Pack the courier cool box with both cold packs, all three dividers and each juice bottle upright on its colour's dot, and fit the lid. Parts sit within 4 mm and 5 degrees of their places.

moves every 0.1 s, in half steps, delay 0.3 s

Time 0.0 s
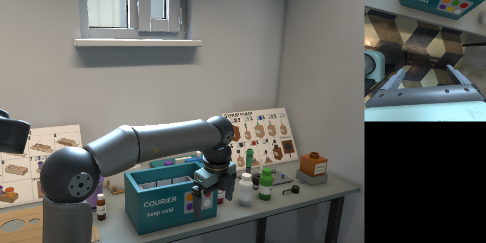C515 R524615450501598518577487563110e452562384

hold
R500498500
R500490500e500490500
R500482500e500480500
R500474500e500472500
R500466500e500466500
R500458500e500460500
R500452500e500458500
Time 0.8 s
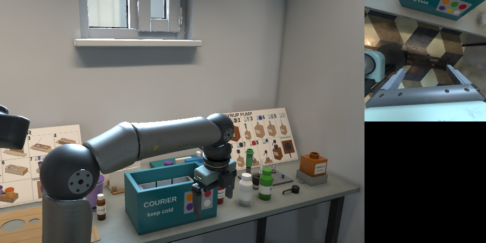C515 R524613450501598518577487563110e452559384

R500450500e500458500
R500454500e500460500
R500462500e500460500
R500460500e500460500
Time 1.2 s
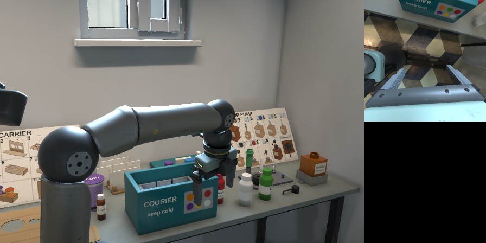C515 R524604450501598518577487563110e452551384

R500460500e500460500
R500460500e500460500
R500462500e500460500
R500460500e500460500
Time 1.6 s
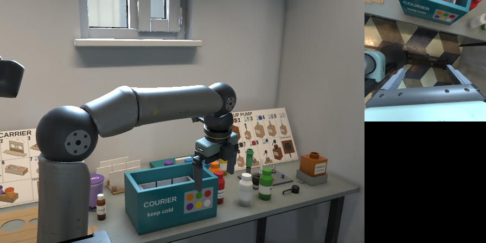C515 R524594450501598518577487563110e452542384

R500462500e500460500
R500460500e500460500
R500462500e500460500
R500460500e500460500
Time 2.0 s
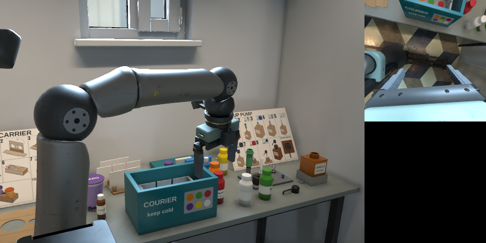C515 R524585450501598518577487563110e452533384

R500462500e500460500
R500460500e500460500
R500460500e500460500
R500460500e500460500
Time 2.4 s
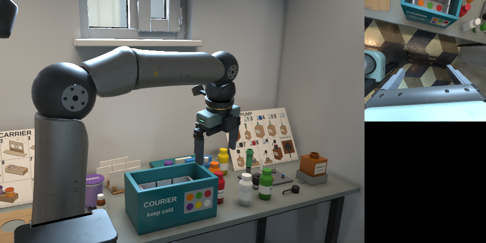C515 R524576450501598518577487563110e452524384

R500460500e500460500
R500462500e500460500
R500462500e500460500
R500460500e500460500
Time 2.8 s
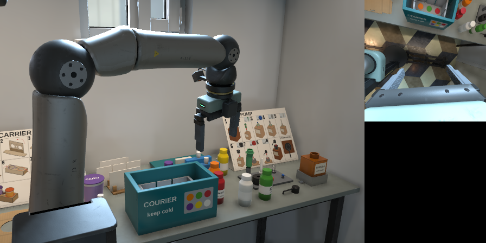C515 R524567450501598518577487563110e452515384

R500460500e500460500
R500462500e500460500
R500468500e500460500
R500474500e500464500
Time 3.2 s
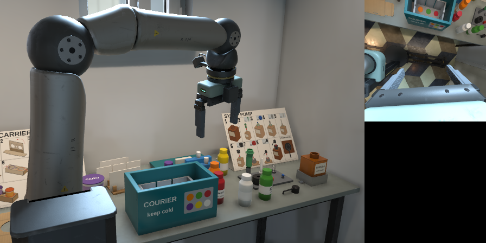C515 R524558450501598518577487563110e452506384

R500482500e500476500
hold
hold
hold
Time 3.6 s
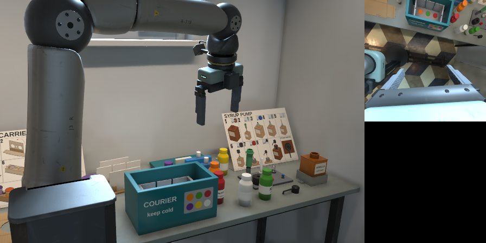C515 R524551450501598518577488563110e452497384

B500497500
B500489500
B499480500
B499471500
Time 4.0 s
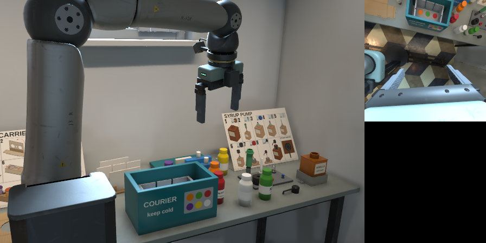C515 R524550450501598518577488563110e452496384

B500463500
B499455500
B498449501
B499444501
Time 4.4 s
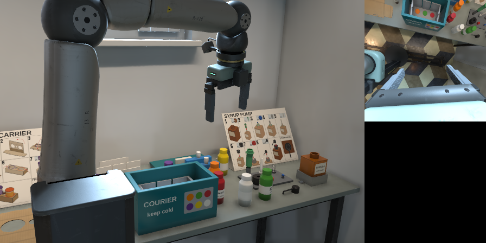C515 R531550453501598518577487563110e459496387

R500500502 B499440500
B498436500
B498433500
B499433500
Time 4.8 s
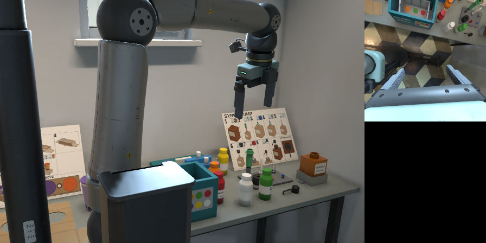C515 R551550463501598518576487563110e479496396

B499433501
B498435501
B498437500
B498441500
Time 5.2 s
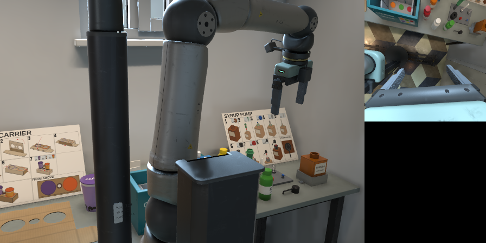C515 R578550475501598518576487563110e506496409

B499446500
B499452500
B499458501
B499465501
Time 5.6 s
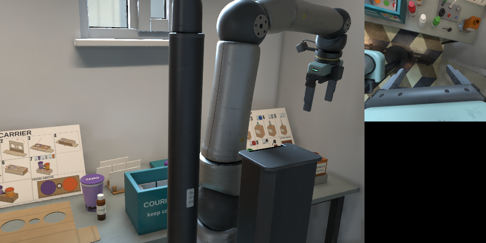C515 R604550487501598518576488563110e532496420

B499474500
B500483500
B500492500
hold
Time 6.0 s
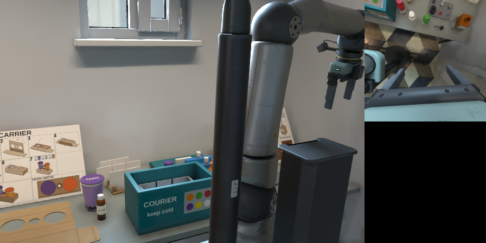C515 R622550495501598518576488563110e550496428

hold
hold
hold
hold
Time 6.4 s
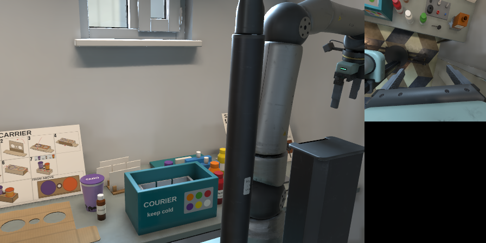C515 R626550497501598518576488563110e554496430

R497502503500500500460
R486510515501500502460
R469522531503502503460
R452534550505504505475
R441542563507504506500
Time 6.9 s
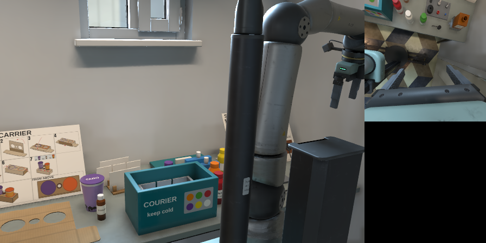C515 R625550497501598518576487563106e554496430

R437546569509504506500
R433548570508502508500
R433548568508504508500
R435548570508504508500
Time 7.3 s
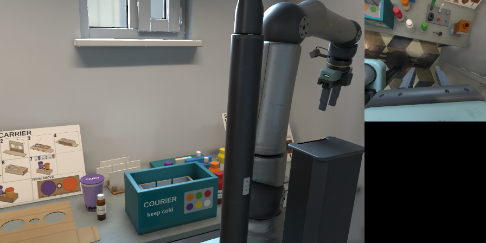C515 R616557508498598521578488561049e553496431

R433546570508504508500
R435546570508504508500
R435548570508504508500
R435548570509504506500
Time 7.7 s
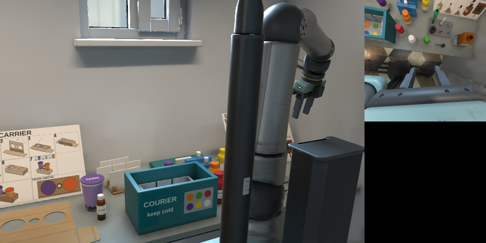C515 R601568523493596528581489558049e553496434

R433546570509502506500
R433546568508502508500
R435546570508504508500
R435546570508504508500
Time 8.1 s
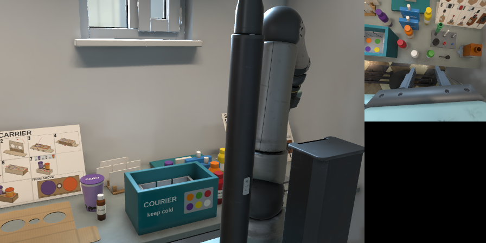C515 R586579539488594533583491555049e554497442

R433546570508504508500
R435548568509504506500
R435548568509504506500
R435546570508504508500
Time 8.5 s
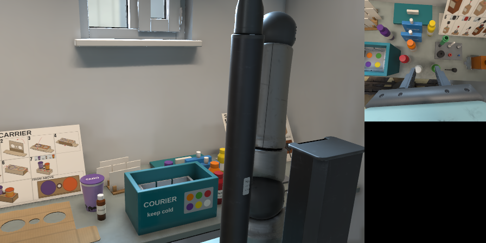C515 R571589555484591539585493552049e555500453

R435544570508504508500e504528559
R435546570511504507500
R437546571511504507500
R435546570508504508500
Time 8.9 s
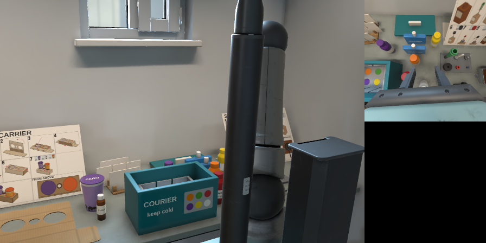C515 R556600570480587545587495549049e554505466

R435546570508504508500
R437546571509504506500
R437544569509504506500
R438542565508502508500
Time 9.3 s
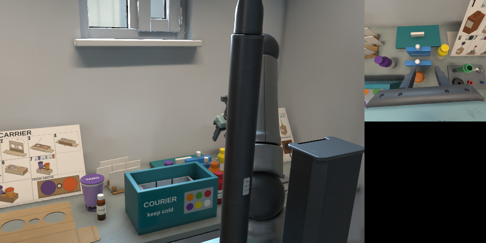C515 R541611586476583551589497546049e553513480

R452532550507502506500
R468522535505502503500
R485510519
hold
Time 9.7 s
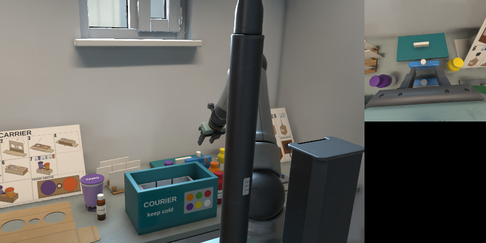C515 R527621601473578556590500544049e550524494

hold
hold
R501518502500502500500
R501538504500506500500
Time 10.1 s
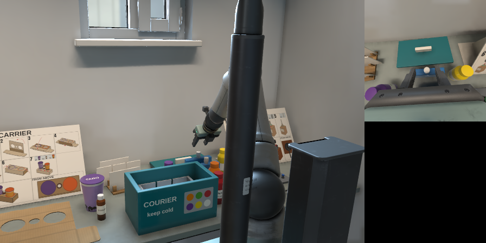C515 R522624606473577558590500543049e548528498

R500548508
R496550509
R498544510
R498536508
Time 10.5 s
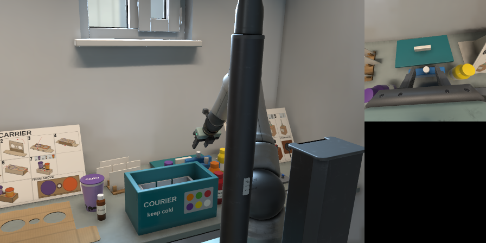C515 R523628606474577558591500541049e548530499

R499520504
hold
hold
R500500498500500500460
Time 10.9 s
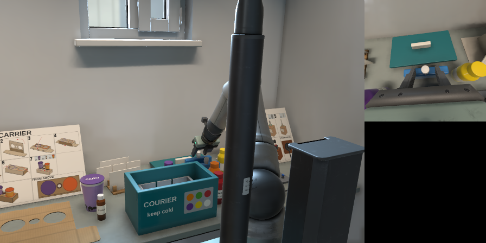C515 R522638608474577559591500540049e550536504

R500500500500500500460
R500500500500500500464
hold
hold
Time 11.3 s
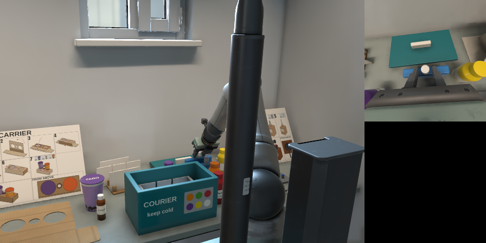C515 R522639608474577559592500540022e550537504

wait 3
R500478500
R498456500
R498438500502494500500
R498430500502486500500e512472478
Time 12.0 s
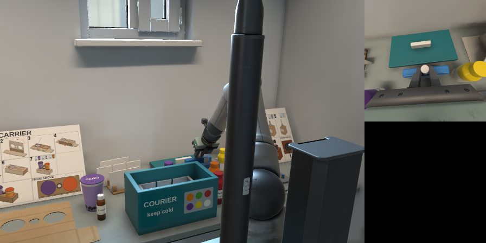C515 R522638608474577558591500540020e550537504

R498416500502478500500e520472476
R497406497500472500500e518472476
R495400495500470500500
R492400490502468500500
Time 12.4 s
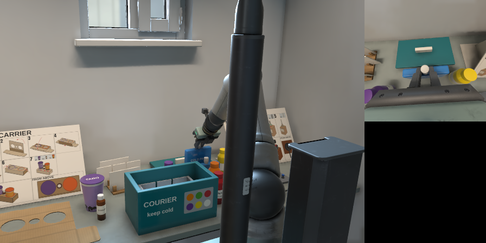C515 R522625608470577556588500547020e549531500

R484408475502468500500
R474422463502470500500
R470444455502470500500
R469468453500470500500
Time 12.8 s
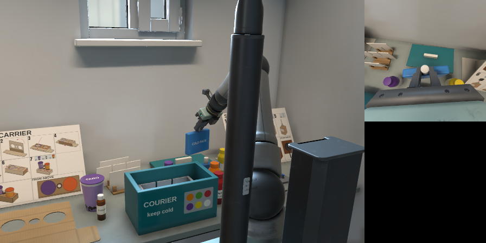C515 R520603606457577548574500567020e553525495

R465484444500470502500
R457492432500468502500
R450496419500468500500
R445502414500468500500
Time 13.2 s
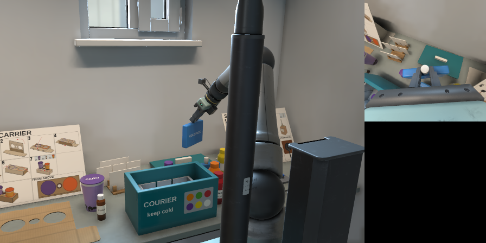C515 R513593596447577537557500582020e554520489

R444504410500468500500
R446502410500468500500e501480471
R446502410500468500500
R447504408500468500500
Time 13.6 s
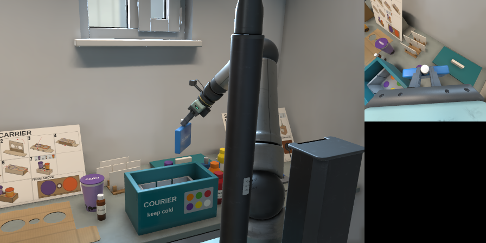C515 R502593577440577523535500594020e555515483

R445502408500468500500
R446502410500468500500
R448502411498468501500
R448504411498468501500
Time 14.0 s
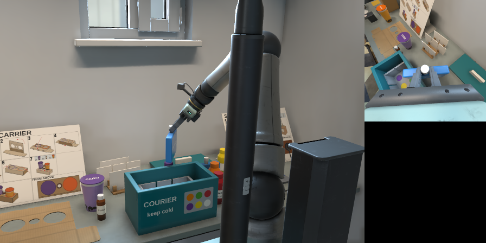C515 R490593557436577507511499599020e554510476

R448502411500468500500
R448502411500468500500
R450502411500470500500
R453502416500472500500e490494489
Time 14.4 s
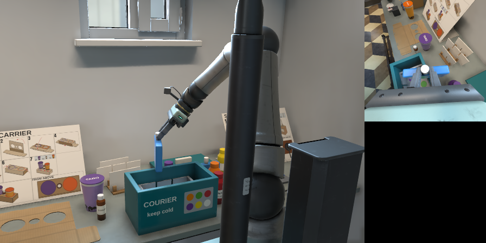C515 R478594537436576491486500599020e551507471

R463502435500478500500
R477500459500484502500
R489498479
R498498493500498500500
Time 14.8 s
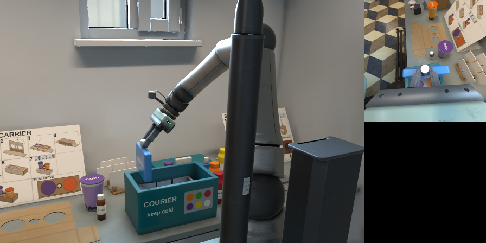C515 R467595517440577477464500593020e548505467

hold
hold
R502516500
R502536500498502500500
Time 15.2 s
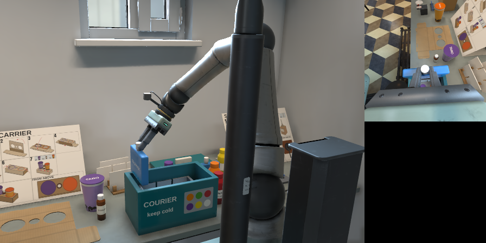C515 R465595513441577474459500591020e547505467

R500548500
R499550498
R498550500
R500552500
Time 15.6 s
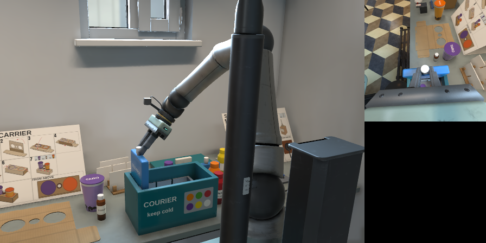C515 R465601513441577474460500592020e547506469

R502558500
R502566500
R500574500
R500574498
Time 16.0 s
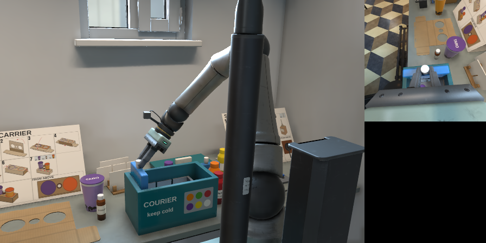C515 R465613513441577474460500592020e547510476

R500558500
R500540500
R502520500
hold
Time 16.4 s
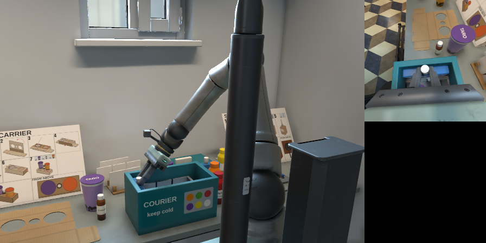C515 R465630513441577474460501592020e546518487

hold
hold
R500500500500500500514
hold
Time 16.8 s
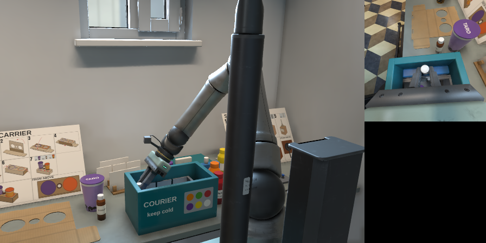C515 R465633513441577474460501592020e546521491

hold
hold
hold
hold
R504478501e507488487
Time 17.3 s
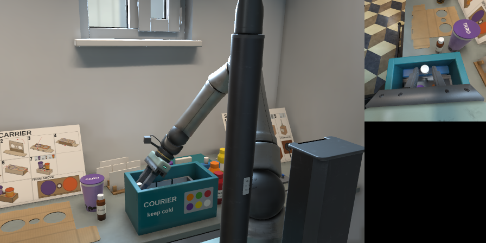C515 R465633513441577474460500592034e546521491

R509458504e509476471
R517450513504498499500e507470465
R522450520509492498500e505472464
R531464531514484493500e502480474
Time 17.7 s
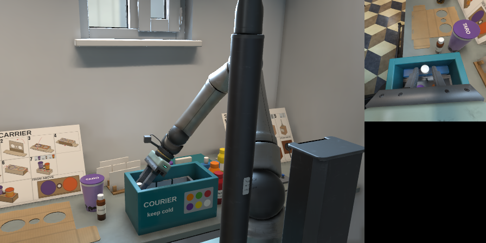C515 R465632513441577474460501592034e547520490

R538482538521480491516
R540490545523476491500
R544490546523476491500
R548492553523476491500
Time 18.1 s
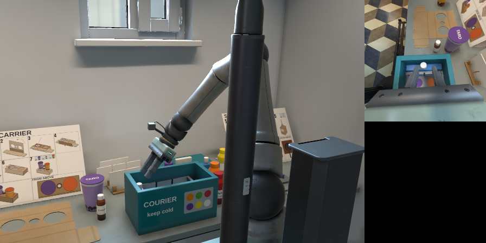C515 R470622518445580475454495589034e548514483

R552494556523476491500
R544498548523478491500
R536500538523478491500
R532500537523476489500
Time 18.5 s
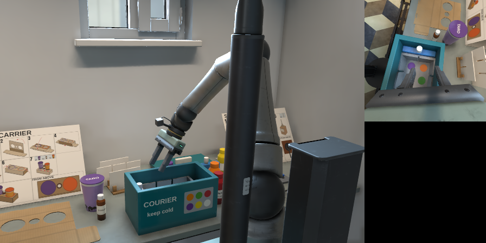C515 R480619528454587481438484577050e549513481

R535502540523476489500
R538504545523476491500
R542504548525478492500
R542506548525476490500
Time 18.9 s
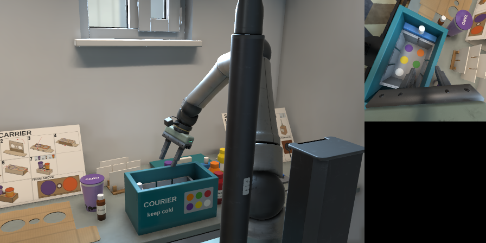C515 R489619538463592490424476560050e549513481

R542504548523476489500
R543504550523476491500
R543504550525476492500
R542504548525476492500
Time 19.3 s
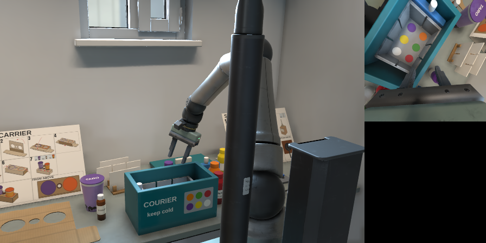C515 R498620549471596501413473540050e550513481

R541504550525476490500e519506507
R543502550525478490500
R541502550523476491500
R539502549523476491500
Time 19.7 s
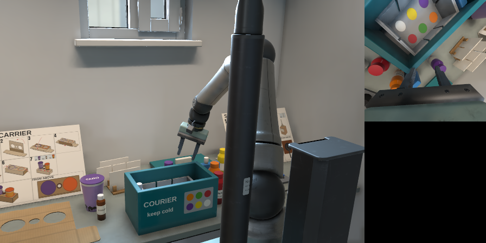C515 R507621560476596514405473518050e553515483

R539502549525476492500
R540502547525476490500
R541502550525476490500
R538502547523476491500
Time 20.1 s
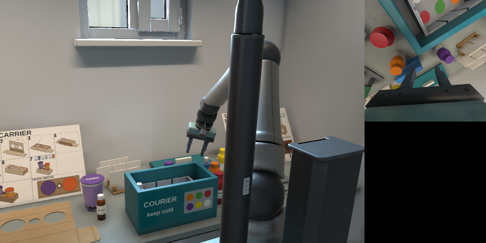C515 R517621571479594527402479495050e558517485

R536502544523478491500
R528506536522480493500
R520516526518482494500
R516526518514488495500
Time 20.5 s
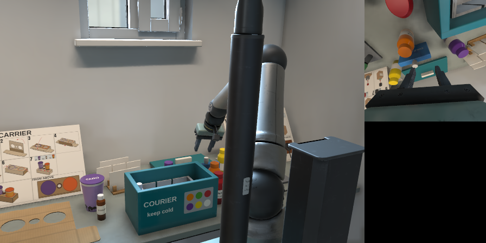C515 R526622582479589540404489473050e563519487

R508532510509492496500
R503522505
hold
hold
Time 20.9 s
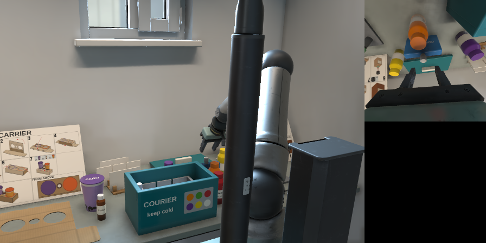C515 R531625588477584549408498460050e568523490

hold
R498514501
R497528505
R496534507
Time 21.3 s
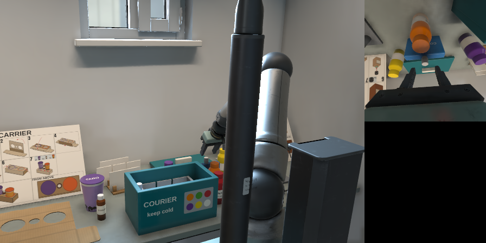C515 R531628589477583550409500458050e569525491

R496536507
R497534505
R497526505
R500514502
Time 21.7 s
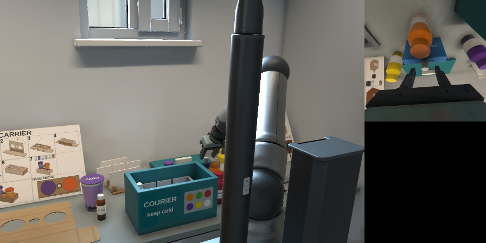C515 R530634590477583550409500458050e568527494

hold
R500500500
R500500500500502500460
R500500500500502500460
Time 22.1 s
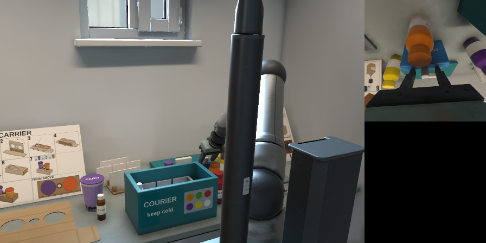C515 R530639591477583550409500458050e566530497

R500500500500500500467
hold
hold
hold
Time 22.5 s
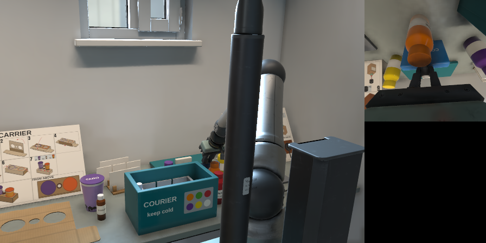C515 R530639591477583551409500459020e566530497

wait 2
R500478500
R500454500
R500440502502508500500
R502440500502518500500
R502434500500526500500
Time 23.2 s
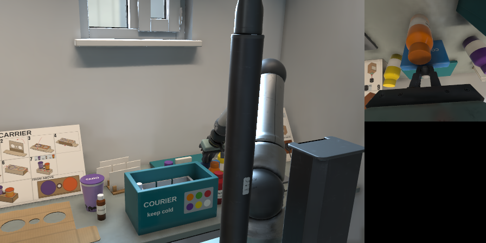C515 R530636591477583550409500459020e566529497

R506428501500532500500
R506424501500536500500
R504422501502536500500
R503424497502536500500e446470462
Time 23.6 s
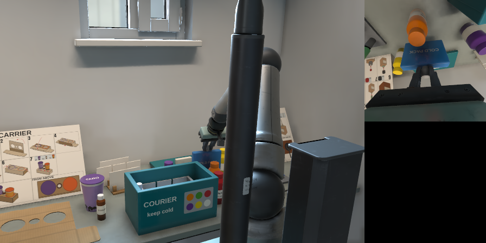C515 R531622591485583553404500474020e560521490

R502432490500536500500e452476463
R501440482500536498500e453478464
R497446472500536498500
R494458466500536500500
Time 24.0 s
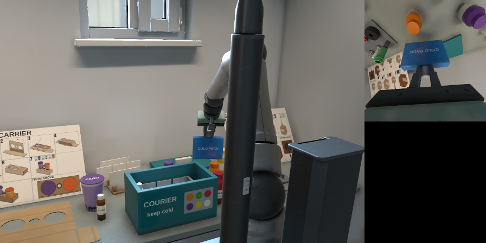C515 R532606591500583555400499501020e546513481

R493470461502536500500
R491480454502536500500
R488486448500536500500
R486494441500536500500
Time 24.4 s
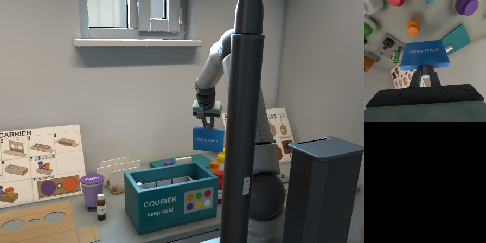C515 R531595584516583553404500529020e537509473

R484500434500536500500
R481504427500536500500
R482506425500536500500
R480506425500536500500
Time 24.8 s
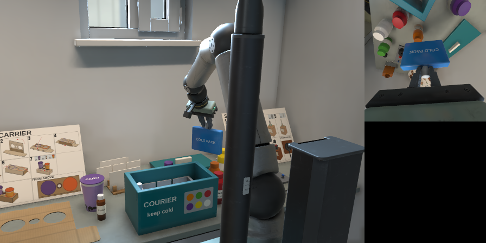C515 R528593572530583547416500555020e530506466

R480504423500536500500
R480506423498536500500
R480506425498536500500
R483504438500530500500
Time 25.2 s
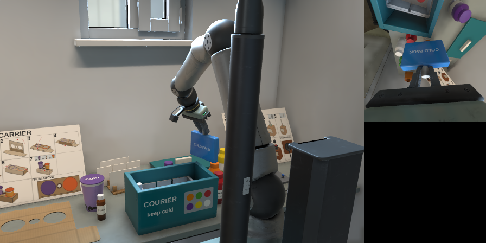C515 R524594555542583537435500576020e526504458

R487504451500524500500
R494502474
R496500493500504500500
hold
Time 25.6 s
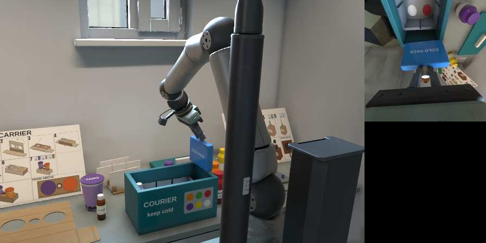C515 R520595540550583525455500589020e524503454

hold
R500518500
R501538502
R501548502500500500500
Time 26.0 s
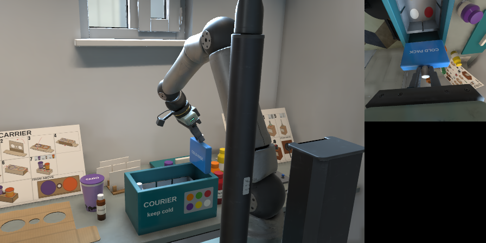C515 R519596538551583523459500591020e524503453

R500548500
R500550500
R500552500
R502558500
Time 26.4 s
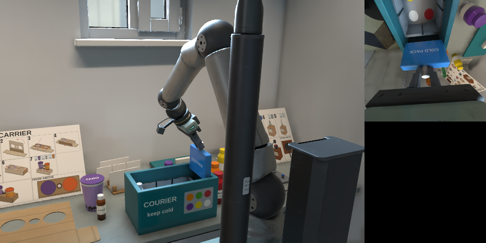C515 R520604538550583523459500591020e521504456

R500566500
R500574500
R499574498
R499558498
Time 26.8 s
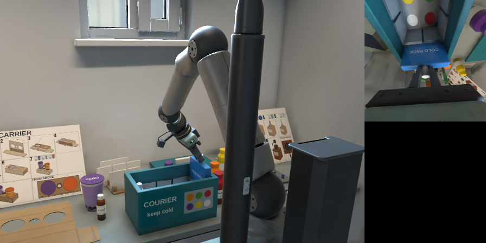C515 R520617539550583523459500591020e516508461

R500540500
R500520500
hold
hold
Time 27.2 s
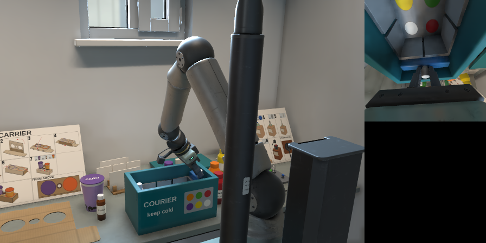C515 R520632538551583523459500591020e509515468

R500500500500500502514
hold
hold
hold
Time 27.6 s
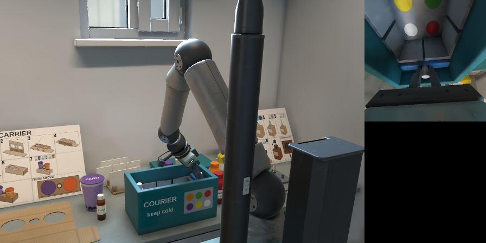C515 R520634538550583523459500591020e507516469

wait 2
R496478499
R490454499
R473438508499498504500
R451434521498496508500
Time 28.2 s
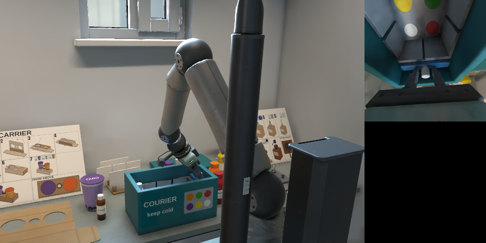C515 R520634538550584523459500591034e508516469

R433444537499496514500
R420458548500496516494
R412474554500494516500
R408486555498494518500
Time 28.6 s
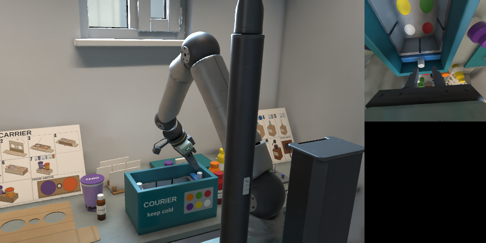C515 R514621541547585523458499591034e512511465

R410498556497494520500
R410510556499492522500e488536547
R408516555501492521500e487542550
R407516557499494520500e481548551
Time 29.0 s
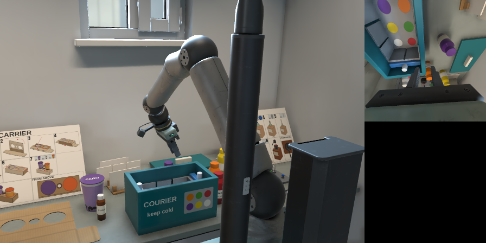C515 R494615552534591524455494589028e511515470

R408518555499494520500e477554550
R410518556499494518500
R408516555499494518500
R408518555499492520500
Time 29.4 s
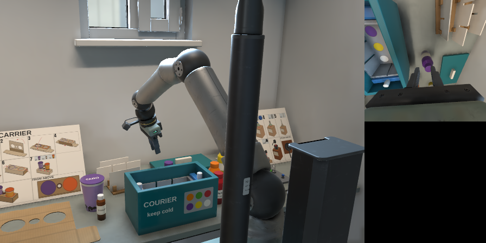C515 R473617564518595523452488587028e507524481

R410520554500492523500
R417524551500494523500
R430542542499494518500
R449560530501496513500
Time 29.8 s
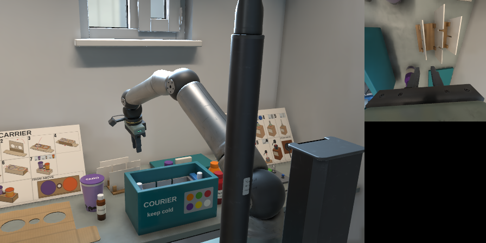C515 R453621576503597523449482584028e501540492

R471562517502498509500
R488548507500498506500
R498524501
hold
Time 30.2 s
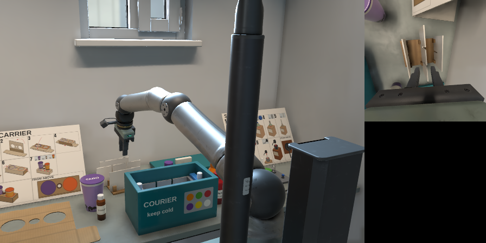C515 R438630585489597522449476583028e497559500

hold
hold
R499514504
R497526505
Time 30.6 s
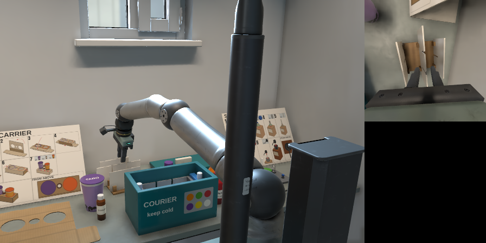C515 R436636586486597522449474582028e496563502

R496536507500502500500
R496534507
R497532505
R497526505
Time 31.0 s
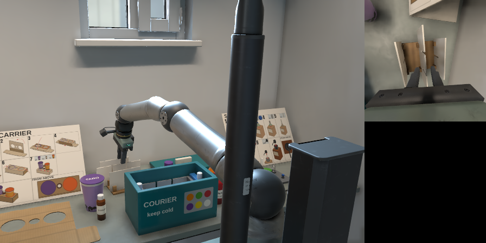C515 R436639587486597522449474582028e496566502

R497514503
hold
hold
R500500500500502500472
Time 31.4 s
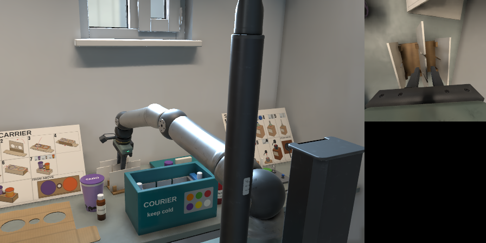C515 R435646588487597522450474583028e495572503

hold
hold
hold
hold
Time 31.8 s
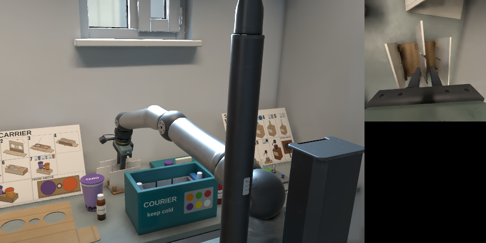C515 R435647588487597522450474583009e495573503

hold
hold
hold
R510502486498500500500
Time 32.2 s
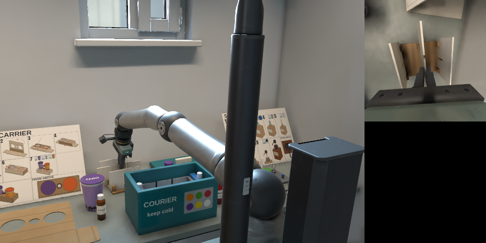C515 R435646588487597521450475583005e494573503

R520502468495500497500
R528506453489500493500
R535518443484500490500
R539522434480500489500
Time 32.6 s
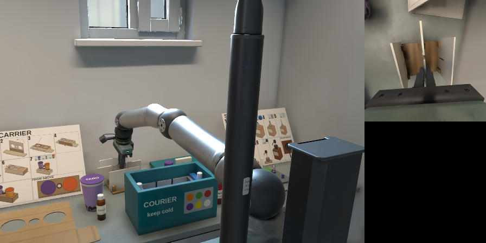C515 R436645586488597520450476583004e495571503

R538512437484500490500
R536506441486500490500
R535504445485500492500e517462492
R530500454487500493500e516470494
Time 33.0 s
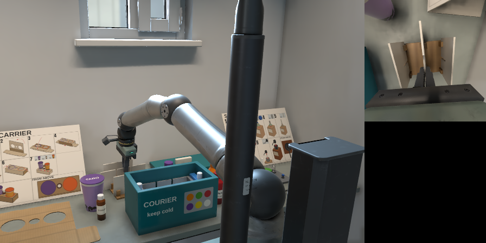C515 R443646575493599511449487585003e497559500

R524500463489500493500e510480494
R510500478
hold
R500500500
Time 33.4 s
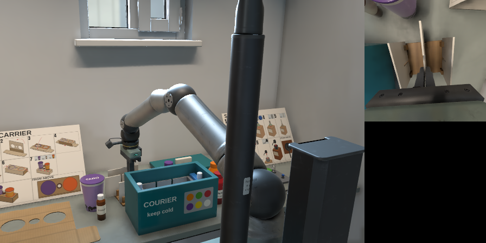C515 R450647564499600502449498586003e500550498

hold
R500496500
R500478502
R500456502
R502428500
R507408498500502500500
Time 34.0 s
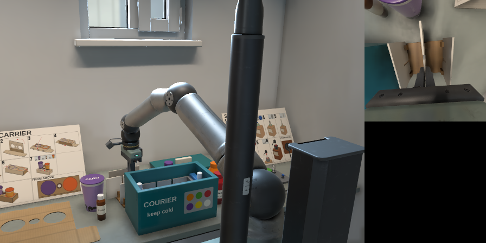C515 R451646562500600500449500586003e501549498

R513400491
R520402485500504500500
R526404478
R534410473498504500500
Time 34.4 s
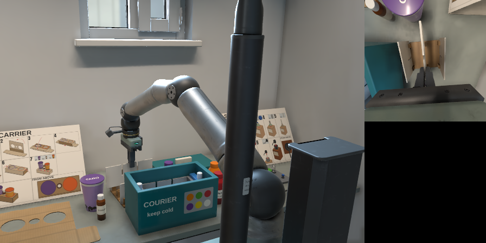C515 R451631562500600500449500586003e503542494

R547426462498506500500
R560444451500506500500
R570468441500504500500
R576490437498504500500
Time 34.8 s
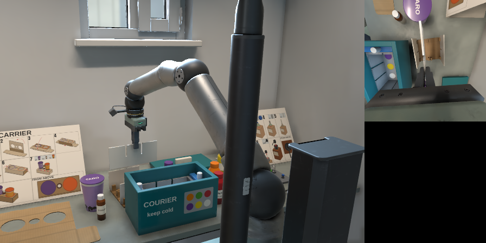C515 R457610557500600500451500587003e509529487

R576506435498504500500
R578512435500504498500
R576514437500504498500
R573512440498504500500
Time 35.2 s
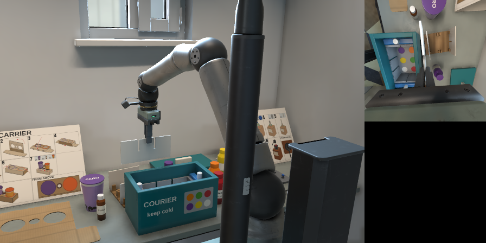C515 R472602545499600500455500589003e520514474

R557510453498504500500
R537506468
R518504484
hold
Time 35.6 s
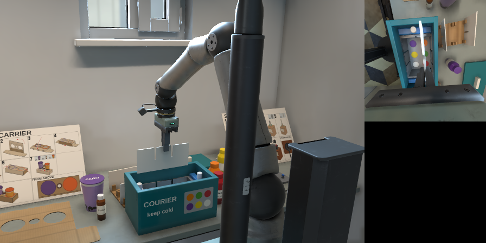C515 R489605531500600500458500591003e529505461

hold
hold
R498516500
R498534500
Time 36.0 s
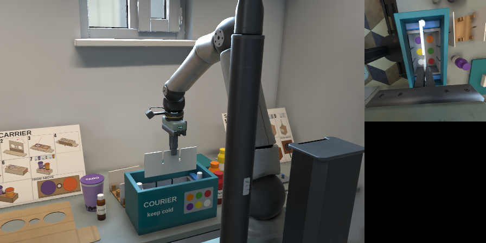C515 R494606526500600500459500591003e532503457

R498544500e496508524
R500546500
R500540502
R500534500
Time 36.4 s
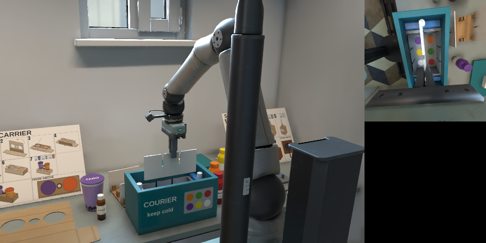C515 R494610526500600500458500591003e531503459

R500524500
R500518500
R500514500
R500512500
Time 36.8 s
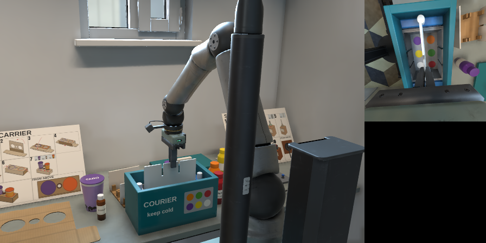C515 R494619526500600500458500591003e530505464

hold
R500502500
hold
hold
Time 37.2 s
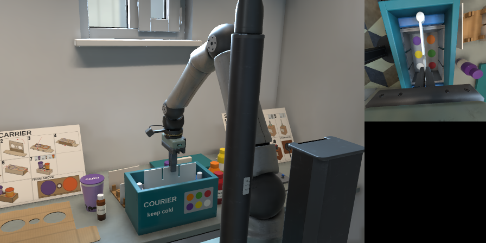C515 R494623527500600500458500591003e529506466

R500516500
R500534500
R500546500
R500552500
R500556500
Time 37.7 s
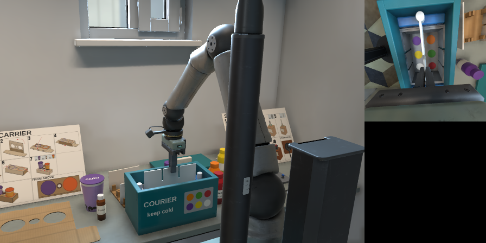C515 R494624527500600500458500591003e528507467

R500556500
R500546498
R500534500
R500518500
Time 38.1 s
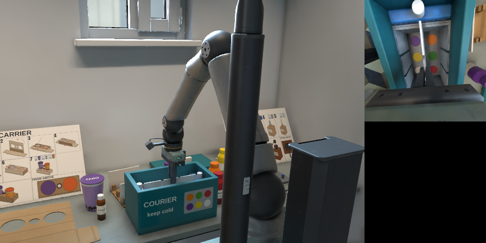C515 R494636527500600500459500591003e525511473

hold
hold
R498500500500500500511
hold
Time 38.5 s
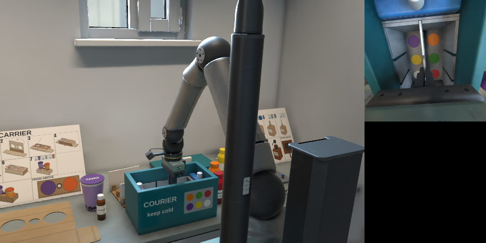C515 R494644527500600500459500591003e522515477

hold
hold
hold
hold
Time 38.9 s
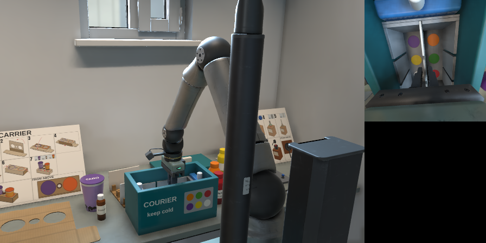C515 R494644526500600500458500591014e522514477

hold
R502480500
R500458502
R492436508
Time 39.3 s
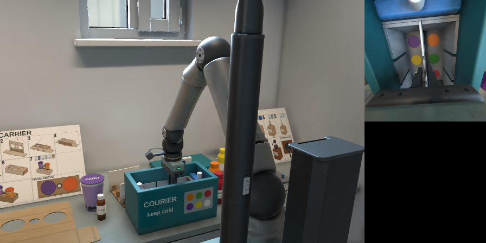C515 R494644526500600500458500591014e522514477

R481424520
R464430536500498500500
R449442553500496500514
R441456562500496500500
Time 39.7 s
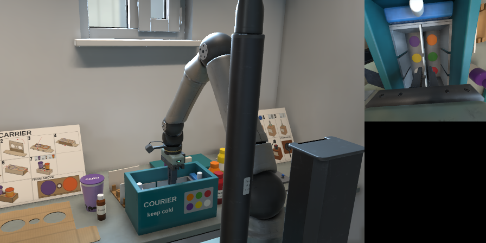C515 R493635527500600500458500591014e524511473

R439464563500496500500e481530534
R436476566500496500500
R435490570502496500500
R433504568501496502500
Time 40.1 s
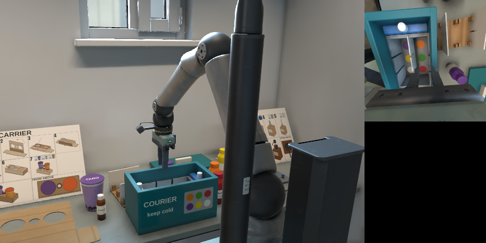C515 R483621538500600500456500590028e522512474

R433512570501496502500
R433516570502496500500
R433516570502496500500
R435518570502496500500
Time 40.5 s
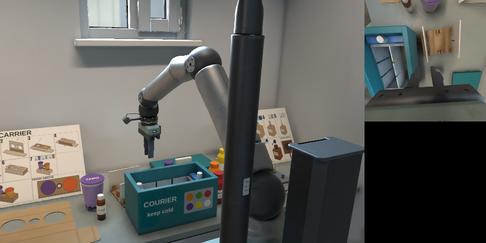C515 R468618553500600500454500589028e515523484

R435524568502494500500
R445544554
R461562540501498502500
R480556524501498502500
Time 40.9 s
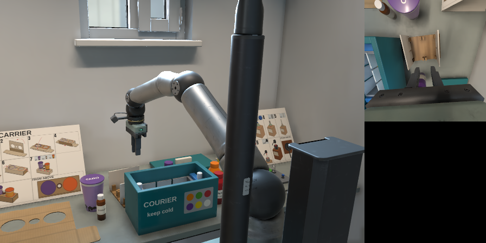C515 R454622569500600501451499587028e504543496

R491540510
R498520501
hold
hold
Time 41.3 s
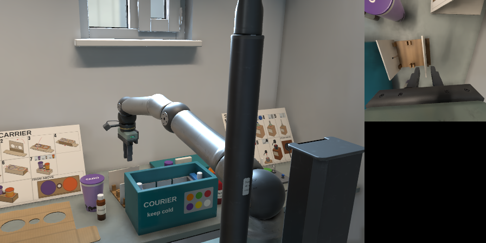C515 R445634577499600501449499586028e497567503

hold
R502512500
R502526499
R502536499
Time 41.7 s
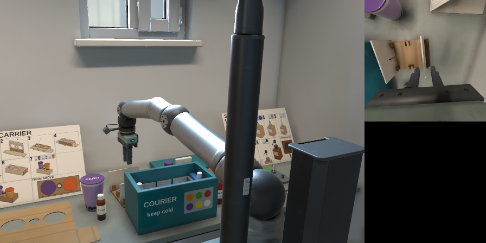C515 R444636578499600501448498586028e497568503

R502536499499500498500
R503532497
R501526496
R502512499
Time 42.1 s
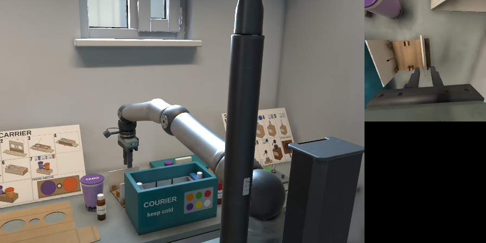C515 R445641577499600501448498586028e497568503

R500506500
hold
hold
R500500500500500500472
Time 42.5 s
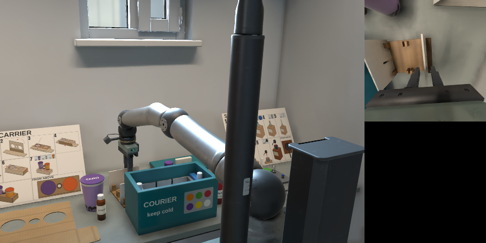C515 R445647577500600500448500586028e496571504

hold
hold
hold
hold
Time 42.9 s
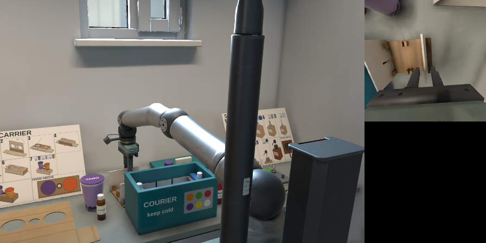C515 R445647577500600500448500586026e496571504

hold
R502476500
R502452500
R503434497500498500500
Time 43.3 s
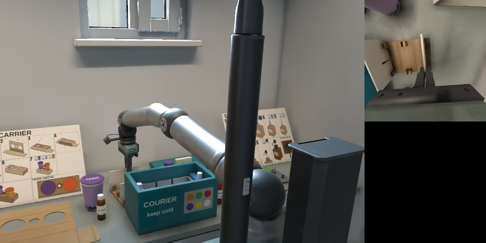C515 R445647577500600501448500586003e496571504

R503428495498492500500
R507420487498480500500
R513418483500470500500
R516414479500466500500
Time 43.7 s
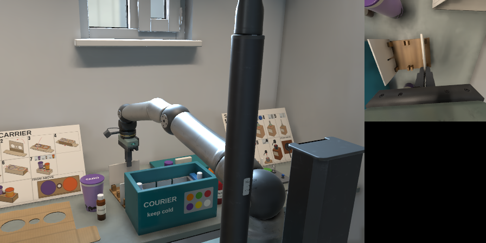C515 R445638577500600501448499585003e497566503

R518414478500464500500
R524422471500464500500
R530432462500464500500e539422475
R534450457498464500500
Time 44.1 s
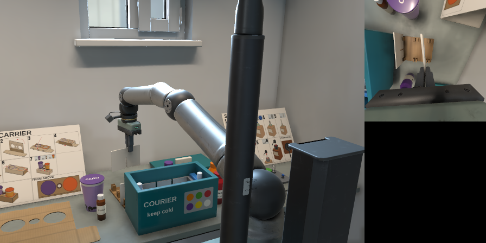C515 R448619573500600500432499573003e500553500

R536466453498466500500
R538482448500466500500
R543492443500464500500
R551502437500464500500
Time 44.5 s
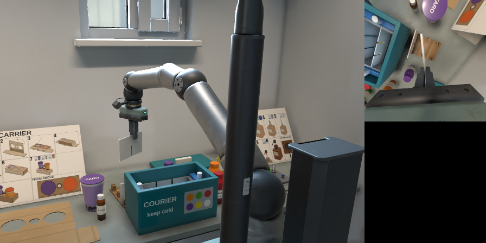C515 R454604565500600500414499551003e508536493

R557508430498464500500
R556510425498464500500
R555512427500466500500
R556512425500466498500
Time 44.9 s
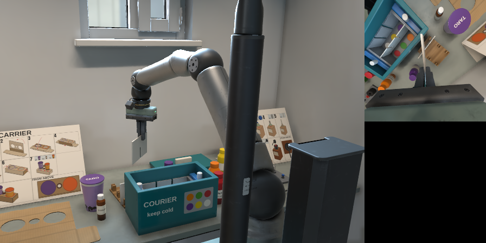C515 R464602553499600501403499525003e519521483

R555510429499466498500
R543508445498472500500
R530506462498480500500
R516504479
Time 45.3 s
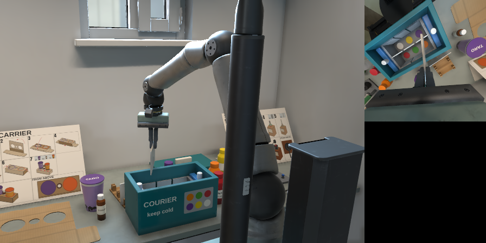C515 R477605536499600501400499498003e529509471

R504502493500498500500
hold
hold
R500516502500494500500
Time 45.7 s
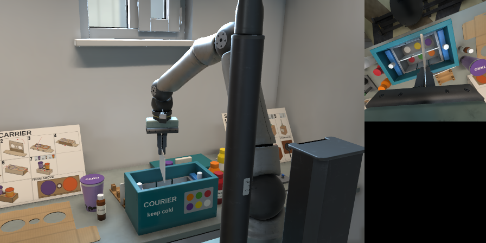C515 R484606527500600500402500482003e533505464

R497534503500486500500
R496542501500476500500
R496542499500470500500
R496538499500476500500
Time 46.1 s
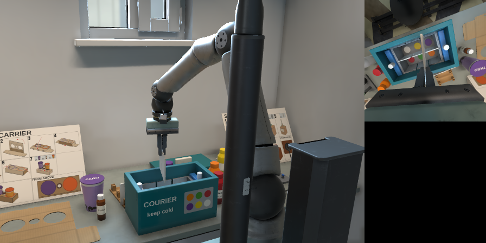C515 R484608527500600500402500480003e533505465

R498534500500484500500
R498526500500492500500
R500520500
R500516500
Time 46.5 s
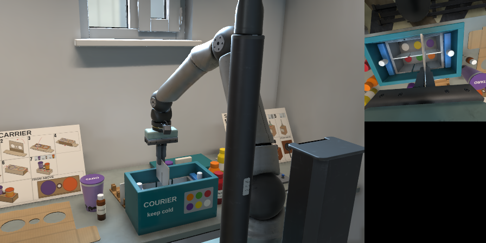C515 R483617527500600500407500462003e532508470

R500514500
hold
R500502500
hold
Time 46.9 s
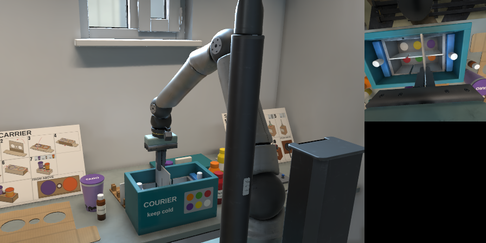C515 R483622527500600500409500459003e531509472

hold
R500516500
R500532500
R500538500e496514524
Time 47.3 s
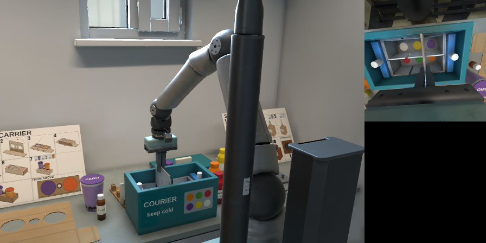C515 R483623527500600500409500459003e531510473

R500536500
R500534500
R498530500
R500536500
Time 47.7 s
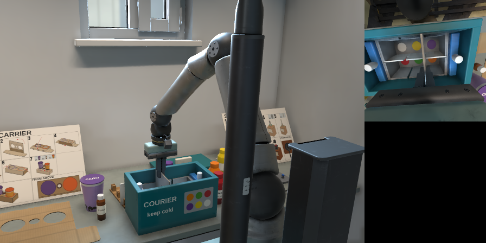C515 R483630527500600500409500459003e530512476

R500544500
R500542500
R500532500
R500518500
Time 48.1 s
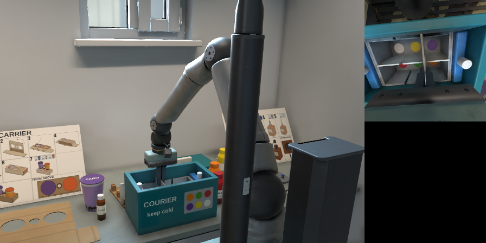C515 R483638527500600500409500459003e528515480

hold
hold
R500500500500500500511
hold
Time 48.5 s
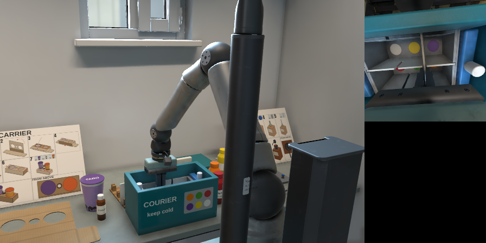C515 R483644527500600500409500459003e526518483

hold
hold
hold
hold
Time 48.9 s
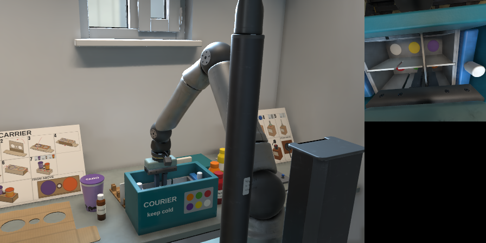C515 R483644527500600500409500459014e526518483

R500478500
R500456502
R497440503500502500500
R494436507500508500500
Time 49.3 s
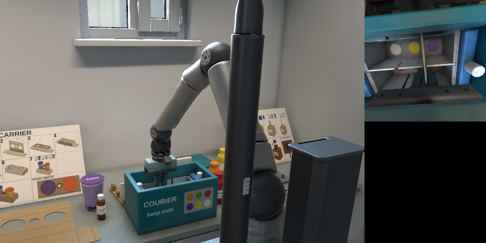C515 R483643527500600500409500459014e526518483

R492448508500520500500
R489464510500530500514
R486470515500534500500
R486468515500536500500
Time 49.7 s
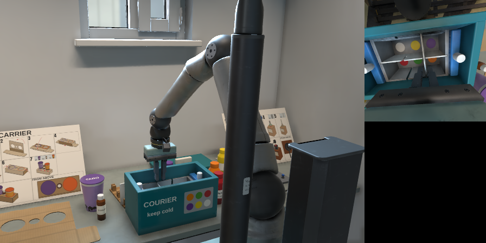C515 R482630528499600500407500464014e529513478

R485470517500536500500
R483476518500534500500
R483480518498534500500
R481484520498534500500
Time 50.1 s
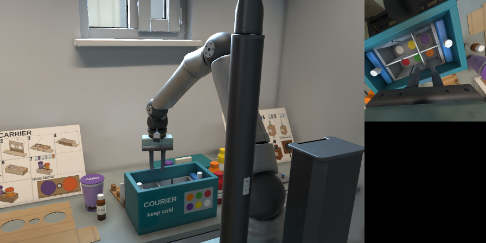C515 R479623531500600500401500490028e527512475

R480492522500536500500
R480498522502536500500
R480502522500534500500
R478506523500534500500
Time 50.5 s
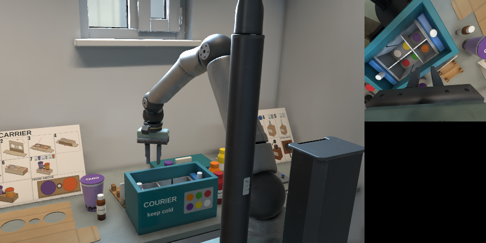C515 R475619535500600499401500517028e524513475

R477510525500534500500
R476512523500534500500
R480516522500536500500e481522518
R481516520502536500500e483520516
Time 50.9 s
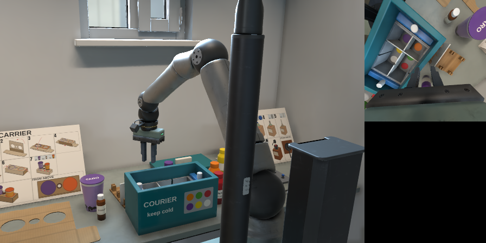C515 R470620540500600500410500543028e519516478

R485516517502534500500
R486520515500534500500
R483538516500532500500
R483554518500530500500
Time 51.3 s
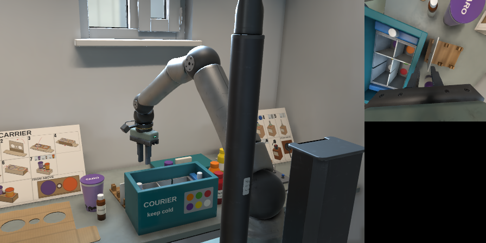C515 R466623545500600500425500566028e515521481

R489552512500526500500
R497542505502520500500
R500522500502510500500
R500506500500504500500
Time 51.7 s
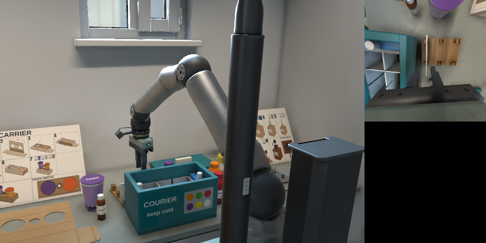C515 R462632549500600499443501582028e509527485

R500500500
hold
R500502500
R500512500
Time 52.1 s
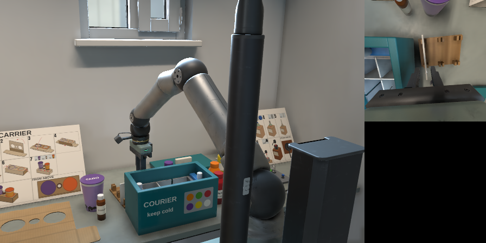C515 R462636549500600500450500586028e507530486

R500526500
R500534500
R500536500
R500532500
R500526502
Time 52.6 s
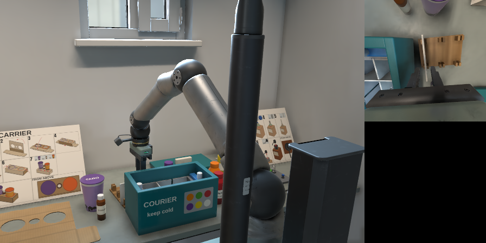C515 R462639549500600500449500586028e506531487

R500514500
hold
R498500500
R498500500500500500472
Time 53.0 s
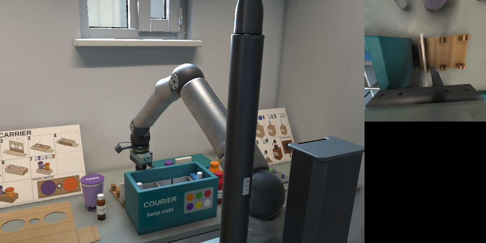C515 R462646549500600500449500586028e504534489

R500500500
hold
hold
hold
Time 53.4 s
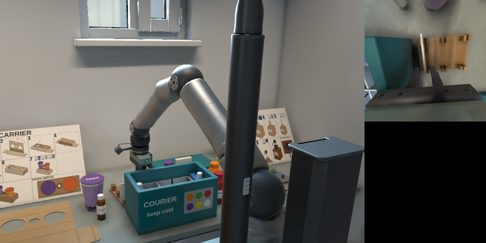C515 R462647549500600500449500586014e504535490

R500500500
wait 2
R490500516
R480500532
R472500545
R469500550
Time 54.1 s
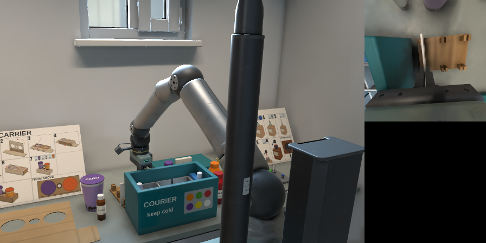C515 R462647549500600500449500586003e504535490

R468500552
R468500552
R468500552
R468500552
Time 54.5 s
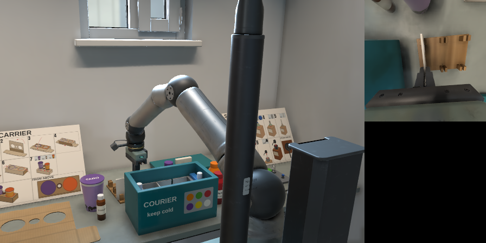C515 R455647559500600499449501586003e501543494

R472500545
R477500533
R487500519
hold
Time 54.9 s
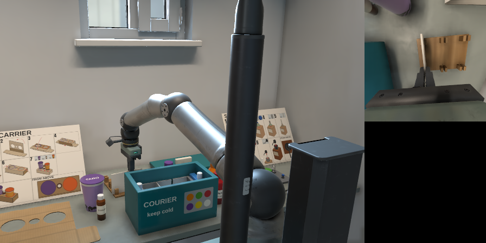C515 R448647571500600499449501586003e497557500

hold
hold
R500478498
R503456497
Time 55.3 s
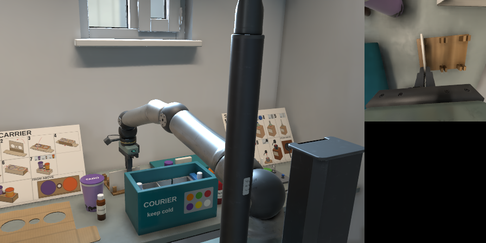C515 R446647574500600500449500586003e496566502

R506438493
R506430493500506500500
R511424490500518500500
R514424487500530500500
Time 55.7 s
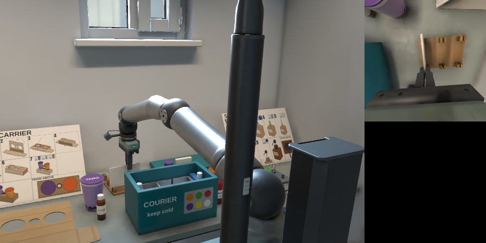C515 R447640574500600500449500586003e496562501

R516422485500534500500
R519422482500534500500
R524424479500536500500
R529430476498536500500
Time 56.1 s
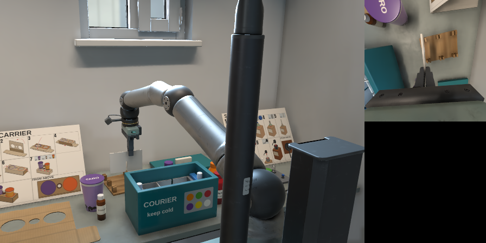C515 R449623571500600500464500593003e499551497

R536444472498532500500
R539458467500532500500e532438465
R542472463500532500500e532440465
R544484464500534500500
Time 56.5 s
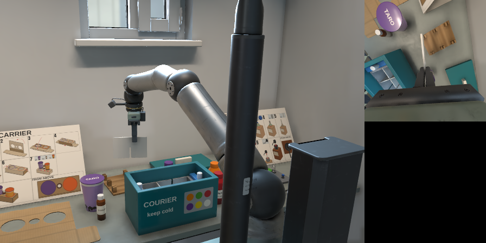C515 R455607566500600500491500600003e502538491

R548494458500534500500
R555500452498534500500
R561504447498534500500
R563508446500534500500
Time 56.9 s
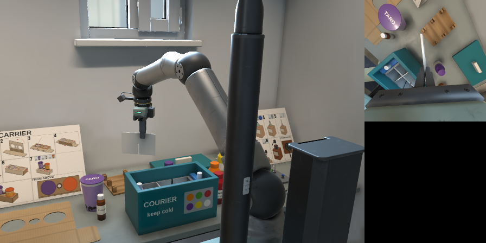C515 R464602558500600501517499599003e509525483

R564508444500534500500
R565508446498536500500
R565508446498536500500
R564508444500534500500
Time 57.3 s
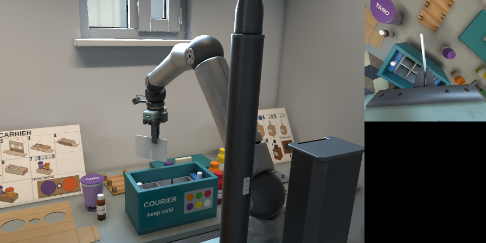C515 R478603546499600500542500591003e515514472

R564508444500534498500
R563508448499534498500
R550508459498526500500
R534506469500518500500
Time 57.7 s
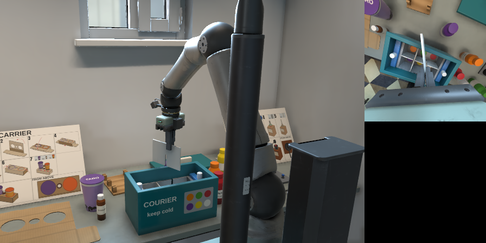C515 R493605534499600500565500576003e523506461

R517502484500510500500
R505500495
hold
hold
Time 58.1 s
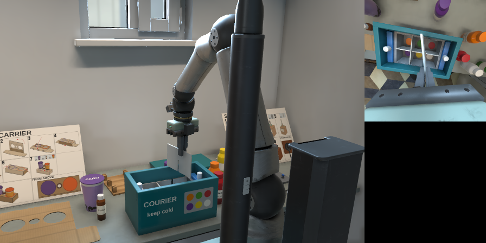C515 R503607525500600500578500562003e529501453

R498516501500506500500
R495534503500514500500
R496542501500524500500
R496542499500530500500
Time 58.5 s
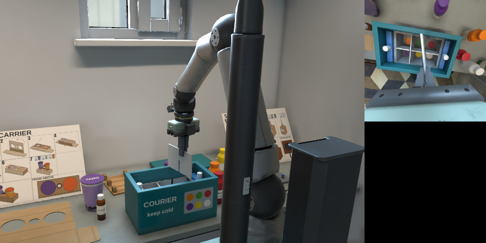C515 R503607525500600500579500562003e530501452

R497538497500524500500
R498534500500516500500
R498526500500508500500
R498520500e484508506
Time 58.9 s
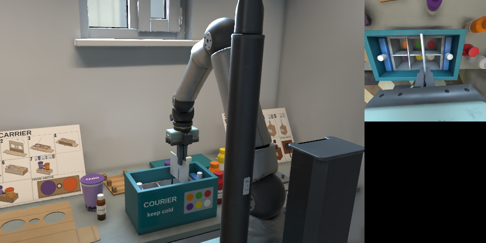C515 R502616525500600500589500546003e526503456

R500516500e483506502
R500514500e487506503
hold
R500502500
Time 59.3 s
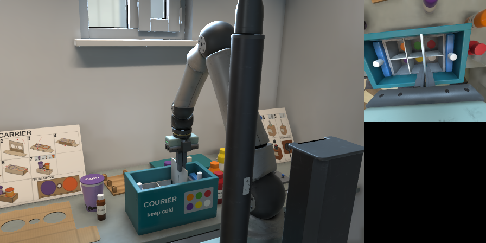C515 R502622525500600500591500541003e522505459

hold
hold
R500516500e486506505
R500532500e472512512
R500540500e468516513
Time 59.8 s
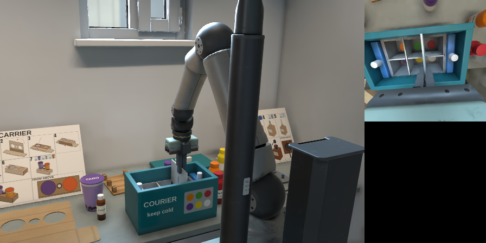C515 R502623525500600500591500541003e521506459

R500538500e470518513
R500532500e478514513
R500528500
R500536500
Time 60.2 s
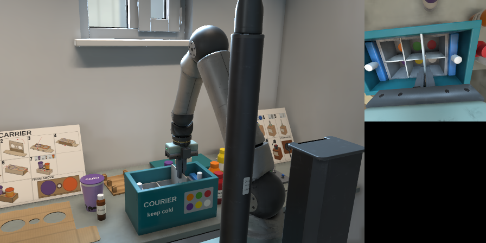C515 R502629525500600500591500541003e516508461

R500544500
R500542500
R500532500
R500518500
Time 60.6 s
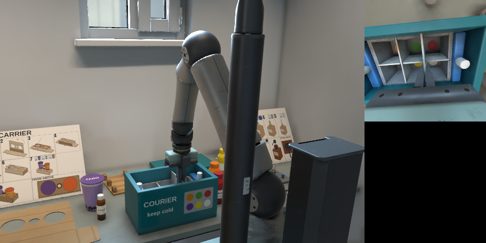C515 R502637525500600500591500542003e512512465

hold
hold
R500502500500500500511
hold
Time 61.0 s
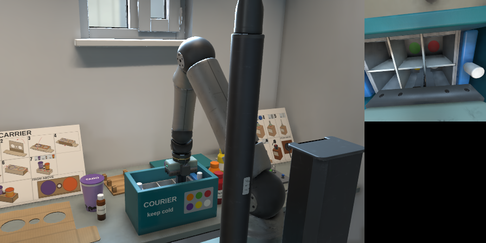C515 R502644525500600500591500541003e509515469

R500500500
hold
hold
hold
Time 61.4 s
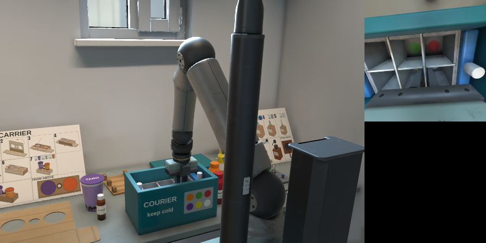C515 R502644525500600500591500541014e509515469

R500480500
R501456502
R505434505504498501500
R509420513507494504500
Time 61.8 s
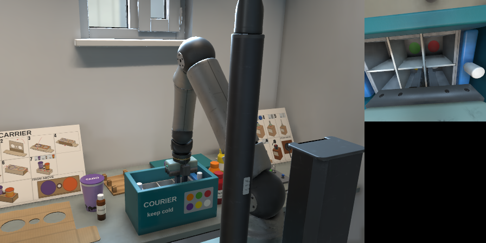C515 R502644525500600500591500541014e509515469

R520418528512488511500
R530426545516484517540
R535446550518484517540
R537468551519484515540
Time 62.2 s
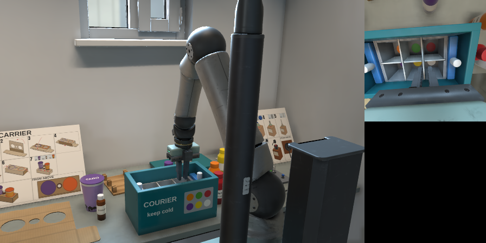C515 R503628527497600504589501545014e515508461

R543488558519482515514
R549500566520482517500
R554506571522482518500
R558508574524480518500
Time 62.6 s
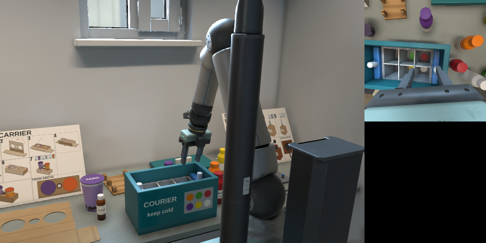C515 R511618539483597517583505556060e527504458

R559508577524480518500
R560508575522480518500
R556508572522480518500
R553508569522480518500
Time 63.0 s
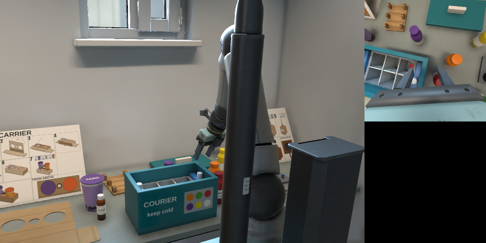C515 R524619555466590529573505568060e537506468

R544512556519484515500
R531520541516486512500
R515528522512490509500
R508532510507496506500
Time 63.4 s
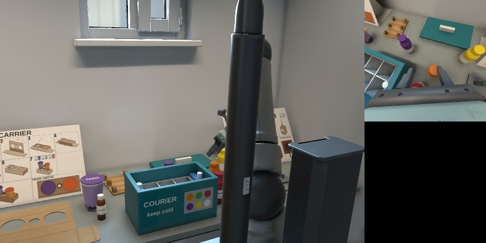C515 R536621571450579536561502579060e550513482

R501520502
hold
R500502500
hold
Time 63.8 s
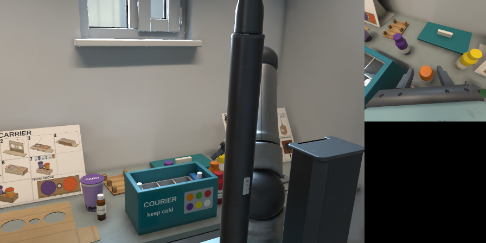C515 R539627575443573539556500583060e557520490

hold
hold
R496512501500498500500
R491524504
R490532508
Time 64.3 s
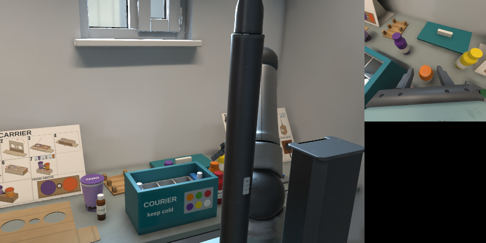C515 R539627575443573539557500582060e558521490

R488534507
R488532505
R493524504
R497514503
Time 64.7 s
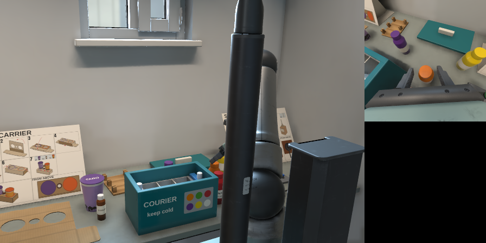C515 R538632576443573538556500583060e558523493

hold
hold
R500500500500500500460
R500500500500500500460
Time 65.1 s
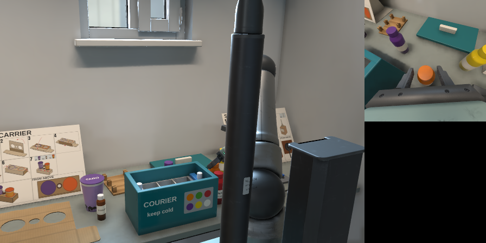C515 R536637577443573538556500583060e558527496

R500500500500500500460
R500500500500500500490
R500500500500500500490
R500500500500500500490
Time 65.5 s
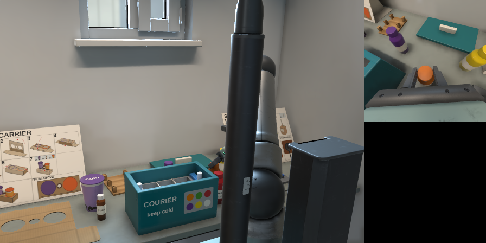C515 R536637578443573538556500583037e558527496

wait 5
R500478500
R500454500
R500428498
R500410498
R500400500
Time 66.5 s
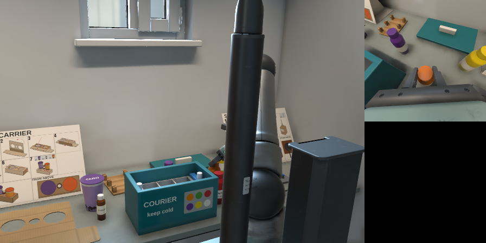C515 R536634578443573538556500583037e558526495

R498400500502498500500
R493402496
R486404488500498500500
R467416475
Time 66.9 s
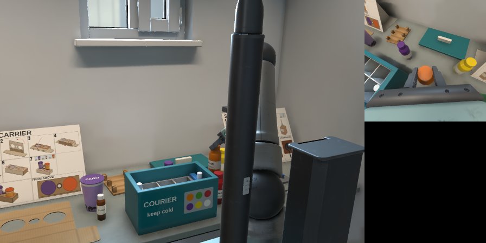C515 R536614577443573538556500583037e555517486

R448432460500498500500
R433458448
R426482442500498500500
R422496441
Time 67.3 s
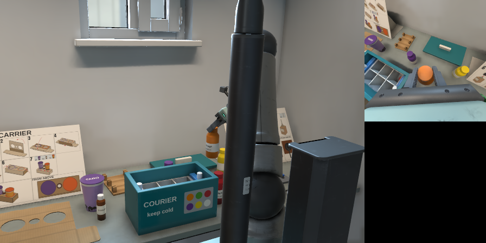C515 R530595573443573537555500584037e551509475

R422502441500498502500
R422504439
R421506439500498500500
R421504439500496500500
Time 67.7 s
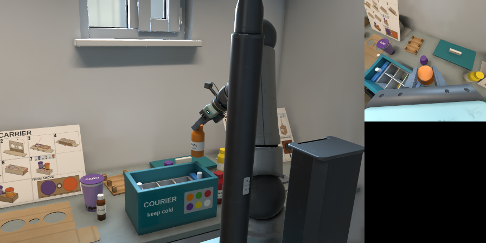C515 R514591560442573537554500584037e546503462

R422504439
R422504439
R422504439500498500500
R424504442
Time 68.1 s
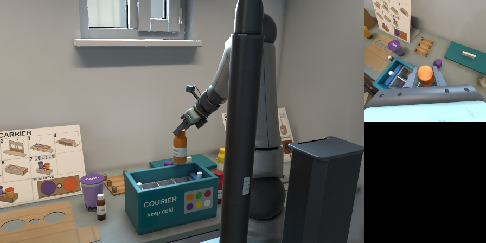C515 R496592547441573536552500585037e544499453

R427504445
R445502455
R464500470500498500500
R483500485
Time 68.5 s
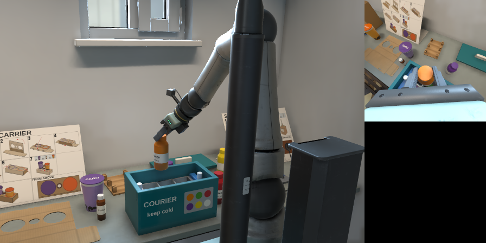C515 R479594533441573535551500586037e541498445

hold
R500498500
hold
R500500500
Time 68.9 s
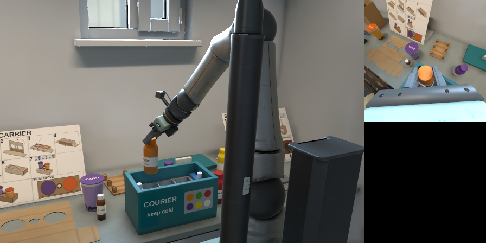C515 R472594527441573535551500586037e541497443

R500516500
R500534502
R501548502
R502554499
R500556498
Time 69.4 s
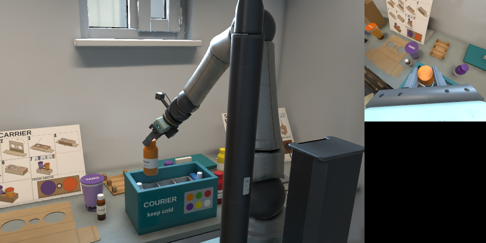C515 R472597528441573535551500586037e540498444

R500558500
R500564500
R500568500
R500572498
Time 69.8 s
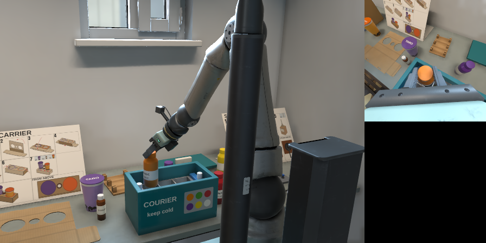C515 R472609528441573535551500586037e538500452

R502570499
R500556500
R500538500
R500518498
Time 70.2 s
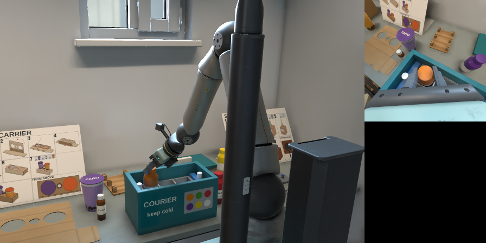C515 R472625528441573535551500586037e532505464

hold
hold
hold
hold
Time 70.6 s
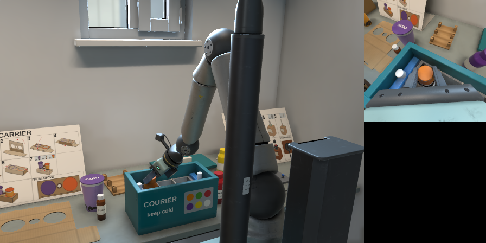C515 R472632528441573535551500586037e527509471

R500500500500502500512
hold
hold
hold
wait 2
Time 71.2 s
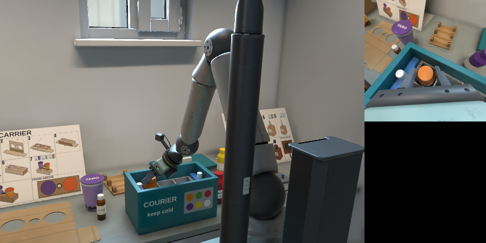C515 R472632528441573535551500586049e527509470

R504480499
R509456496
R517436496500502500500
R530430503500504500500
R558456517500506500500
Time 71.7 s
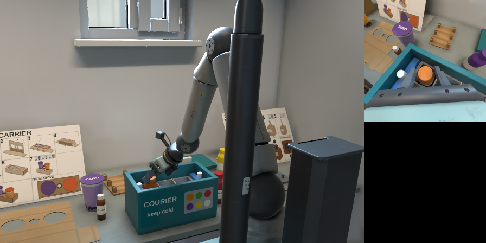C515 R472629528441573535551500586049e528508469

R583490529500508500511
R595506534498508500500
R595506532498508500500
R595506532500510500500
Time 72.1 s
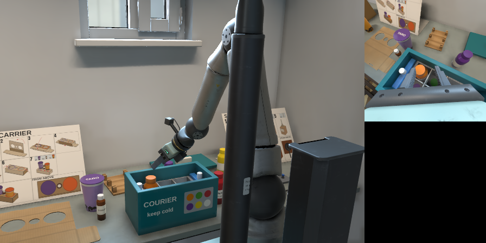C515 R482618530443573538555500584053e537502459

R595506532500510500500
R595504532500508500500
R595504534500508498500
R596506535499508498500
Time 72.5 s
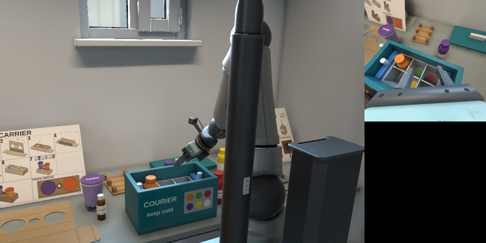C515 R504619537445573541560500580060e543502461

R595508532498510500500
R591512531500510500500
R582520527500508498500
R553530518500506498500
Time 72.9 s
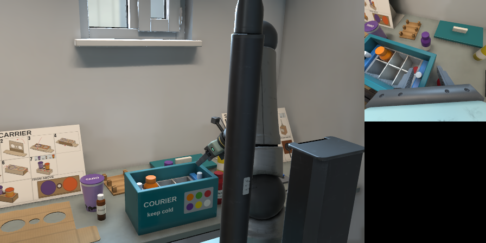C515 R526620545449574544565500576060e548504465

R523532508500504500500
R505522503e513510516
hold
hold
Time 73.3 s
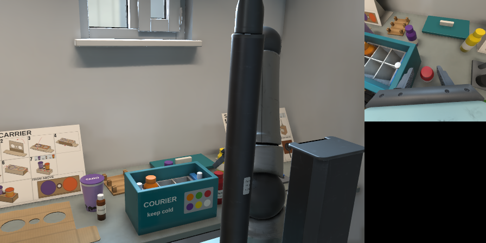C515 R540625549451574547569500572060e553507472

hold
hold
hold
R495512503
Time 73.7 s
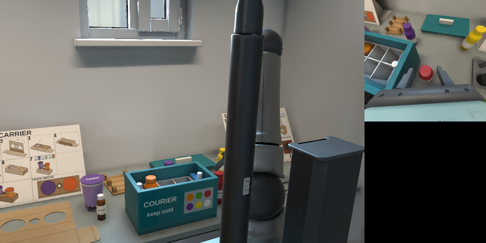C515 R540627550452574547570500572060e555509474

R492524506
R490534508
R490536508
R492532508
R494524507
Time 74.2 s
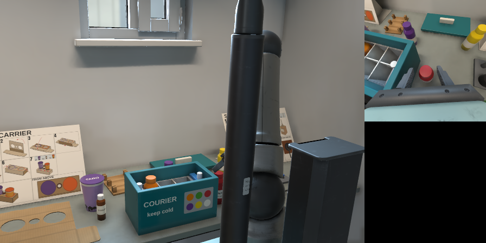C515 R540630550451574547570500572060e555510476

R497512503
R498504501
hold
hold
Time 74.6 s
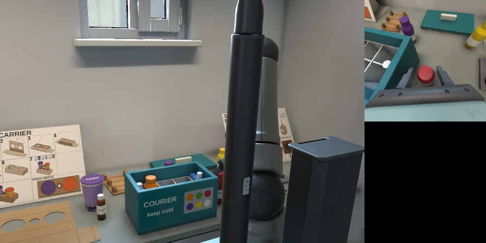C515 R538637552451574547570500572060e555514482

R502500500500500500460
R502500500500500500460
R500500500500500500460
R500500500500500500490
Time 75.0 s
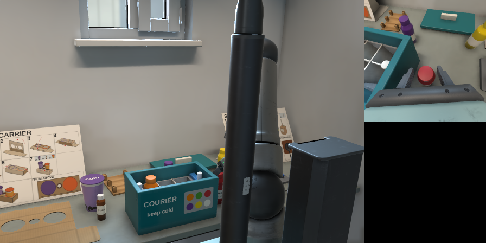C515 R537637552451574547570500572060e555514483

R500500500500500500490
R500500500500500500490
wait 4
R500478500
R500452500
R499422498502498500500
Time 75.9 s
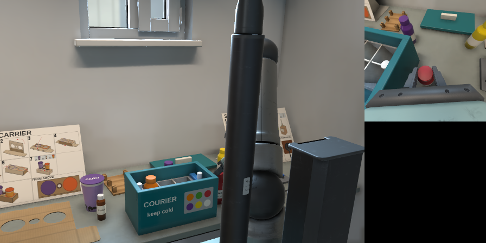C515 R538637552451574547570500572037e555515483

R500402498502494500500
R500396500500492500500
R498394500500492500500
R494394499500490500500
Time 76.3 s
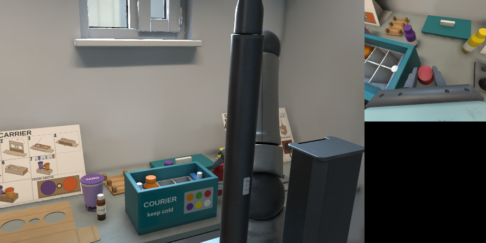C515 R537625552451574546569500573037e554509475

R489398495500490500500
R465412491502488500500
R436430482502488500500
R416464475500488500500
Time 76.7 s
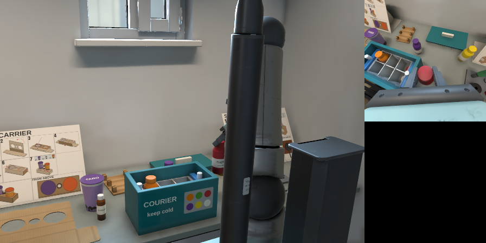C515 R537601552448574542563500577037e551502459

R404496472500490500500
R404516474500492502500
R408520473500492502500
R429518478500492500500
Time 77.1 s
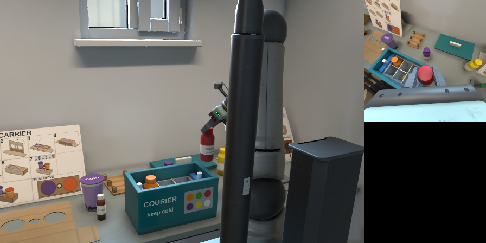C515 R522589547445574538556500583037e548498449

R452512486
R477504494
hold
hold
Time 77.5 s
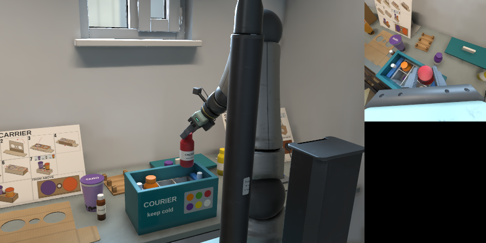C515 R504594542442574535551500586037e545498448

hold
R502516500
R502536500
R500548500
R500554498
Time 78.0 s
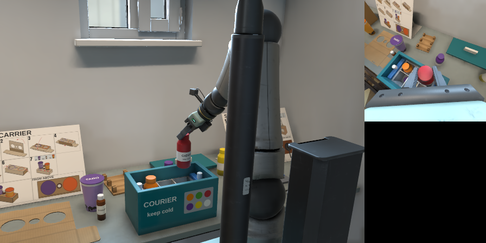C515 R502594541442574534551500586037e545498448

R500556498
R500558500
R500562500
R502570500
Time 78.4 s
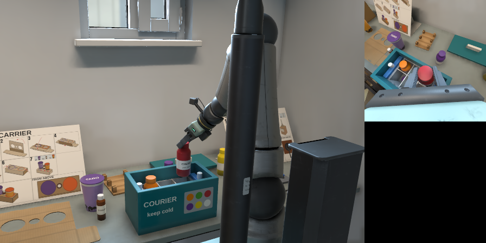C515 R502604541442574535551500586037e544500454

R500572498
R500570498
R500556500
R500538500500498500500
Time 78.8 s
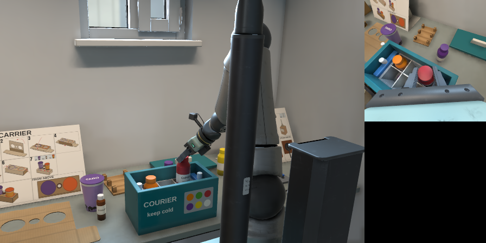C515 R502619542442574535551500586037e544504466

R500518498
hold
hold
hold
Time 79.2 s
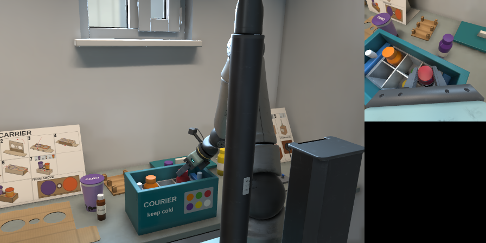C515 R502631542442574534551500586037e543510476

R500500500500500500512
hold
hold
hold
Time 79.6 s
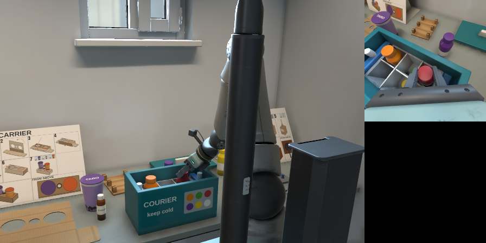C515 R502632541442574534551500586037e543510477

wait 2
R505478497
R509456496
R514436495502504500500
R521432499500508502500
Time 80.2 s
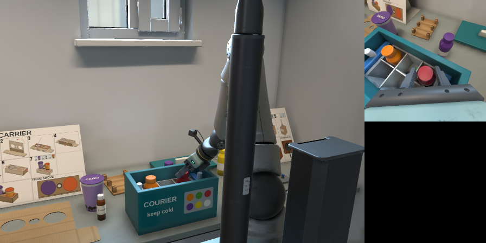C515 R502632541442574534551500586049e543510477

R546456507500512500500
R570486516500516500511
R588502520500518500500
R599504523500518500500
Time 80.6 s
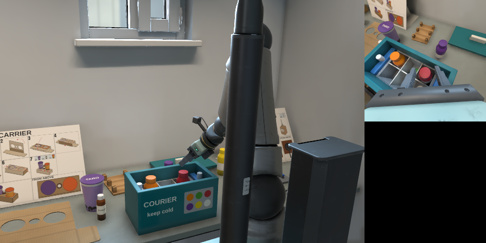C515 R506618541443573537554500584049e545504465

R601506523500518500500
R602506522500518500500
R602504522500520500500
R602504522500520500500
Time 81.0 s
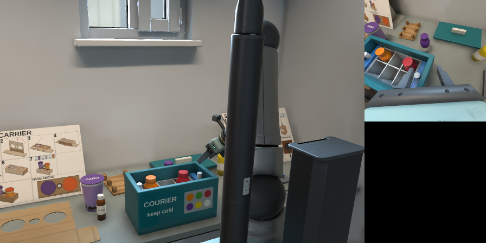C515 R527618546449573544565500576060e549504464

R602504522500518500500
R604504522500518500500
R604504522500520500500
R602504522500520500500
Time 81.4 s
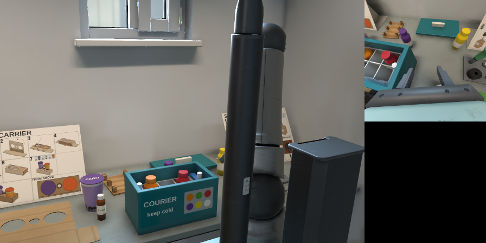C515 R549619550455573551576500565060e555505467

R602506520500518498500
R600506521500518498500
R584510517500518500500
R567516513502516500500
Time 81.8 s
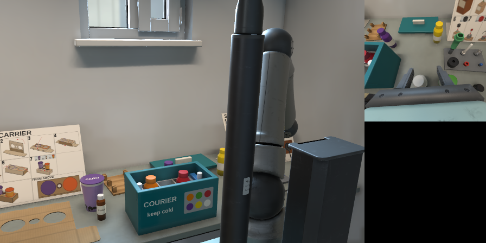C515 R573620555463573557584500553060e561508471

R541526508502512500500
R519534505500506500500
R505524503
hold
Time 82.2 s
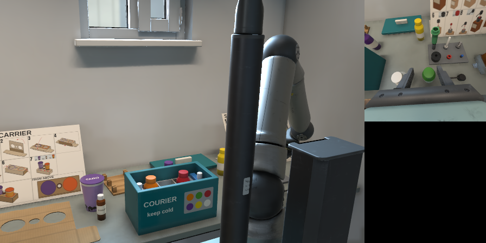C515 R590623559471573562590500543060e567512476

hold
hold
R500500500
R500506502
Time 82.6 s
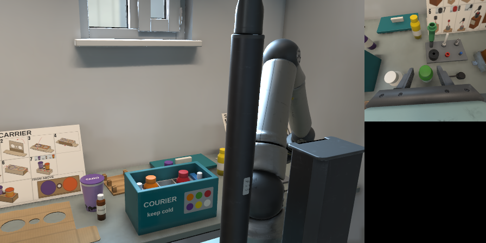C515 R591627559472573562591500541060e569515480

R497518505
R494528509
R493534513
R493534513
R494530509
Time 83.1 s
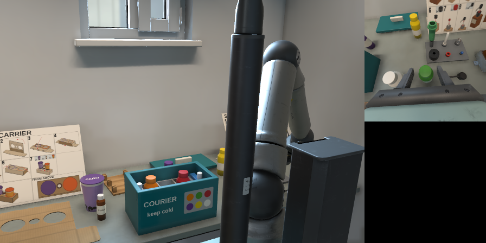C515 R591630560472573562591500541060e569516481

R497520505
hold
hold
R500500500500500500460
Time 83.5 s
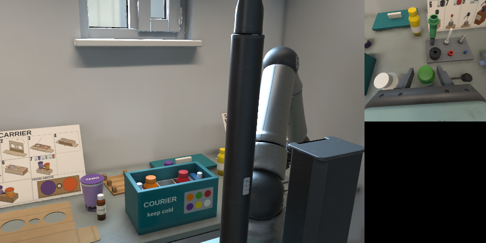C515 R589637562472573562591500541060e571520486

R500500500500500500460
R500500500500500500460
R500500500500500500490
R500500500500500500490
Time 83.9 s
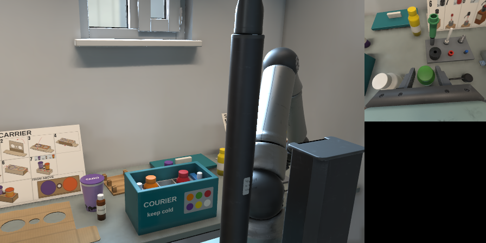C515 R589637563472573562591500541038e571521486

R500500500500500500490
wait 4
R500478500
R498454500
R498428500500496500500
R500408500500492500500
R500398498502490500500
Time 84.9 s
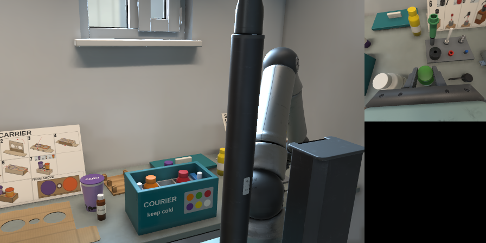C515 R589636563472573562591501541037e571520486

R497400497502488500500
R490400498500488500500
R481404495500488500500
R457416489502486500500
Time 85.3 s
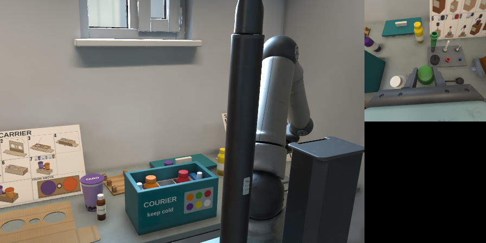C515 R589617562468573560589501546037e566512476

R434434483502484500500
R415458479500484500500
R407480475500484500500
R403496476500484500500
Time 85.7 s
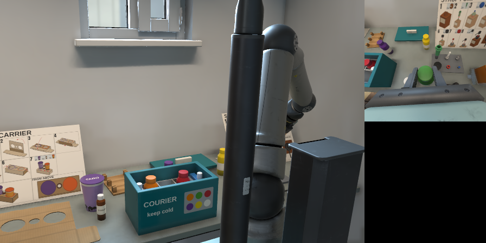C515 R584596561462573557584501555037e561505465

R401502475500486500500
R402502473500488500500
R402502473500488500500
R404502474500488500500
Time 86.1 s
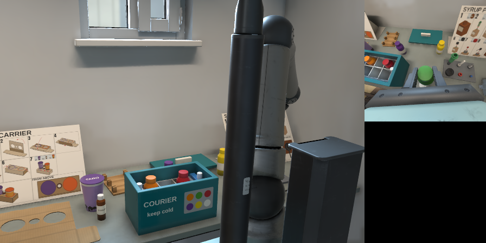C515 R564591556456573552576500564037e555501456

R404504474500488502500
R404502474500488502500
R404502474500486500500
R402502473500486500500
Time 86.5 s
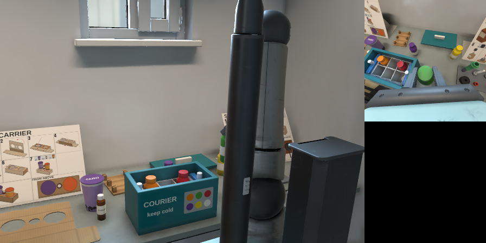C515 R541592550452573548570500571037e551498449

R404504474500488500500
R404502474500488500500
R404502474500488500500
R405502474500488500500
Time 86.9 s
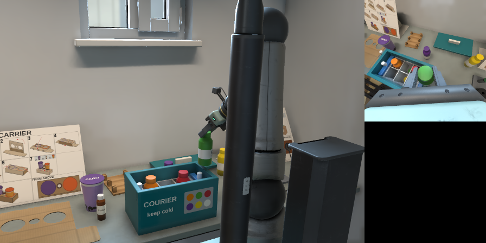C515 R520593544447573543563500578037e548498445

R409502475500488502500
R431500480501492502500
R454500486502494500500
R479500493500496500500
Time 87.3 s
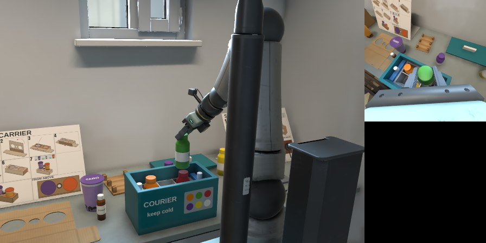C515 R498593538444574538555500583037e545497443

hold
R500498500
hold
R500502500
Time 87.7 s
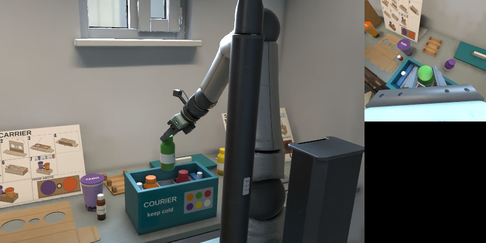C515 R487594535441573535551500586037e543498444

R502516500
R502534500
R500548500
R500554500
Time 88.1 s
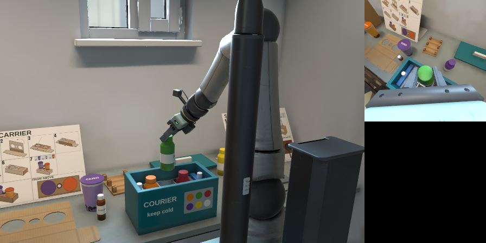C515 R486594535441573535551500586037e543498444

R502556499
R502556500
R500564500
R500570498
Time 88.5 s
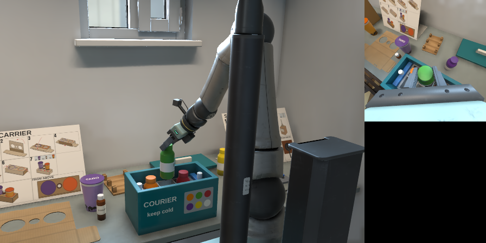C515 R486604535441573535551500586037e541499451

R500572498
R500570498
R500556500
R500538500
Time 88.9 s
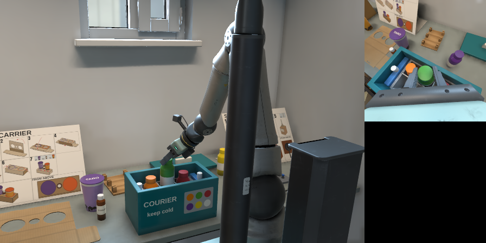C515 R487619535441573535551500586037e539503463

R500518498
hold
R502498500
hold
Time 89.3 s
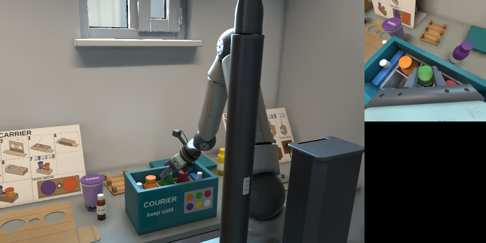C515 R487631535441573535551500586037e536509473

R500498500500500500512
R500498500
hold
hold
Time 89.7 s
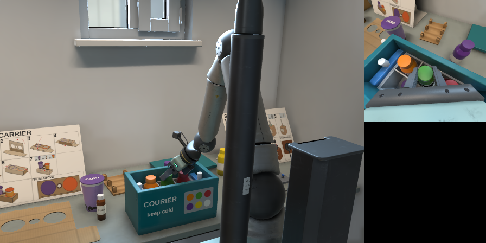C515 R487632535441573535551500586037e535509474

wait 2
R503482497
R509462496
R530456497500504500500
R549460502500508500500
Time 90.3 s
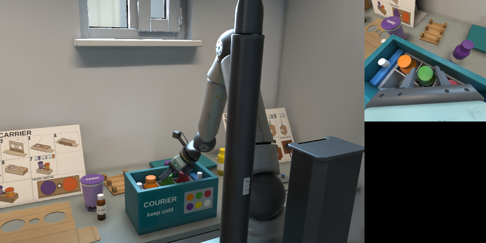C515 R487632535441573535551500586049e535509474

R572474508500510500500
R588490512498514500511
R595498516499516498500
R597500514499516498500
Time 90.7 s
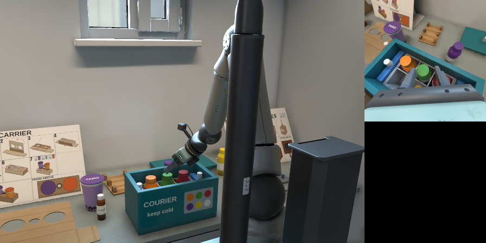C515 R493623535442573537554500584049e540504465

R597500514498516500500
R599498517499516498500
R597498516499514498500
R597498514498514500500
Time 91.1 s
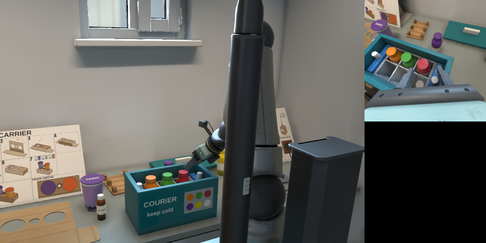C515 R514622537448574542563500578060e546503462

R597498514498516500500
R599498515499516498500
R597500514499516498500
R593500515500516498500
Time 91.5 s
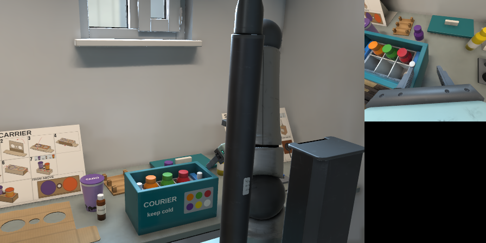C515 R536621541453575547571501570060e551503463

R580506512500514498500
R564516510499512498500
R537526507498510500500
R516530504500506500500
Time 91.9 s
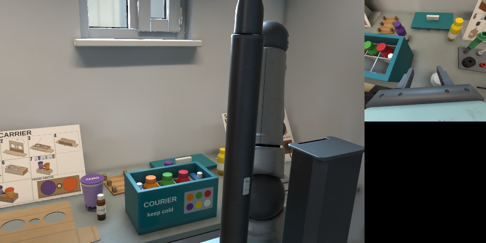C515 R558621544460576552580500561060e556504465

R506520501
R502508499
hold
hold
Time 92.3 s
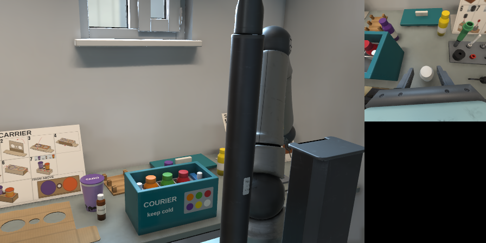C515 R567626546464576554584500555060e559507470

hold
hold
R497512503e509506506
R494524509
R493534511
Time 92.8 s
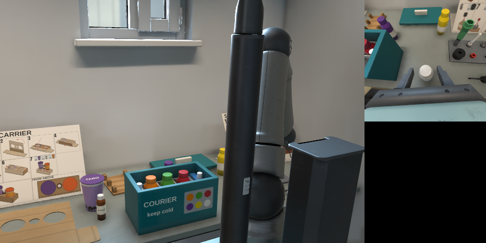C515 R567627546465576554584500555060e560508471

R491536510
R494532509
R494526507
R497514503
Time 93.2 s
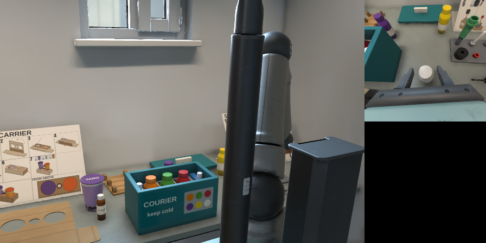C515 R566633547465576554584500555060e561510475

hold
hold
R500500500500500500460
R500500500500500500460
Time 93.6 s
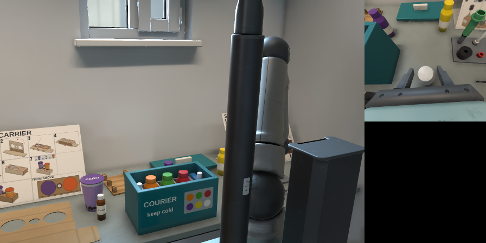C515 R565637549465576554584500555060e562513479

R500500500500500500460
R500500500500500500490
R500500500500500500490
R500500500500500500490
hold
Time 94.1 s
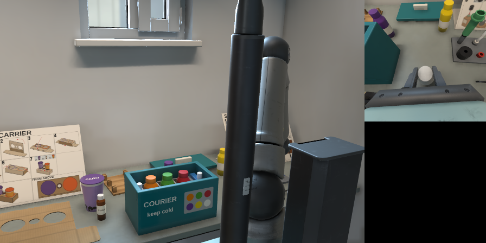C515 R565637549464576554584500555036e562513479

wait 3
R500480500
R500456500
R500428500500498500500
R500408500
R500398500500496500500
R498398500502494500500
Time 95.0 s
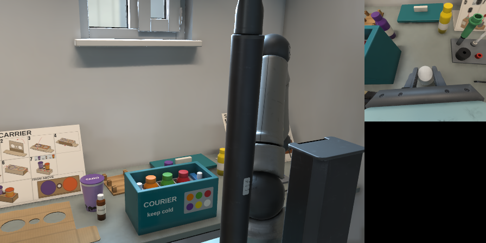C515 R565633549465576554584500555036e561511476

R493400496502494500500
R479402493
R456418485500496500500
R436436478500492500500
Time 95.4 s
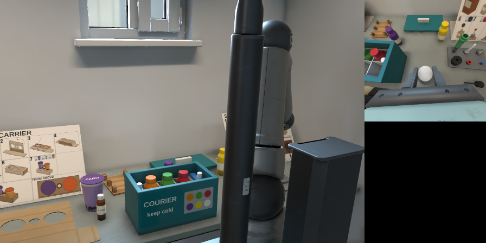C515 R565611549463576553582500557036e556503461

R421462470500492500500
R410484465502494500500
R406500464502496500500
R406506464500496502500
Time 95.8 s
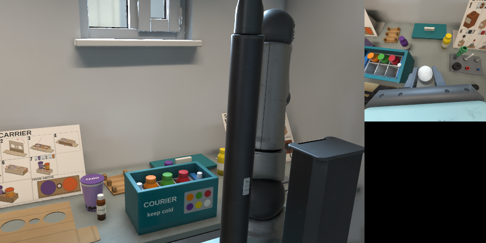C515 R556593545461576551579500561036e552498445

R408506464500494502500
R408506464500494500500
R408506464500496500500
R413506468500496500500
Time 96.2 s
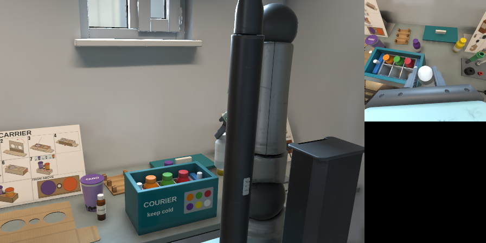C515 R535592537459576550577500563036e549496434

R432504475500496500500
R455502482
R478500490
hold
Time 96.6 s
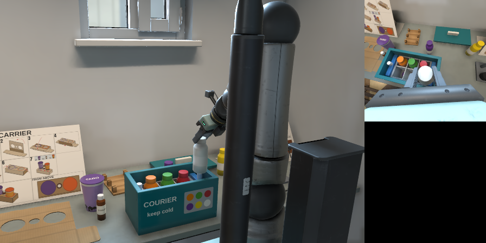C515 R515594529457576549575500566036e548496428

hold
R502498500500498500500
hold
hold
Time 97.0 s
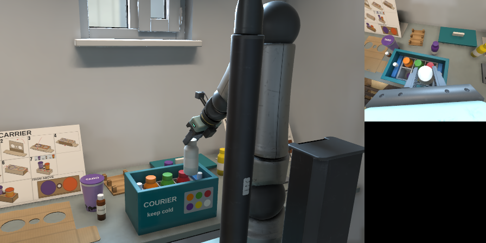C515 R509594527457576548574500567036e548496427

R502516500
R502536500
R500548500
R500554500
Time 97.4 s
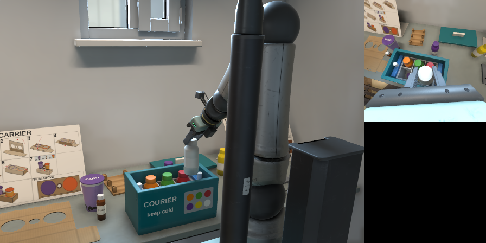C515 R509594527456576548574500568036e548496427

R500558500
R500558500
R500564498
R500570498
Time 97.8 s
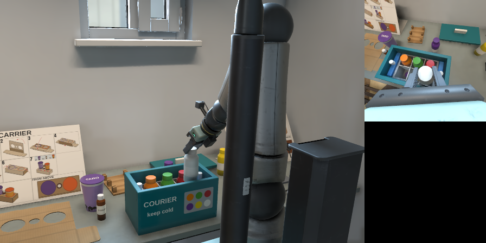C515 R509604527456576548574500568036e546496435

R502572500
R502570500
R500556498
R500538498
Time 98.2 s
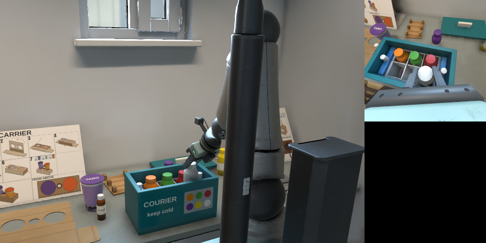C515 R509619527456576548574500568036e543499449

R500518498
hold
hold
hold
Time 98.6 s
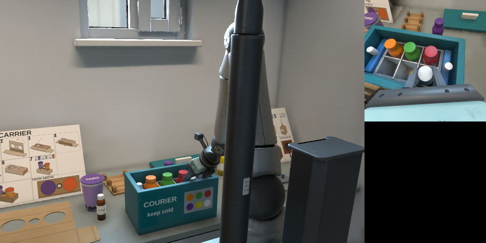C515 R509631527456576548574500568036e539504463

R500500500500500500513
hold
hold
hold
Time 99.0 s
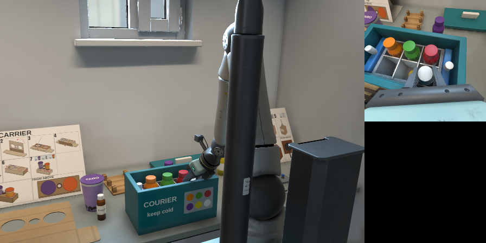C515 R509632527456576548574500568036e538504464

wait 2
R502480499
R505458495
R509436498500502500500
R513428514498504500500
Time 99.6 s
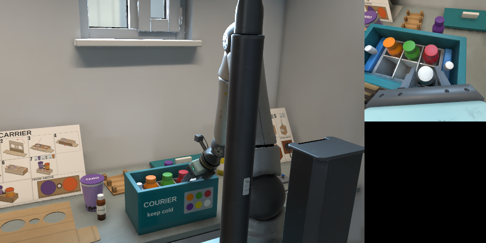C515 R509632527456576548574500568049e538504464

R526454546498504500500
R538488578498504500511
R541504591496506499500
R544504589499506498500
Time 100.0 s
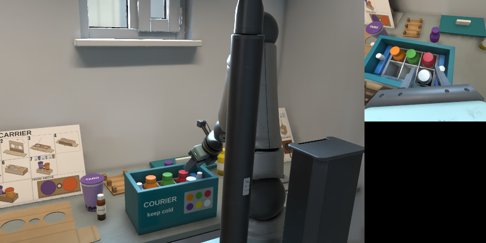C515 R512618529457576549575500566049e544499450

R542502589500506498500
R541504591498506500500
R542504589498506500500
R544502589499506498500
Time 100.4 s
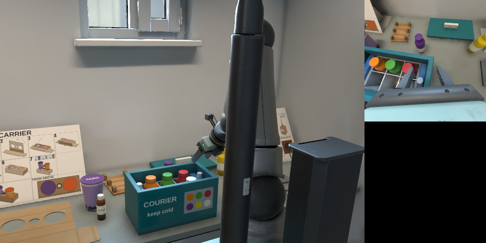C515 R521618549460578549578500563060e545502461

R544502589
R541502591500504500500
R541502591500506500500
R542502589499506498500
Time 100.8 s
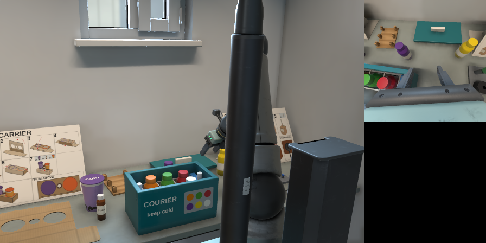C515 R531619569463579549580500560060e545509474

R542502589499506498500
R542504589500506498500
R544504589500506498500
R542504589498506500500
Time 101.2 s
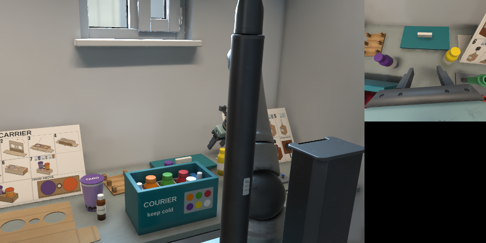C515 R540620589466580549582501557060e545518487

R538510586498506500500
R534518577500506498500
R523526549
R511530521502504500500
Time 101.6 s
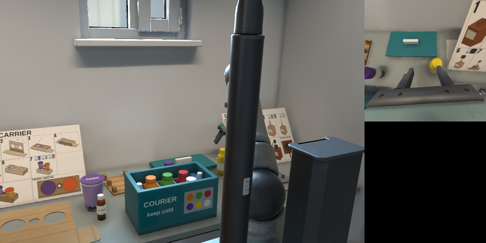C515 R549621609468581549585501553060e545531500

R502520507
hold
hold
R500500498
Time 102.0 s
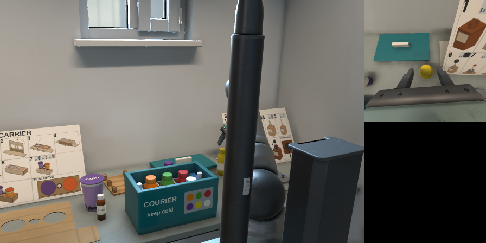C515 R554627618470581550586500551060e548543509

R500502500
R497512503
R494524507
R494534509
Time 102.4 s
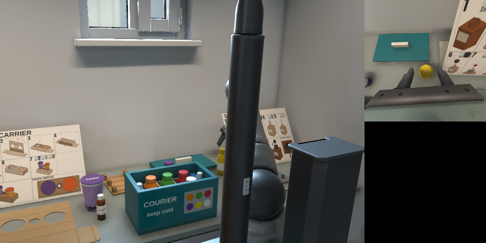C515 R553627618470581551586500550060e548544509

R496536509
R496532509
R496524507
R497514503
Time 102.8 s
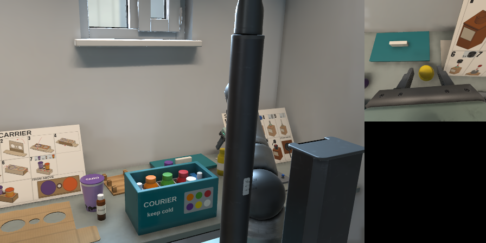C515 R552633620470581550586500551060e548547511

hold
R500498500
R500498500500500500460
R500500500500500500460
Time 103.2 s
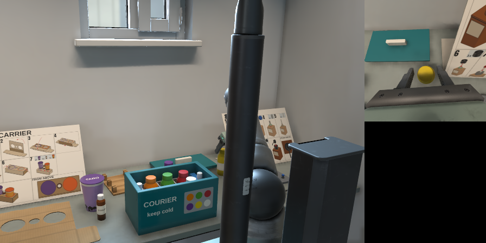C515 R552637621470581550586500550060e548551513

R500500500500500500460
R500500500500500500490
R500500500500500500490
R500500500500500500490
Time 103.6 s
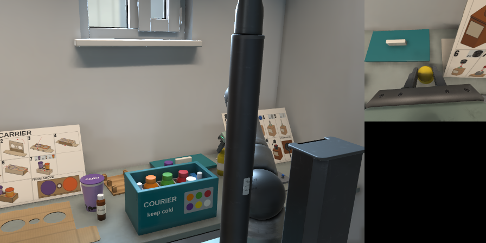C515 R552637621470581551586500550037e548551513

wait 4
R500476500
R500450500
R500418500500498498500
R500400500500494498500
R499390498500494500500
R499392496500494500500
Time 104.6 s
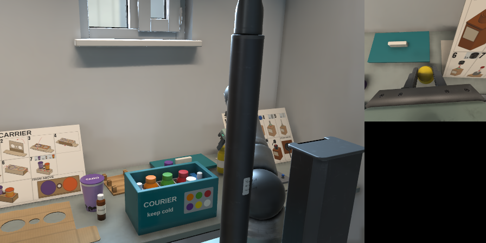C515 R552632621470581550586500550037e547548511

R491396487500494500500
R484402473500494500500
R470422447502494500500
R456446427502492500500
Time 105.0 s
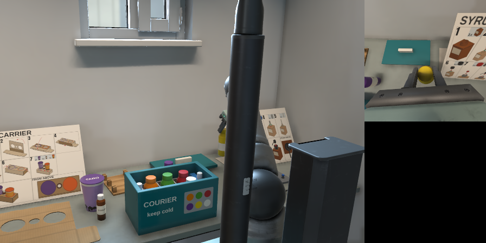C515 R551609621469581549584500554037e547540507

R450470413500492500500
R447490408498492501500
R445500406498494501500
R445504406500494500500
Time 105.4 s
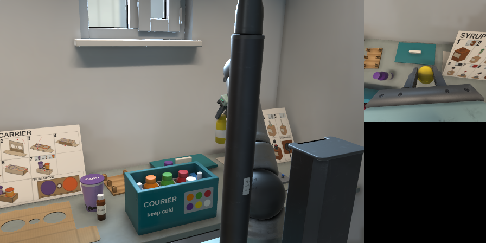C515 R545592610466581548581499558037e543526496

R447504406500494500500
R447502408498494500500
R447502408498494500500
R447504406500494500500
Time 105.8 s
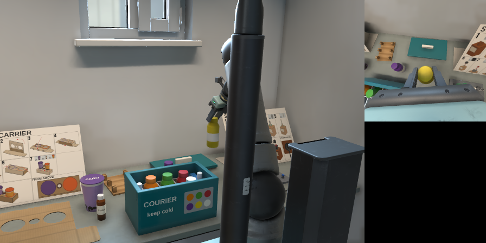C515 R533591589464581546578500562037e539512478

R447504406500494500500
R447502408498494500500
R445502408498492501500
R445502406500492502500
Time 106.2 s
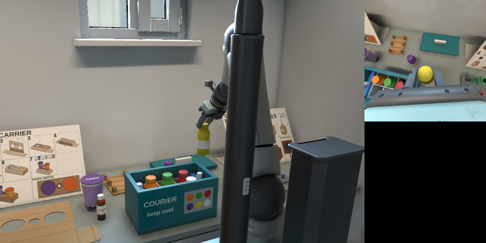C515 R521592568462581545576499566037e539503461

R447504406500494500500
R447504408500494500500
R449502409500494500500
R452502414498494500500
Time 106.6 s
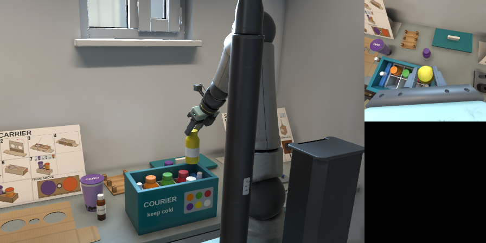C515 R509593547459581542572500569037e542498445

R460502430
R472500454500498502500
R487498478
R496500493500498500500
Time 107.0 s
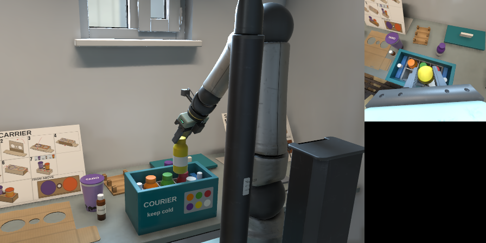C515 R498594527458581540569500572037e547496432

hold
hold
R502516500
R502534499
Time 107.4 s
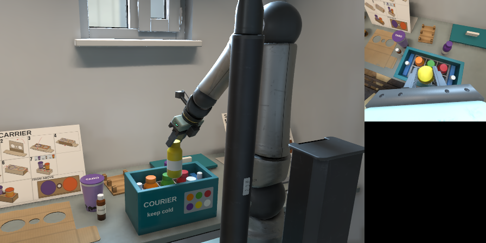C515 R494594520457581540568500573037e549496428

R502548499
R502554499
R500558500
R500558500
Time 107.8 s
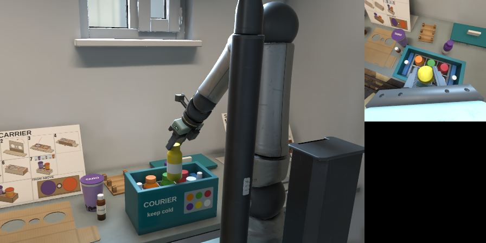C515 R494598520457581540568500573037e548496430

R500564498
R500570500
R500576500
R500572500
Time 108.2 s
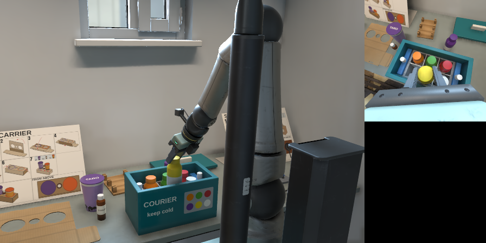C515 R494611520457581540568500573037e542497439

R502556500
R502536500
R502518499
hold
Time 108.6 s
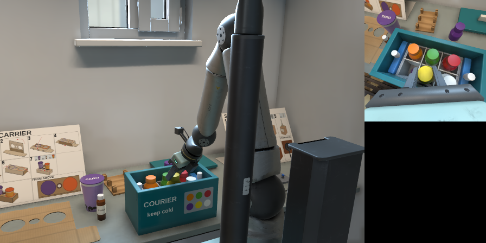C515 R494627520457581540568500573037e532501453

hold
hold
R500500500500500500500
hold
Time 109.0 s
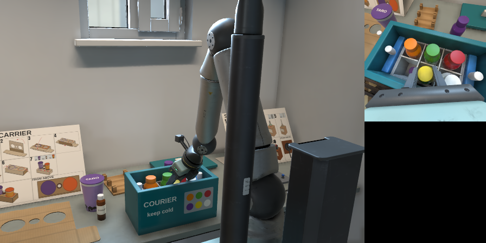C515 R494632520457581540568500573037e528503457

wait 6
R500500500500500500512
hold
hold
hold
hold
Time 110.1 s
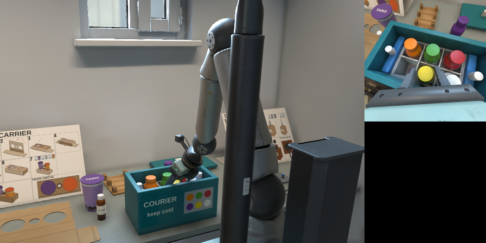C515 R494632520457581540568500573049e528503457

hold
R501478496
R502458500
R501454529
R498462565498502500500
R494478589
R492490599500504498511
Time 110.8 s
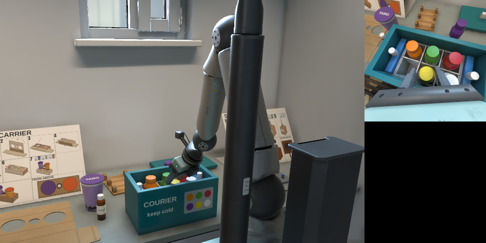C515 R494627520457581540568500573049e532501453

R486496604
R488496604498504500500
R491496603
R489496602500504500500
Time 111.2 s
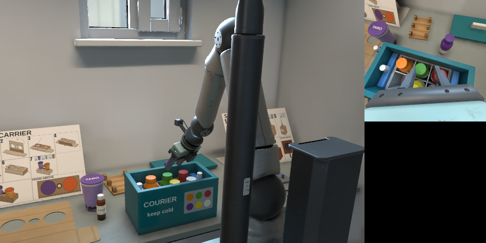C515 R493622538458581540569500572050e532503460

R489502600
R489510592500504500500
R493524560
R496532524
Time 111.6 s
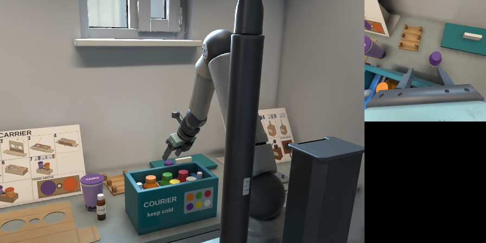C515 R490621561460582540571500570060e525511472

R499522506
hold
hold
hold
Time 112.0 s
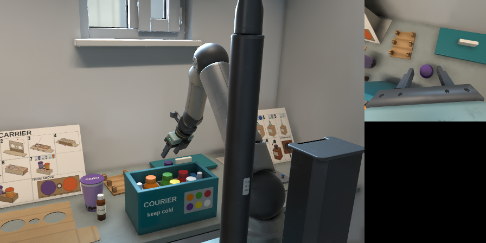C515 R489626575460582541572501569060e520519482

R498512501
R495524505
R492534508
R492538508500500498500
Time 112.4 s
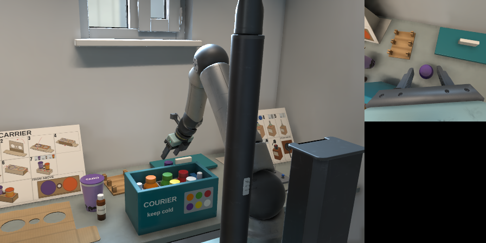C515 R489627575460582541572500569060e521520483

R494532507
R495526505
R497514503
hold
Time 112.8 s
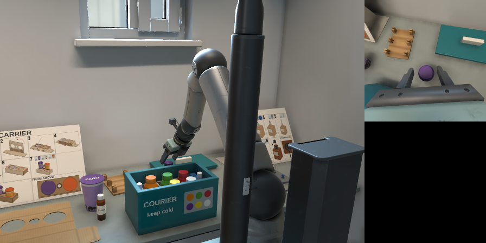C515 R487634577461582541572500569060e520523487

hold
R500500498500500500460
R500500500500500500460
R500500500500500500460
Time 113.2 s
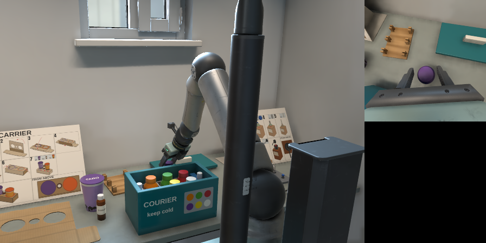C515 R486637577461582541572500569060e520526489

R500500500500500500490
R500500500500500500490
R500500500500500500490
hold
hold
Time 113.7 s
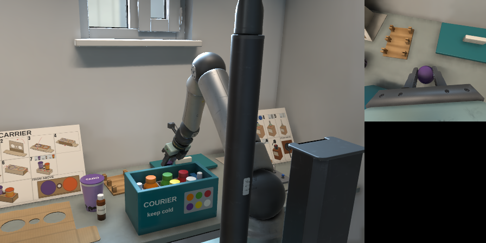C515 R487637577461582541572500569037e520526489

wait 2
R500478500
R500450500
R500422500
R500402500500498500500
R500394500
R500394498
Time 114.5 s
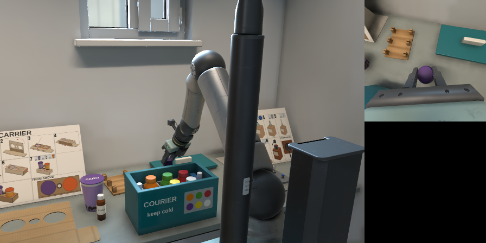C515 R486632577461583541572500569037e519523487

R497396489502498500500
R495402472
R493422445500498500500
R490444423
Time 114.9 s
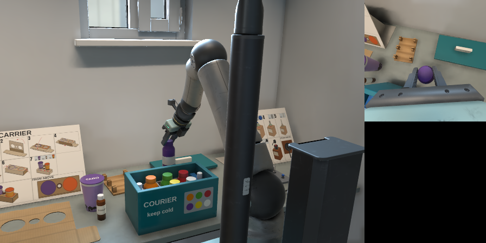C515 R487610577461583540572500570037e518515476

R488470408500498500500
R487492398500496502500
R487502396
R487506396500498500500
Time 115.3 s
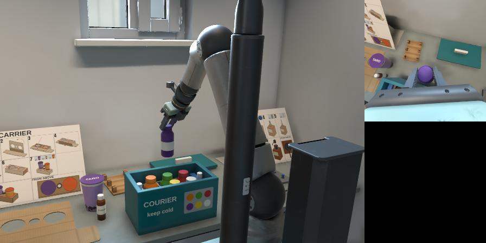C515 R485592566460582540571500571037e523506461

R487508398
R487506398498498500500
R489506398498496500500
R489506402
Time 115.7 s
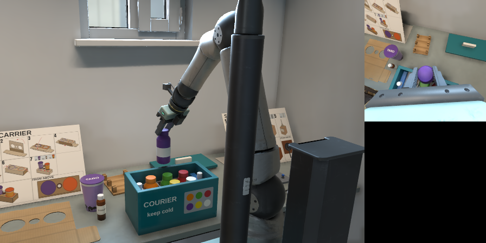C515 R482592543459582540569500572037e532499445

R490504423
R492502449
R496500476
R500498494
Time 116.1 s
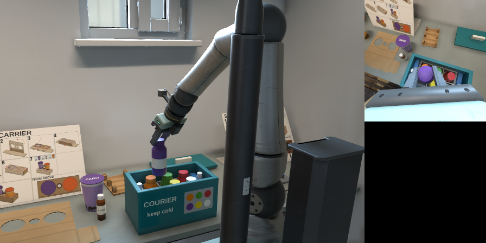C515 R480594520459582539568500573037e545496433

R500500500
hold
R500502500
R500516500
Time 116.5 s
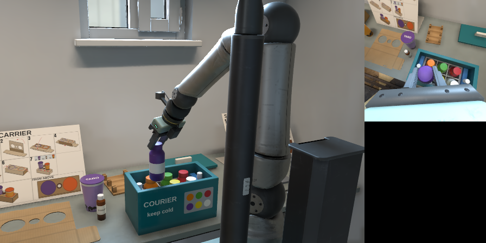C515 R479594513459582539568500573037e549496430

R500534500
R500548500
R502554500
R500552500
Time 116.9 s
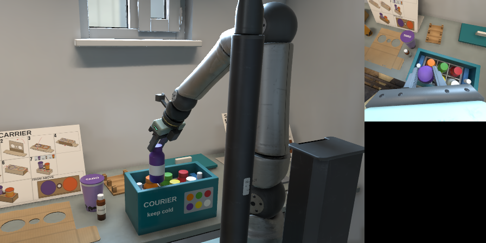C515 R479597513459582539568500573037e548496431

R502550500
R502550499
R502548500
R500548500500498500500
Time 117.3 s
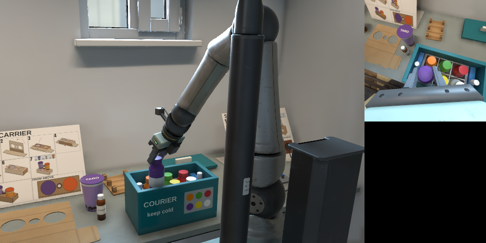C515 R478608513459582539568500573037e540497436

R499556498e443516529
R499566498
R500560500
R503544503
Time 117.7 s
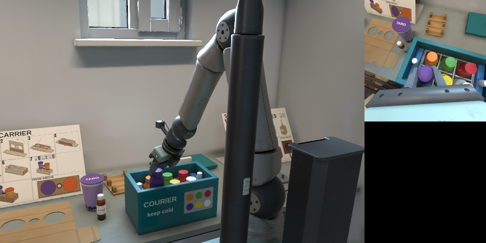C515 R479620513458583538568500574037e532499442

R502524500
hold
hold
hold
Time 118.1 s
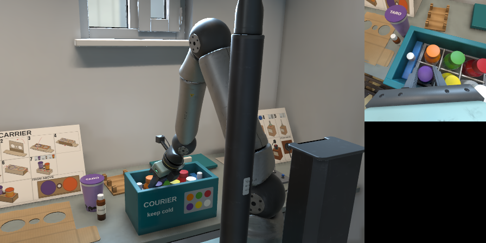C515 R479632513458582538568500574037e516504448

R500498500500500500512
R500500500
hold
hold
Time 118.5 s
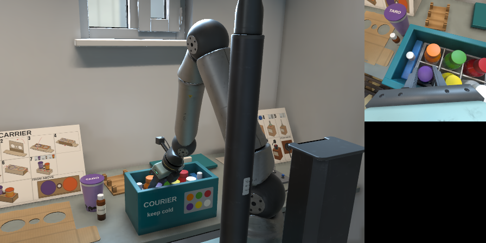C515 R479632513458583538568500574039e515505449

hold
R500496500
R502478499
R505458497
R508444502500502502500
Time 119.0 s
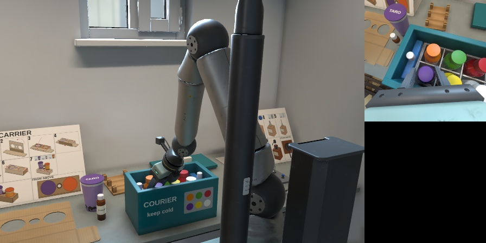C515 R479632513458582538568500574049e515505449

R508436510500504502500
R512448536502506500500
R517476572504506501500
R519498598502506500540
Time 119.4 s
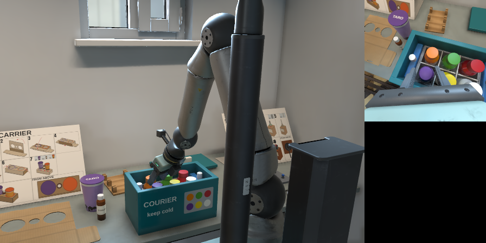C515 R480624513458582538568500573049e525500445

R522502602502508500540
R524498601503508503540
R522498602503508503526
R523500605504508501500
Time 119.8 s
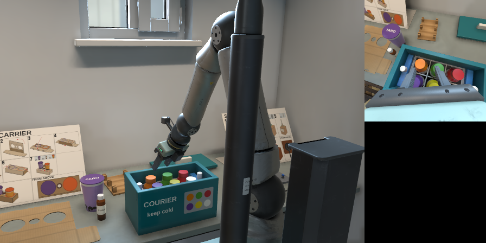C515 R483617527459581542571500570053e528501448

R522500602504508501500
R522498600503508503500
R522498602503508503500e474538555
R522498602503508503500
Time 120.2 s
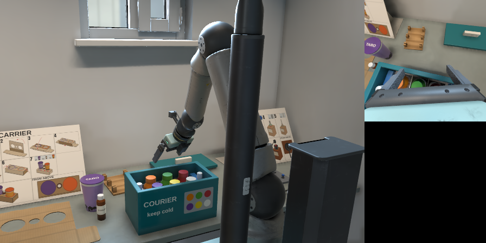C515 R488617550461580546576499566110e522506461

R522500600504508501500
R524498601504508501500
R524498603503508503500
R522500602503508503500
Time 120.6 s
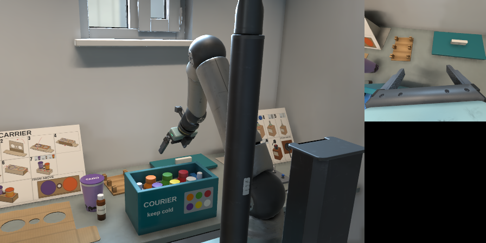C515 R493617573463578549579500561110e516515474

R522500602504508501500
R522498600503508503500
R522500600503508503500
R522508600503510503500
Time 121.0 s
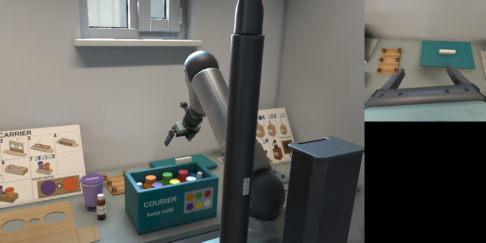C515 R498617596465577553583499556110e514526487

R520522600505510503500
R518544585506510501500
R514568566504508501500
R508586543
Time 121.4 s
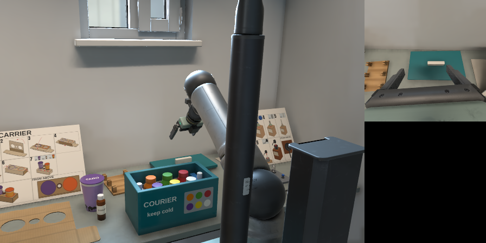C515 R503618619467576556586500550110e515542501

R505596522503504503500e506566524
R500584506503504503500
R500562502
R502536500502502500500
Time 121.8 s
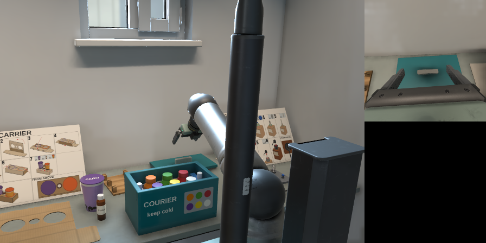C515 R506632634470575559589500546110e519562512

R500516500
hold
hold
R497512503
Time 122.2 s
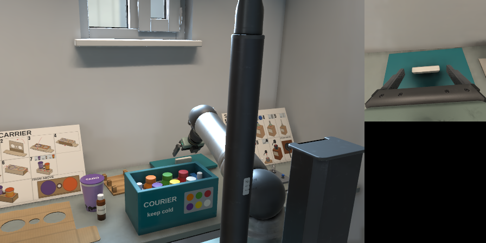C515 R507647635470573561590500544110e520570515

R494526509
R495536513
R494538515
R495534513
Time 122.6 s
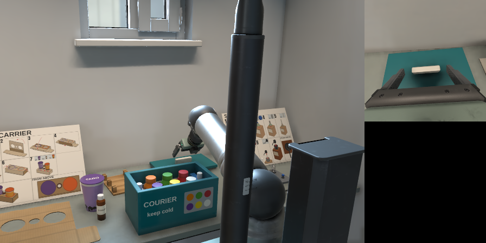C515 R506648635470573561590500544110e520571515

R496528509
R497514503
R500504502
hold
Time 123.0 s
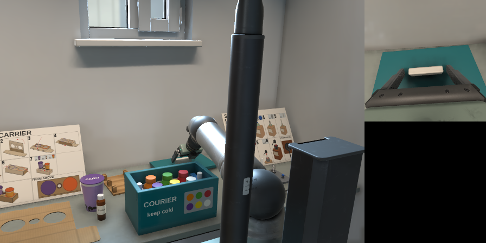C515 R505656638470573561590500544110e521581517

R500500500500500500460
R498500500500500500460
R498500500500500500460
R500500500500500500490
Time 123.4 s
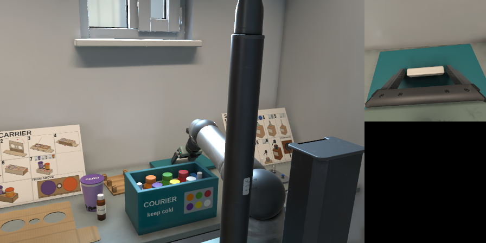C515 R505658639470573561590500544110e522584518

R500500500500500500490
R500500500500500500490
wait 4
R500478500
R500452498
R498420491
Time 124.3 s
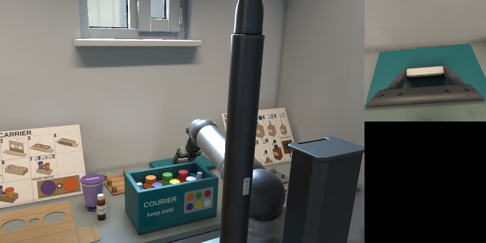C515 R505658639470573561590500544089e522584518

R500402485
R499394481
R498396477e474426471
R496398474500502500500e475428467
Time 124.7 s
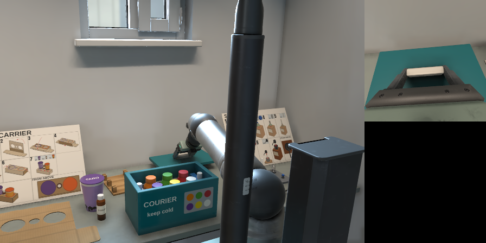C515 R504649638470573561590500544089e520576516

R495400470
R495408455
R493422438
R489444421
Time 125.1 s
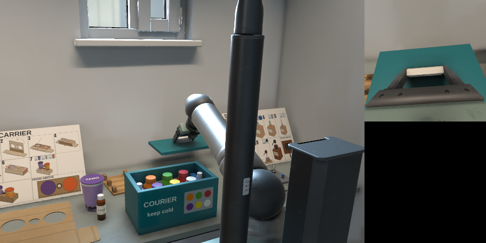C515 R504626633470573561590500543089e516558510

R489468406
R487490398
R487502396498502500500
R487510398e503440433
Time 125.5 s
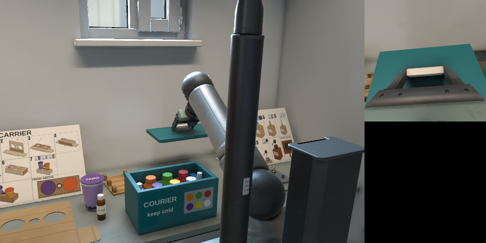C515 R502609620471573562590500543089e513538497

R487512398e510444435
R487510396e520446437
R487510396e524450438
R487510396500500500500e525456440
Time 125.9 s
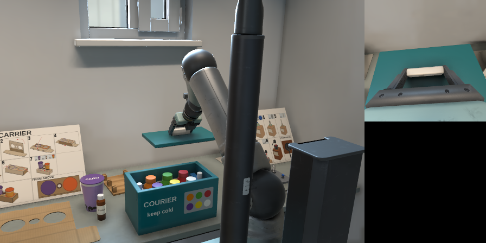C515 R500608597471573562591500542089e513522481

R487512396
R489512396
R487512396
R487510396
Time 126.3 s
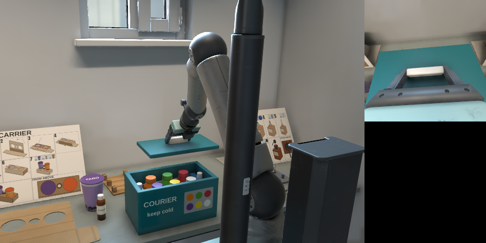C515 R497610574471573562591500542089e518510467

R487510398
R488510400500502500500
R489510406
R490508425e489494444
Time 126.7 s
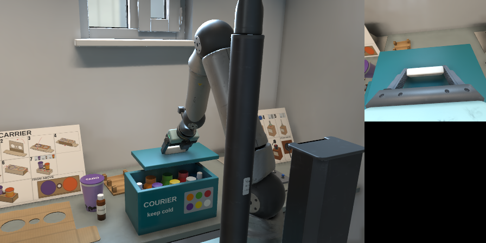C515 R494612551471573562591500542089e520504452

R492504449e488498456
R497502472e492500475
Re498502491
hold
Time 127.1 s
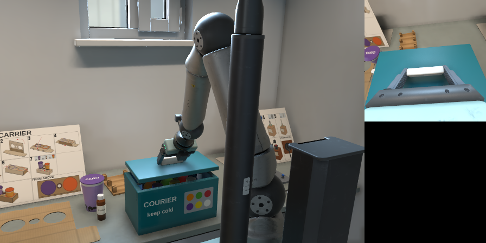C515 R492615531472573562591500541089e518501438

hold
R500506500
R500514500e465512499
R500516500502500500500e459516498
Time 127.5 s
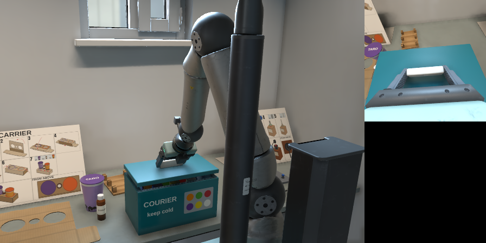C515 R492615527472573562591500541089e517501435

R499514498e469514500
R500512500e477510502
R500510500e483508504
R500506500e485508500
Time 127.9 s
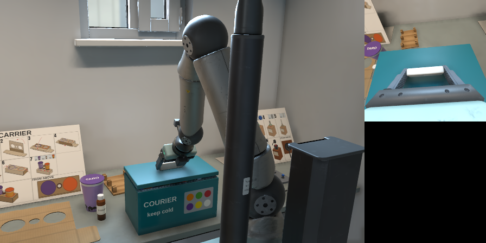C515 R492618527472573562591500541089e512503435

hold
hold
R500498500
hold
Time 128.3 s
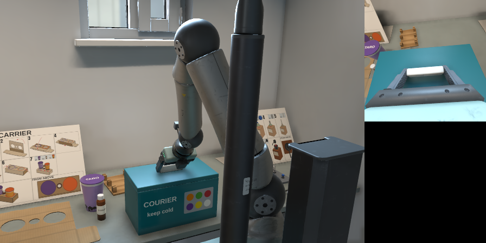C515 R492620527472573563591500541090e508505435

hold
hold
R500500500500500500520
hold
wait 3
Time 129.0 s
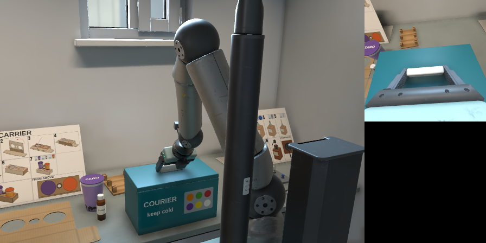C515 R492620527472573563591500541106e508505435

hold
R500482498
R499464498500498500500
R498450500501492502500
R497444505503486503500
R494442509507480504500
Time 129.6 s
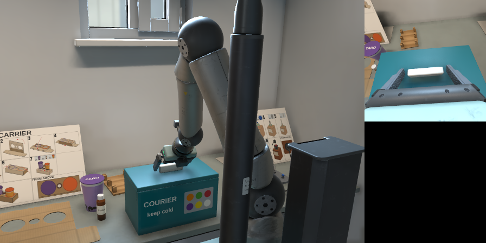C515 R492617527472573563591500541109e510504434

R489444510511474507500
R489450510509474506500
R492460508507478504500
R495478505
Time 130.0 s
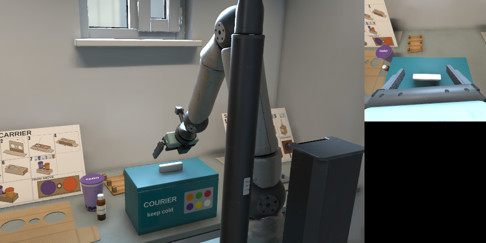C515 R490604528462569561585500553109e530498433

R498494501502496500500
R500500500
hold
hold
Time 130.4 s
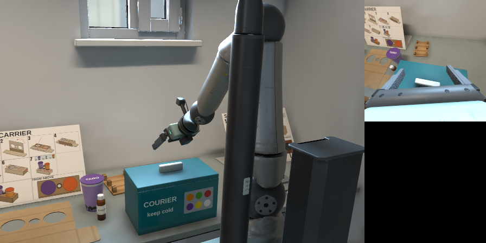C515 R489597529453565559578500563109e543496435

hold
hold
hold
hold
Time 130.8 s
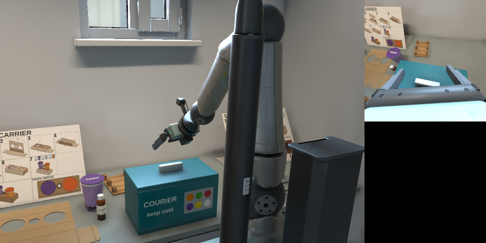C515 R489597529452565559577500563109e543496435

hold
hold
hold
hold
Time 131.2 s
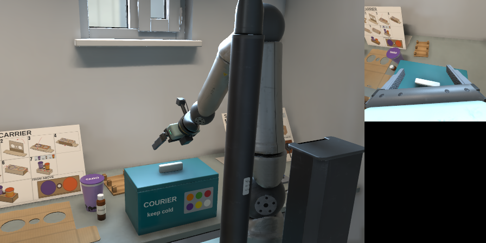C515 R489597529452565559577500563109e542496435

done
